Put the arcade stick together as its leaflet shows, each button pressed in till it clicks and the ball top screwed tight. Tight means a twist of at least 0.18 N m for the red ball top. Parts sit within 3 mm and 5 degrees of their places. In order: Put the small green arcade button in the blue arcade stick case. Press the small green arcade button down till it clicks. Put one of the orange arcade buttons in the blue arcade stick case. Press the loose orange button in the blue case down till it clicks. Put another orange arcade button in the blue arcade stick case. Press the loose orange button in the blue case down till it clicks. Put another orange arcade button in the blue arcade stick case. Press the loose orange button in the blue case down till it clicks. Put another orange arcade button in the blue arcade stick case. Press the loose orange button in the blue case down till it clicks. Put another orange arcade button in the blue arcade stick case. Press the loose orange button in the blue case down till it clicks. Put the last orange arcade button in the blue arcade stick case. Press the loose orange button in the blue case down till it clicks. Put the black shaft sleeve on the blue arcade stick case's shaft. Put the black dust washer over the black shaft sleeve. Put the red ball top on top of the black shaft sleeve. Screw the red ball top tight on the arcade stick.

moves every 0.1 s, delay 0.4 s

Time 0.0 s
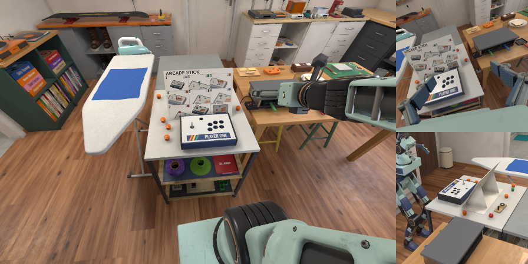C548 R564578370499555583600500502138e537502237

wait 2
R502497502500499498500
R505492505501497494500
R508487508501495491500
R511483510501493488500
R514478513501491484500
R517474515501489480500e504498509
R520470516501488477500e505498510
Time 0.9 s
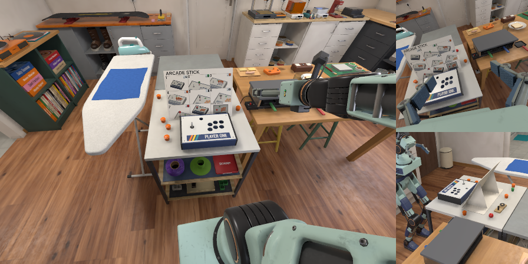C548 R565576371499555584600496504138e537502237

R523467519500488474500e503496514
R523470525498491475500e500494523
R520474533496496478500e497493533
R515475542496501481500e493493540
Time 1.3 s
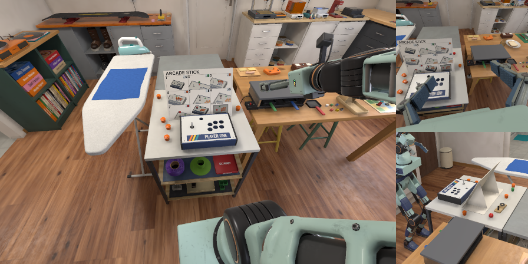C548 R571567376500554584595473517138e537500241

R503472550498502484500e488494545
R481473556e482497547
R459479560501501501500
R450487560501501507500
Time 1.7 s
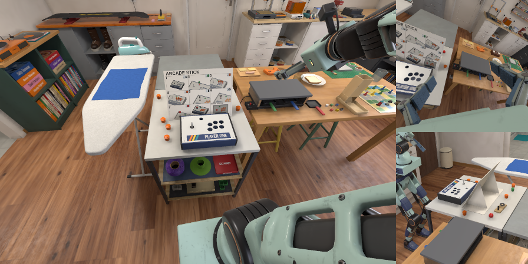C548 R580554387508555583576443531138e537498252

R455494556502503509500
R459498553502503510500
R457502552501503511500
R453508552501502512500
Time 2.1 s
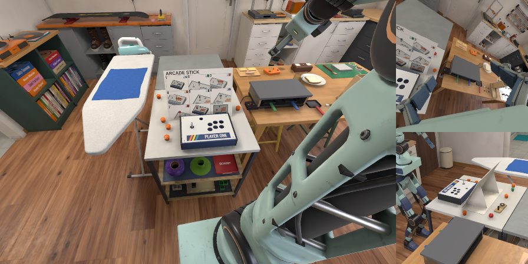C548 R573543410516556581569434532138e529497273

R449515551500501512500
R446520548499501512500
R444525544499500512500
R443529539498499512500e482528538
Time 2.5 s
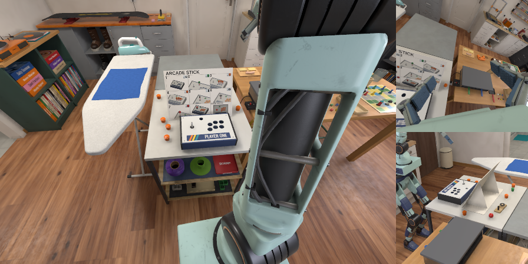C548 R555542434511558580579445528138e519501294

R445533535497499512500e483530536
R449535532497500512500e486531533
R458534526497501511500e490530528
R465532521497501510500e493528524
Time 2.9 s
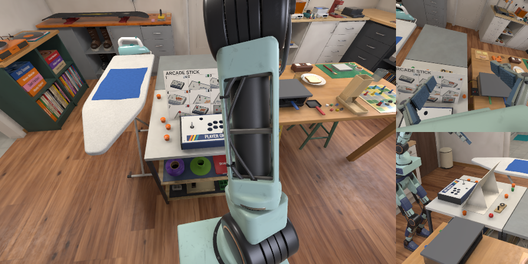C548 R532550455502562579588461528138e511511314

R468532518497501509500e494527522
R471532516497501508500e495526519
R473531512497501507500e496524517
R477526509497500506500e497521513
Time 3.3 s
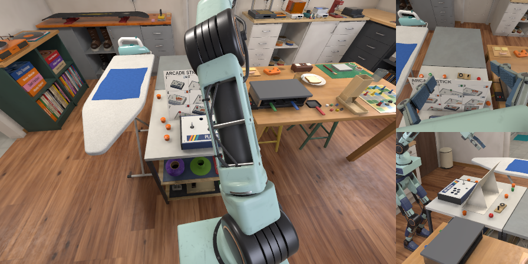C548 R510565469492566575593478529138e504526329

R479522506497500505500
R483519504498500504500
R487515502498500504500
R492509501
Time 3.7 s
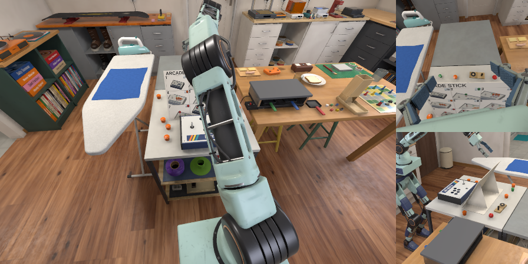C548 R497579476486568572596491528138e502537338

R497504501
hold
hold
hold
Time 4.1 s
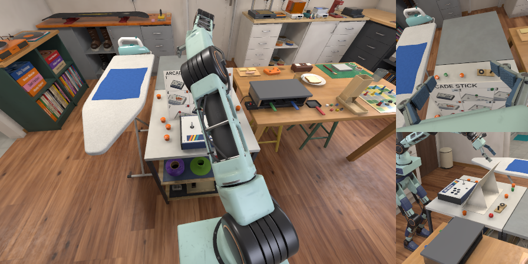C548 R489587478481570569596499527138e501544342

R500502500
R500509500e500511501
R499517500e500520501
R499522500e500524501
R500518500e500520501
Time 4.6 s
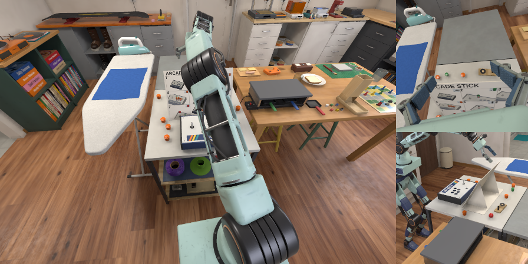C548 R488589478481570569596499528138e501545342

R501513500e500514501
hold
hold
R500500500
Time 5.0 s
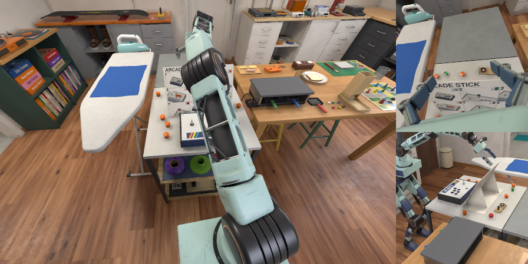C548 R488588478481570569596499528138e501545342

hold
hold
hold
B500502499
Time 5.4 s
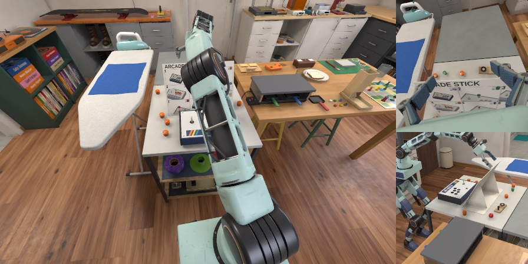C548 R488588478481570569596499528138e501545342

B501504498
B501507497
B502510496
B502513494
B502515493
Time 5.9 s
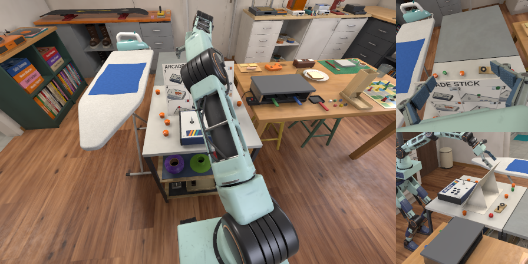C548 R488588478481570569596499528138e500545342

B503517492
B503519491
B504522489
B504524488
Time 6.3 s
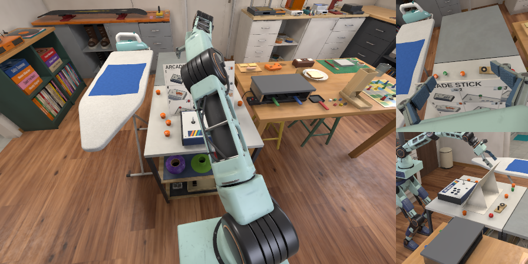C548 R488588478481570569596499528138e501545342

B505527488
B505529487
B505530486
B505531485
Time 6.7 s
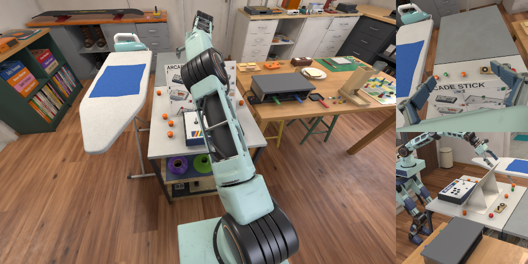C548 R488588478481570569596499528138e501545342

B506533484
B506534484
B506536483
B506537483
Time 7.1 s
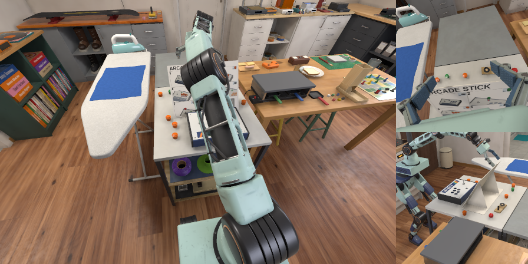C548 R488588478481570569596499528138e501545342

B507538482
B507538482
B507539482
B507540482
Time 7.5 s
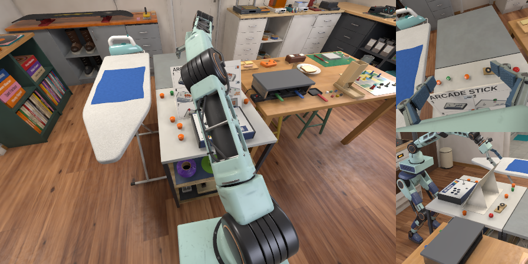C548 R488588478481570569596500528138e500545342

B507540481
B507539481
B507539481
B507539482
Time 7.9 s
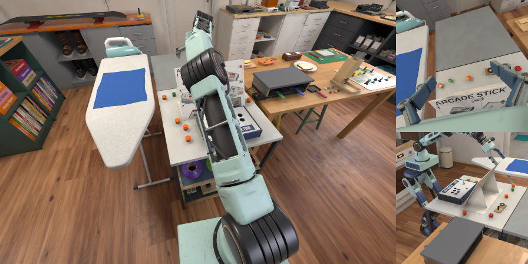C548 R488588478481570569596499528138e501545342

B506538482
B506538482
B506538482
B506536484
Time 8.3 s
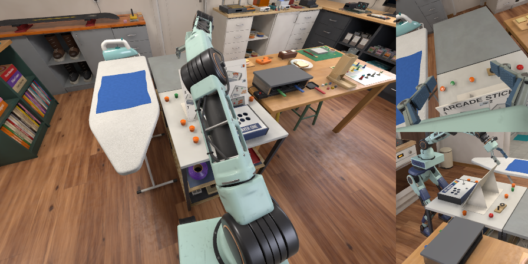C548 R488588478481570569596499528138e500545342

B506534484
B506533484
B506531485
B505530486
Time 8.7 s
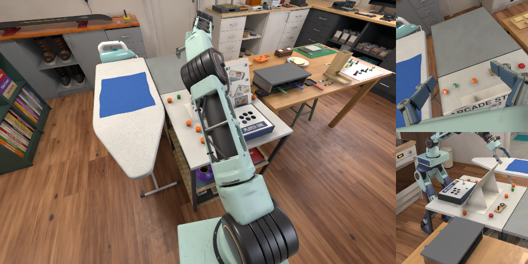C548 R488588478481570569596499528138e501545342

B505528487
B504526488
B504524489
B504522490
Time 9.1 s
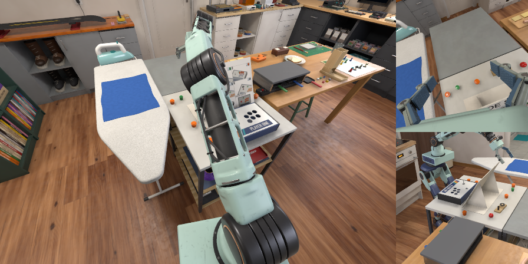C548 R488588478481570569596499528138e501545342

B504520490
B503518492
B502515493
B502512494
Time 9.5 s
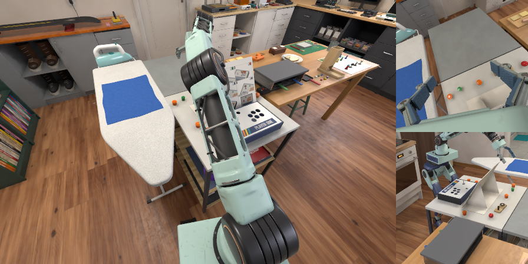C548 R488588478481570569596499528138e501545342

B501510495
B501507497
B501504498
hold
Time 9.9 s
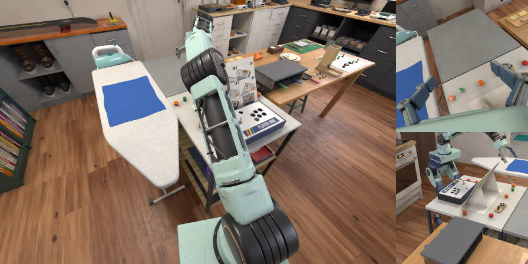C548 R488588478481570569596499528138e501545342

B501504498
B503509494
B506515489
B509521484
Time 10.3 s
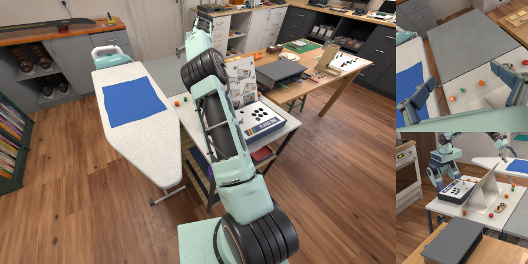C548 R488588478481570569596499528138e501545342

B511526481
B513530478
B514533476
B515534475
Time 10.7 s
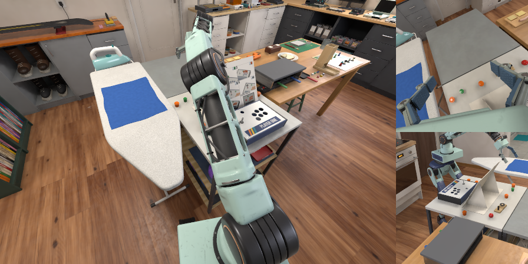C548 R488588478481570569596499528138e500545342

B515534474
B515533475
B514532476
B512528479
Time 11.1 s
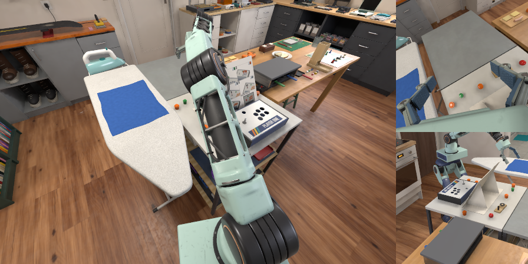C548 R488588478481570569596500528138e501545342

B510525481
B508520485
B506514490
B504508494
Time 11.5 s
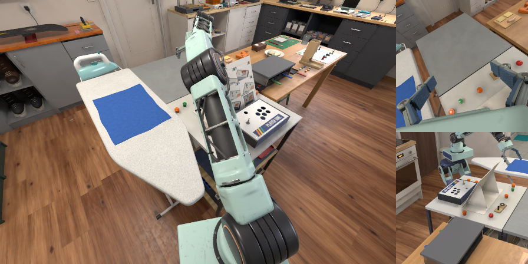C548 R488588478481570569596499528138e501545342

hold
hold
hold
hold
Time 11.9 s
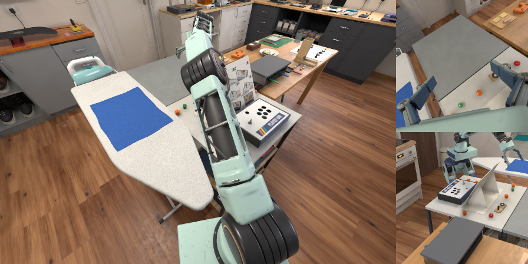C548 R488588478481570569596499528138e501545342

hold
R499504500500499502500
R497509501500499505500
R492515503502498510500
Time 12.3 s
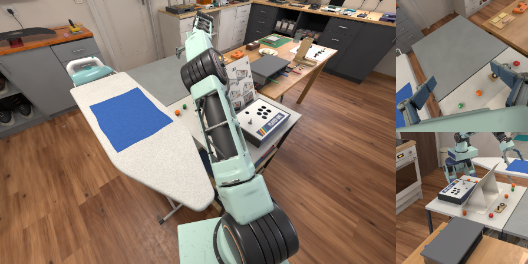C548 R488588478481570569596499528138e501545342

R487519506505498513460
R483519510508500514460
R479519513511502513460
R480519513512507508460
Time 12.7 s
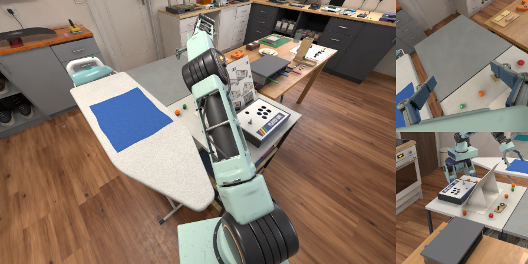C548 R487591478476569569596505529138e501545343

R483521511512512503460
R486522506509515498460
R493523501505516494460
R495522494502516491473e481506497
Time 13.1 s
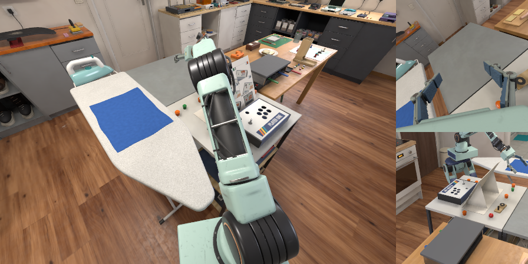C548 R479600483465553577594519529106e504544343

R498523488499515490500
R501525482495515490500
R501524479493514490500
R503526475490513492500
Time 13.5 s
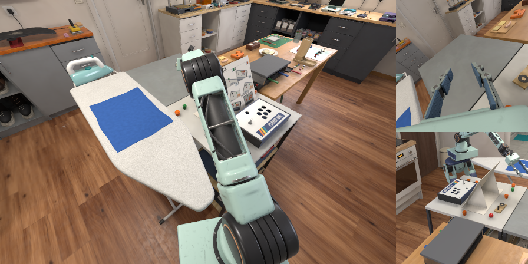C548 R474609485486545588599512510048e499546342

R504527471487512494500
R504529469485510498500
R503529469484508501500
R503528471484506505500
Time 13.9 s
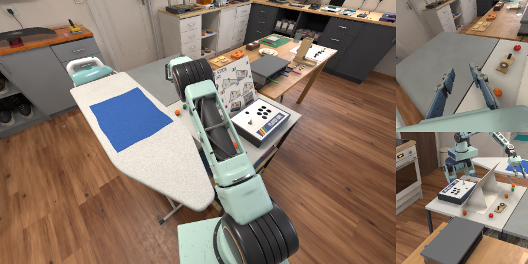C548 R475620477511552585599497489043e494548341

R500526474485504508500
R499518480488503508500
R498512486491502507500
R498509489493501506500
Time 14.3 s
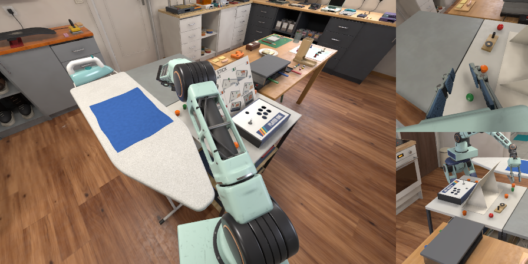C548 R476632463523569569597490477043e494549342

R498508491494500506500
R499504495
R500501499499500502500
hold
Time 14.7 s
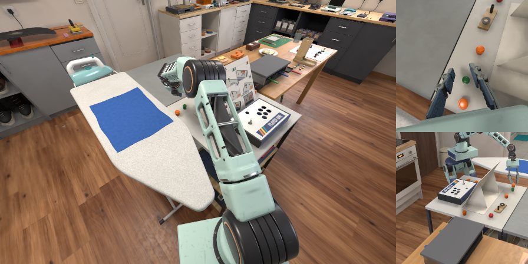C548 R475640455518581556597497474043e500549344

hold
R500499500
hold
hold
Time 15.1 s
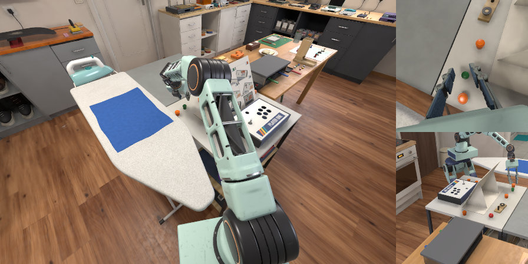C548 R475642453514584552597500474043e503548345

hold
R500499500
hold
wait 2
R500505499
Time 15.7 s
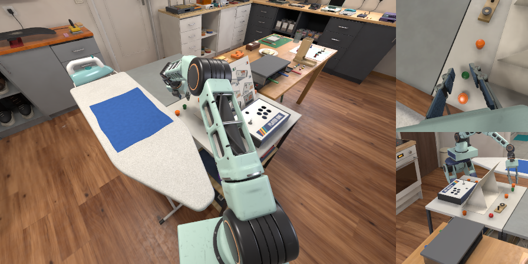C548 R474641453513584552597500474043e503548345

R500511497
R499518497
R499522498
R500522499
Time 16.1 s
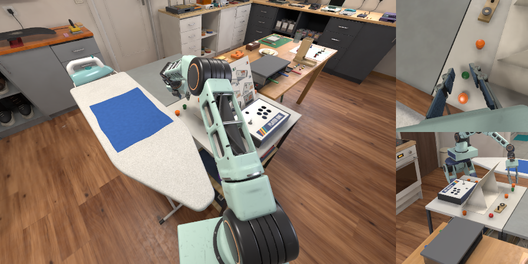C548 R474641453513584552597501474043e503548345

R500518500
R500514500
R499511500
R499507500
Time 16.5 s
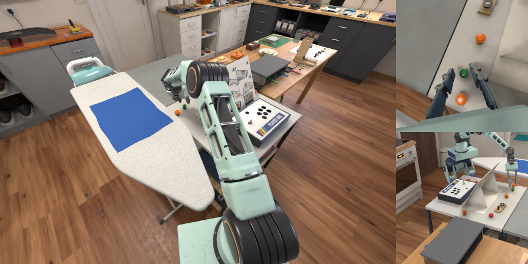C548 R474649452514584552597500474043e502551346

R500504500
hold
hold
R500500500500499499476
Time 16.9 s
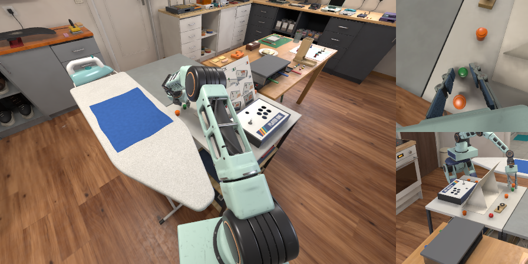C548 R474655452513584552597500474043e501554347

hold
R500500500500500500500
hold
hold
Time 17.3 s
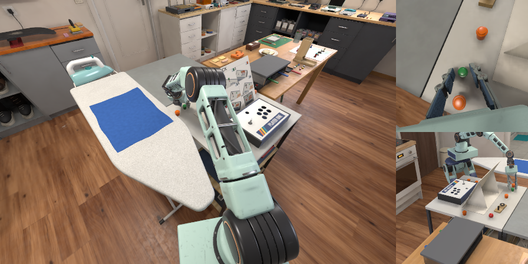C548 R474656452513584552597500475043e501555347

hold
R500500499500500500492
R500495498
R501489496500501500500
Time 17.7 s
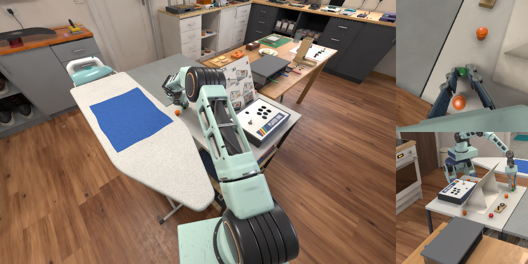C548 R474656452514584553597500475025e501555347

R504484486500504500500e496479489
R508482474500507500500
R512481464500510500500
R516482457499512500500
R518483453499514500500
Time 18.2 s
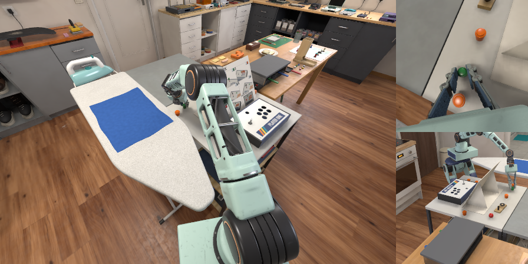C548 R475653450514584553596500474025e501552346

R521484453499516500500
R523486455498515500500
R527486457498515499500
R532486460499513499500
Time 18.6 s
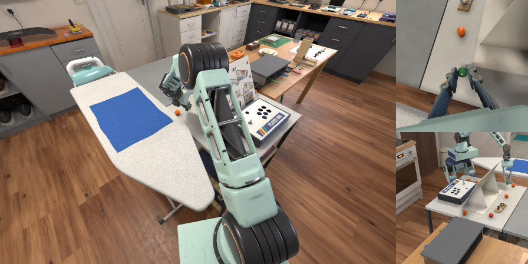C548 R481645433521584550591501459025e499537337

R537486464499511500500
R542486471499506500500
R546488479
R550490487499501499500
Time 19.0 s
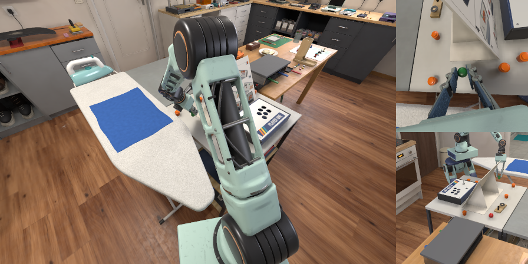C548 R491638414531584544581501441025e499524325

R552492495
R553494504
R552496510
R551498515
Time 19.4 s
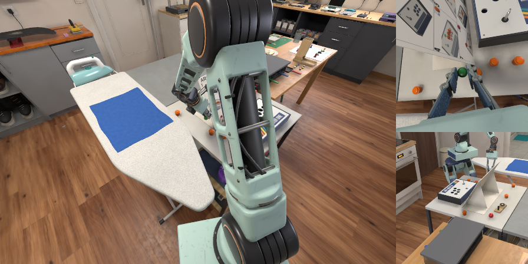C548 R510633403534584542576501435025e506513315

R550500519
R548501521
R547502523501500499500
R546504526
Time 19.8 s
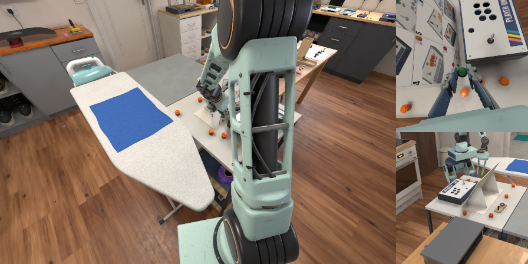C548 R533630405535584541576500435025e516510313

R545507526
R539509524
R530510519
R518510512
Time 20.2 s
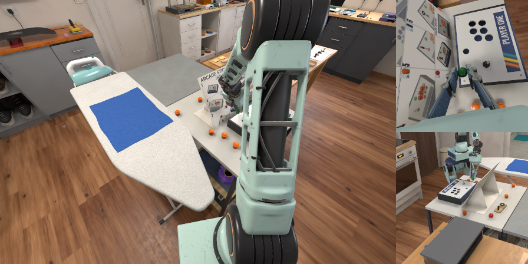C548 R553631414535584541576500435025e525513319

R509510507
R503505503
hold
hold
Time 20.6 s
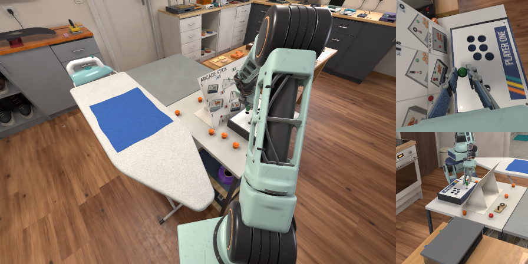C548 R569635424535584541576500435025e535520327

R500500500
hold
hold
hold
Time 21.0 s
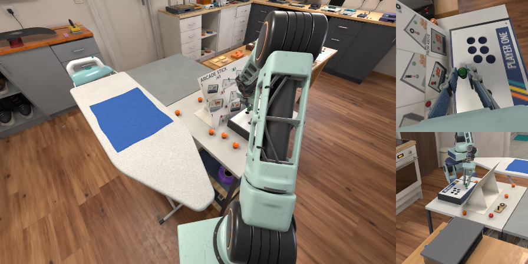C548 R570637425535584541576500435025e536523329

R500501500
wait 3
R498501500
R496502500
R496506500
R499509500e494504505
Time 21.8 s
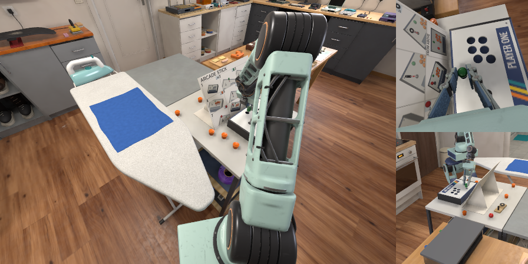C548 R570637425535584541576500435025e536523329

R500512500e494506506
R499512500e496506506
R500510500e498505505
R500508501500500500515e498504504
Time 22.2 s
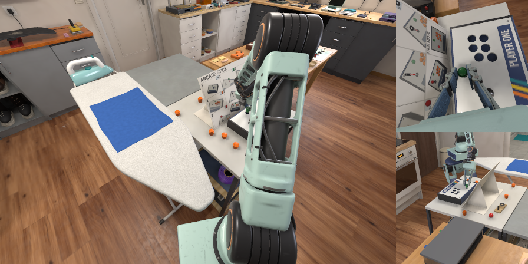C548 R569639425535584541576500435025e535523330

R500504500500500500508e499502502
Re499500501
hold
hold
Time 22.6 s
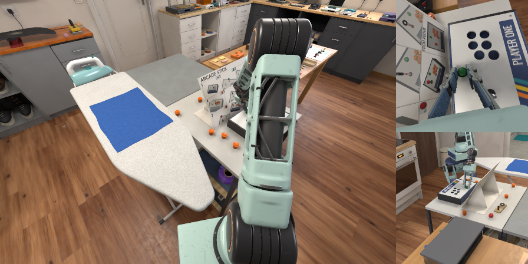C548 R569644425535584541576500435025e533526332

R500498500
R500493500
R500490500
R500490500500500500466
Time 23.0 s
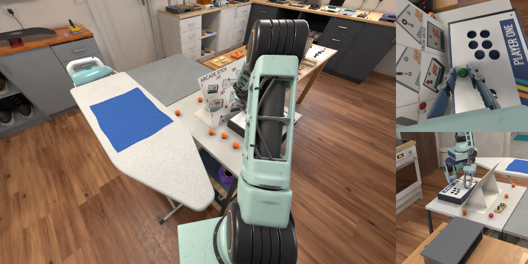C548 R569644425536584541576500435033e533526333

R500494501
R500497501
R501501500
R501502500
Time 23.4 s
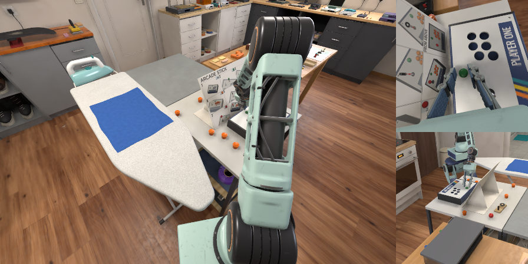C548 R569641425535584541576500435034e534525332

R500505500
R500506500
R500506500
R500506500
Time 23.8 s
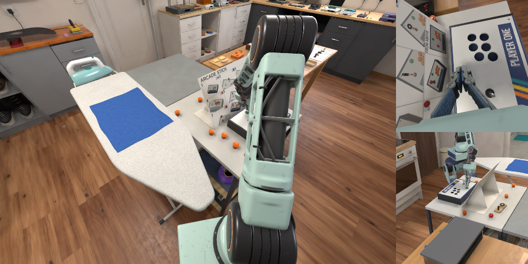C548 R569640425535584541576500435000e534524331

R499506500
R499506500
hold
hold
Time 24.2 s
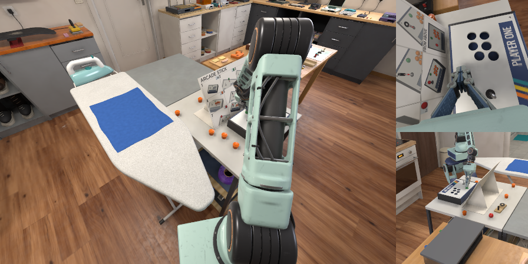C548 R569642425536584541576500435000e534525332

R499501500
R498496499499500501500
R491490494
R483485488499501501540
R470485481498501502540
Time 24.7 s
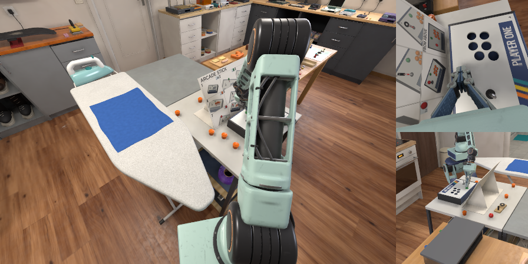C548 R569643425536584542576500435000e533525332

R462486476496501503540
R457488474496502504537
R455491475495502504500
R452493477495502504500
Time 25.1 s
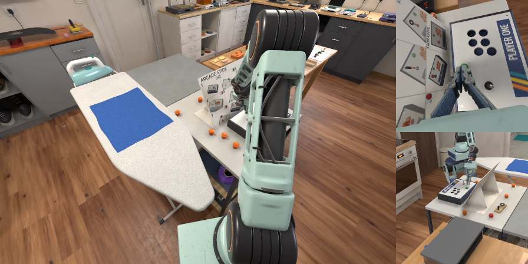C548 R564638422535585540575500434006e533522329

R452494480495502504500
R450494481495502504500
R449495484495502504500
R448497489496501503500
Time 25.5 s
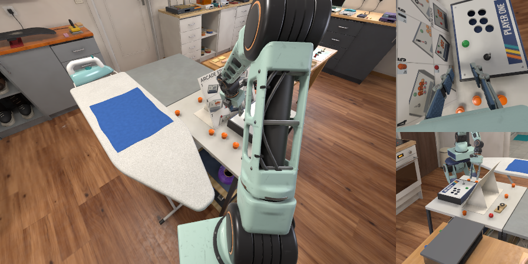C548 R545633411531589534574500432049e528515321

R447498494497501502500
R448499499
R447500505499500501500
R448502512
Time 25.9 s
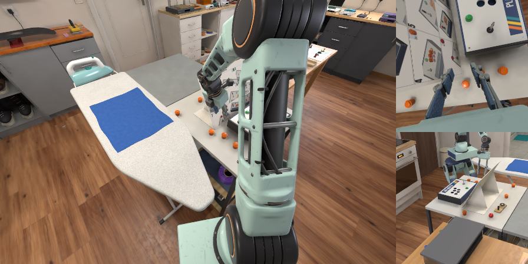C548 R523631403527592528572500430049e522512317

R451504518e475520517
R454505525
R457506530
R461507534
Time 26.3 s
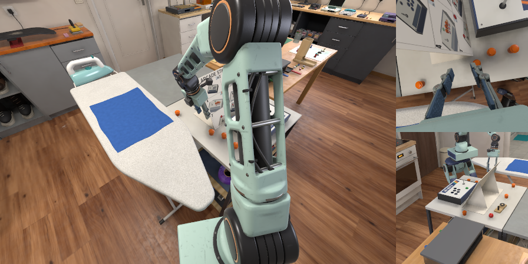C548 R500630404526593526571499430049e514515320

R464509536
R466511539
R470513540e482553527
R476515535e484554523
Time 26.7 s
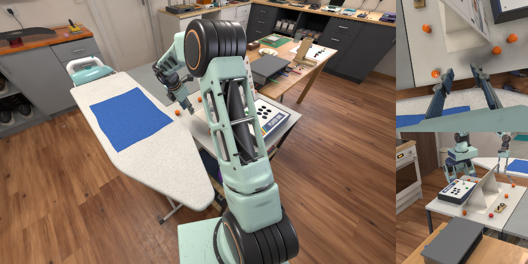C548 R481632415526593525571499430049e504525329

R484516529
R490514518
R495511509
hold
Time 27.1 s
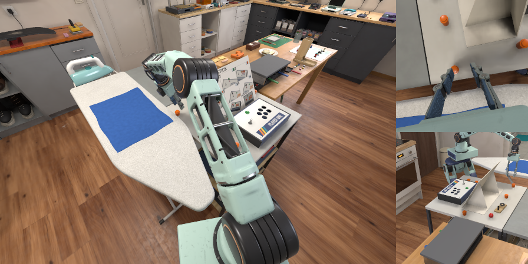C548 R467637431526593524571498430049e495546341

R500502502501500500500
hold
hold
R502506500
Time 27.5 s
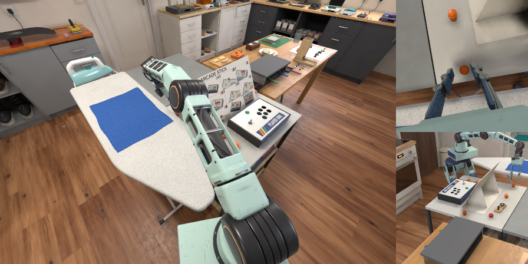C548 R463643437526593525571499430049e489563346

R504513500
R504519501
R502520501
R501519500
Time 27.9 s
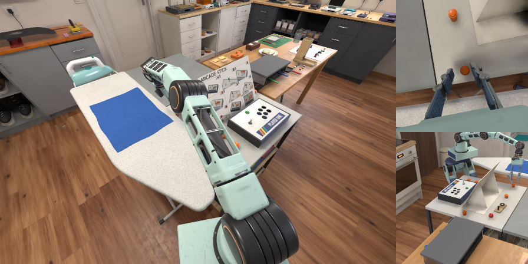C548 R463643438526593526571499430049e489563346

R500515500
R500510500
R500506500
hold
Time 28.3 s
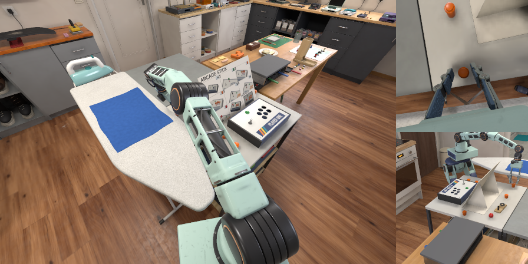C548 R464651438526593526571499430049e490565347

hold
hold
R499500500500500500476
hold
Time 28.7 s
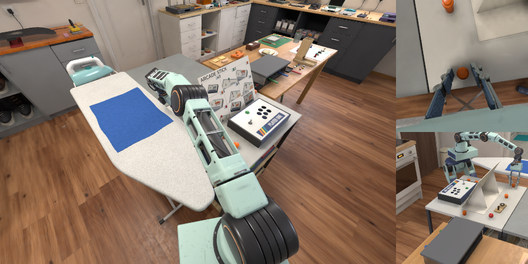C548 R464655438526593526571499430049e490568347

hold
hold
hold
hold
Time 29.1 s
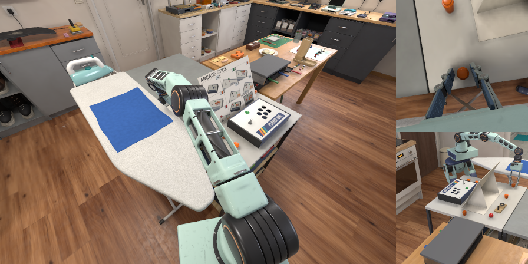C548 R464655438526593526571499430041e490568347

R501497499500500500492
R501491498
R504482493
R510475484
R517472474
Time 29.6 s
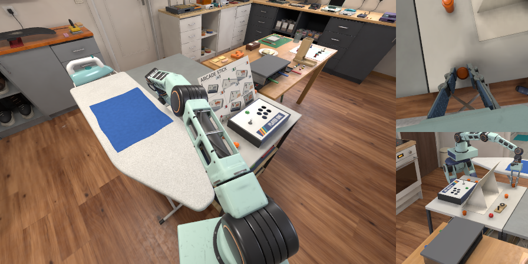C548 R464655438526593526571499430031e490568347

R524472467500501500500
R528474464
R532477464498501500500
R535480466498501500500
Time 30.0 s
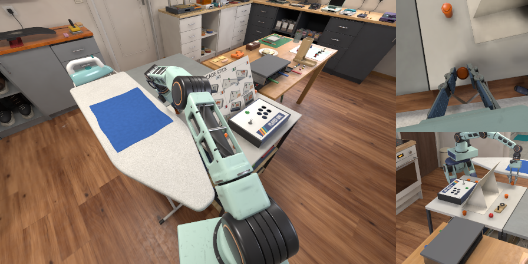C548 R466649434526593526572500430031e493557345

R539482468
R542484472499502500500e520468474
R545487477
R549490482
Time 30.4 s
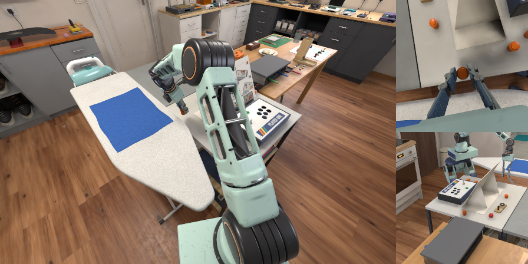C548 R478637419526593527571501430031e503533335

R551492487
R552494492
R552496497
R553498502
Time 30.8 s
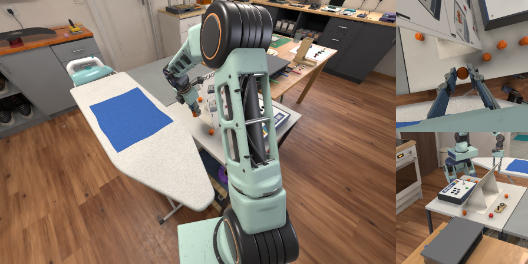C548 R496630407526593526570501428031e513518323

R553499505
R553500508
R553501511500501499500
R551503513
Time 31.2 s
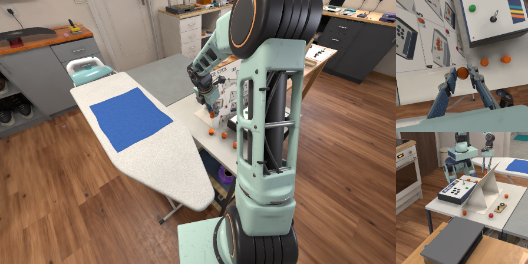C548 R519628403526593526570500428031e523512317

R551504515
R551504517
R549505518
R549506519
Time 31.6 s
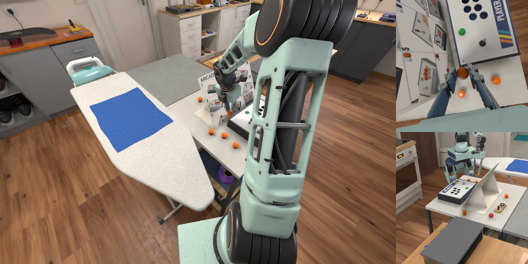C548 R542628406526593525569500428031e532512317

R548508520e530520512
R544509520
R538511518
R527511513
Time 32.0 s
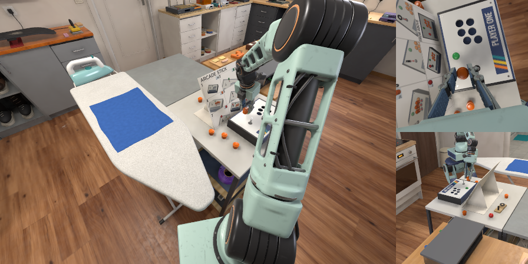C548 R564630414526593524569499428031e543518322

R515510508
R507506504
hold
R500500500
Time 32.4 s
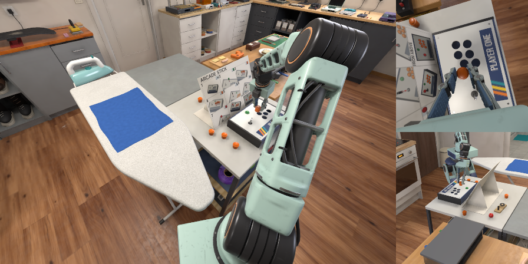C548 R583634422526593524569500428031e554527328

hold
hold
R500501501
R499502501
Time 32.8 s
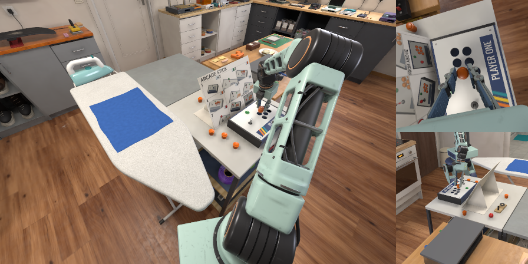C548 R587637424527593525569500428031e557531330

R499505501
R500507500
R501509500
R500510500
R500510500
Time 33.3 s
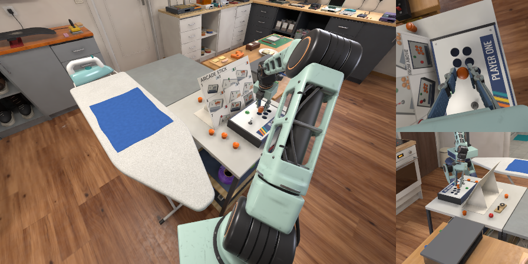C548 R587637424527593525569500428031e556531330

R500510500
R500508500
R500505500500499500515
R500502500500499500508
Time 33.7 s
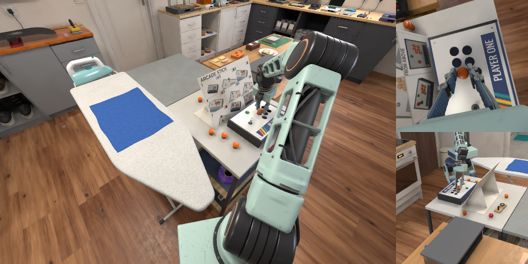C548 R587641424527593525569500428031e557533331

R500502500500500500500
hold
hold
hold
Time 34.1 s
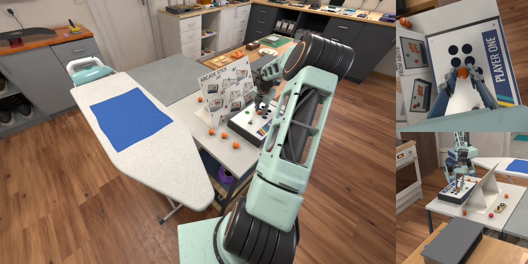C548 R587644425526593525570500428033e557534332

R501501499
R501498499
R500494499
R500490500
R500490500500500500461
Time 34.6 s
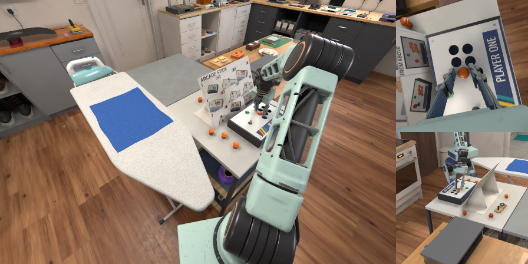C548 R587644425527593526570500428039e557534332

R500494500
hold
hold
R500502500
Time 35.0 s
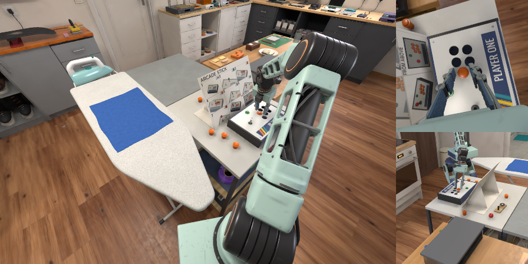C548 R587641424527593525570500428039e557533331

R500505500
R500507500
R500507501
R500506500
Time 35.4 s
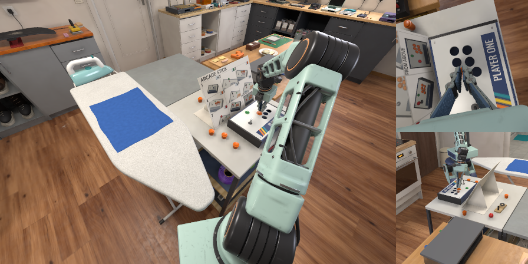C548 R587640424526593525570500428000e557532331

R500505500
R500506500
hold
hold
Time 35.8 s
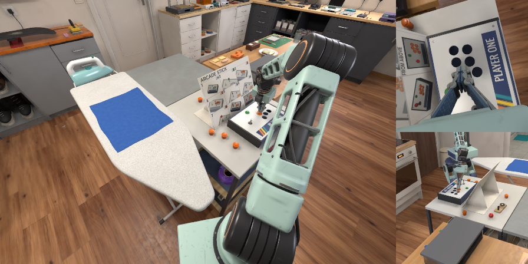C548 R587642425527593525569500428000e557533332

R499501500
R498495499
R490488494501499499500
R481482489503498498540
R469481483505497496540
R461482479506495494540
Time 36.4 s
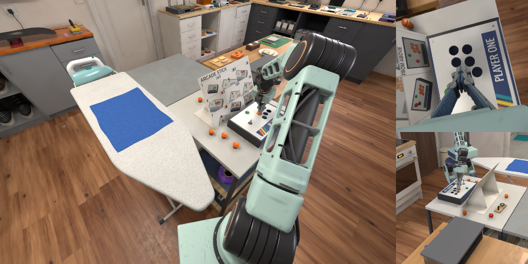C548 R587643425527593526570500428000e557533332

R456484477508494493537
R453486478509494493500
R452488480508493493500
R450490481508493492500
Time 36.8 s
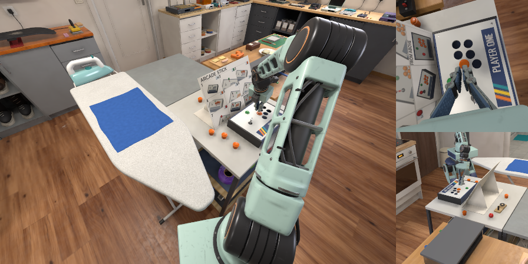C548 R579636420529591530572501430012e550524326

R450492483508494493500
R447494485508495494500
R447495488507496494500
R448497492505497495500
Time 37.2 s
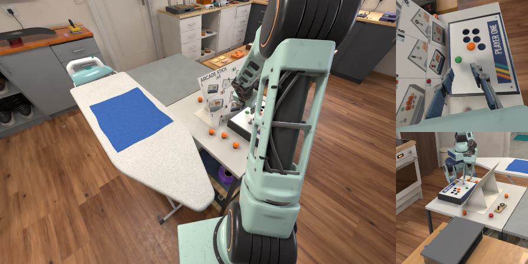C548 R559630410534582545578501438049e529511316

R447499496
R447501500
R447503505
R448505510
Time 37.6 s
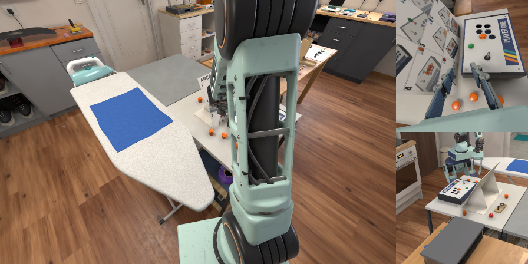C548 R537627403538572558583500445049e513508308

R449506517
R453507523
R458509530
R463510536
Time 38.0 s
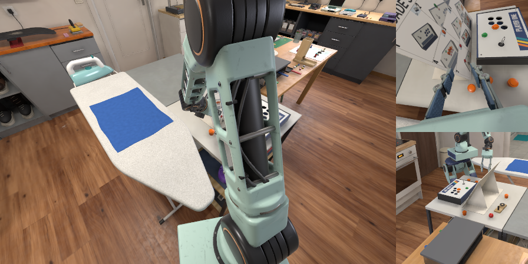C548 R514627403539570560584499446049e505510309

R473511542
R480511547
R489511550
R497509552
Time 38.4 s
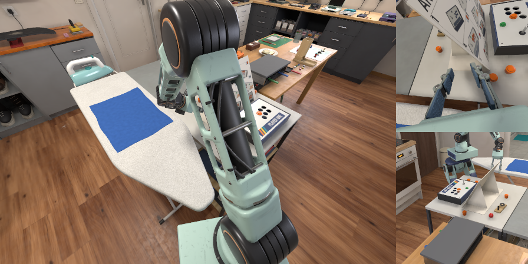C548 R493630413539571559584499446049e496518317

R506509553
R513508551
R521507550
R526506547
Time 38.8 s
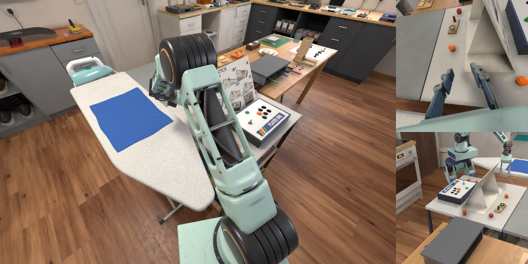C548 R484635432540571558584498445049e492533330

R527507539
R525507531
R518507520502499499500
R511506511
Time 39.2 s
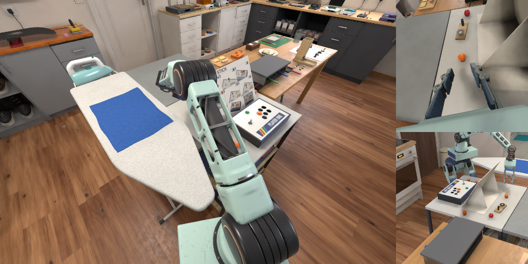C548 R488639454539571558584498445049e495550343

R504504505
hold
hold
R501499500
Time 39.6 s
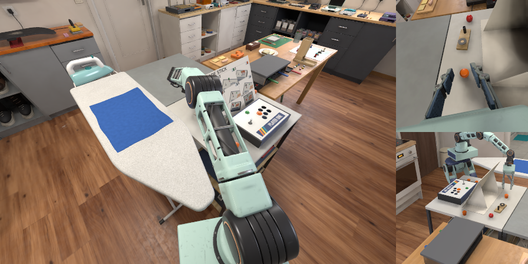C548 R498642467539571559584499446049e500563349

R501500500
R501506502
R500513503
R500519503
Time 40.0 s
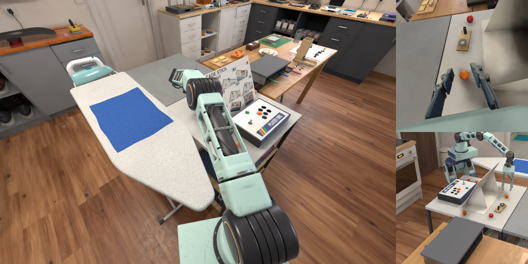C548 R499643469539570559584499446049e501564350

R501522503
R501519503
R501515502
R501510501
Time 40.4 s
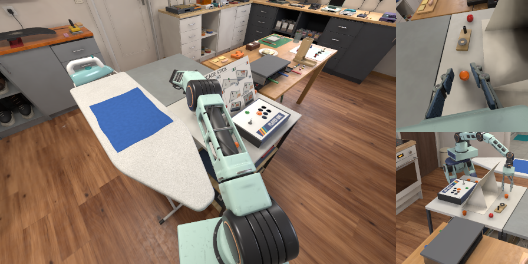C548 R499646469539570559584499446049e501566351

R501505501
R500503500
R500501500
hold
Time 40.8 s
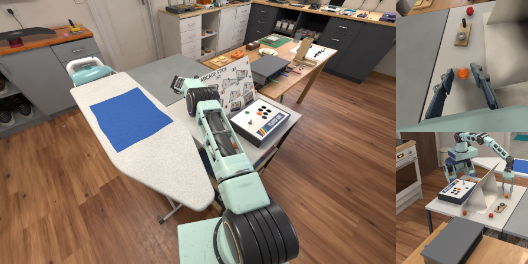C548 R499654470539570559584499446049e500573352

R500500500500500500476
hold
hold
hold
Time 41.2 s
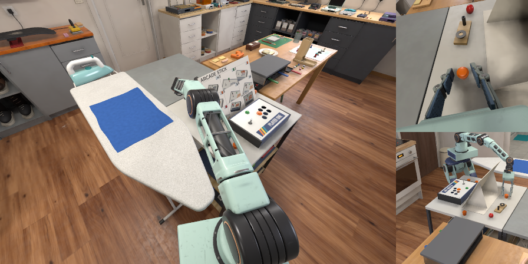C548 R500656471539570560584499446049e500575352

hold
hold
R500499500500500500492
R500495500
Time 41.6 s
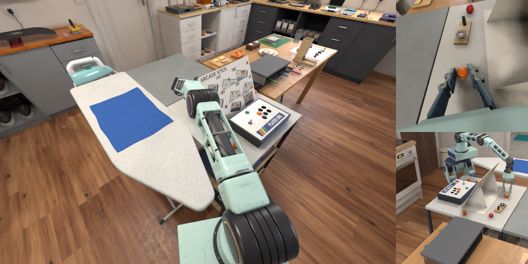C548 R500656471539570560584499446032e500575352

R499491498
R493487492
R485485485
R477483474
R473483465499501500500e482461481
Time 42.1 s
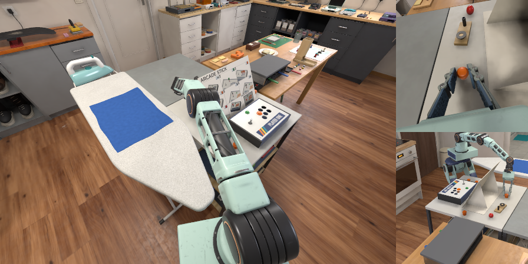C548 R499654470539570560584499446031e500574352

R473483458
R476484454
R482484453
R486483452499502500500
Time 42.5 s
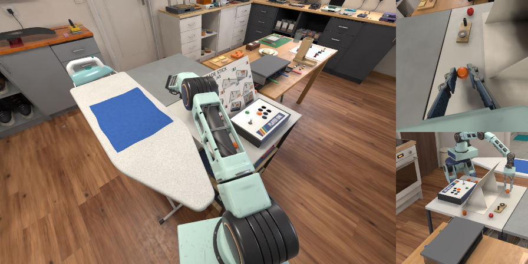C548 R492648462539570560584499446031e497563349

R493483450
R500483450
R510484452
R518485454499502500500
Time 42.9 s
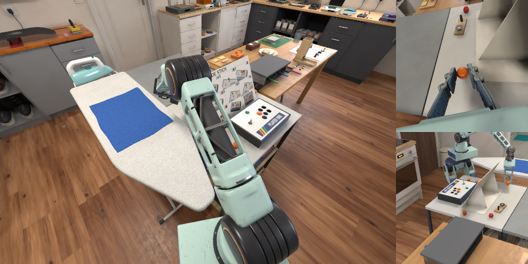C548 R483640442539570560584499446031e490544338

R528486459
R536487464
R543489472
R547492479499502500500
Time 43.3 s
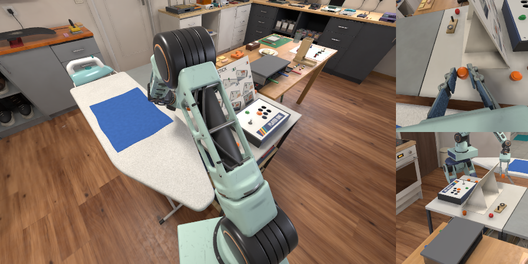C548 R485633421540570560584500445031e490528325

R551494486
R553495492
R553497499
R553499504500501500500
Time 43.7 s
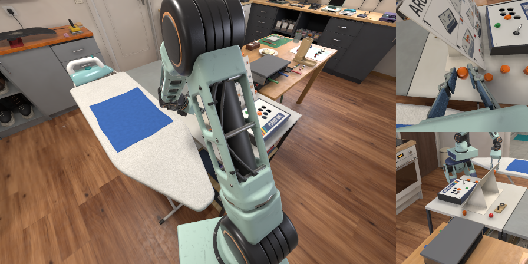C548 R501628407540570559583500444031e498515313

R552501507500502500500
R551501510
R552502514
R550503516
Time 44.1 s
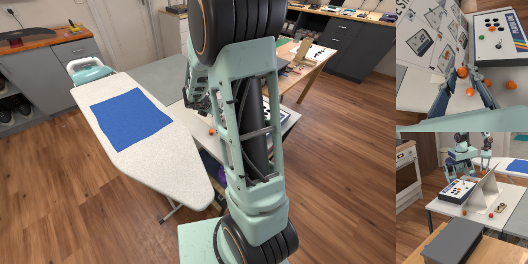C548 R524626404541571558582500443031e507509309

R550504518500501499500
R549504520
R548505522
R546507523
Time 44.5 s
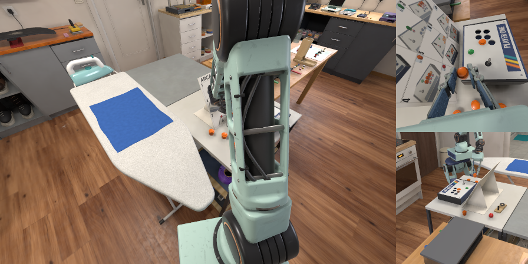C548 R546627409541571557581500442031e513510312

R546508524
R544509525
R537510523
R530511520
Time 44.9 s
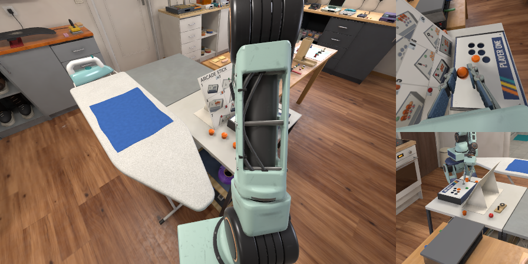C548 R568630418542571556581499441031e520515320

R519510514
R510508508
R502503504
hold
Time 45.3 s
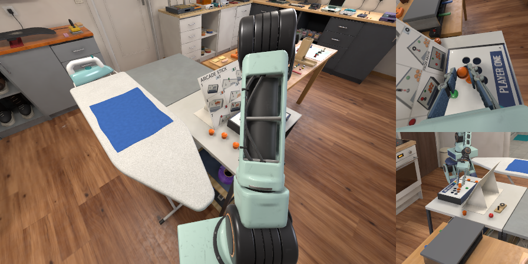C548 R585634427542571556581499441031e527523330

hold
hold
R501501501
R502503501
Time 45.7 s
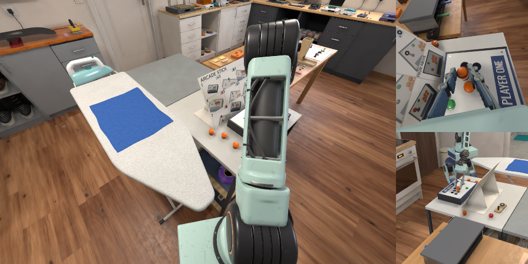C548 R590637431542571557581499441031e531527334

R502507501
R501510501
R500512500
R500512500
R500510500
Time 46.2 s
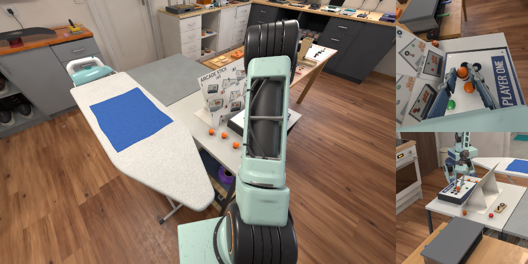C548 R590638431542571557581499441031e532528334

R500508500500500500514
R500504500500500500508
hold
hold
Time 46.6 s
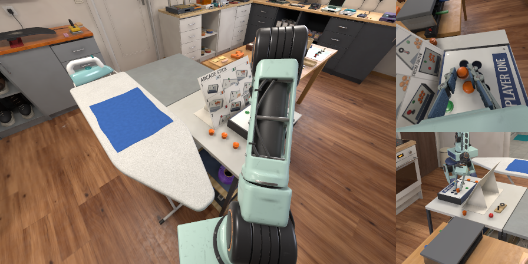C548 R590642431543570557581499441031e537530335

R499501500
R499497500
R499493500
R500490500
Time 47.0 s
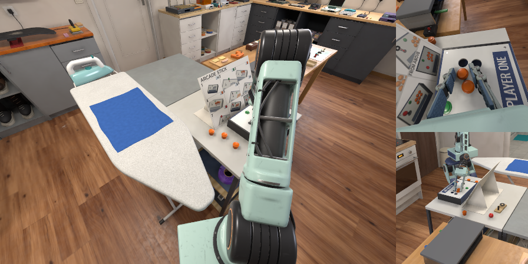C548 R590644431543570557581499441039e539531336

R500491500500500500461
R499494500
hold
R500501499
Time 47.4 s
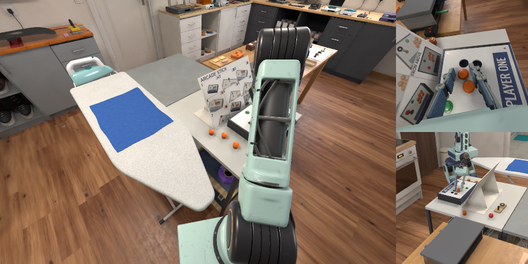C548 R590642431542570557581499441040e538530335

R500503500
R500505500
R500506500
R500506500
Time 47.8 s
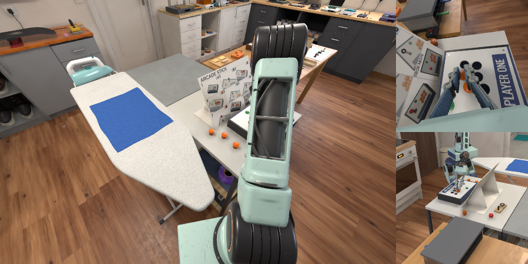C548 R590640431542570557581499441007e535528335

R500506500
R500506500
R500507500
hold
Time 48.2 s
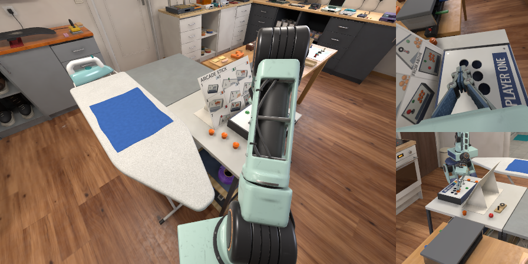C548 R590642431543570557581499441000e537529335

R500507500499500501500
hold
hold
R500501500
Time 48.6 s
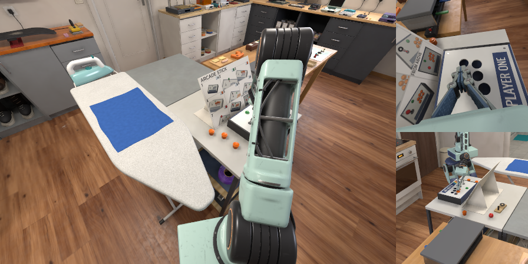C548 R590643431543570558581499441000e539530336

R498495499
R493489496
R485484492500499500540e483487491
R472487486499495500540e488482485
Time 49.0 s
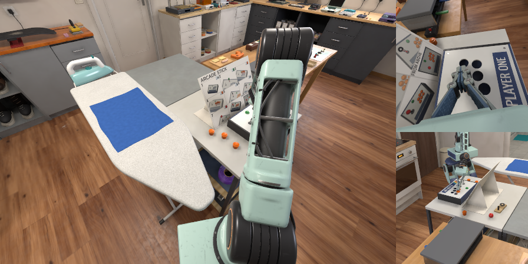C548 R590643431542570557581500441000e539530335

R461491482497490500540e497478479
R457496480496486500539
R456499480495483501500
R458500480494482501500
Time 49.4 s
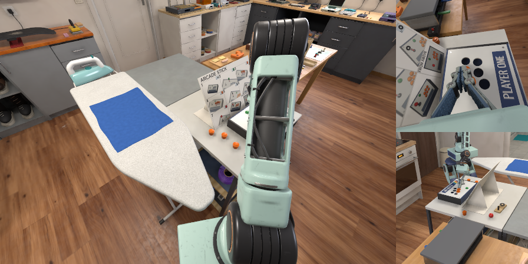C548 R585638428541571558582499442005e534526333

R460501481494481501500
R461502483494481501500
R464502484495482501500
R464503484495482501500
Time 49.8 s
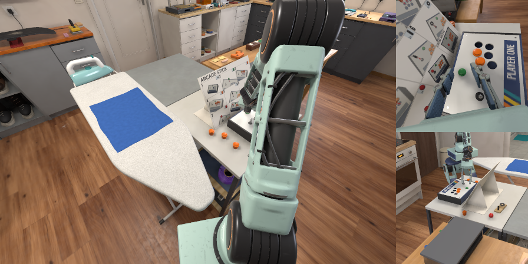C548 R566636420528574561592497462049e535517323

R464503483494481501500
R462502483494481501500
R459503482495481502500
R457505480495482502500
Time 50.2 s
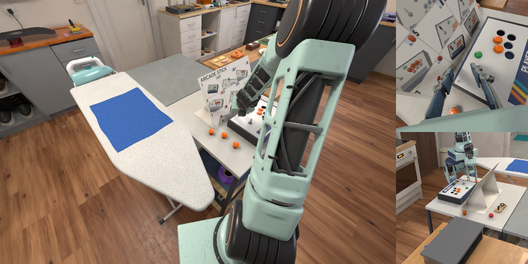C548 R549637412510579560599495489049e539513316

R457506480495484501500
R458507482496487501500
R467508485497491501500
R480509491
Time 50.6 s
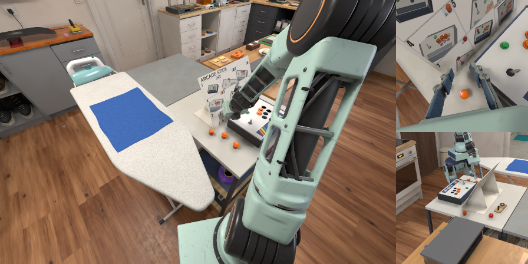C548 R533638404493584554599497517049e542511312

R490508496
hold
hold
hold
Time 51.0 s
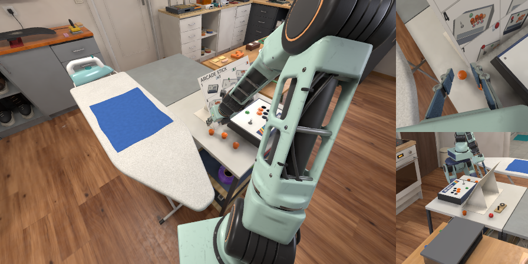C548 R517641397484586548594499534049e539510312

hold
R501508500
R502515500
R502519500
R501520499
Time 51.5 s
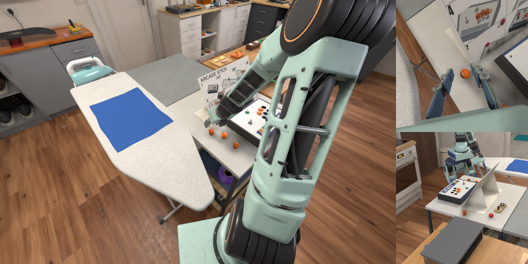C548 R515642396483586548594499534049e540511313

R500519499
R500515500
R500509501
R501506500
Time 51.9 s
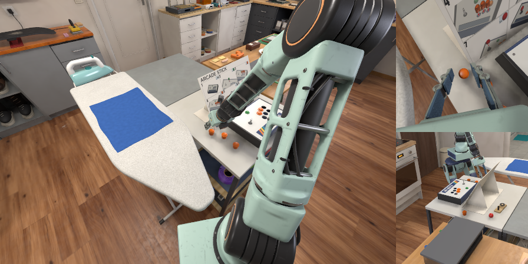C548 R516648396483586547594500534049e544514317

hold
hold
hold
R499500500500500500475
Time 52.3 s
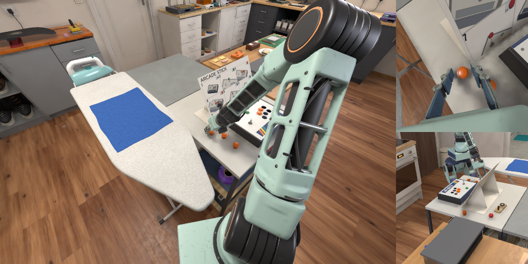C548 R516654396483586547594500534049e548519322

hold
hold
hold
hold
hold
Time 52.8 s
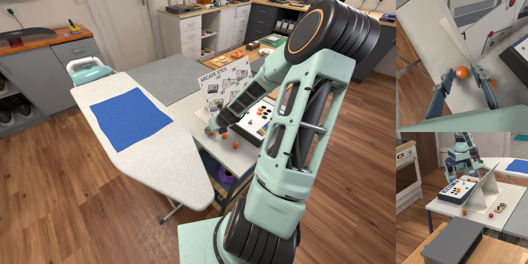C548 R516655396483586548594500534049e548520322

R500499500500500500491
R500493500
R501485500
R505476502
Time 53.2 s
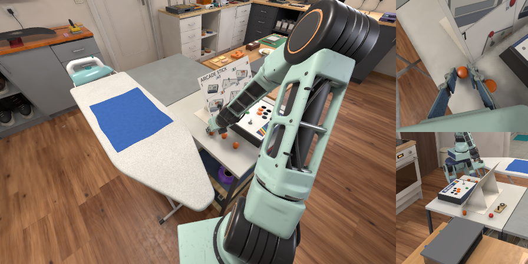C548 R516655396483586548594500534032e548520322

R511471506
R522471511500501500500
R532475516500502500500
R540480521500503500500e507498494
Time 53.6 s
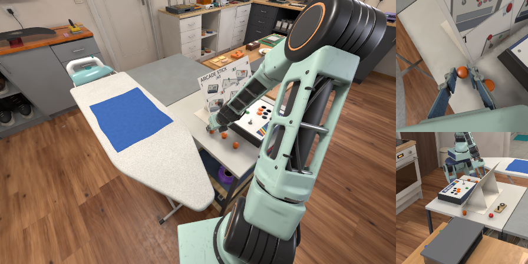C548 R516651396483586548594500534031e547517320

R545485524500503500500e512503500
R549490525500504500500
R549492525501505500500
R549494525501505499500
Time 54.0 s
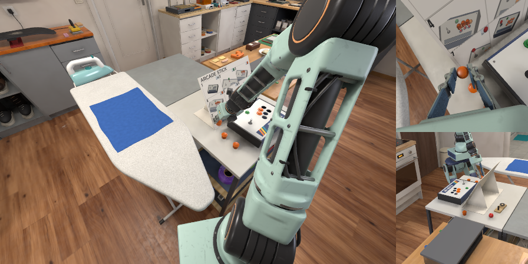C548 R527639402484586548595500532031e543511313

R550495525501505499500
R549497525500505500500
R549498525500505500500
R548499525501505500500
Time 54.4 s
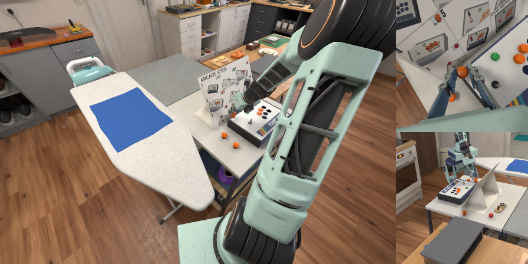C548 R545635411486586548596500527031e548514314

R549500525501504499500e519522515
R549501525501504499500e520525515
R547502524501504500500
R539504520
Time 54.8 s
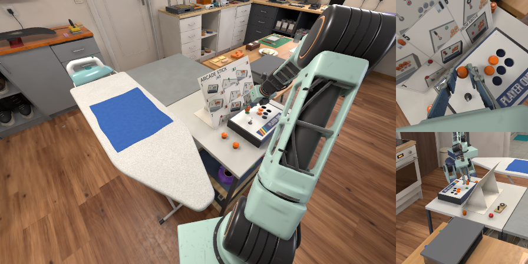C548 R569633423490587549598500519031e553520321

R533505516
R520506511501501499500
R509506506
R502504502
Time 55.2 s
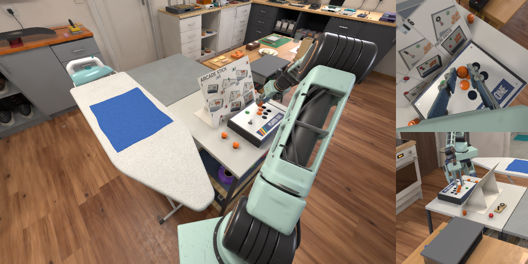C548 R590634434493587549599500514031e561531328

hold
hold
hold
R500500500
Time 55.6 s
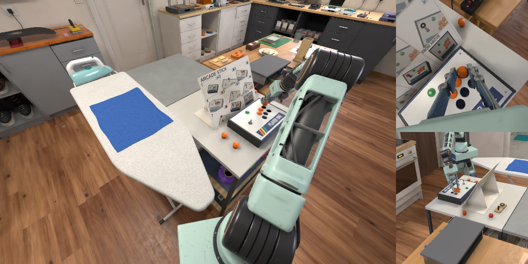C548 R597636438494586550599500513031e566539332

R500502500
R500505500
R500507500
R500509500
R500510500
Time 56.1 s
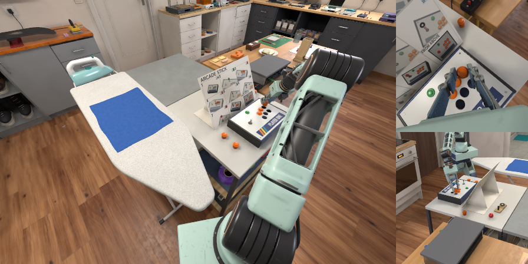C548 R597637438494586550599500513031e566539332

R500510500
R500509500
R500508500
R500505500500500500514
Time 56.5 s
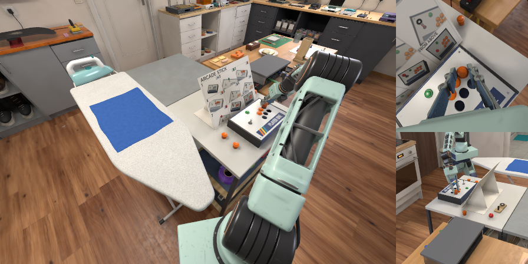C548 R597640438494586550599500513031e566541332

R500502500500500500507
hold
R499502500
R499501500
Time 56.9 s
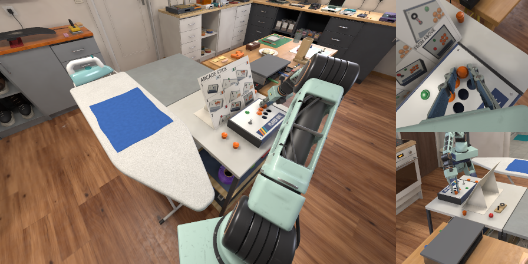C548 R597644438494586550599500513031e567543333

R499498500
R499494500
R500490500
R500490500500500500461
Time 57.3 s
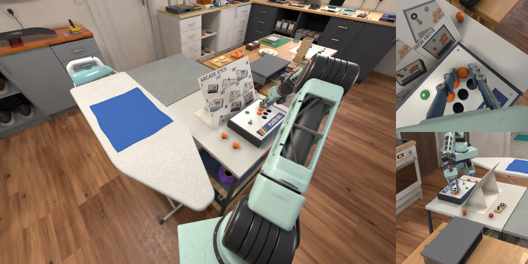C548 R598644438494586550599500513038e567543333

R500493500
R500497501
R500501501
R500503500
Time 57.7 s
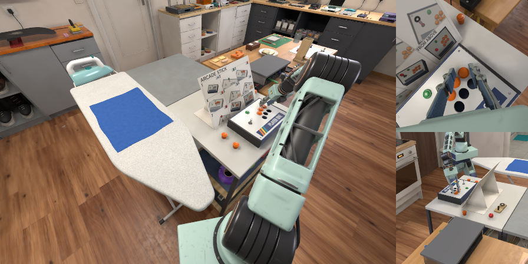C548 R597641438494586550599500513039e567542333

R500505500
R500506500
R500507500
R500506500
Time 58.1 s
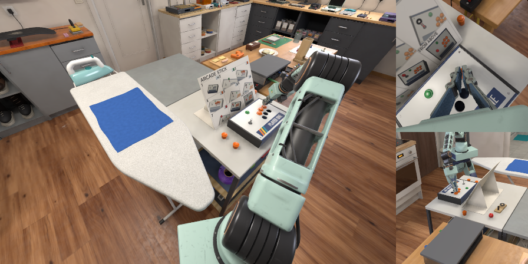C548 R597640438494586550599500513000e566541333

R500506500
R500506500
R500507500
hold
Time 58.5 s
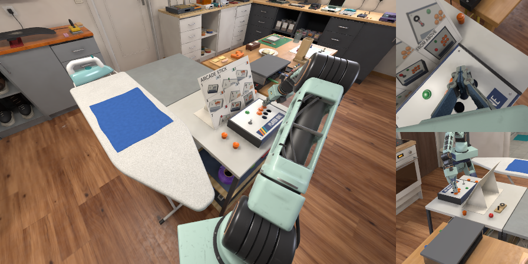C548 R597642438494586550599500513000e567542333

hold
R500500500
R500494499
R495487496
R489483492500500500540
R479484484500499500540
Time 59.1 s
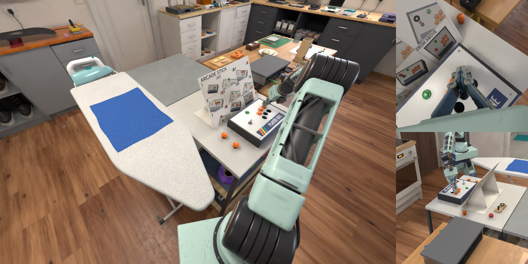C548 R597642438494586551599500513000e567542333

R469487477500499500540
R463489472499498500539
R460492470499497500500e487470477
R461494469499497500500
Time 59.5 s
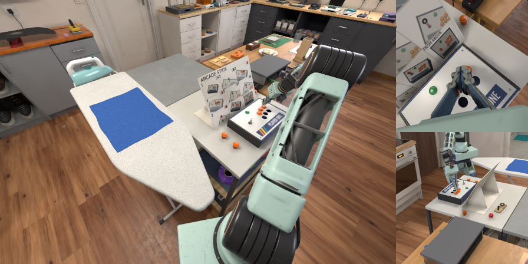C548 R594637435494586550599500513005e565538331

R460495469499496501500
R458497470499496501500
R460498470499496500500
R459499469499496500500
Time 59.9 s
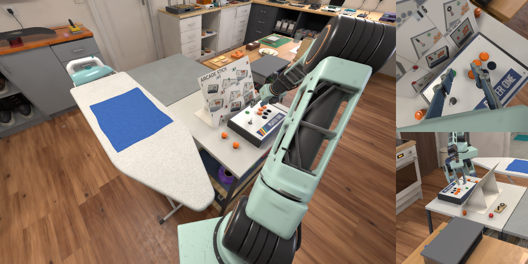C548 R578633423493586550599499516049e558524322

R459501469498496501500
R459503469498496501500
R460505470499496500500
R463508472
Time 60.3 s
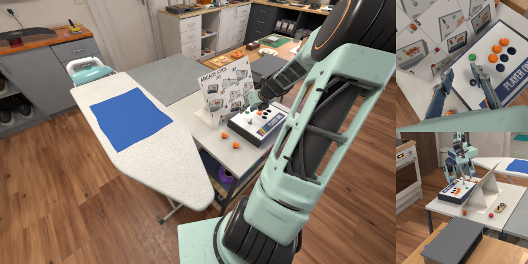C548 R560631409490586549598499522049e552514312

R469512476499498501500
R477517483499498501500
R486519490
R494517496
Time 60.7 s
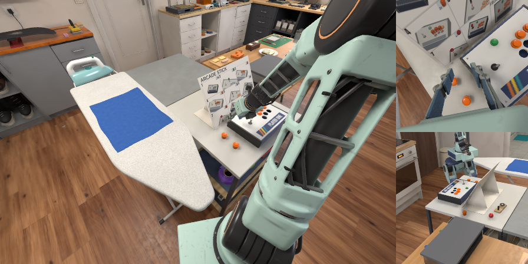C548 R542633396488587548596499527049e546507304

R498513498
R500507500
hold
hold
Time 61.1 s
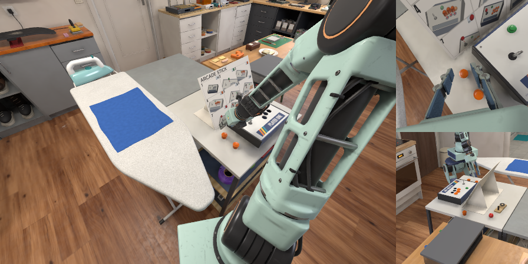C548 R533640389487587547596499528049e547508304

hold
R499507500
R499514501
R500520501
R500521501
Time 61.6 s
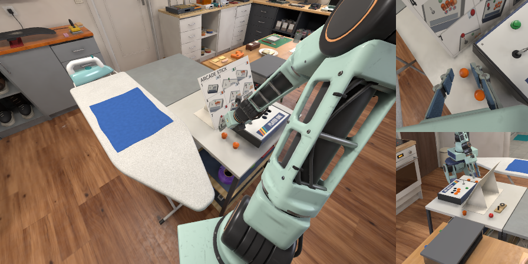C548 R533642389486587547596500529049e551510306

R500518500
R500514500
R500510500
R500507500
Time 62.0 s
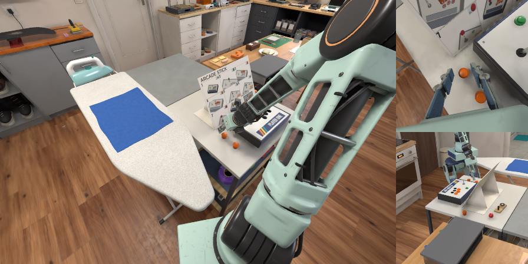C548 R533648389486587547596500529049e555513310

hold
hold
R500500499500500500475
hold
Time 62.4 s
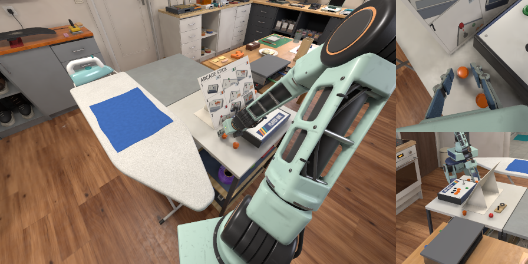C548 R533654389486587547596500529049e560518314

R500500500
hold
hold
hold
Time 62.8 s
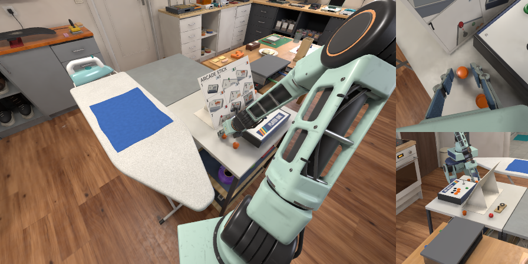C548 R533655389486587547596500529046e561519314

R500499500500500500491
R500493500
R500484500
R502471501
R506462502
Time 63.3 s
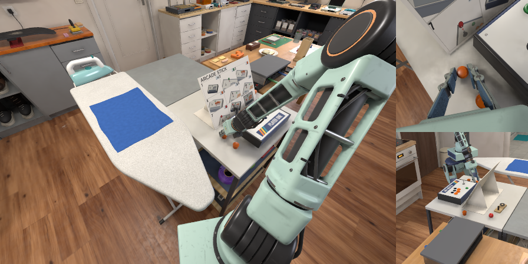C548 R533655389486587547596500529032e561519314

R514460505500502500500
R521463509500503500500e476483480
R531469514500503500500e489491488
R540475517500503500500e498497496
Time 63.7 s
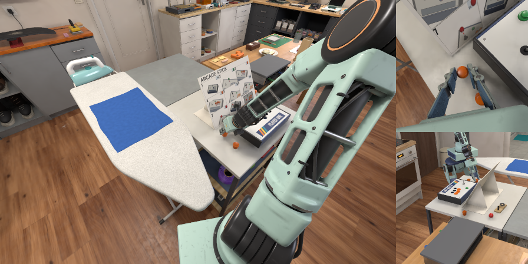C548 R533648389486587547596500529031e556514310

R545481520500504500500e505503503
R547487521500505499500e509507508
R550491522500505499500
R549496521500505500500
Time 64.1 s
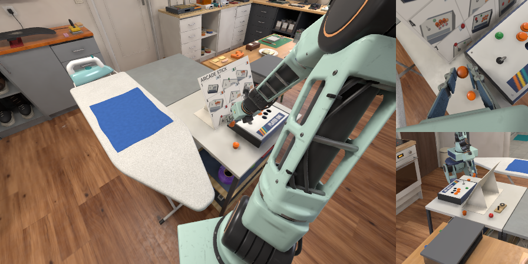C548 R543632393488587548597500525031e546506302

R550499522501505500500
R549503522501504500500
R544508519501504499500
R538513517501503499500
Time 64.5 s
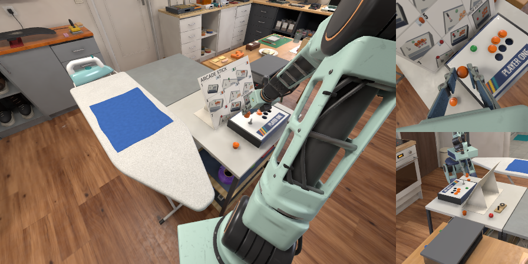C548 R562625402491587548598500519031e549508304

R527518512501502499500
R517521507
R508518504
R502513501500501500500
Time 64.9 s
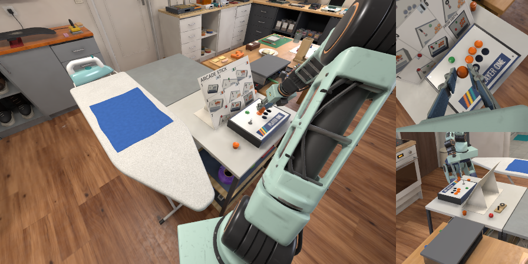C548 R583627411493587548599501513031e557516312

R500507500
hold
hold
R500501500
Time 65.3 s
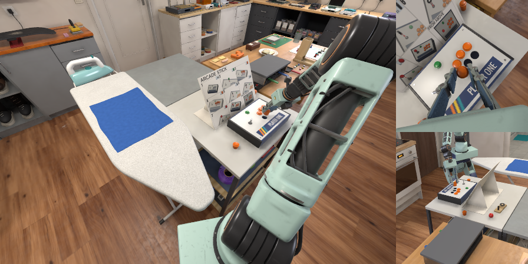C548 R592635415494587549599500511031e563523318

R500502499
R500505499
R500507500
R500509500
R500510500
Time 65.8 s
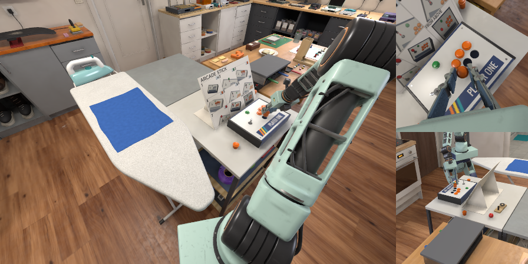C548 R592637415495587549599500511031e564524318

R500510500
R500509500
R500507500
R500505500500500500514
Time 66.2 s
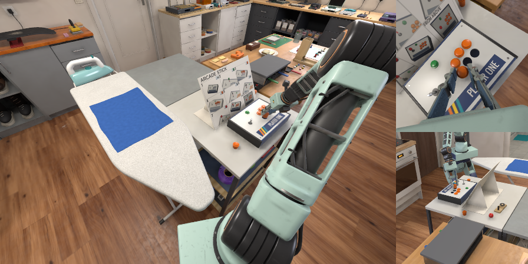C548 R592640415495587548599500511031e565525319

R500502500500500500507
hold
hold
hold
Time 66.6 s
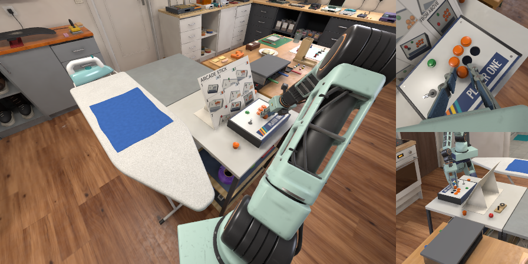C548 R592644415495587548599500511031e566527320

R499497500
R499493500e500497496
R500490500
R501491500500500500461
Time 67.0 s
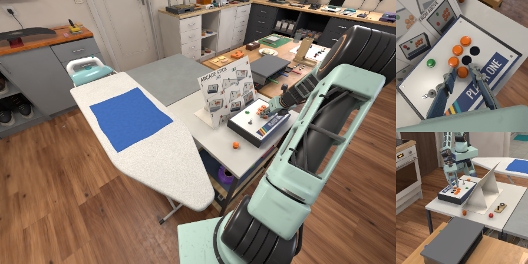C548 R592644415495587549599500511038e566527320

R499494501
hold
R500500501
R501503501
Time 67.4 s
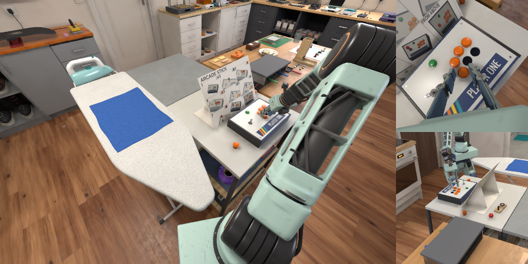C548 R592642415495587549599500511039e566526319

R500505501
R500506500
R500507500
R500507500
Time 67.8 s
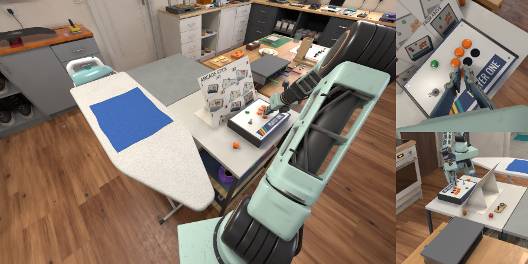C548 R592640415495587548599500511002e565525319

R500505500
R500506500
hold
hold
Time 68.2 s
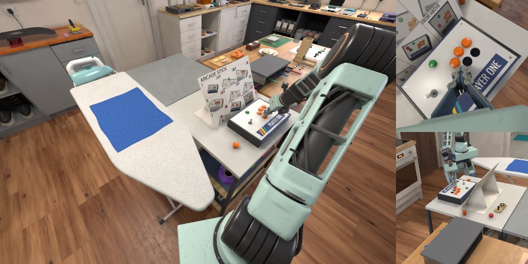C548 R592642416495587548599500511000e566526320

R500500500
R500493499
R498484493
R495480486500500500540
R489481477500498500540
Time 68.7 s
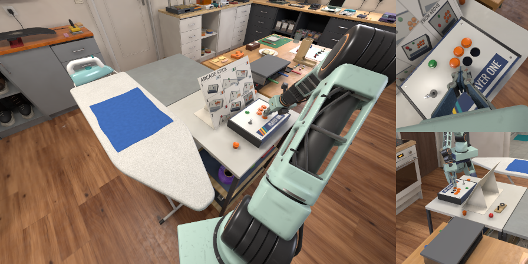C548 R592642416495587549599500511000e567527320

R481486470500497500540
R474491465500496500539
R467496463499494500500
R464501465499493500500
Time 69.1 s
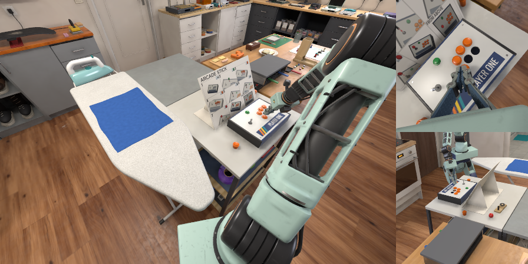C548 R590636411495587549599500511005e564522316

R461504466499493500500
R460506467499493501500e495489480
R460507469499493501500e497491482
R460510471499494500500e497493485
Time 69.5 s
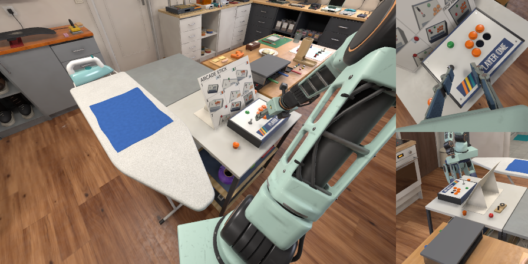C548 R578632396492587548598499518049e560512305

R459512473499495500500e499496489
R466512478499496501500
R473512483499497501500
R484511490
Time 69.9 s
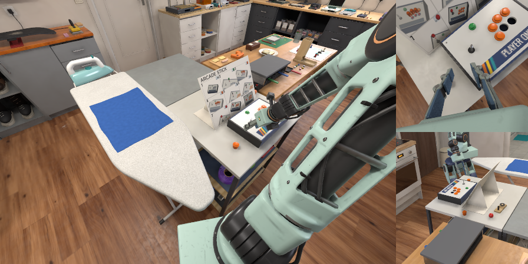C548 R561635382487587547596499528049e557507295

R492509496
R498505499
R499502500
hold
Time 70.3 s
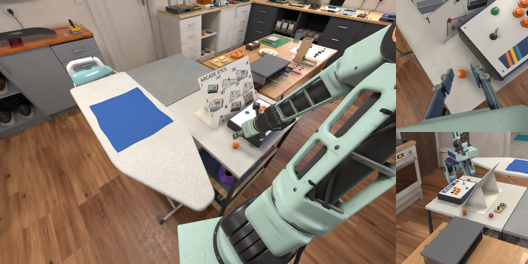C548 R547640373485588545595499533049e558506292

hold
R500507501
R500514501
R500519501
R500521500
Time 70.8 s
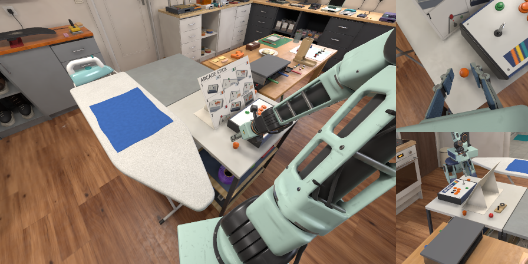C548 R546642372485588545594500533049e561508292

R500519500
R500515500
R500510500
R500506500
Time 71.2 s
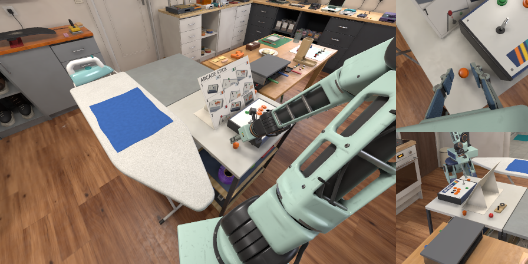C548 R546646373485588545594500533049e567512295

hold
hold
R500500500500500500475
hold
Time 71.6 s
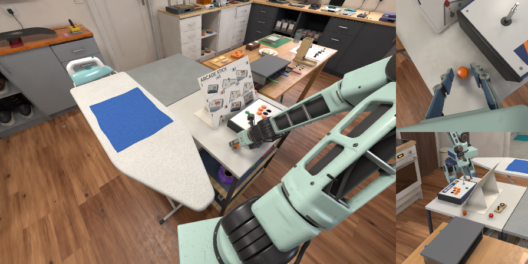C548 R546654373485588545594500533049e575518298

hold
hold
hold
hold
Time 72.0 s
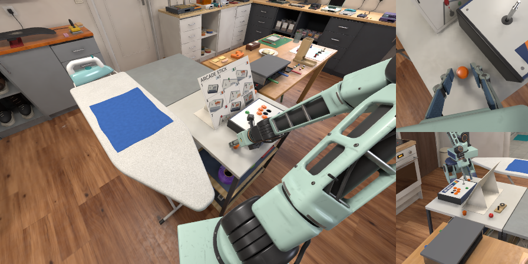C548 R546655373485588545594500533047e576519299

R500499500500500500491
R500493500
R501485500
R503475501
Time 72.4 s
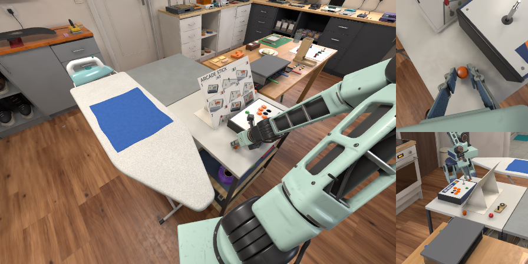C548 R546655373484588545594500533032e576519299

R508469505500499500500
R516469511500498500500
R525473517500497500500
R533478523500496500500
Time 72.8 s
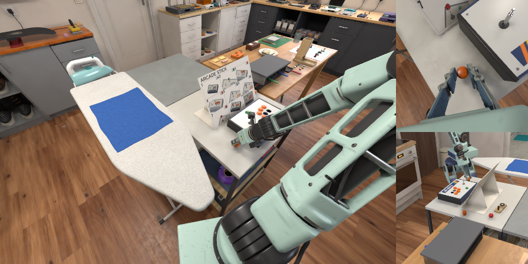C548 R546650373485588545594500533031e572516297

R539482528500496500500
R541486531500496500500e512511514
R540490532500496500500e518515516
R541492534500496499500
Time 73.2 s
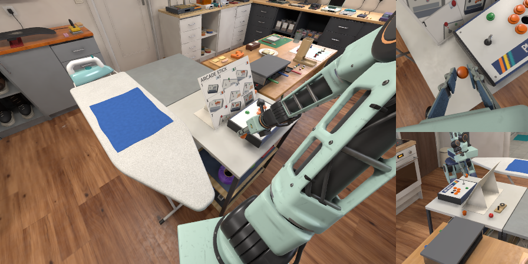C548 R555638379483588545593500536031e558507294

R540495535501495499500
R538497536501495500500
R536499537501496500500
R533501540501497499500
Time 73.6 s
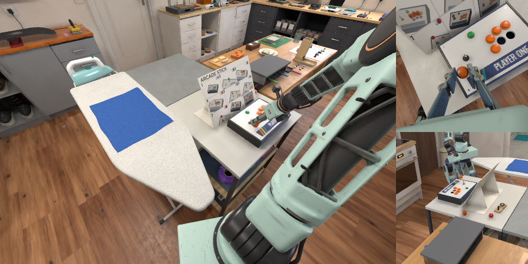C548 R572632392479588542591501542031e561511300

R529504540501497499500
R520508537
R511511529501499500500
R504511518
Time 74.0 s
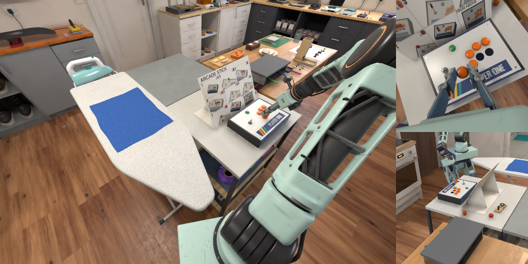C548 R588631408476588541587501549031e570522311

R501509509
R500505504
hold
hold
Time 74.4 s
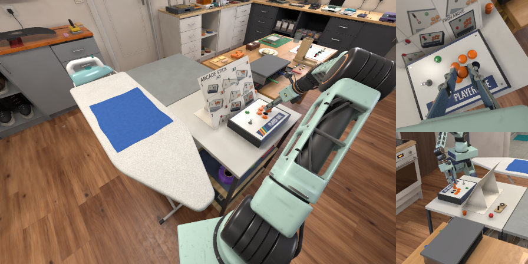C548 R596635422474588540585501552031e575537323

hold
R500501500
R500503500
R500506500
R500508500
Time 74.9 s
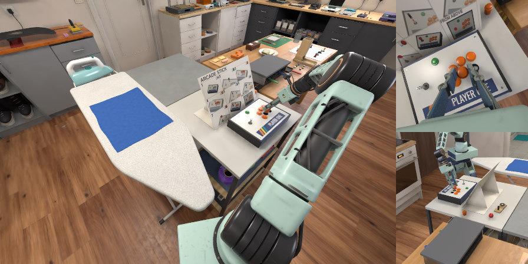C548 R596637424475588541586500552031e575539325

R500511500
R500512500
R500510500
R500507500500500500514
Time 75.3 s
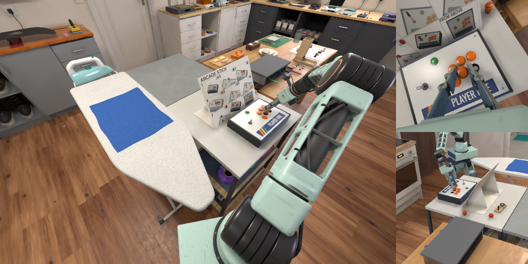C548 R596638424475588541586501552031e575540325

R500503500500500500507
hold
R499501500
hold
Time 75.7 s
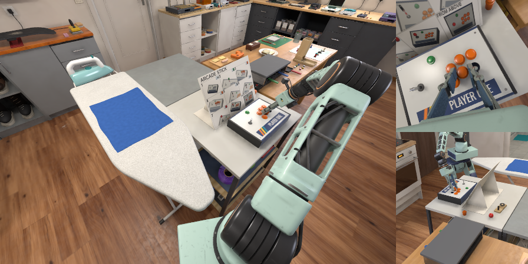C548 R596643424475588541586500552031e576542326

R500497500
R500494500e501497497
R500492500e501496497
R500492500500500500461e500497498
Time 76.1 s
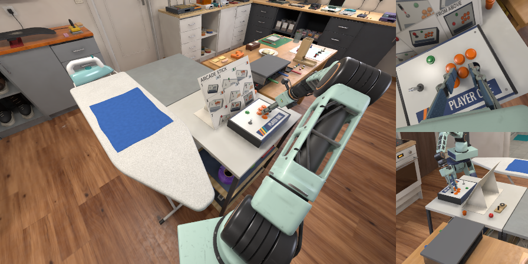C548 R596643424475588541586500552038e577542326

R499495501
hold
hold
R500502500
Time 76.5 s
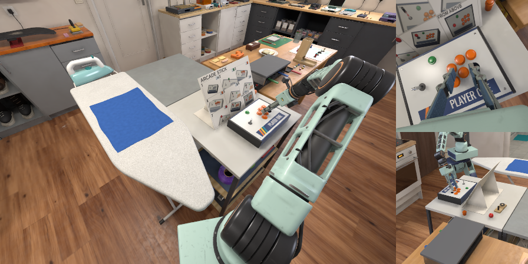C548 R596641424475588541586500552039e577542325

R500505500
R500507501
R500507500
R500506500
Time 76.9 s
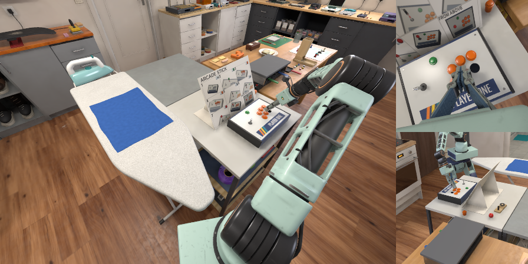C548 R596640424475588541586500552000e576541325

R500505500
R500506500
hold
hold
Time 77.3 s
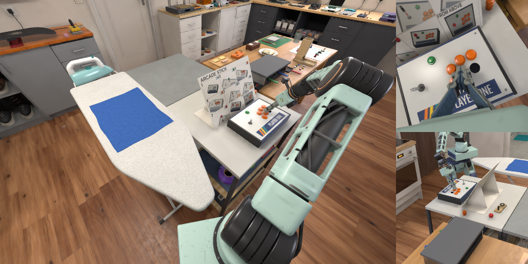C548 R596642424475588541586500552000e577542326

R500500500
R499492499
R496484494500501499500
R493479486500502499540
R487478475500505500540
R481479465499508500540
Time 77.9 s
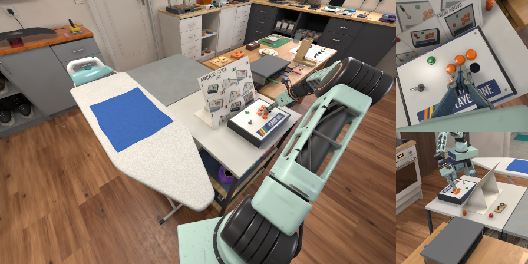C548 R596642424475588541586500552000e577542326

R477480458499511500540
R477483456499512500532
R476486455499513500500
R476488456498513500500
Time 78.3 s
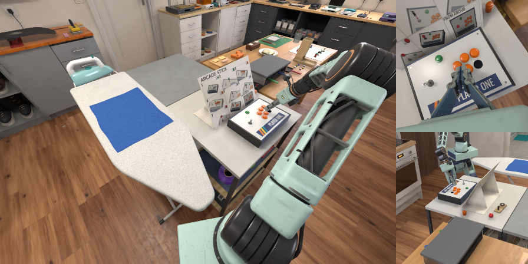C548 R594636420477588542587500550000e573532320

R476489456498512500500
R477491458499511500500
R481495465499507500500
R486500474498504501500
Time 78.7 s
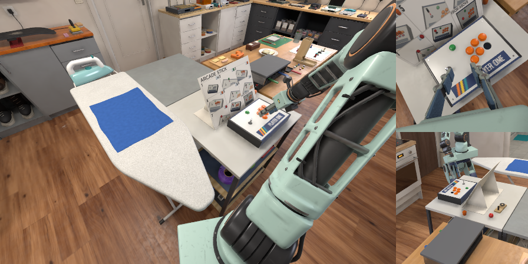C548 R582627399486588545595499531049e561513304

R492504484
R496506493
hold
R499502500500500500500
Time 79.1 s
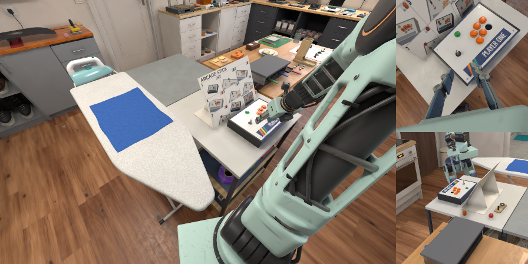C548 R573623381494588546599498516049e548503291

R500500500
hold
hold
hold
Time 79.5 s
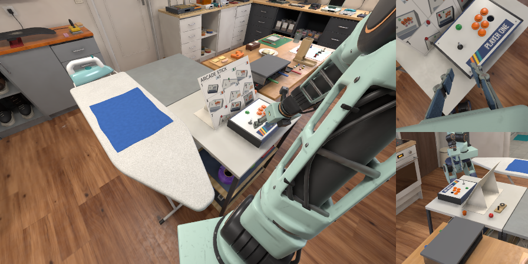C548 R571625377494589545599499514049e546502289

B499498502
B498495506
B496490513
B493484521
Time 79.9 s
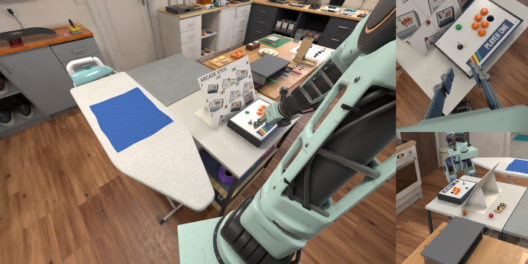C548 R571625377494589545599499514049e546502289

B491478528
B490474533
B489471538
B487467542
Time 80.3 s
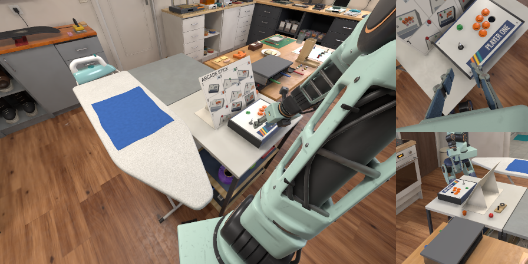C548 R571625377495589545599499514049e545502289

B486465545
B486464547
B486463547
B486463547
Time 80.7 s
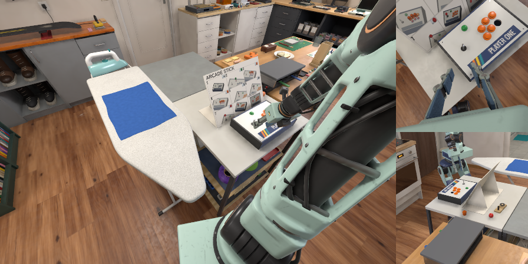C548 R571625377495589545599499514049e544502289

B486464546
B487467544
B488470539
B489473535
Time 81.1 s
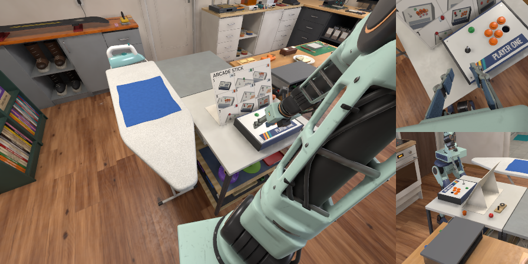C548 R571625377495589545599499514049e544502289

B491478529
B493483523
B495488516
B497492509
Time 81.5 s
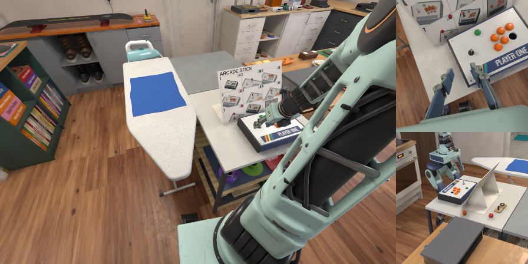C548 R571625377495589545599499514049e544502289

hold
B500499501
B499498501
B499496502
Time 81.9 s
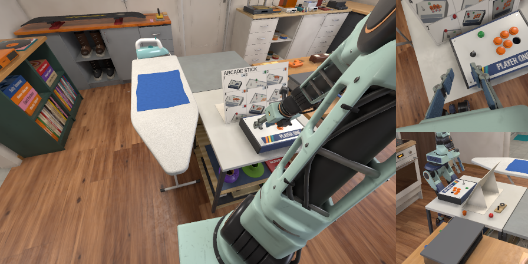C548 R570625377494589545599499514049e545502289

B498494503
B498492504
B498490504
B498488505
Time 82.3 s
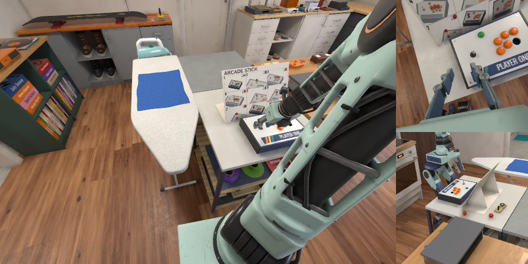C548 R571625377494589545599499514049e546502289

B497487506
B497486506
B496484506
B496482507
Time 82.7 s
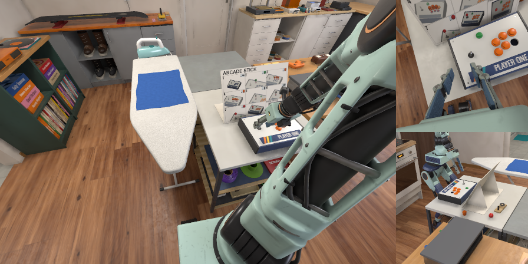C548 R571625377495589545599499514049e545502289

B496481508
B496480509
B495478510
B495477510
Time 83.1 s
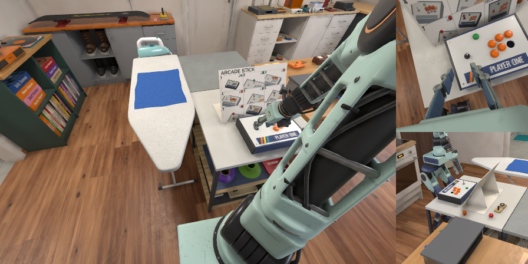C548 R571625377495589545599499514049e545502289

B495476511
B494474511
B494473511
B494471512
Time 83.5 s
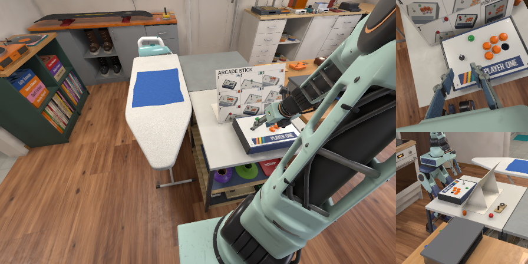C548 R571625377494589545599499514049e544502289

B494470513
B493469514
B493468514
B493467514
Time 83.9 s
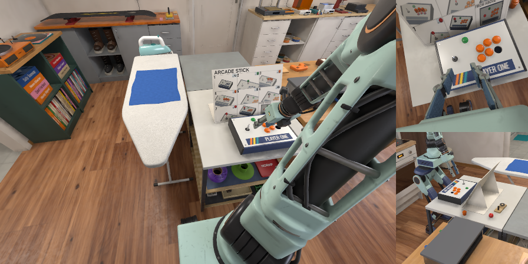C548 R571625377495589545599499514049e544502289

B493466514
B492465515
B492465516
B492464516
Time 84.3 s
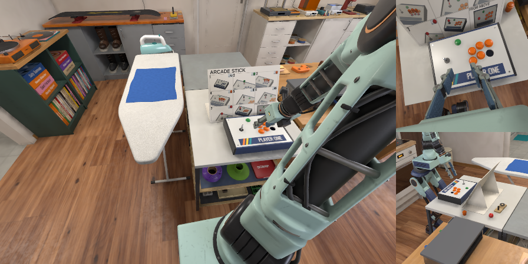C548 R571625377494589545599499514049e544502289

B493463516
B492462516
B492461516
B492461517
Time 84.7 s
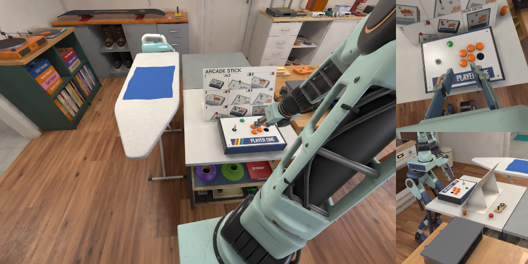C548 R571625377494589545599499514049e544502289

B492461517
B491460518
B491459518
B491460517
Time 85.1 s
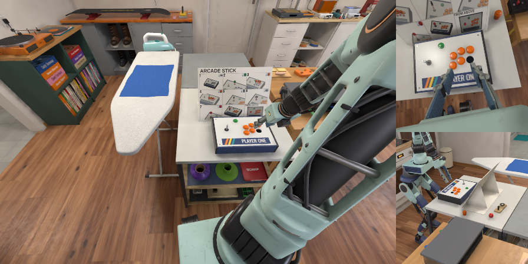C548 R571625377495589545599499514049e544502289

B491459517
B492459518
B492458518
B491458518
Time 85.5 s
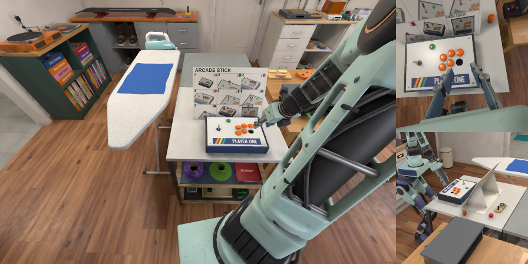C548 R571625377495589545599499514049e544502289

B491459517
B491459518
B492459518
B492460518
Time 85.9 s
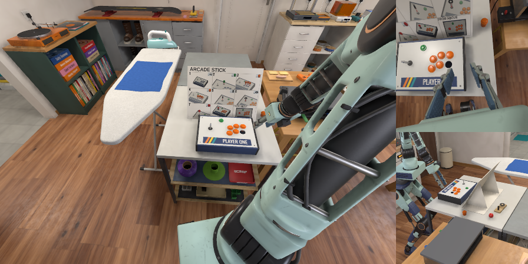C548 R571625377494589545599499514049e544502289

B491460517
B491460517
B491460517
B492461517
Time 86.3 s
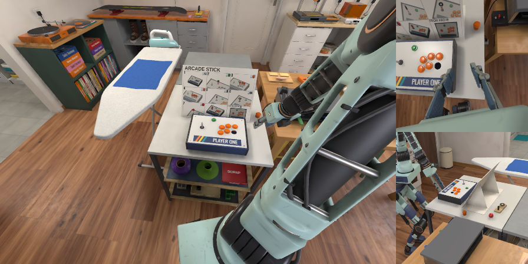C548 R571625377494589545599499514049e544502289

B492462516
B492463516
B492463516
B493463516
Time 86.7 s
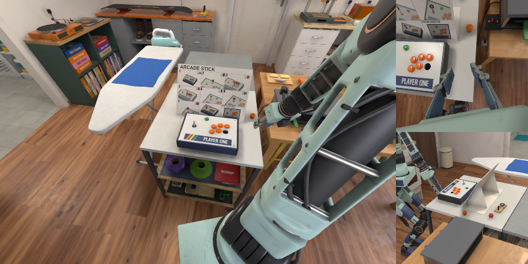C548 R571625377494589545599499514049e544502289

B493465515
B493466515
R500500500 B493467515
B493467514
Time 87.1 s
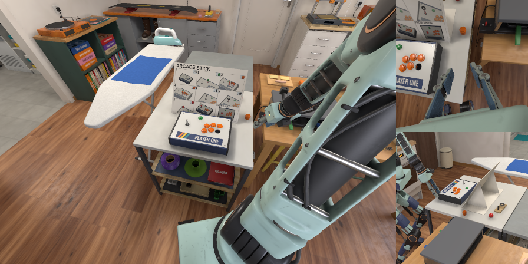C548 R571625377494589545599499514049e544502289

B493469513
B493470513
B493471513
B494472512
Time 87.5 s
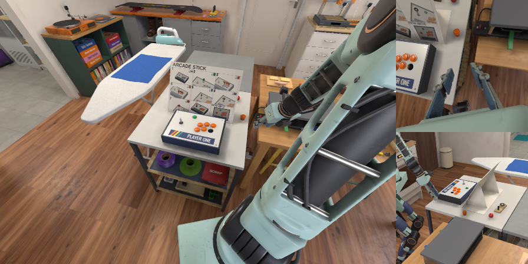C548 R571625377494589545599499514049e544502289

B495473511
B495474511
B495476510
B495478510
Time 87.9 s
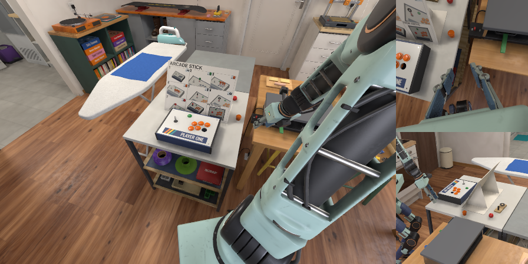C548 R571625377494589545599499514049e544502289

B495479509
B495480509
B496482508
B497484507
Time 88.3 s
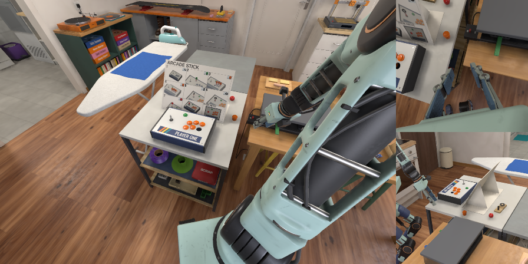C548 R571625377494589545599499514049e545502289

B497485506
B497486506
B497488505
B497490505
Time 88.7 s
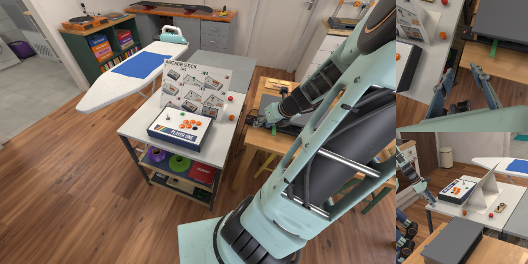C548 R571625377494589545599499514049e545502289

B498491504
B499493503
B499494502
B499496502
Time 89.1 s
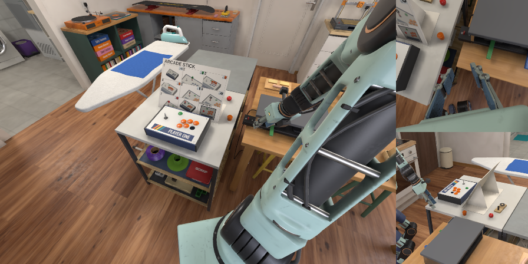C548 R571625377494589545599499514049e545502289

hold
B500499501
B500497504
B501493509
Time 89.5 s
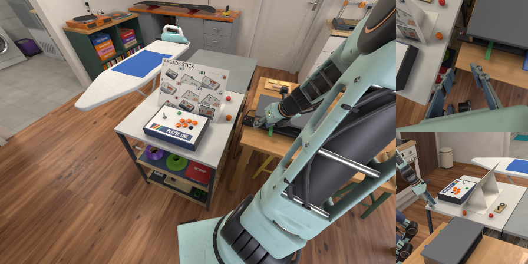C548 R571625377494589545599499514049e546502289

B502489514
B504484520
B505481525
B505478529
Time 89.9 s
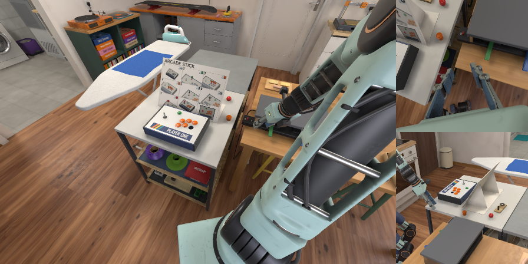C548 R571625377494589545599499514049e546502289

B506474533
B507472537
B508469541
B508467544
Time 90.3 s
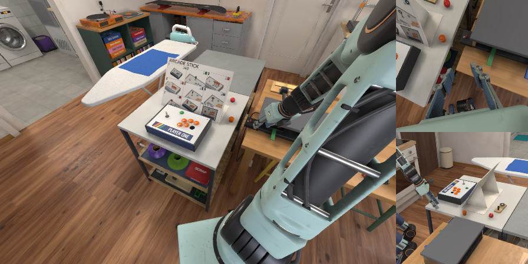C548 R571625377495589545599499514049e545502288

B508465546
B509464548
B510463549
B510462550
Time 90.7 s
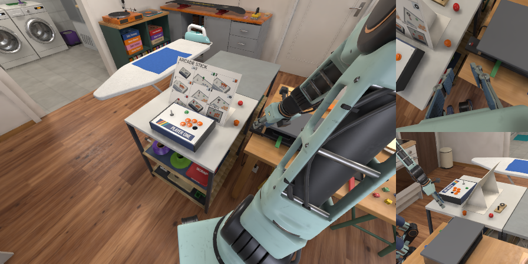C548 R571625377495589545599499514049e545502288

B509463549
B510463550
B509464547
B509465546
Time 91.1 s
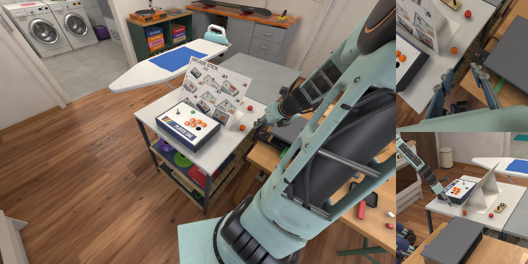C548 R571625377495589545599499514049e544502288

B508467544
B508469542
B507471538
B506474535
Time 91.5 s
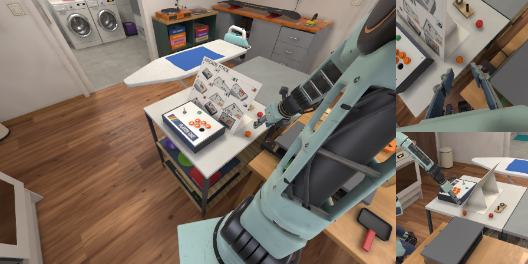C548 R571625377495589545599499514049e544502288

B505477531
B505480526
B504483521
B503487516
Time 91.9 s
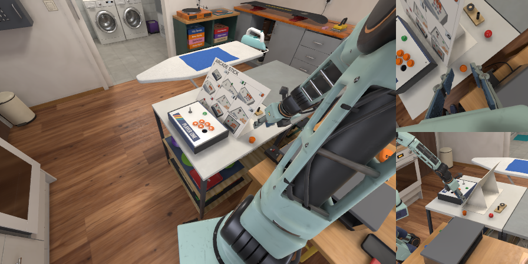C548 R571625377495589545599499514049e545502288

B502492511
hold
hold
hold
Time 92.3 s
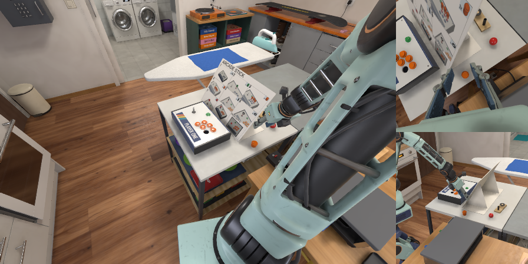C548 R570625377494589545599499514049e545502288

hold
R500501500
R500507496
R500515493
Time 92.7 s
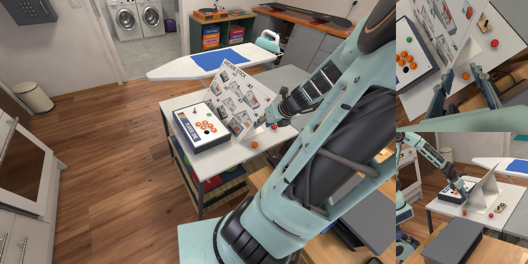C548 R571625377494589545599499514049e546502289

R500527493500501501500
R500537493
R501539495500501500500
R500535497500501500500
R500531499
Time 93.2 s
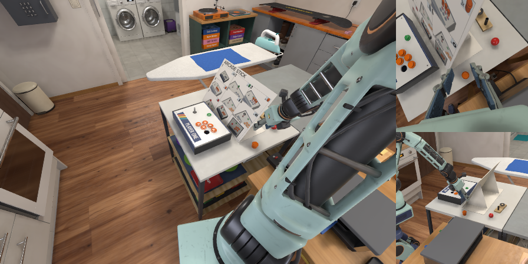C548 R571628375495589545599499514049e547502289

R500526499
R500521499
R500516500
R500510500
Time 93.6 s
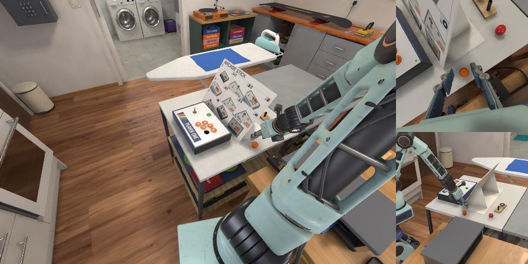C548 R571644373494589545599500513049e561509295

R500506500
hold
R500501500
hold
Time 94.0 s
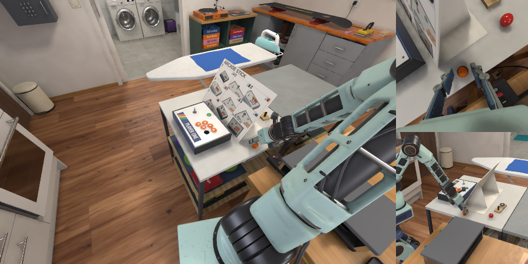C548 R571653373494589545599500513049e573516296

R500500500500500500476
hold
R500500500
hold
hold
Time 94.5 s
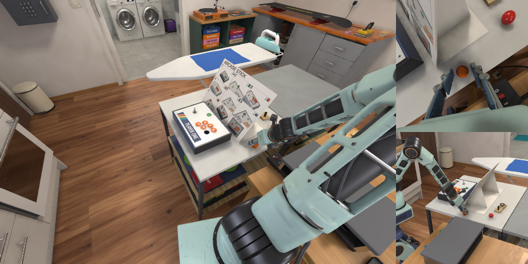C548 R571655373494589545599500513049e576518296

hold
R500496499500500500492
R499489498
R496482496
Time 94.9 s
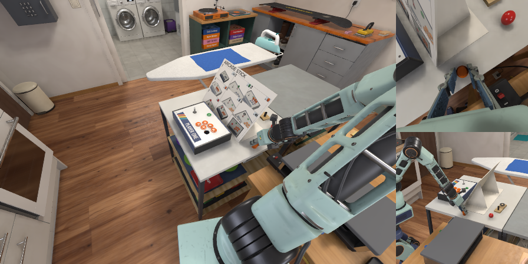C548 R571655373494589545599500513032e576518296

R491477493500498500500
R481475493500495500500
R467477496500490500500
R457481502499486500500
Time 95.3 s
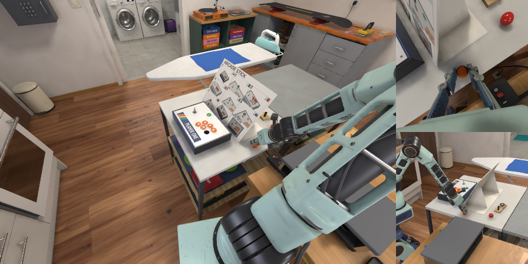C548 R570653373494589545599500513031e573516295

R451485506499483501500e474491502
R451488510500481501500e483495505
R454490513500481500500e487498508
R454492515500481500500
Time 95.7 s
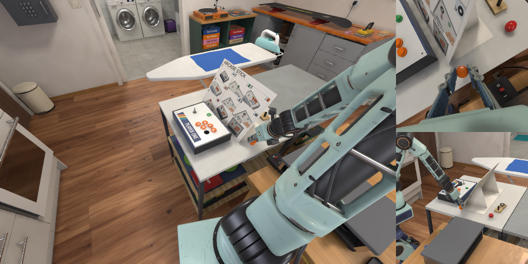C548 R562643370491589545598499520031e560507291

R454494515500481501500
R452495517500481501500
R450496519500483501500
R453498519500486500500
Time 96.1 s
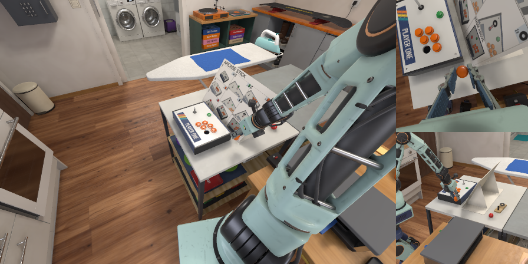C548 R541637374480589540589500546031e550504294

R462500516500490500500
R475503511500495501500
R486505507501498501500
R494505503
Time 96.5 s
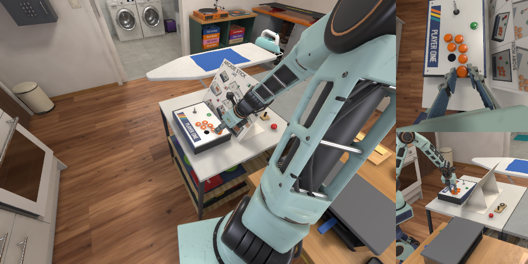C548 R521635381469589532573501568031e546506301

hold
hold
hold
R501501500
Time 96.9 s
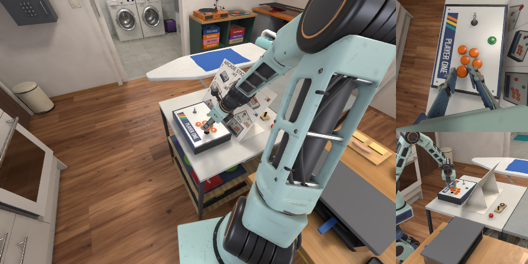C548 R509636386466589529566501575031e543508308

R502503499
R501506499
R500509500
R500512500
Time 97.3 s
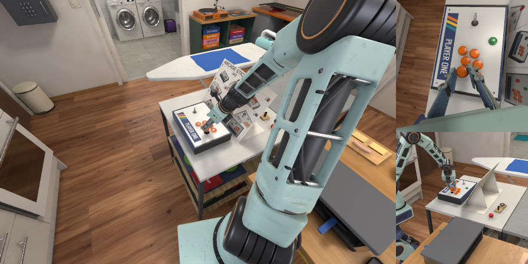C548 R508637386466589530566501575031e543509308

R500512500
R500510500
R500507499500500500514
R500503499500500500508
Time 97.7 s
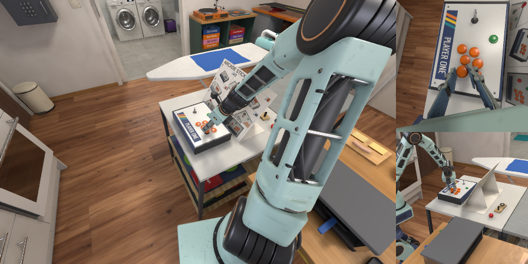C548 R509640386466589530566501575031e544510310

hold
hold
R501500501
R501497501
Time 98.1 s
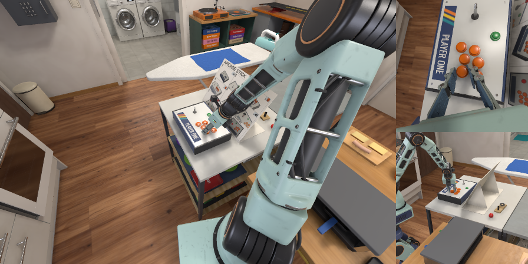C548 R508643386465589530566500575033e546512313

R501493500
R500491500
R499492500500500500461
R498495501
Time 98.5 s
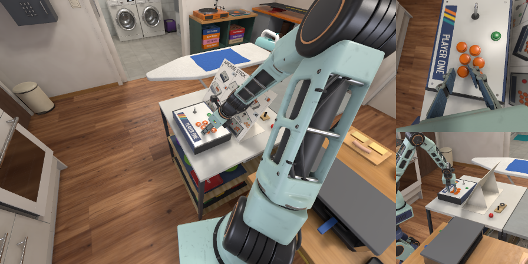C548 R508643386465589530566501575039e546512313

R497498502
R498500502
R499503501
R500505500
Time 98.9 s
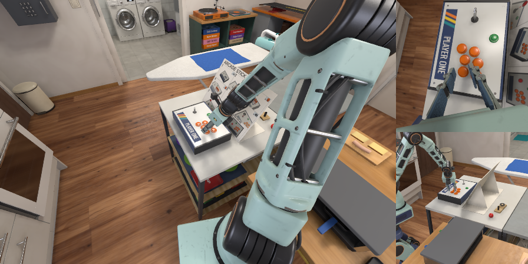C548 R509640386466589530566500575033e545510311

R500506500
R500506500
R500506500
R500505500
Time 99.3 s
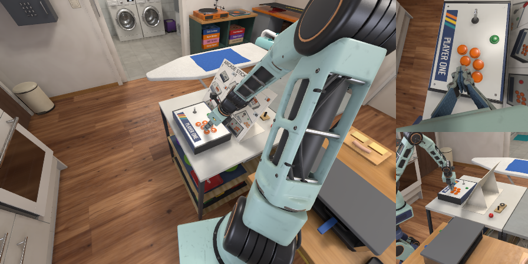C548 R508641387466589530566500575000e544511311

R500506500
hold
hold
R500501500
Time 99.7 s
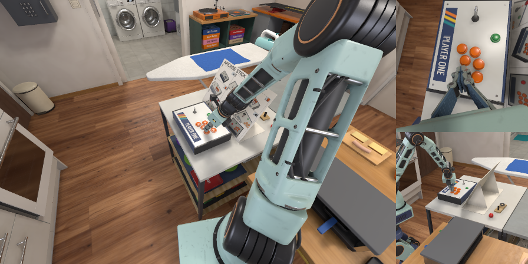C548 R508642387465589530566500575000e545512313

R502494498
R510486494
R519480489500500500530
R532480483e507488472
R541483480e510489471
R548486479e510491474
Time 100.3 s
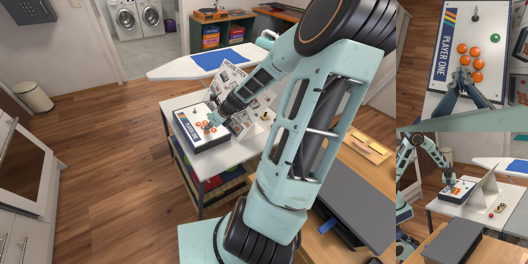C548 R508642386466589530566500575000e545511311

R549490481499500500500e510494479
R551493484499503500500e510497483
R553496488500505500500
R553498493500507500500
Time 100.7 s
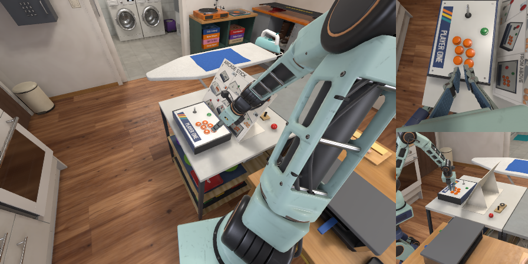C548 R521633380466589530566500575020e547506300

R555500498500509500500
R554502504501510500500
R554504509501511500500
R550505516501511500500
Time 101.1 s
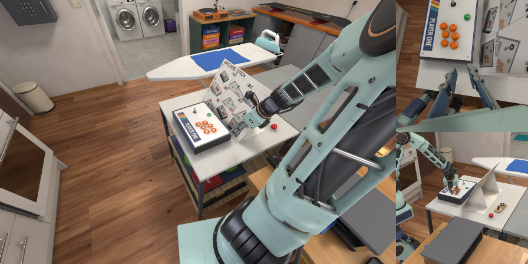C548 R543630373467589531569500572030e552504292

R547506523501512500500e522515512
R544506531501512500500e521517516
R540506536501513500500e518518520
R533506541502513499500
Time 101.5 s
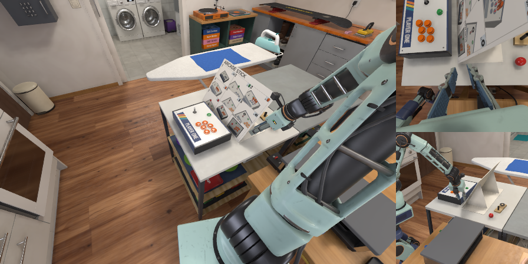C548 R566630374471588537579500562030e559507292

R529507545502513499500
R523506548502512500500
R519505551502511500500
R514504553502510500500
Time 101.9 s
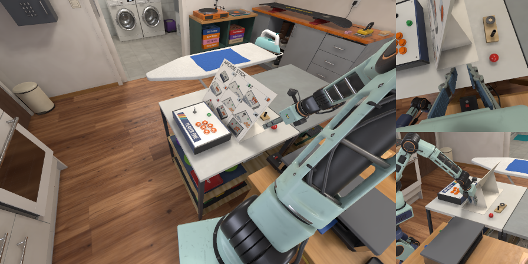C548 R586633387477588542588501547030e568515299

R508505552502509499500
R504506546502508499500
R500508538501506499500
R499508524501504500500
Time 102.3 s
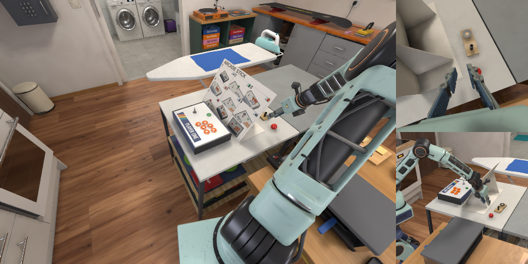C548 R596635404483587547595501532030e571524313

R498508513
hold
R499502502
hold
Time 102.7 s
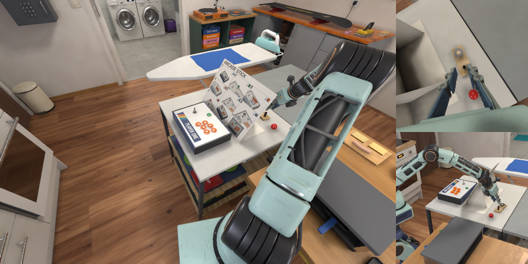C548 R600639427490586549598500520030e569535326

hold
hold
hold
R499499500
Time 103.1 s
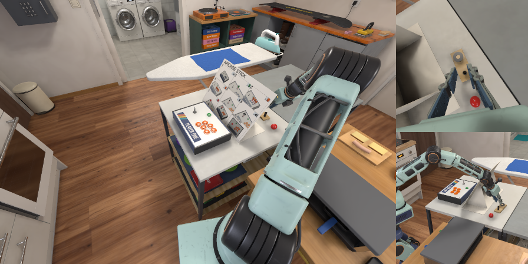C548 R600641430490586550598500518030e569538328

hold
hold
hold
R501507500
R501514500
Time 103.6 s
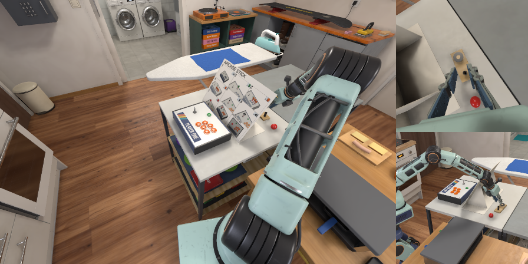C548 R599641430490586550598500518030e569537328

R501519500501500499500
R501520500
R501519500
R501514500
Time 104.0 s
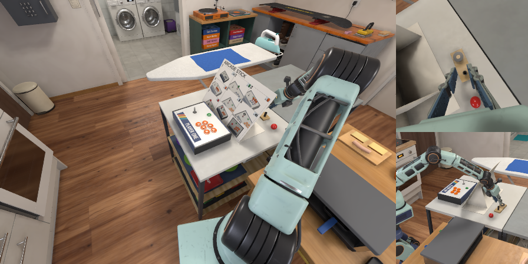C548 R600643430490586550598500518030e569538328

R500510500
R500506500
R500502500
hold
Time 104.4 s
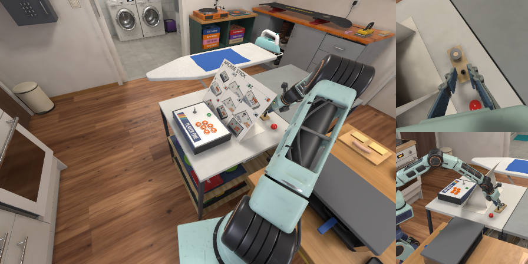C548 R600651430491586551598499518030e571542330

R500500500500500500478
hold
hold
hold
hold
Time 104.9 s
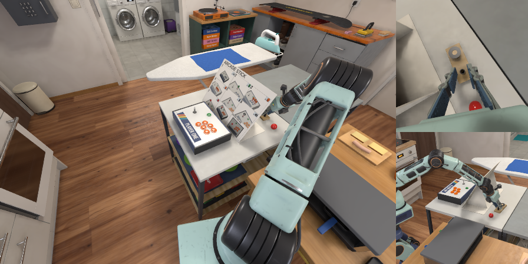C548 R600653430491586551598499518030e572543330

hold
R500499500
R500493500
R500487498e500493495
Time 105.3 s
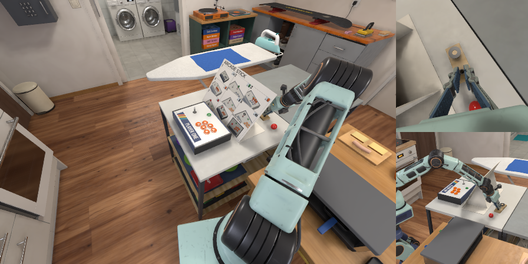C548 R600653430491586551598499518013e572544330

R500482492500499500500
R501479484500498500500
R501475472499496500500
R499474460499494501500
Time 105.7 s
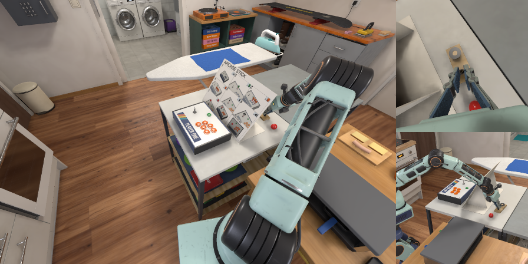C548 R600651430491585551598499518013e572543330

R496474453500492501500
R493476451500490501500
R488478451499490501500
R484479452499490501500
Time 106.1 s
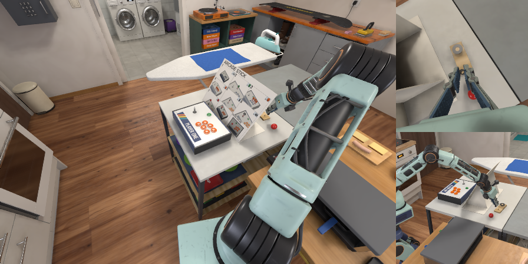C548 R600641421490586551597499522013e572534323

R478479454499489501500e490475466
R474481458499489501500e487477469
R467483463499489500500e481478474
R460485469499490500500e476480478
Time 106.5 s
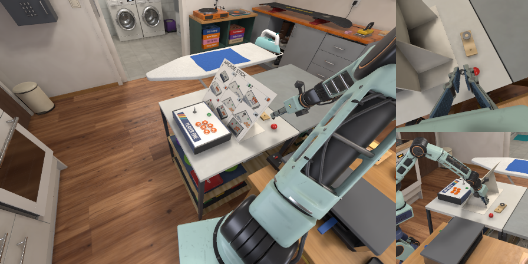C548 R596631400483585549594499535013e572521307

R455488479499491501500
R451491489499491501500
R447495499499492501500
R446498507499494501500
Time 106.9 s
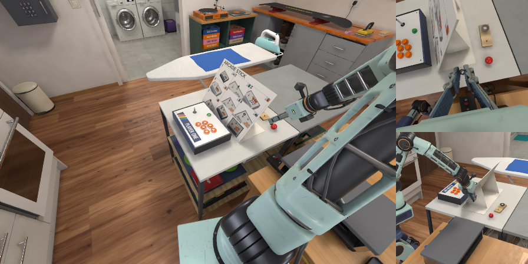C548 R583623382476586546587498549013e565510293

R448500514
R449501519
R451502522
R451503526
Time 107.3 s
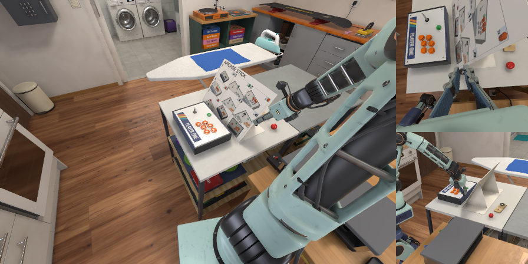C548 R565619378471586542582499558013e554504288

R453503529
R455504530
R456505531e494509525
R457506533
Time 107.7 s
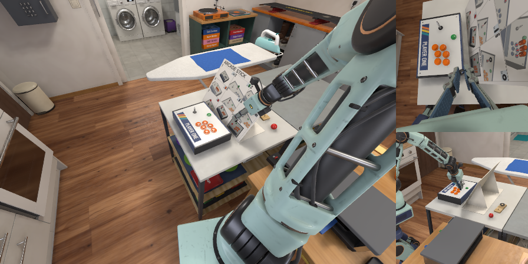C548 R540620387469586541580500560013e548503292

R459506533
R459506534
R460507535
R461509535
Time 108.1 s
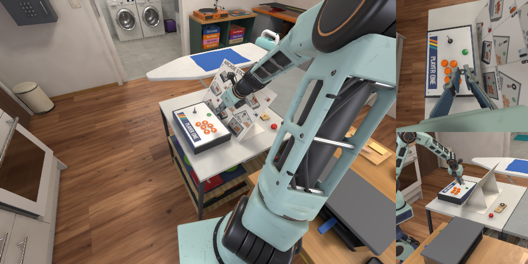C548 R520622400469586540580500560013e544506302

R467510531
R473510527
R483509518
R491508510
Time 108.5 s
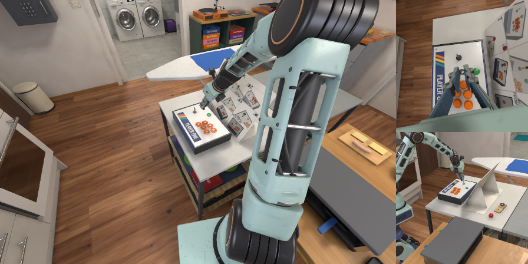C548 R502625415469586540580500560013e536512316

R498504503
hold
hold
hold
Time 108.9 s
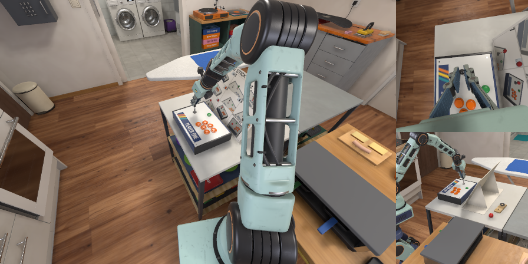C548 R492630425470586541580500560013e529519326

R500502501
R500503501
R500504500
R500505500
R500507500
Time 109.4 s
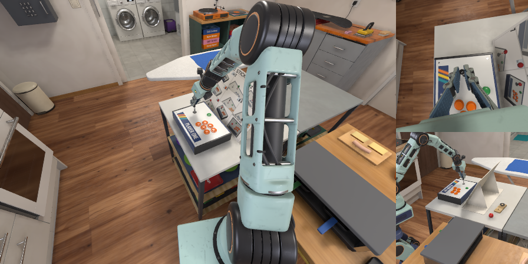C548 R492630426469586541580500560013e528520327

R500508500
R500507500
R500506500
hold
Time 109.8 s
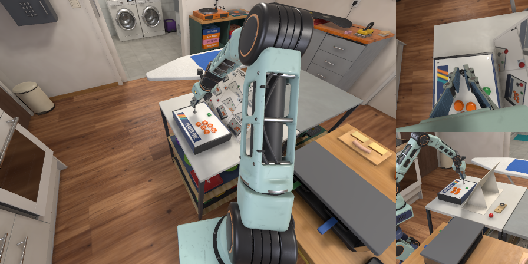C548 R492632426469586541580500560013e528521328

hold
hold
hold
R499505500
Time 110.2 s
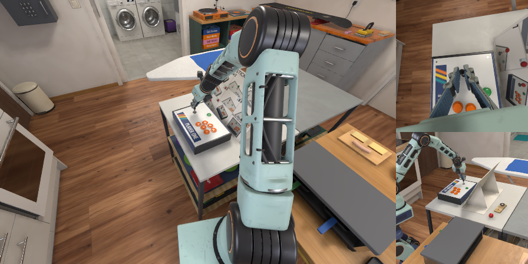C548 R492635426470586541580500560013e529522329

R499509500
R500512500
R500512500
R499510500
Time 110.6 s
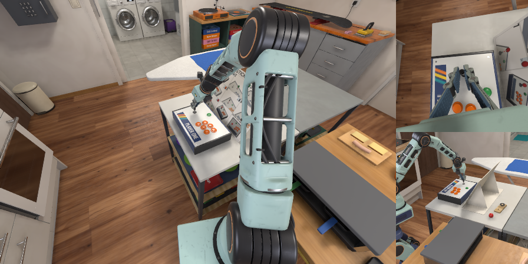C548 R492635426470586541580500560013e529522329

R499507500
hold
hold
R499502500500500500514
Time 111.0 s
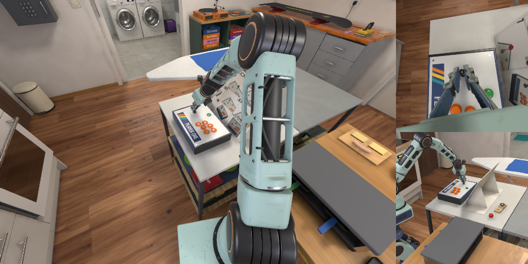C548 R492641426469586541580500560013e529524331

R499502500500500500509
hold
hold
R501499500
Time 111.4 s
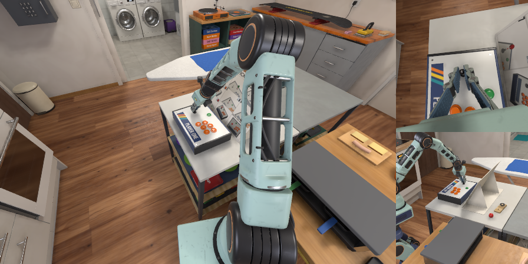C548 R492641426469586541580500560013e530525332

R501494500
R502489498
R508485491
R517484483501500500532
R527482475501501501500
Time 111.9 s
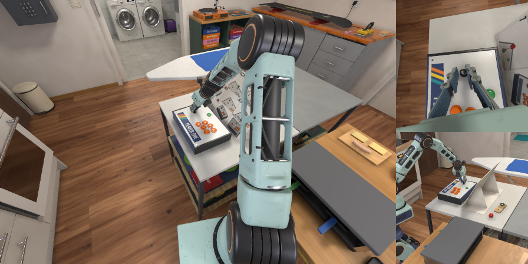C548 R492642426469586541580500560022e530525332

R534483468501502501500e530480470
R538485465501501501500e533481466
R540486464501501501500
R540487465501502502500
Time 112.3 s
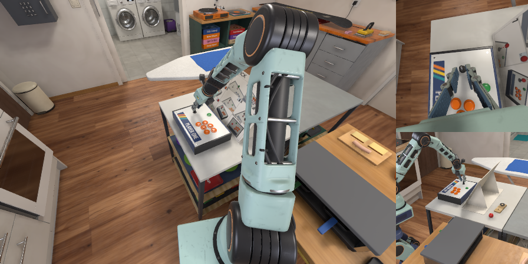C548 R496636422470585542580499560023e532520327

R540489466501502502500
R542490467501501502500
R542490468502501502500
R544491469502502502500
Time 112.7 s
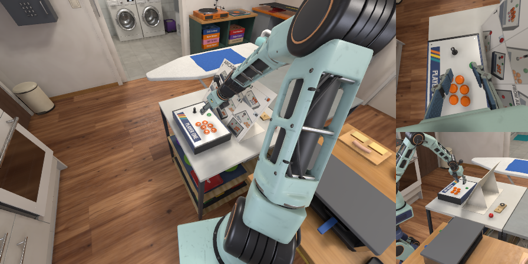C548 R511629407470584545582499558054e545511312

R546492470502502501500e517496465
R546493473501502501500e515498468
R548494475501502502500e513500472
R549495479502502502500
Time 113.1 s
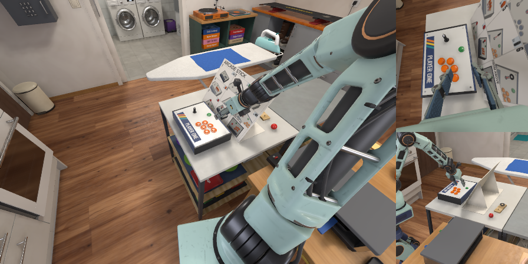C548 R527625395469582548583499556054e555506295

R552497483502502502500
R552499490501502501500
R551502498501501501500
R548504508501501501500
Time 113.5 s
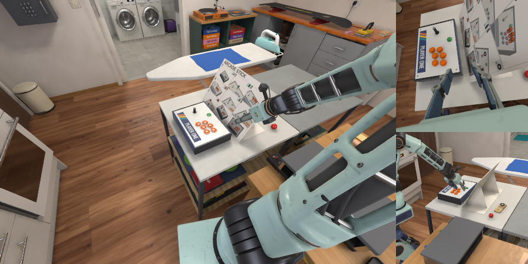C548 R549621381469580552585499552054e562505281

R544507518501502500500
R537509530
R531511538500501500500e527526526
R525512545
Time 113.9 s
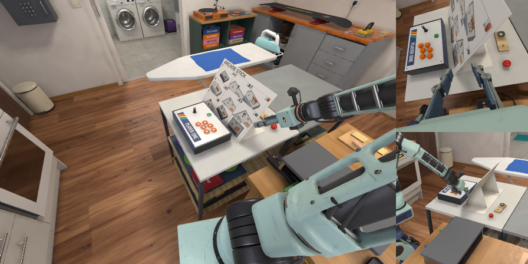C548 R572620376468577555587500550054e570509276

R520513549
R513513553
R509513554
R505512554
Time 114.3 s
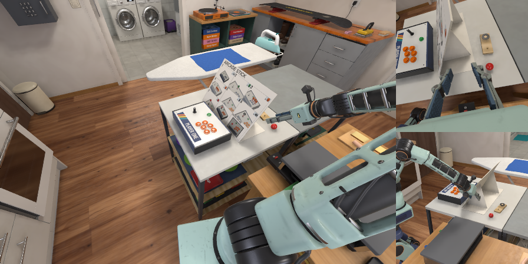C548 R589623388468577556587501549054e582518284

R502512554
R500513554
R498514552
R496514547
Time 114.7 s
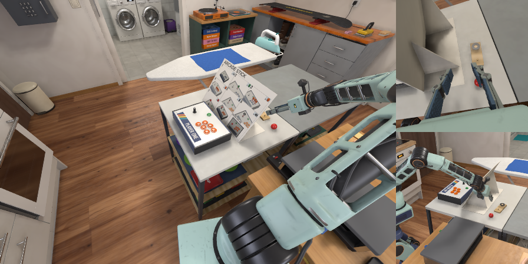C548 R596629410468577555587501549054e587531302

R496514539
R497512526
R498509514
R499504506
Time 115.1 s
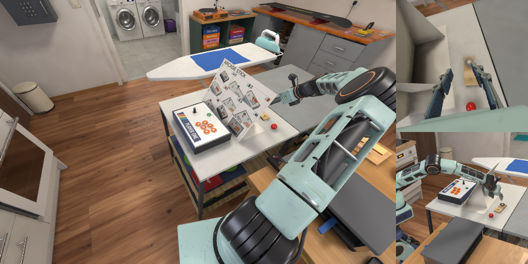C548 R596635432468577555587501549054e585546321

hold
hold
R500500500
R500501500
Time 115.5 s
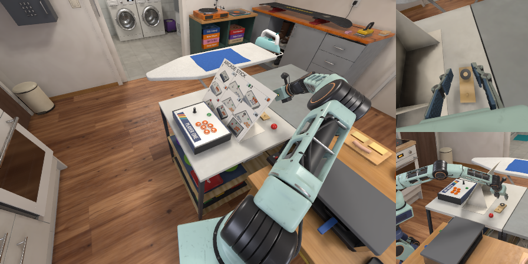C548 R595641444468577556587501549054e582558330

R500507500
R500514500
R500520501e505513501
R500521501
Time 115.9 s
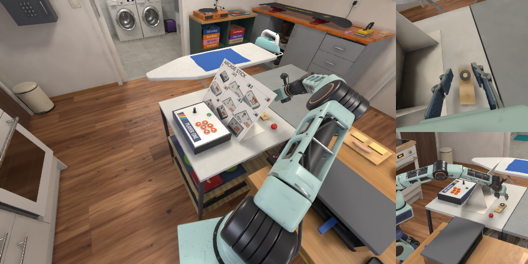C548 R595641444469577556587500548054e582558330

R500519501
R499514501
R499510501
R500506500
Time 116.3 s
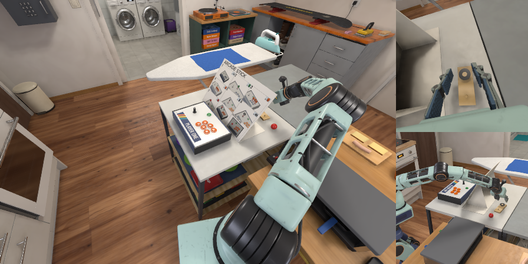C548 R595647445469577556587500549054e583561331

R500503500
hold
R500500500
R500499500500500500476
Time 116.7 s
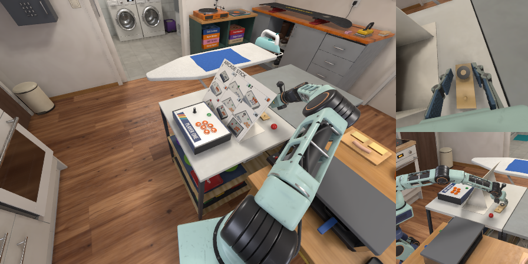C548 R595653445469576556587500549054e584566332

hold
R500500500
hold
hold
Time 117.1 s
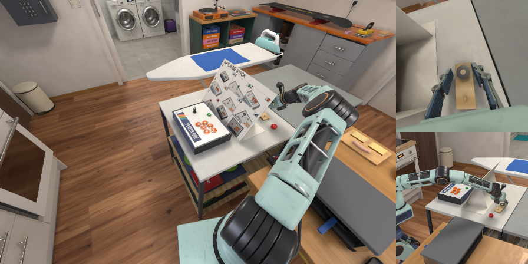C548 R595654445469576556587500548054e584566332

hold
R500500500500500500491
R500495500
R500490498
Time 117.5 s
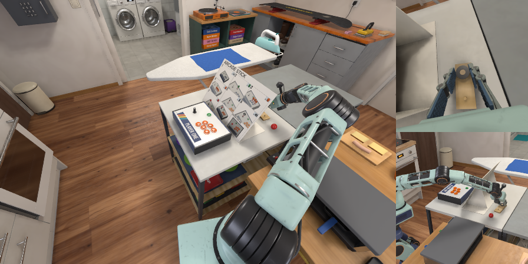C548 R595654445469576556587500548037e584566332

R501486488
R502484477
R502482464499499499500
R500482455498498499500
R499482450497498499500
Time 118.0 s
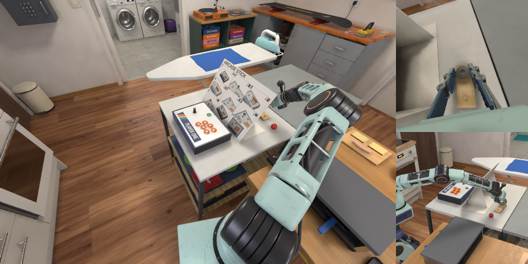C548 R595651444469576556588500548036e584564331

R497484448496497499500e501463466
R493484448495497499500e498465466
R491485448495497498500
R488485450495497498500
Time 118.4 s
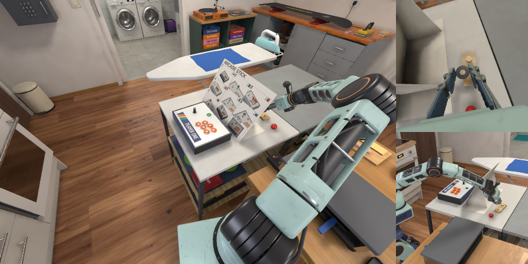C548 R595644428470578556587498549036e587548320

R484485451495497498500
R480484452495497498500
R475485455495497498500
R469485461495497498500
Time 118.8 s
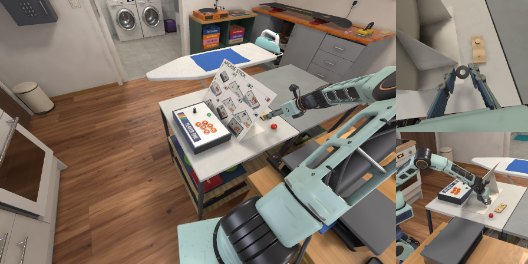C548 R592637405471582550585498552036e586532304

R463485466495497498500
R456487476495497499500e466477487
R453489486495497499500e468482493
R450491498496497499500
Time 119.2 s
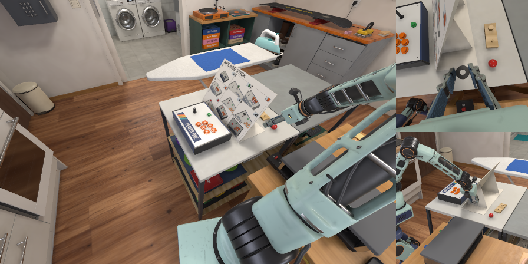C548 R583630384473586544584498554036e576517292

R448493507496497498500
R448496515
R450497521498498499500
R451499526
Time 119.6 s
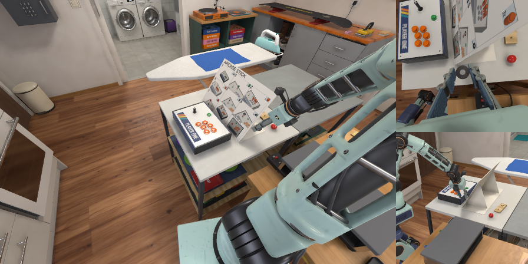C548 R564625375475589538582499558036e561506286

R454500529499500500500
R456501531
R456502533
R459504534e492511529
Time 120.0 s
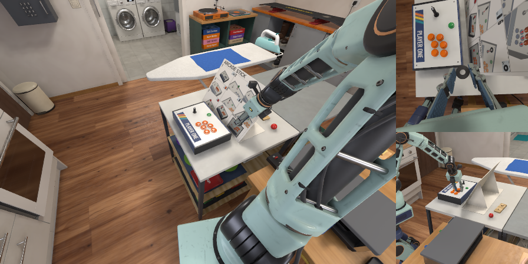C548 R542623382476591533580500560036e550503291

R460504536
R460506537
R460507537
R461508538
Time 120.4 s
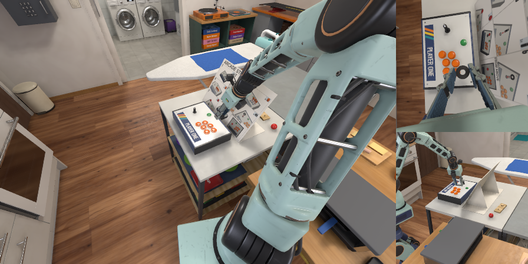C548 R523624396476592532580500560036e545506302

R463509537
R469511532
R475512527
R485512517
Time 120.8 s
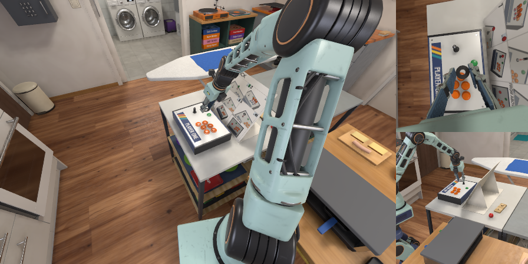C548 R508627410476592532580500560036e539513316

R493510509e499510509
R498505503
hold
hold
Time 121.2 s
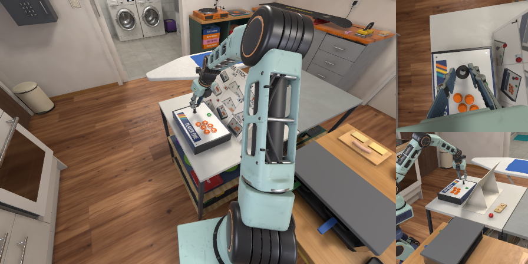C548 R493632425476592532580500560036e530522329

R500502501
R499504501
R499506501
R500506500
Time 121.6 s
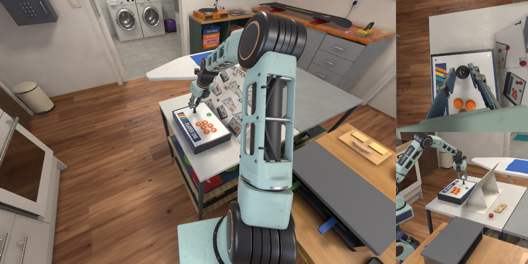C548 R491634426476591533580500560036e530524331

R500507500
R501506500
R501504499
R501502498
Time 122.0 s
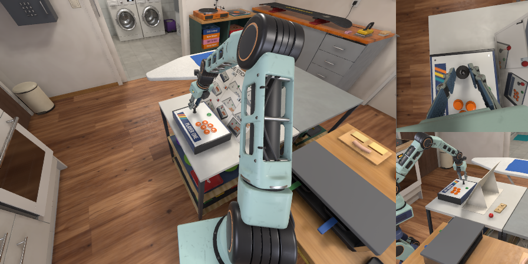C548 R491636427476591533580500560036e530525332

R501501498
R501501499
R501501499
R500502499
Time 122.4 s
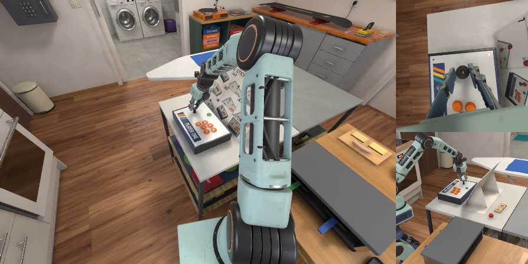C548 R491638426476591533580500560036e530526333

R500502499
R500502500
hold
hold
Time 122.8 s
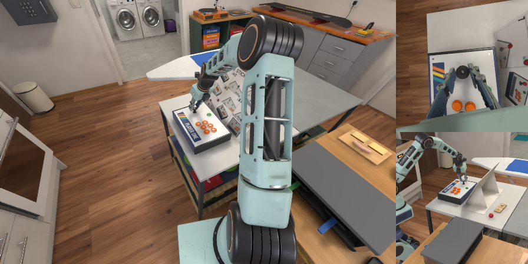C548 R492638426475591533580500560036e530526333

hold
R500504500
R499508500
R499511500
R500511500
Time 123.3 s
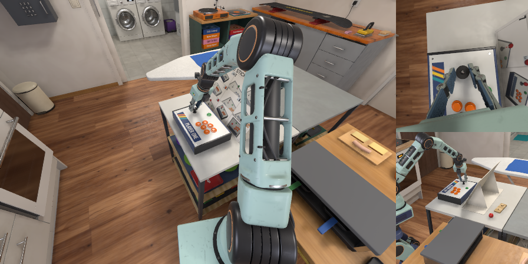C548 R492639426476591533580500560036e530526333

R500508500
R500505500
hold
R500502500
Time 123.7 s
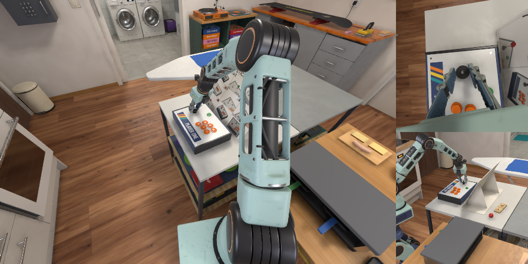C548 R492642426476591533580500560036e530528334

hold
hold
R500502500500500500515
R500502500500500500510
hold
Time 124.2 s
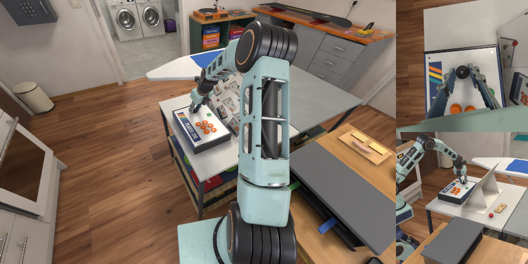C548 R492644426475591533580500560036e530529335

hold
R500499500
R500494499
R504488495500499499500
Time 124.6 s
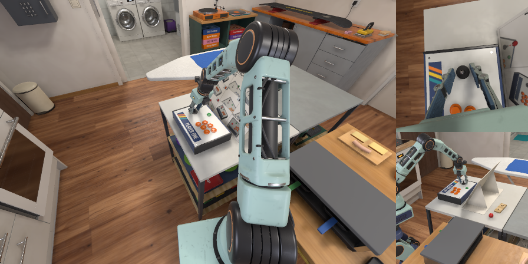C548 R492644426475591533580500560046e530529335

R511483487499498498500
R521482478498496498505
R529482469498494497500
R535482464498492496500e523478472
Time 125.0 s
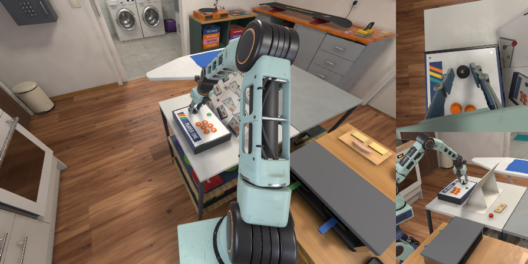C548 R492642426475591533580500560046e530528335

R535483463497491496500
R539485463496491496500
R540486464496490495500
R541487465496489495500
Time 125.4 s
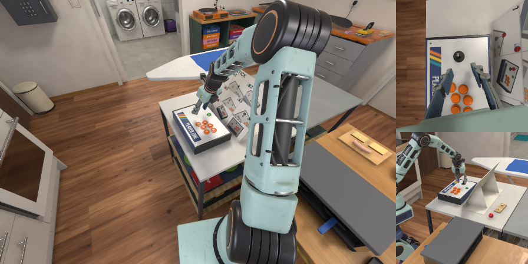C548 R502634415477593530575498566051e534520326

R542488467496489495500
R544489469495489494500
R546490470495489494500
R547491472496489494500e510494483
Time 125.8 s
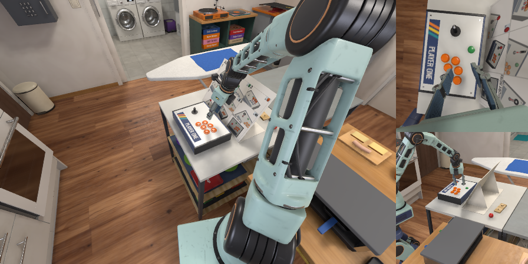C548 R516628401479595524567496574051e542512313

R549491475496488494500
R550492478495488494500
R552494481495489494500
R552496485496490495500
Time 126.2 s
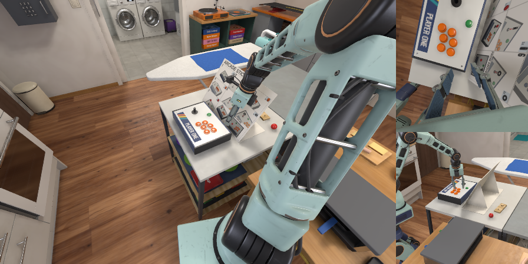C548 R538623385485598515551495586051e546507303

R554498490497491495500
R555500495497491495500e520509504
R554502501497492495500e523513509
R555504507497493496500e525517514
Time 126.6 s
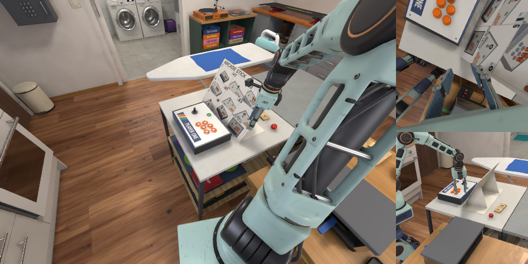C548 R560620376491599507535497594051e550506298

R552507514498494497500e526521519
R548511520499496497500e526526522
R544514527
R538518533
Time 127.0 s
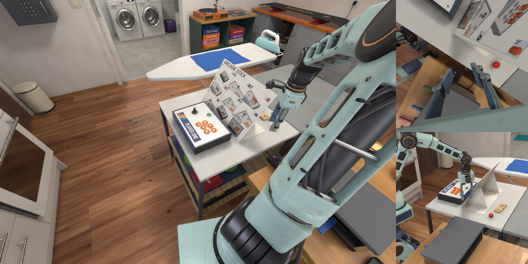C548 R584620375497600502522499597051e558509299

R529522538500500499500
R519525540
R508527538
R497527533
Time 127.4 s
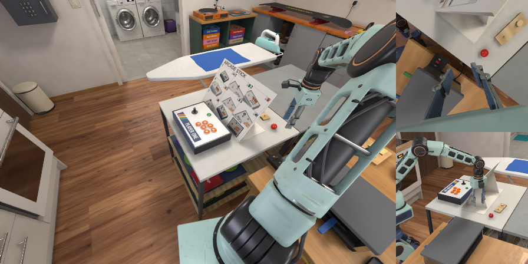C548 R602624383499600500517500598051e570521309

R489527527
R487524518
R491519510
R496511503
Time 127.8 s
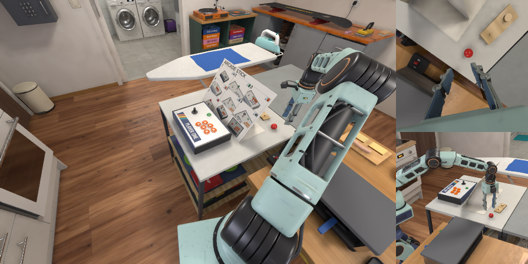C548 R611636401499600499517501598051e576539324

hold
hold
hold
hold
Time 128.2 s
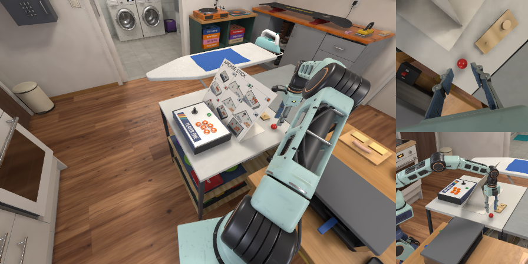C548 R607645407499600499517501598051e575548331

R500507500
R500514500
R500520500
R500521500e506511502
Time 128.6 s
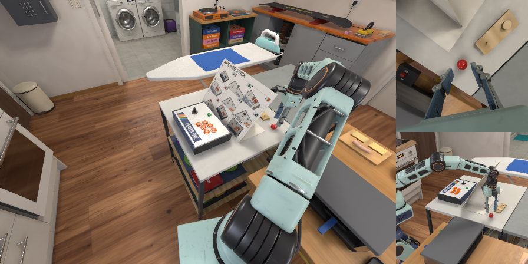C548 R607645408500600500517500598051e575548331

R500519500
R500515500
R500509500
R500505500
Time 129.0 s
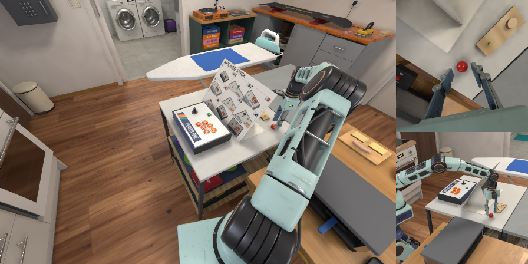C548 R607652408499600500517500598051e575550332

R500503500
hold
hold
R500500500500500500475
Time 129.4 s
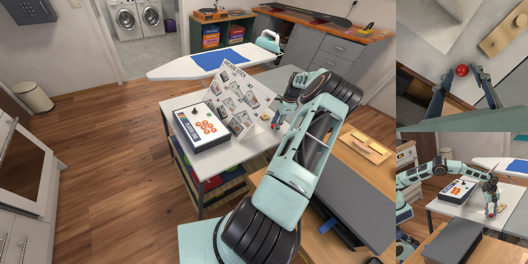C548 R607657408499600500517500598052e577553333

hold
hold
hold
hold
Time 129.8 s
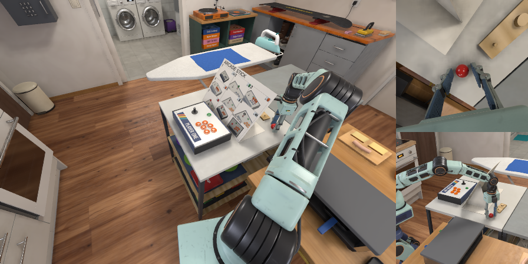C548 R607658408500600500517500598052e577554333

hold
R500498500500500500493
R500492500
R501483500500500500504
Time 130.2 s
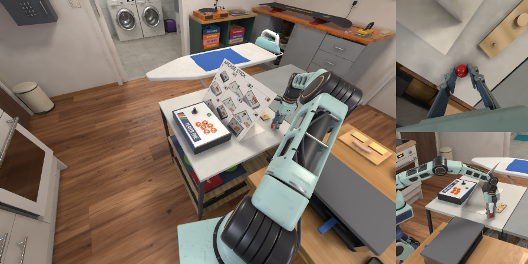C548 R607658408500600500517500598033e577554333

R503469500
R504456499
R504449499500498501500
R503447499500495501500
R502446498499494500500
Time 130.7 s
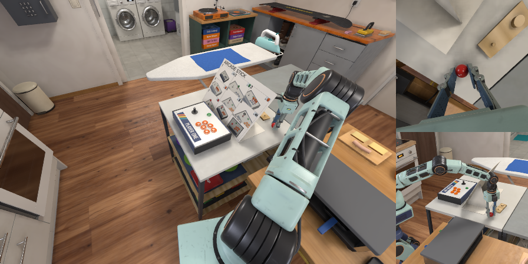C548 R607654408500600500517500598033e576552332

R499444498499493500500
R495445499499492500500e495489495
R491446499500491500500
R486448499500491500500
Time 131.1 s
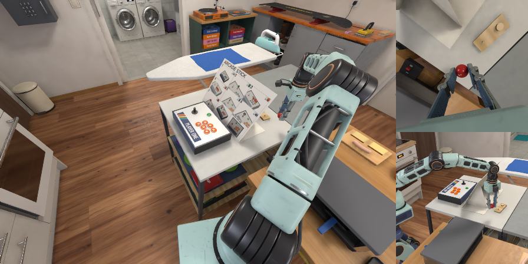C548 R609634407499600501514500599033e575544329

R479452500499491501500
R471458502499490501500
R463464503499489500500
R456473504500489500500
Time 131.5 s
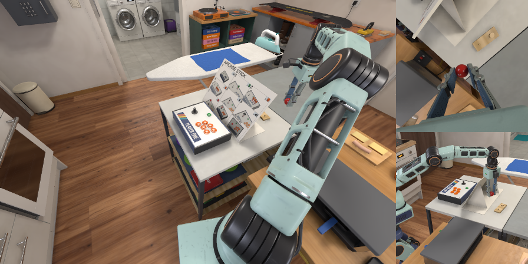C548 R607609407500600500502500600033e572538326

R450481506500489500500
R448491507499489500500
R446499508499488501500
R447506509500488501500e486493500
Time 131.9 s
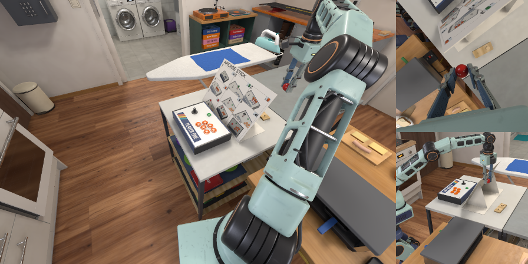C548 R595590407499600500487500599033e565532326

R447510509500488501500
R449514509500488500500
R448518509500488500500
R450520509500489500500
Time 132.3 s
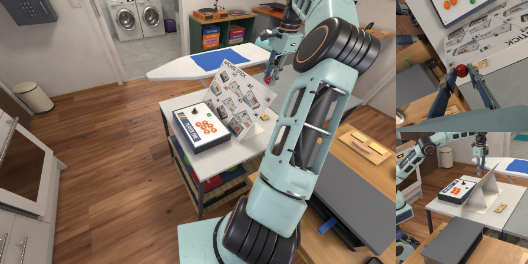C548 R573586410500600499470501595033e556526325

R451522509500489501500
R452524510500489501500
R452526510501489501500e487510513
R453527510501489500500e486512514
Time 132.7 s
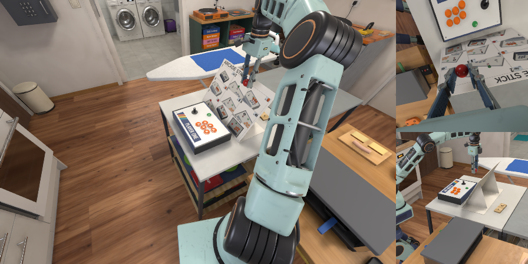C548 R550592414500600499453501588033e549524327

R455527510501490500500e484514516
R455529511500491501500
R456531511500491501500
R458533511501492500500
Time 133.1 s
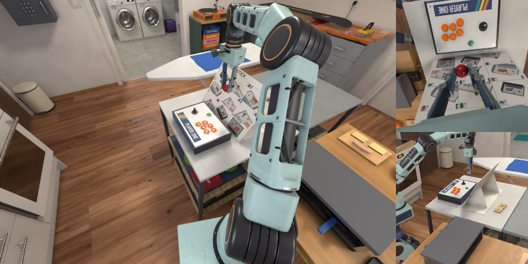C548 R528602418499600498439501579033e542528332

R460533510501493500500
R465533509501494500500
R474529508501495500500
R484521505
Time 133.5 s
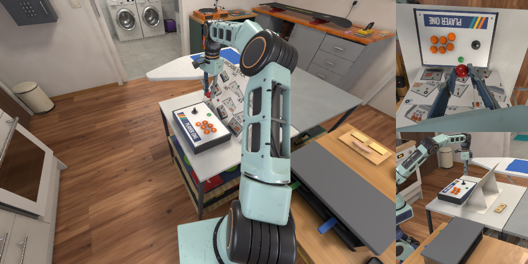C548 R509615422499600498428501569033e534536340

R491514502500495501500
R497507501500478501500
R499502501501460501500
R501500500501452500500e510504503
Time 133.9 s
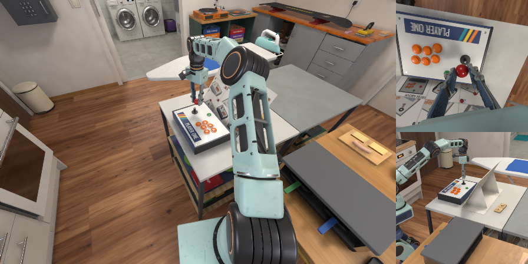C548 R494629426500600499422501562033e525545346

R501499500500450500500
R501500500499451500500
R500500500500450500500
R500500500500450501500
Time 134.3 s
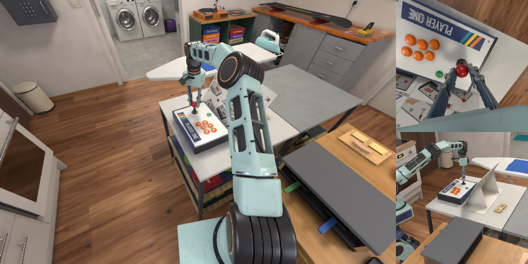C548 R491633427500600499406500535033e525548348

R500500499500449501500
R500501500500449500500
R499500500500450500500e505507502
R500500500500451500500
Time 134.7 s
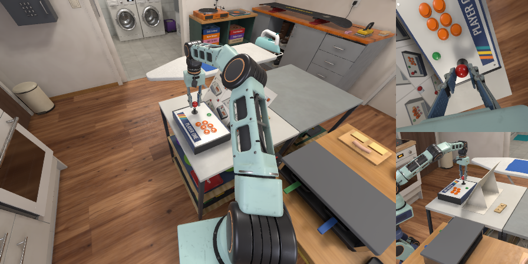C548 R492633427500600499408500461033e528550349

R501500500500450501500
R500500500500449501500
R500500500500450500500e505507502
R500500500500450500500
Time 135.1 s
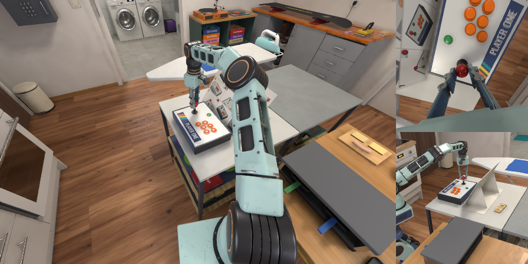C548 R491633427500600499461499408033e530552350

R500501500500450501500
R500500500500449501500
R500500500501453501500
R500500500501471500500
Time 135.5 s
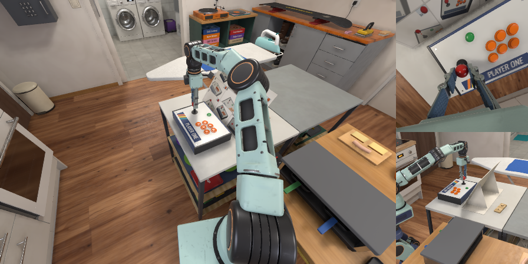C548 R491632427500600499534499406033e532555350

R500500500500490500500
hold
R500500500500500500500
hold
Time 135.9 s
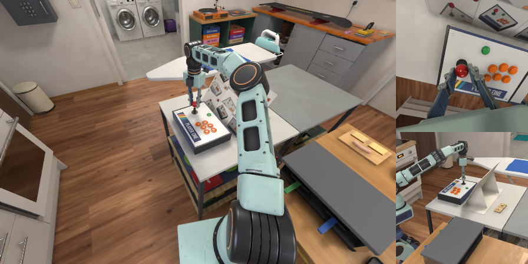C548 R492633427500600499589500454033e534556351

R500500500
R498501499
R497502498
R497504499
R499506500
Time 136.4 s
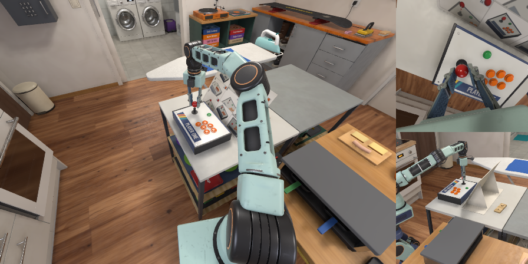C548 R492633427500600499593500462033e534556351

R500507500
R500509500499503500500
R500509500499522500500e501505501
R500505500500542500500
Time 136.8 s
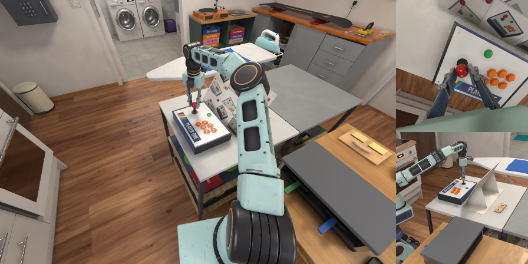C548 R491633427500600499593500462033e534557351

R499503499500551499500
R499502499499552499500
R499502499499552500500
R499502499500554500500e498496500
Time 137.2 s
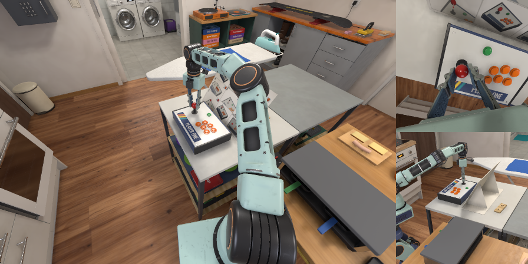C548 R491635427500600499581500442032e533557351

R499502499500554499500
R499502498499554500500
R499502498499554500500
R499502498499553500500
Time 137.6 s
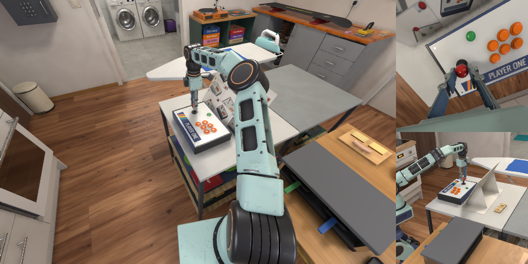C548 R491635427499600499518499402032e532555350

R498502498499553500500
R498502498499554499500e494498499
R498502498499554500500
R498502497499553500500
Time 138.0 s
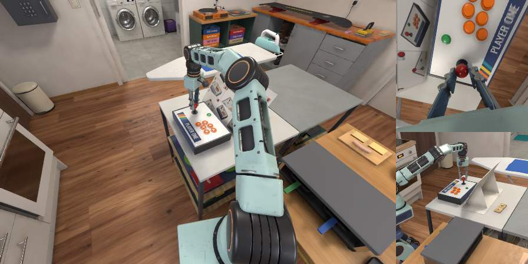C548 R491635427500600500449499414032e530552350

R497502497499553500500
R497502497499554500500
R497502498499554500500
R496502498499553500500
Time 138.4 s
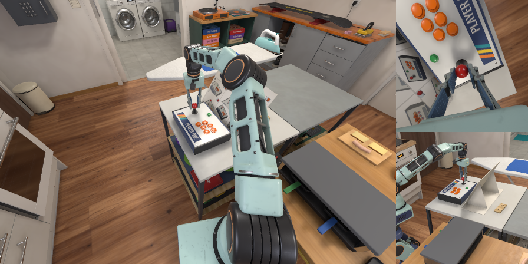C548 R491636427500600500401500486032e527551349

R496502498500554500500e494497498
R496502498500553500500
R496501498500553500500
R495501499500553500500
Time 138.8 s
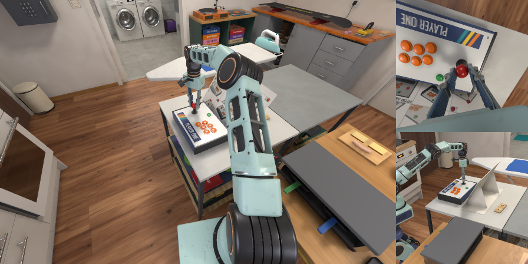C548 R491636427500600499421501561032e523549348

R495501499500554500500
R495501499500552501500
R495501499500552501500e493497499
R495501500500549500515e494499499
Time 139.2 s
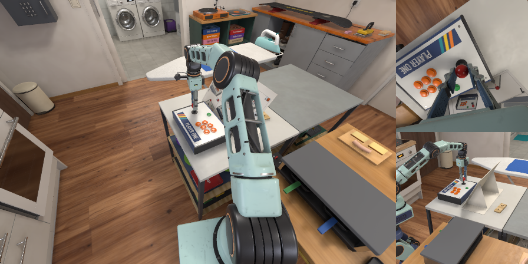C548 R492635427500600499489501599032e520547347

R495501500500531500512
hold
R500500500500502500500
R501500500500497500500
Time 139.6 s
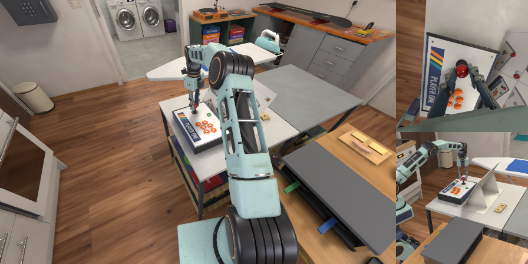C548 R491636427500600499563501578032e517546346

R501500500500478500500
R501500500500458501500
R500500500500449501500
R500501499500448500500
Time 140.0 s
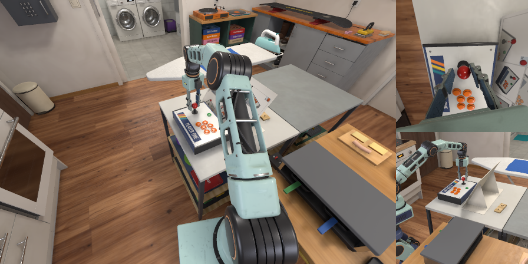C548 R490636427500600499576501565044e516546346

R500501499500448500500
R500500500500447500500e510505503
R500500501500448500500
R501500500500448501500
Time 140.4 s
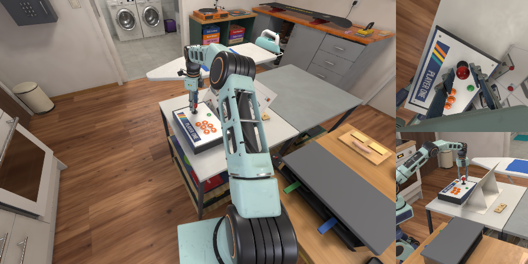C548 R490636427500600499524501597044e518546346

R500500499500447501500
R501500500500447500500
R500500500500447500500
R500501500500449500500e509506503
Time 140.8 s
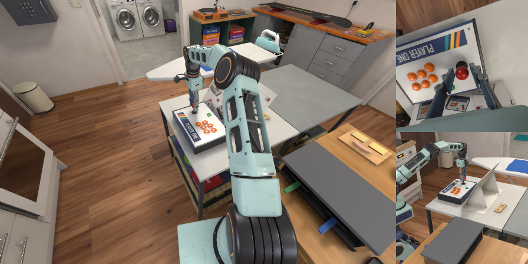C548 R490636427500600499448501585044e521548347

R500501500500447500500
R500500500500447501500
R500500500500448501500
R501500500500449500500
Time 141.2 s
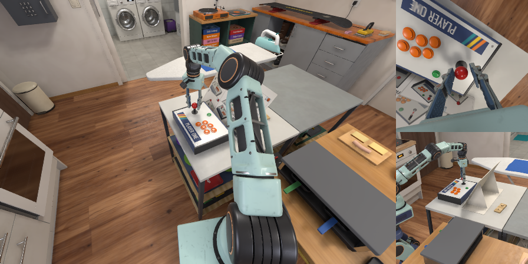C548 R491636427500600499402500522044e524549348

R501500500500447500500e507507503
R500500500500448500500
R500501500500448500500
R500500500500447500500
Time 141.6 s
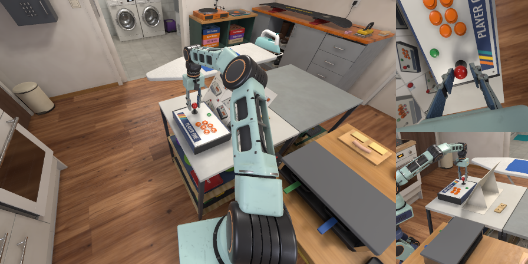C548 R491636427499600499416499445044e528551349

R500500500500448501500
R500500500500447501500e507508502
R500501500500447500500
R500501500500447500500
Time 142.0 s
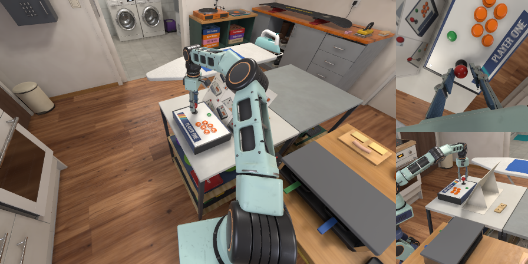C548 R491636427500600499480499402044e530554350

R500500500500448501500
R501500500500448501500
R500500500500447500500e505507502
R499500500500451500500
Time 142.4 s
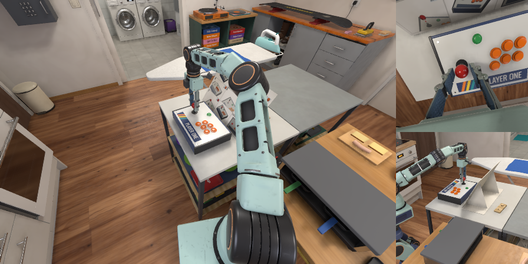C548 R491636427500600499557499418044e533556351

R500501500500470500500
hold
hold
hold
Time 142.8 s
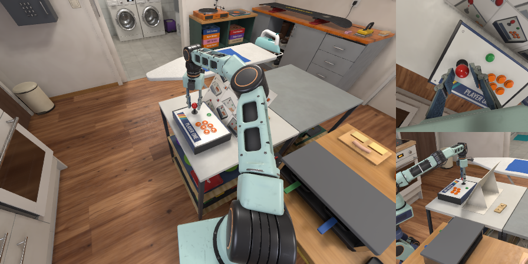C548 R491636427500600499598500482044e534559352

R500500499501500500500
R500501499502500500482
hold
hold
hold
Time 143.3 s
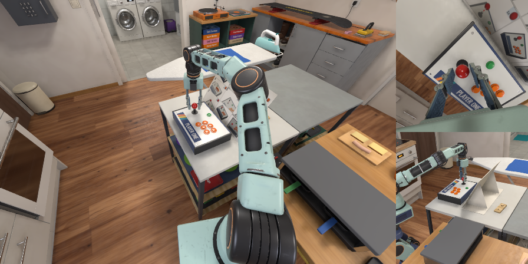C548 R491636427500600499600500500044e535560352

hold
hold
R498500500500503500493
R498500500501522500500
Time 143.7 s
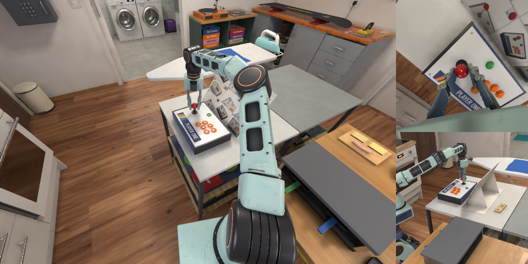C548 R491637426500600501600500499033e536559351

R498500500501542501500
R499500500500551501504e496496499
R499500500500552501500
R499500500500553501500
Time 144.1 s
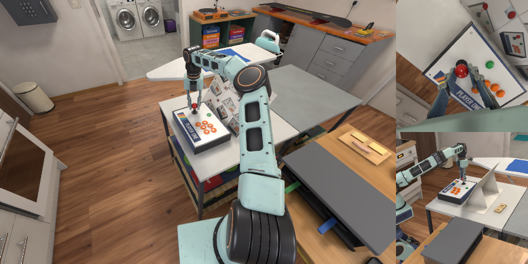C548 R491637426501600501600499493032e536559351

R500499500501553501500
R500499499501553501500e500494498
R500499499500553501500
R501499499500552501500
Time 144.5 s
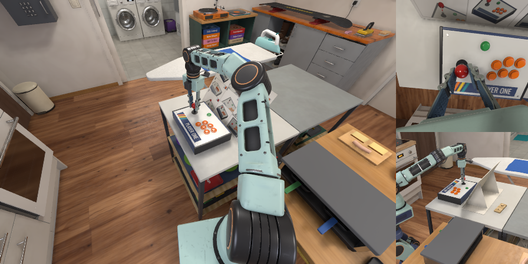C548 R491637426501600501568500427033e534556351

R501499498500553500500
R501499497500553500500
R500499497500553501500
R500499496500553501500e496494499
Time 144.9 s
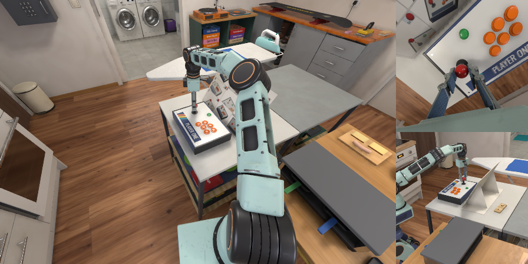C548 R490637427500600501495501400033e532554350

R500499496499554500500e495496498
R499499496499553501500
R499499495499553501500
R498499495499553501500
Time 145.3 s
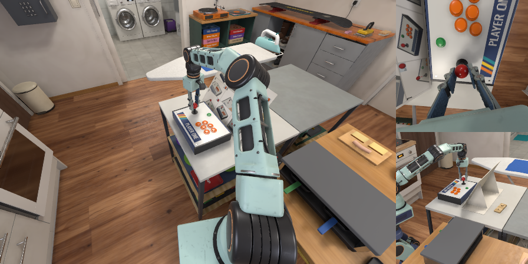C548 R491637427500600502426501433033e530551349

R498499495499553501500
R497499496500553501500
R497499496500553501500e494496498
R496499497500552502500
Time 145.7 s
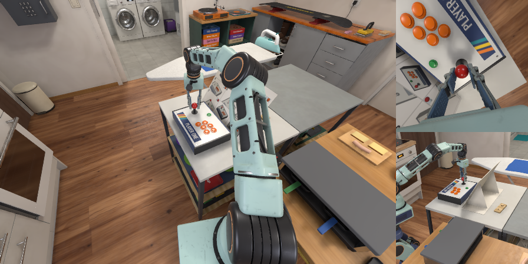C548 R491637427500600502400500507033e527549348

R496499497500552502500
R496498497500552501500
R496498498500552501500
R496498498500552502500
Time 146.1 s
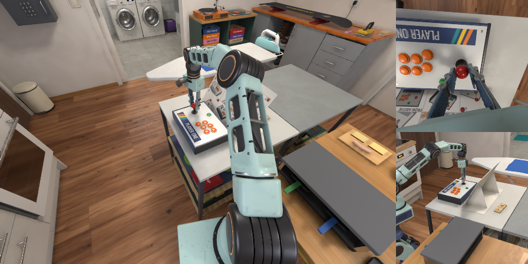C548 R492637427501600502436499577032e523546347

R496498498500553502500
R496498498500551501500e493497498
R496498498500549501515
R496498499500531501512
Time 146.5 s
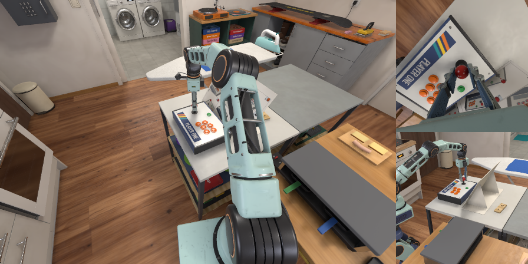C548 R492637427501600501510499599032e519545346

R496498499500511500500
hold
R501501500500496500500
R501500500500478500500
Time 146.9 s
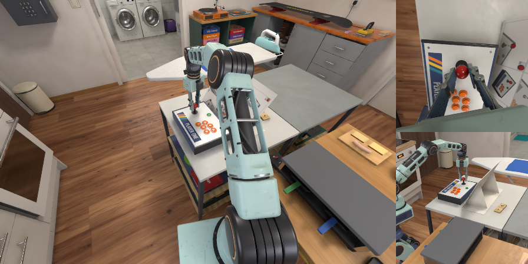C548 R491637427500600501573499568036e516544345

R500500500500458500500
R500500500500449499500
R501501500500448499500
R500501500500448499500e512504503
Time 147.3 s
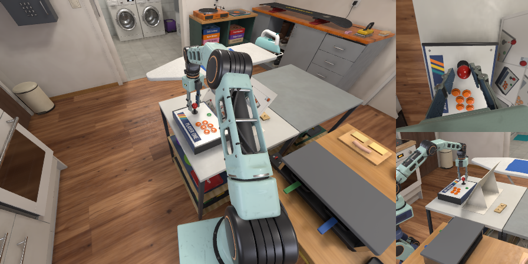C548 R491637426500600501572499570044e515544345

R501500500500447499500
R501500500499447500500
R500500499499448500500
R500501500500447499500
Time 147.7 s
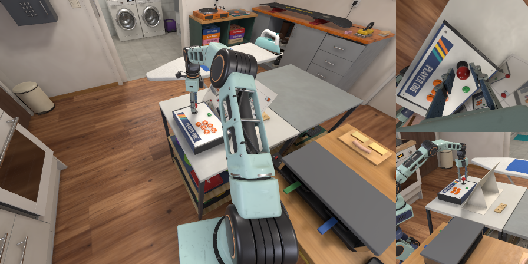C548 R491637427501600501505499600044e518544346

R500500500500448499500
R500500500500447499500e510506504
R501500500500448499500
R500500500499447499500
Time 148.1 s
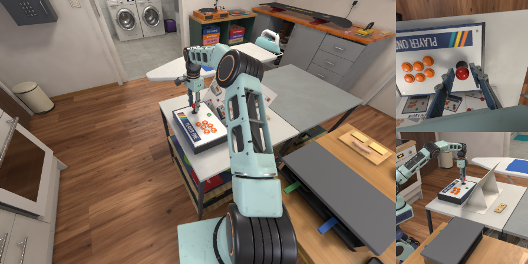C548 R491637426500600501432499573044e523546347

R499500500499447499500
R500501500500448500500
R501500500500449500500e510506502
R501500500500447499500
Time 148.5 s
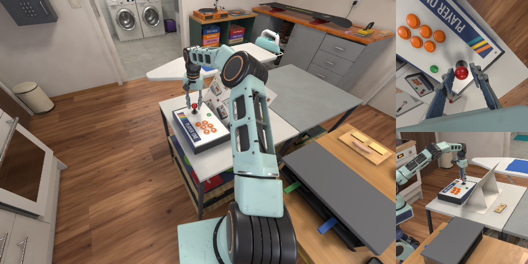C548 R491637426501600501400501502044e526548348

R500501500500448499500
R500500499500447499500
R500500500499448499500
R499500500499447499500e506510503
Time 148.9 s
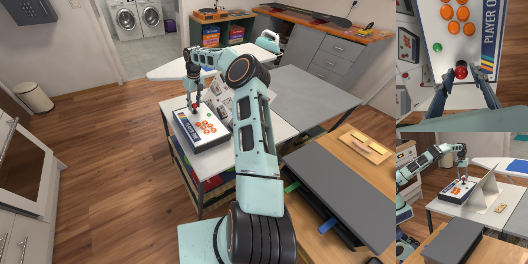C548 R491637427500600501428501430044e530550349

R500501500500447499500
R501500500500448500500
R500500500500449500500
R500500500500447499500
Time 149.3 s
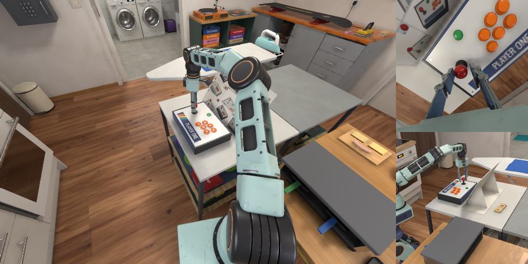C548 R491637427500600501500501400044e532553350

R500500500500447499500e505508502
R500500500500447499500
R501501500500452500500
R499500500500470500500
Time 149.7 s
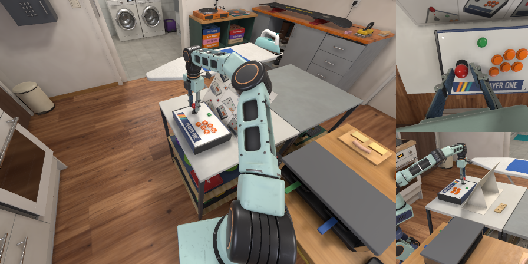C548 R491637426500600501571501430044e534556350

R500501500500489500500
hold
R500500500
R500500500500501500482
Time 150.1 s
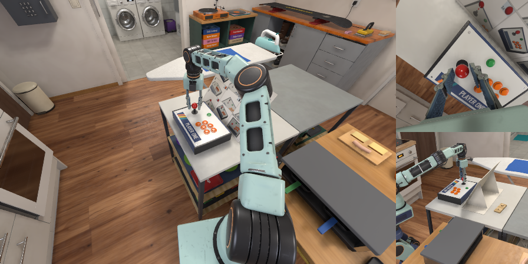C548 R491637426500600501600500496044e536558351

hold
hold
hold
hold
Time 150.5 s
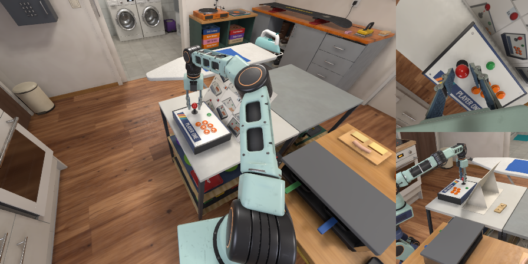C548 R491637427500600501600500500044e537558351

hold
R498499500500503500493
R498499500500522500500
R498499500500542501500
R499499500500551501500e497496499
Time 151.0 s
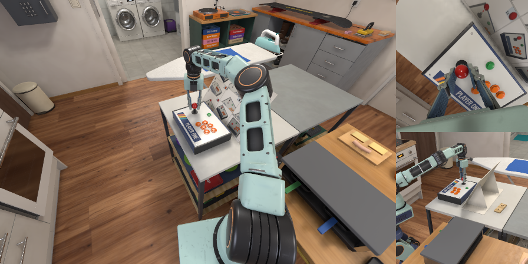C548 R491637426500600501600500499033e536558351

R499499500500553501500
R499499500500552501500
R500499499501552501500
R500499499501553501500e499493498
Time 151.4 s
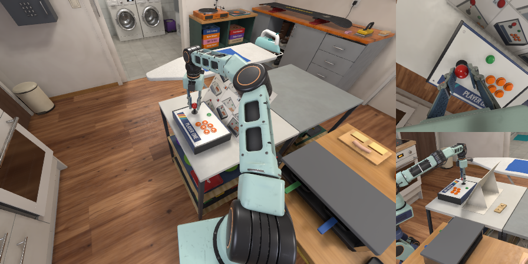C548 R491637426501600501595500468033e535557351

R500499499501553501500
R500499498500553501500
R500499498500553501500
R500499497500552500500e496494498
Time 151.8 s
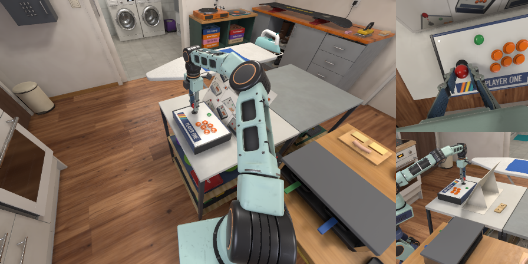C548 R491637427500600501544500410033e533555350

R500499497500553500500
R500499497500552500500
R500499496500552501500
R499499496500552501500
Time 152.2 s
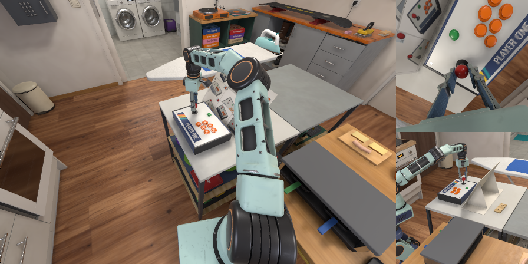C548 R491637427500600501466501406033e531552349

R499499496499553501500
R498499496499552501500e494497499
R498499496499553501500
R497499496500553502500
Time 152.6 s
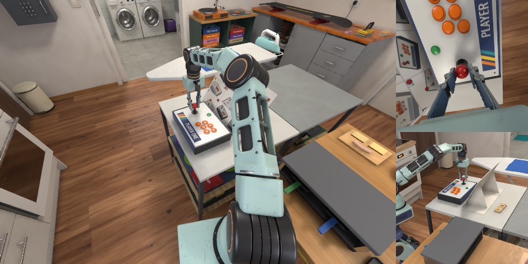C548 R491637427500600502409501459033e529550348

R497499496500551502500
R496499496500553502500
R496498497500552501500
R495498497500552501500e493496497
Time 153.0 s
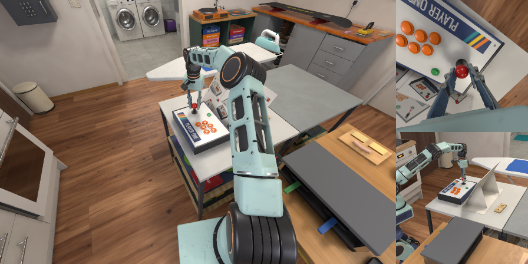C548 R491637427501600501407501537033e525548348

R495498497500553502500
R495498498501552502500
R495498498501553501500
R495498498501552501500
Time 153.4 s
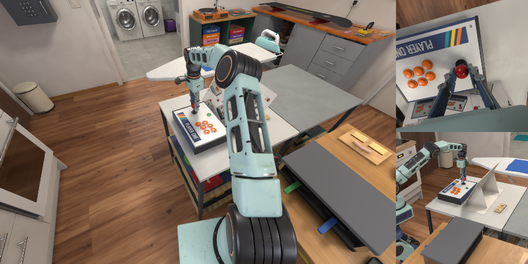C548 R492637427501600501460500592033e521546346

R495498499501549501515
R495498499501531501511
hold
hold
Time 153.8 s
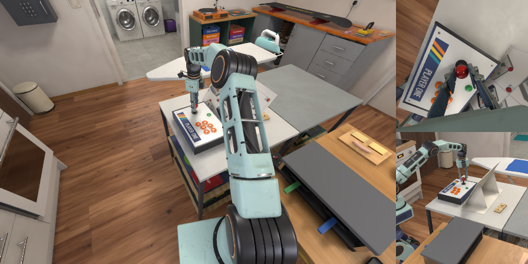C548 R492638427501600501538499592033e518545346

R501500500500496500500
R501500500500478499500
R501500500499458499500e510504503
R500500500499448499500
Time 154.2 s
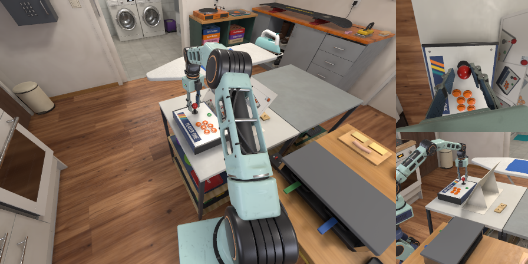C548 R491637426500600501576499565044e515543345

R501501501500448499500
R500501500500447500500
R501500500500448500500
R501500500500448499500e511505503
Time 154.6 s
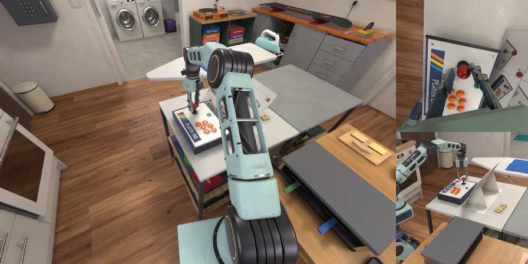C548 R491637426500600501551499586044e517544345

R500500500500447499500
R500500500499448499500
R500500500499448499500
R500501500500447499500
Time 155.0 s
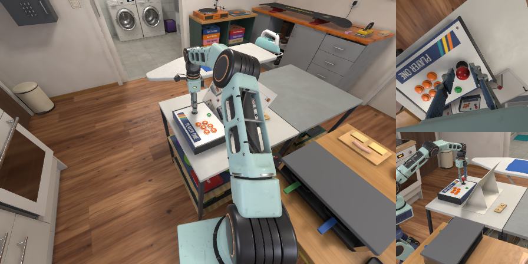C548 R491637426500600501475499597044e521545346

R501500500500448500500e511505503
R500500499499447500500
R500501500500447499500
R499500500500447499500
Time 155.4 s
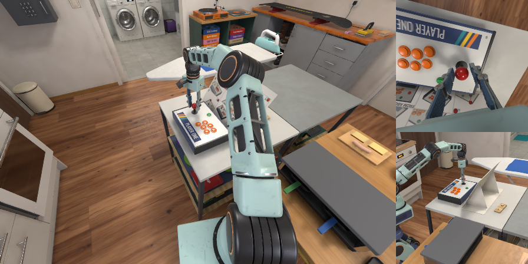C548 R491637426501600501413500549044e524547347

R500500500500448499500
R501500500500447499500e509508504
R500500500499447499500
R500500500499447499500
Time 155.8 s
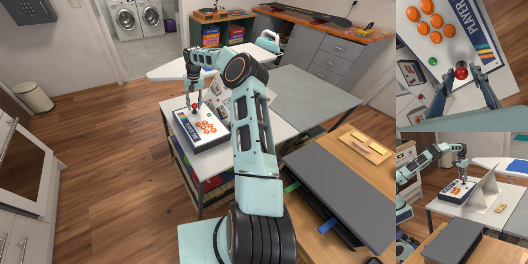C548 R491637426500600501404500472044e528549348

R499501500500447500500
R500500500500447500500
R501500500500448499500
R500501500500448499500e507508502
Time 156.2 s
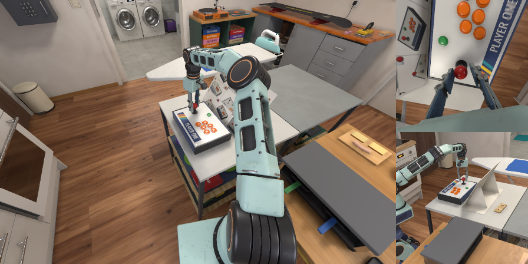C548 R491637427501600501452501412044e531552350

R500501500500448499500
R500500500500448500500
R500500499499447500500
R501501500500448499500
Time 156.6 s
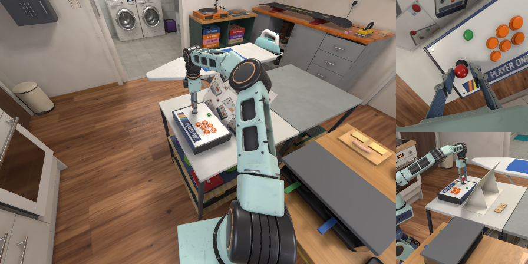C548 R491637427500600501530501405044e533554350

R500500501500450499500e505508501
R500499500500470500500
R500500500500489500500
R500500500
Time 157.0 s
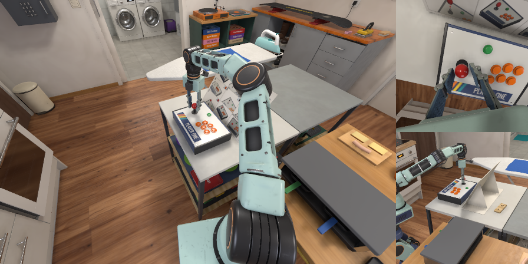C548 R491637426500600501589500454044e535557351

hold
R500500500500501500483
hold
hold
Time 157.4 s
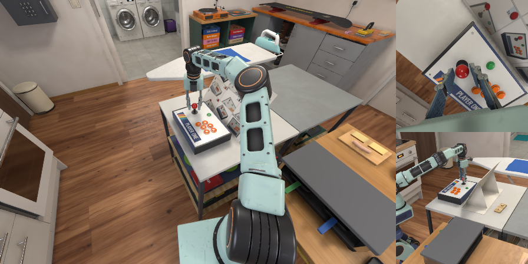C548 R491637427500600501600500500044e537559351

hold
R499500500500503500500
R499500500500522501493
R499500500500542501504
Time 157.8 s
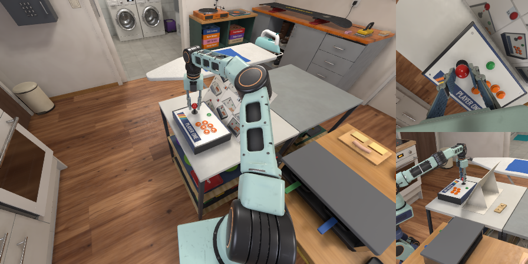C548 R491637427501600501600499499033e537559351

R499500500500551501500
R499500500500552501500
R499500500501553501500e498495499
R500500499501552501500
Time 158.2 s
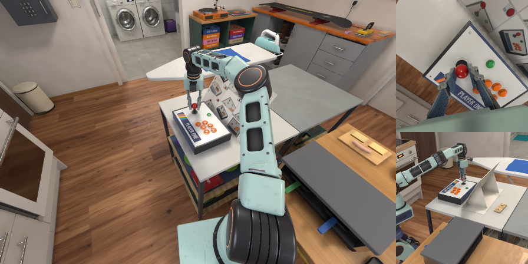C548 R491637426500600501599500486032e536559351

R500500499500552501500
R500500499500552501500
R500500498500552500500
R500500498500553500500e496495498
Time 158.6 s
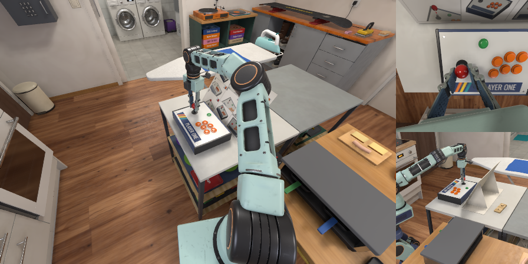C548 R491637427500600501560500420032e534556351

R500500498500553500500
R500499497500554501500
R500499497500553501500
R500499496499553501500
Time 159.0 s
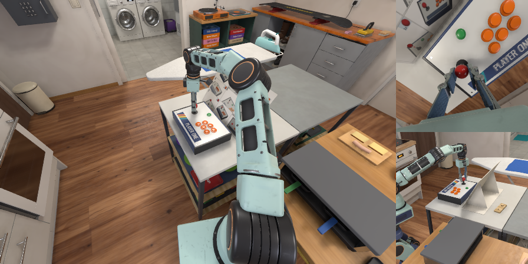C548 R491637427500600501485501401032e532553350

R499499496499552501500
R499499496499552501500e495496498
R498499496499552501500e495496498
R498499496499553501500e493495498
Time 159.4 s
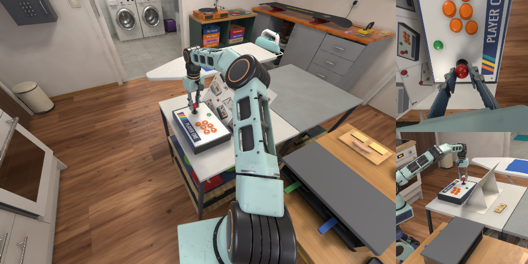C548 R491637427500600502419501442032e529550349

R497499496500553501500e492493497
R497499496500552501500e492494497
R496499496500552501500e492495497
R496499497500553502500
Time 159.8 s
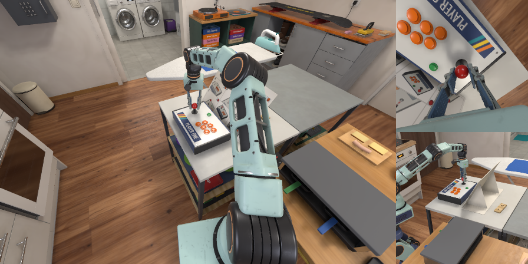C548 R491637427500600501401500517032e526549348

R496499497500552502500
R495499497500552502500
R495499498500553501500
R495499498500553501500
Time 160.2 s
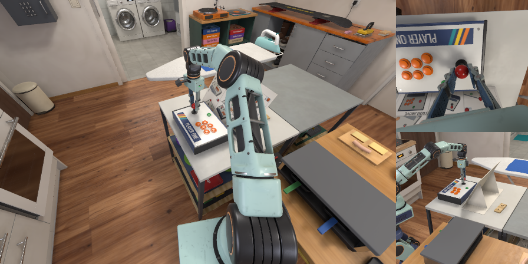C548 R492637427501600501443500582032e523547347

R495499498500552501500
R495499499501549501514e493497498
R495499499501530501512e497498500
R496499499500511501500e498499499
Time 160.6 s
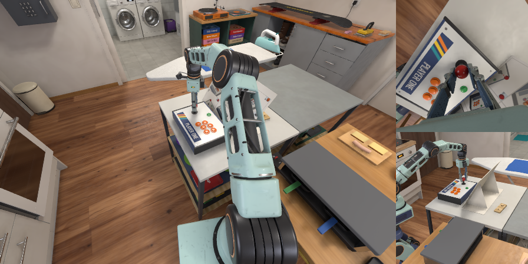C548 R492637427501600501519499598032e519545346

hold
R501500500500496500500
R501500500500477499500
R501500500500458499500
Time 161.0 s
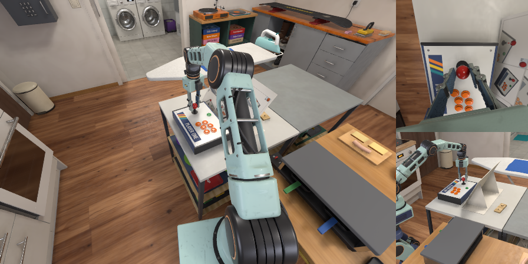C548 R491637427500600501575499566042e516544345

R501501500500449499500
R500501500500447499500
R499500500499447499500e512506504
R500500500499447499500
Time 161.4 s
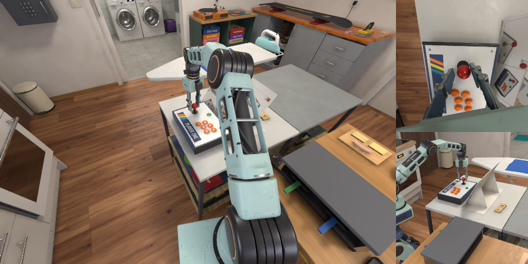C548 R491637426500600501566499575044e516544345

R501500500500448500500
R500500500500448500500
R501500500499448499500
R500501500499448499500
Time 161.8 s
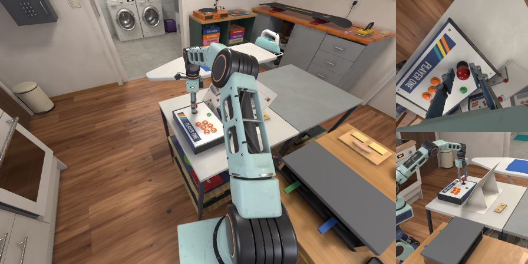C548 R491637426501600501504499600044e520545346

R500501500500447499500
R501500500500448500500e511505502
R500500500500447500500
R501500500500448499500
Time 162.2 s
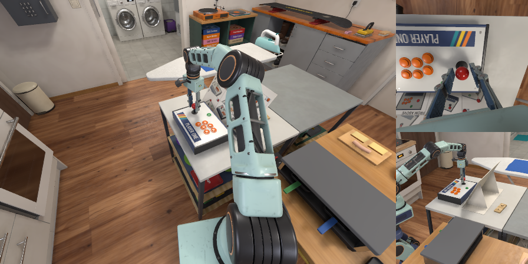C548 R491637426500600501425500566044e524547347

R499500499500448499500
R500500500499449499500e507508502
R501501500499447499500
R500501500500448499500
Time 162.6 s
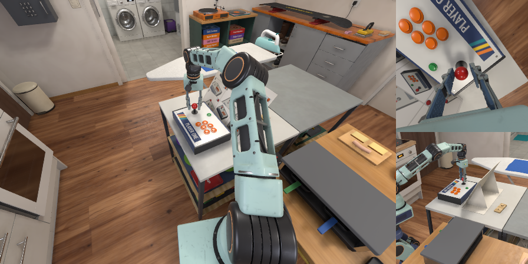C548 R491637427500600501400500492044e528549348

R500500500500448499500
R500500500500448499500e507508503
R500501500500447500500
R500500500500448500500
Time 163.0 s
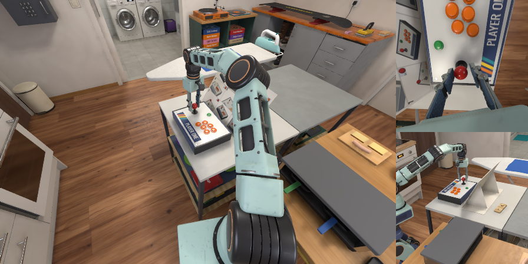C548 R491637426500600501436501423044e530552349

R500500500500448499500
R500500500500447499500
R500500500500448499500e505508503
R500500500499447499500
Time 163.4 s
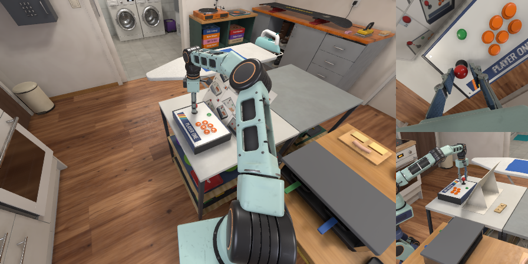C548 R491637426500600501501501400044e533554350

R500501500499448499500
R500500500500452500500
R500500500500470500500
R500500500500488500500
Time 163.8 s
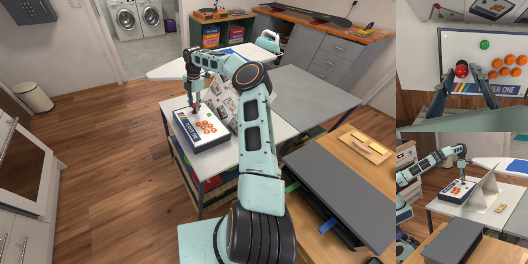C548 R491637427500600501578501438044e535557351

hold
hold
R500500500500501500482
hold
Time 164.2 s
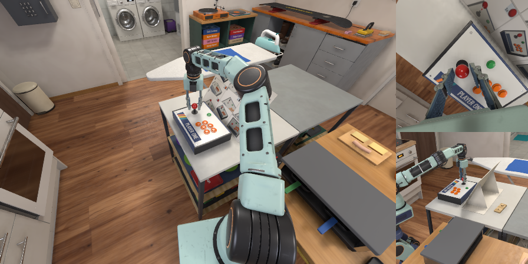C548 R491637427500600501600500498044e536559352

hold
hold
hold
R500500500
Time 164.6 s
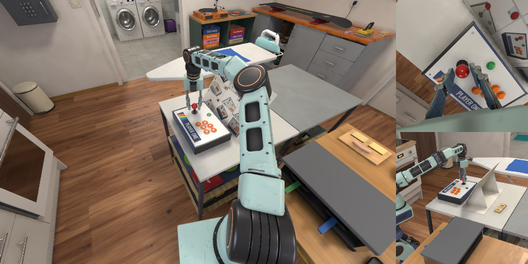C548 R491637426500600501600500500044e536559351

hold
hold
R499500500500503501493
R499500500500522501504e501500500
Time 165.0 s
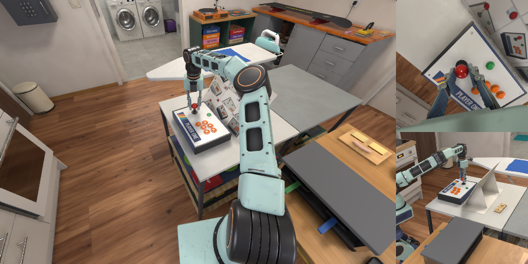C548 R491637426501600501600499499033e536559351

R499500500500543501500
R499500500501551501500
R499500500501553501500
R499500500500553501500e497496499
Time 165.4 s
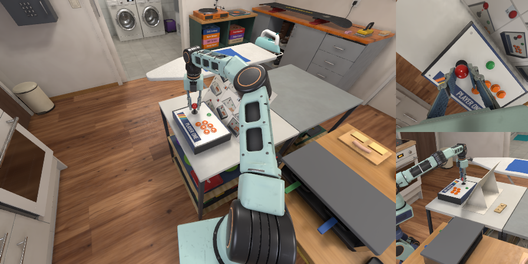C548 R491637426501600501600500493032e536559351

R500500500500554501500
R500500499500554501500
R501500499500554501500
R501500498500553500500e496495498
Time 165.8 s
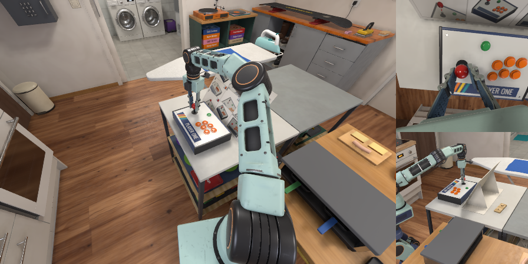C548 R491638427500600501567501426032e535556351

R501500498500553500500
R501500497500553500500
R500499497500554501500
R500499496500553501500
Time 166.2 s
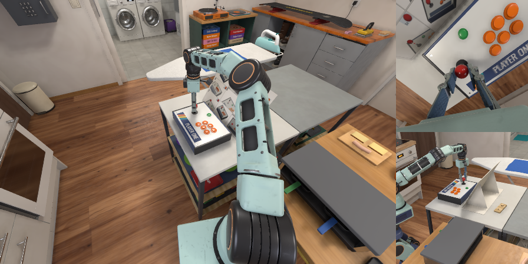C548 R491638427500600501493501400032e533554350

R500499496499553501500e495494498
R499499496499553501500e494496499
R498499496499553501500e493495498
R498499496499554501500e492495498
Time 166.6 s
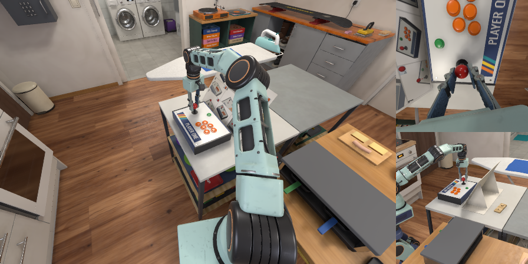C548 R491638427500600502423501437032e530551349

R498499496499552501500e492495498
R497499496500553501500e492494497
R497499497500553501500e492494497
R497499497500554501500
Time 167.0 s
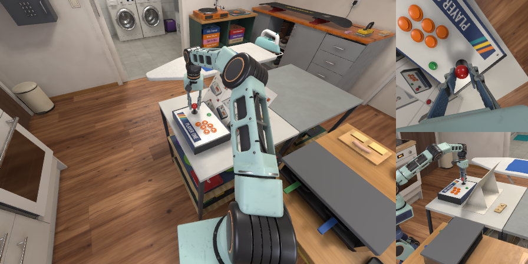C548 R491638427500600502401500512032e527549348

R496499497500553501500
R496499498500553501500
R497499498500554501500
R498499498500554501500
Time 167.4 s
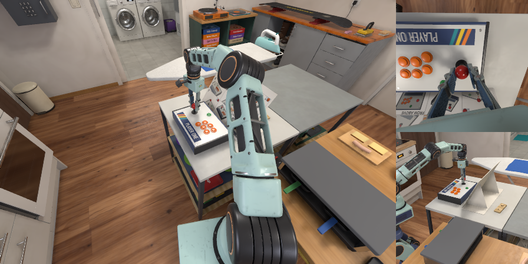C548 R491638427501600501440499580032e524547347

R501499498500552501500e494496497
R501499497500544501500
R501499496500533500500
R499499497499523500500
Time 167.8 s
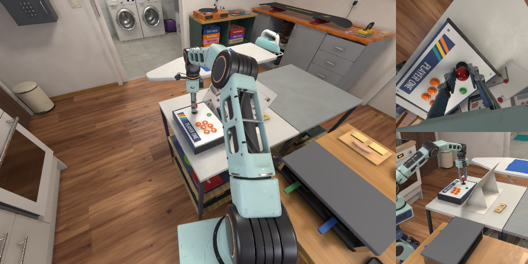C548 R491638427500600501515499599033e519545346

R499499497499515500500
R499499496499510500500
R499499496500507500500
hold
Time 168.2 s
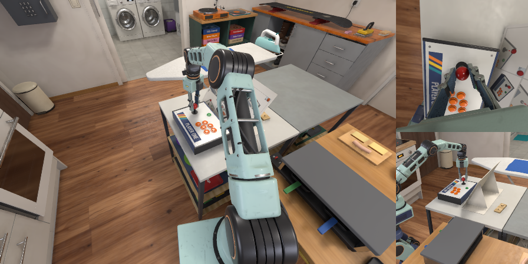C548 R491638427500600502567498575033e516544345

R498499497499501500500
hold
hold
R498499497499500501515
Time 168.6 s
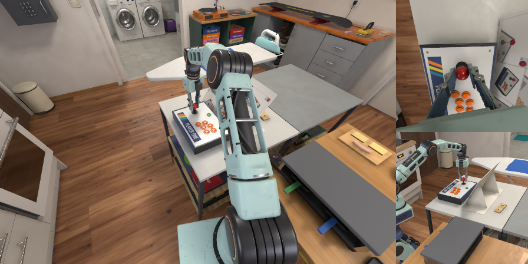C548 R491638427500600502576498565032e515544345

hold
hold
hold
R501501500
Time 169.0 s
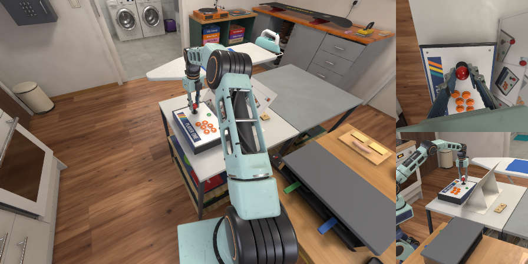C548 R491638427501600501576499565032e515544345

hold
hold
hold
R500500500500477499500
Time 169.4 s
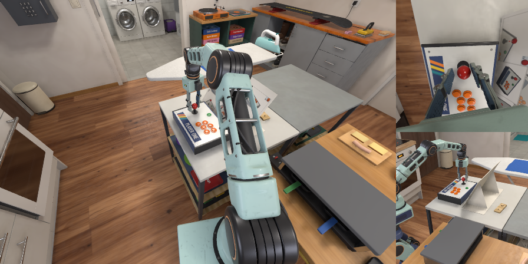C548 R491638427500600501576500565047e515544345

R500500500500454499500e510502502
R500500500500445499500
R501500500500445499500
R500500500500446500500
R500500500500446500500
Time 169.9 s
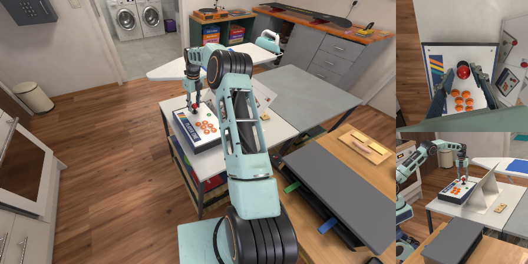C548 R491638426500600501567499574047e516544345

R501500500500446499500e512505503
R500500500499444499500
R501500500499445499500
R500500500500445499500
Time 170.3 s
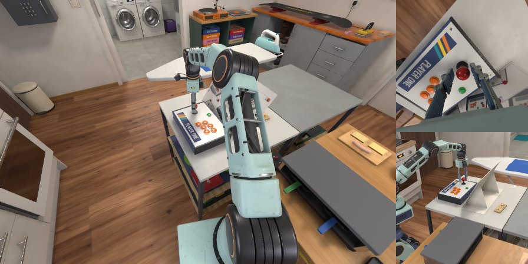C548 R491638426500600501490499599047e520545346

R500500499500445499500
R500501500499445500500e510508503
R500501500499445500500
R500500500500445499500
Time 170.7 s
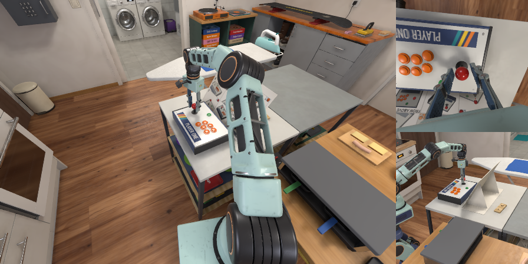C548 R491638426500600501420500560047e524548347

R500500499500445499500
R500501500500445499500e509508503
R500501501500446499500
R500500500500449499500
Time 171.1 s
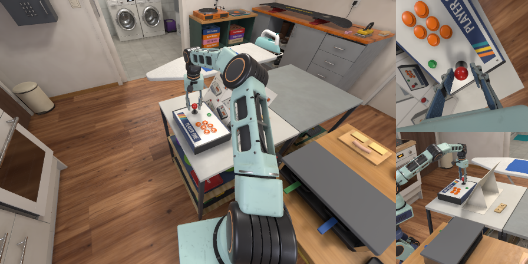C548 R491638426500600501402500481047e528550349

R500500499500468500500
R500500500500488500500
hold
hold
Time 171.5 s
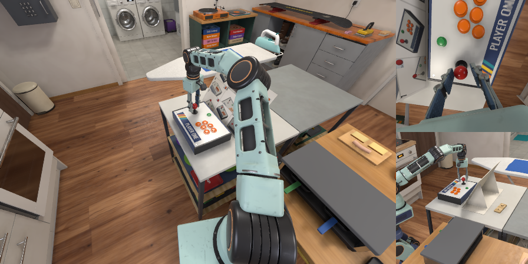C548 R491638427501600501448501414047e531552350

R500499502499501499500
R499499503498501499479
hold
hold
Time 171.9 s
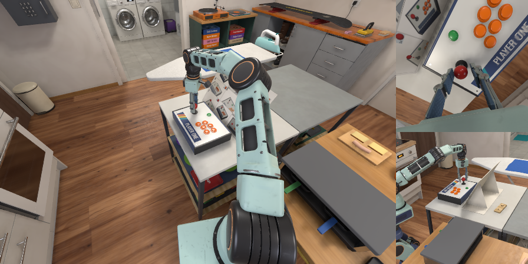C548 R491638426500600501475501403047e532553350

hold
R501500500500503500500
R501500500500521500500
R500500500500540499493
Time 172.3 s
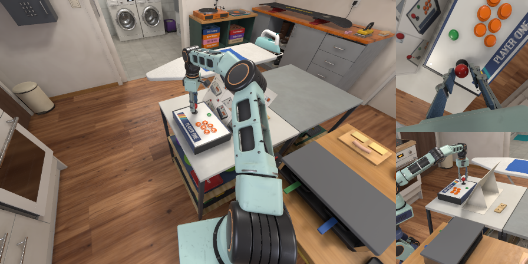C548 R490638427501600500475500403040e530555351

R500499500501549499500
R499499500501552500500e497495498
R500499499501551500500
R499499499501552500500
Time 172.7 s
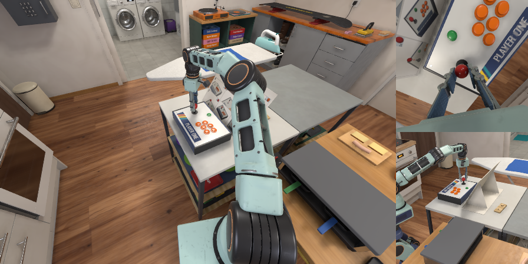C548 R490638427501600499463500407033e529555351

R498499499501552500500
R497499499501551500500
R497499499501552500500e495497498
R496499499501552500500
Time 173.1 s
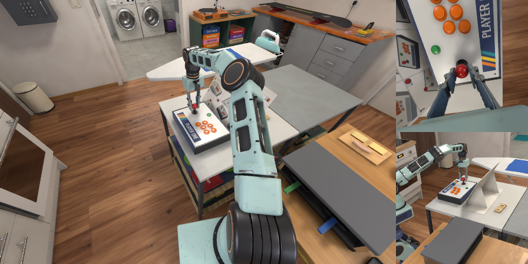C548 R491638428502600499410501456033e527553350

R496499499501551501500
R495499499501552501500
R495499500501552501500
R496499501501552500500
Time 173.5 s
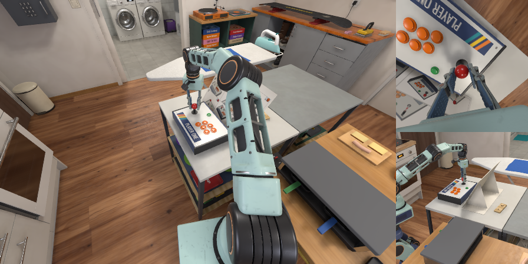C548 R491638428502600499405502531033e524551349

R496499502502551500500
R496499502502551500500e494497498
R497499502502551500500e495498499
R498499501501551500500
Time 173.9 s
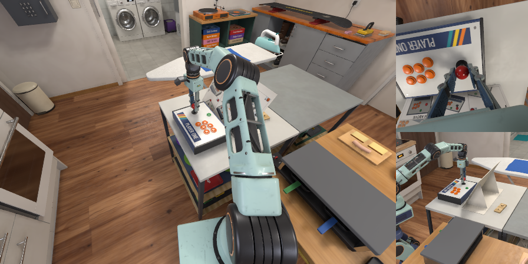C548 R491638427502600499453502588033e521549348

R499499501501543500500
R500499500500532500500
R500499499500522500500
R499499499500515500500
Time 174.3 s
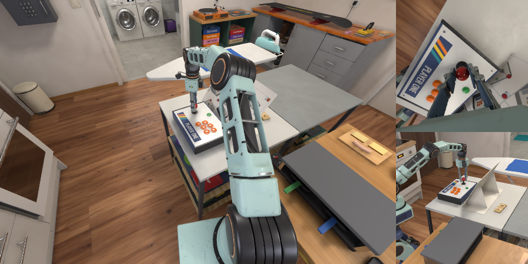C548 R491638427502600499525500597033e518548347

R500499498500510500500
R499499498500507500500
R499499498500503500504
R499499498500501500500
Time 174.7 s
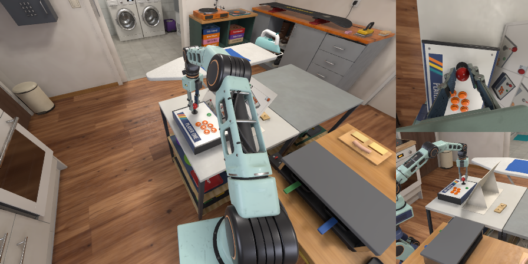C548 R490638428501600499569500573033e516547347

hold
hold
hold
hold
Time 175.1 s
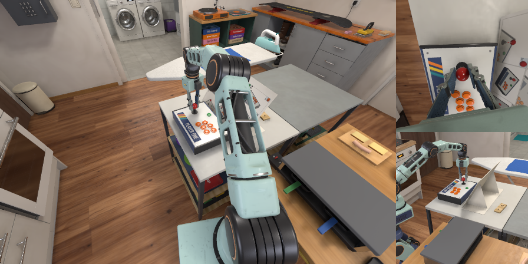C548 R491638428501600499576499565032e515547346

R499499498500500500515
hold
hold
hold
hold
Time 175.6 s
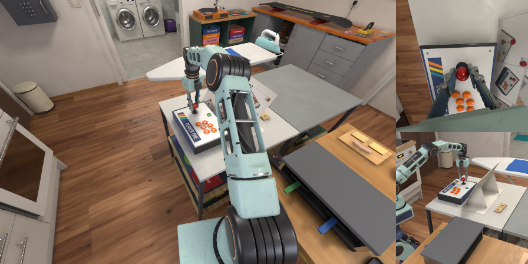C548 R491638428501600500576499565032e515547346

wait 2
R500500500500497500500
R501500499500495500500
R501500499500491500500
R501500499500487501500
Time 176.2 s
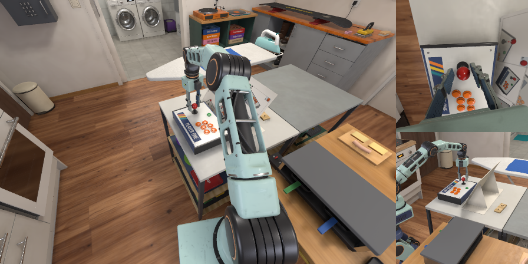C548 R490638427501600500576499565047e515546346

R501500500500485501500
R501500500500485501500
R500500499500487500500
R501500498500490500500
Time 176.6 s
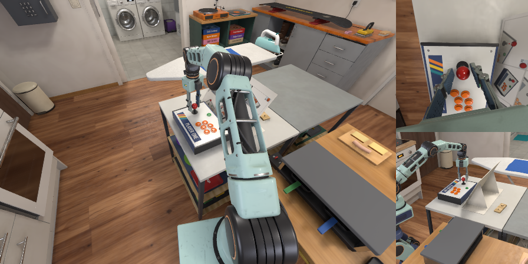C548 R491638427501600500571499570047e516546346

R502500498500494500500
hold
R501500499
hold
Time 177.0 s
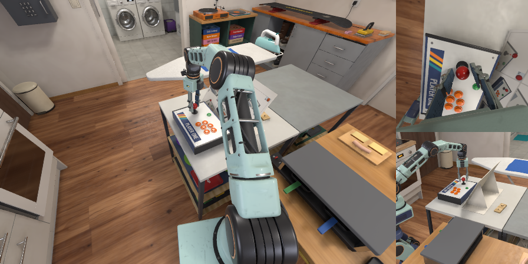C548 R491638427500600500554500584047e517545346

hold
hold
R500500501
R501500502500500500479
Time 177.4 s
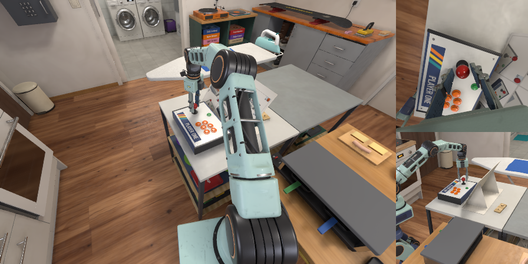C548 R492638426500600500550500587047e518545346

hold
hold
hold
R500500500500501500500
R500500500500508501500
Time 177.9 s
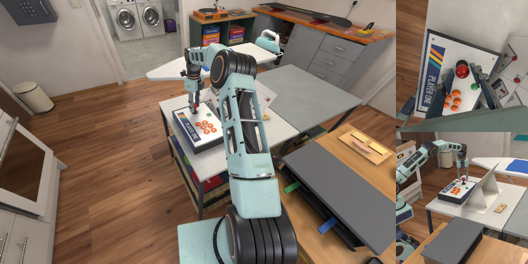C548 R492638426500600500550500587045e518545346

R500500500500515501493
R500500500500516500500
R499500500500515500500
R500499500500513500500e500500500
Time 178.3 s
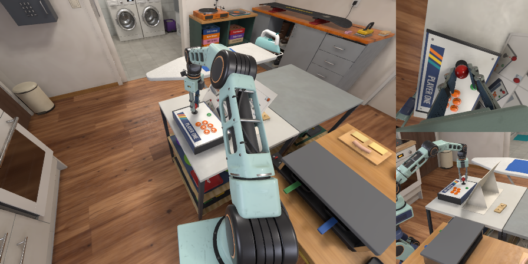C548 R492638427500600500550500587032e518545346

R500499500500509500500
R500499500500507500500
R500499500500506500504
R500499500500505500500
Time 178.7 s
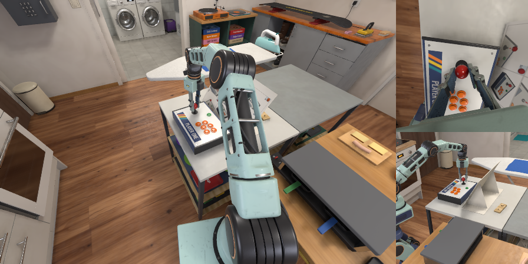C548 R492638427500600500567500574033e517545346

hold
hold
R500499501500501500515
hold
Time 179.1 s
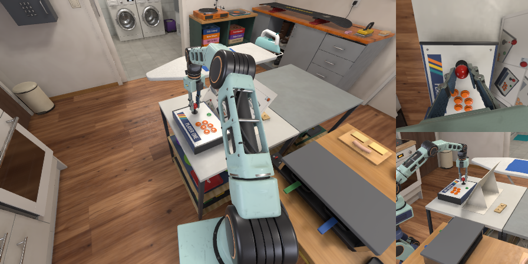C548 R492638426500600500574500567032e517545346

R500501499
hold
hold
hold
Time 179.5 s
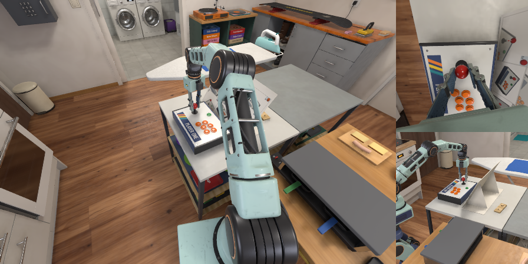C548 R492637427500600500576500565038e517545346

R500494500
R500487500
R500478500501500500500
R500473499502500500533
R500474499505500501500
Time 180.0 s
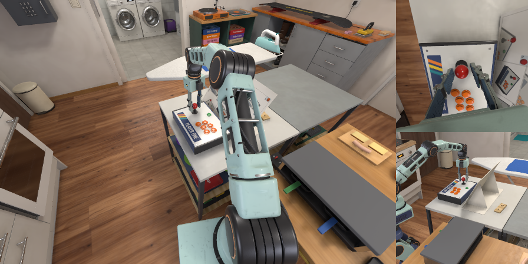C548 R492638427500600500576500565047e517545346

R500479498508500502500
R501483498512500503500
R501484497515500503500e513462471
R501485495516500503500
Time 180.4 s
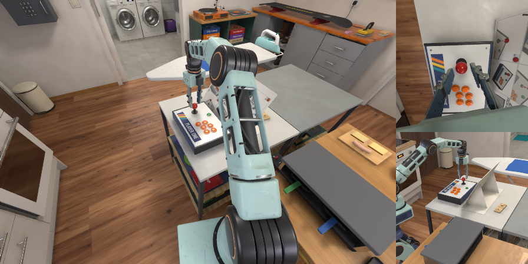C548 R492629426500600502576499565049e517540343

R501486494516500503500
R501489492513500503500
R502491491510500503500e497479474
R503494492507500502500
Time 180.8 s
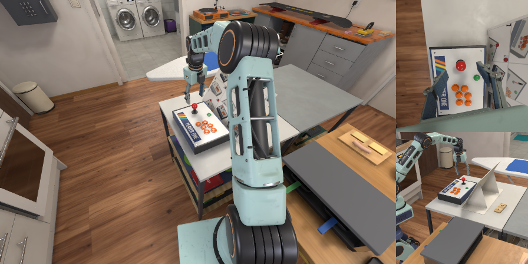C548 R492621426496598519576491564080e521526333

R501495492
R501498495501500500500
hold
R500500500
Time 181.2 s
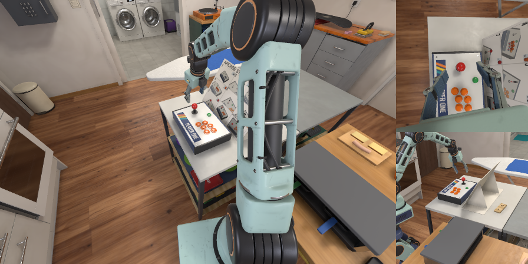C548 R493617422492592538577482561080e522514320

hold
hold
hold
hold
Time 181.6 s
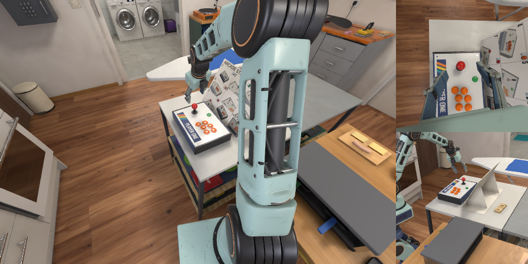C548 R493615420491590542577480560080e522512316

hold
hold
hold
hold
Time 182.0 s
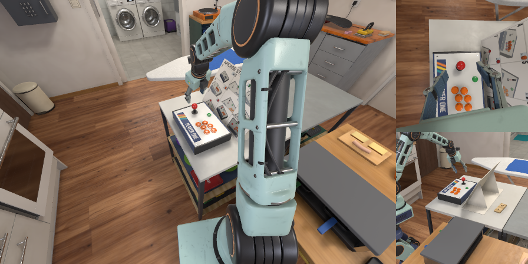C548 R493615420491591542577480561080e522512316

hold
hold
hold
hold
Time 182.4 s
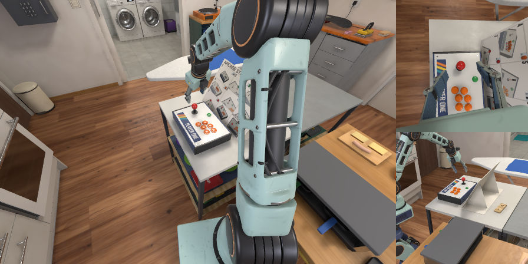C548 R493615420491591541577480561080e522512316

done
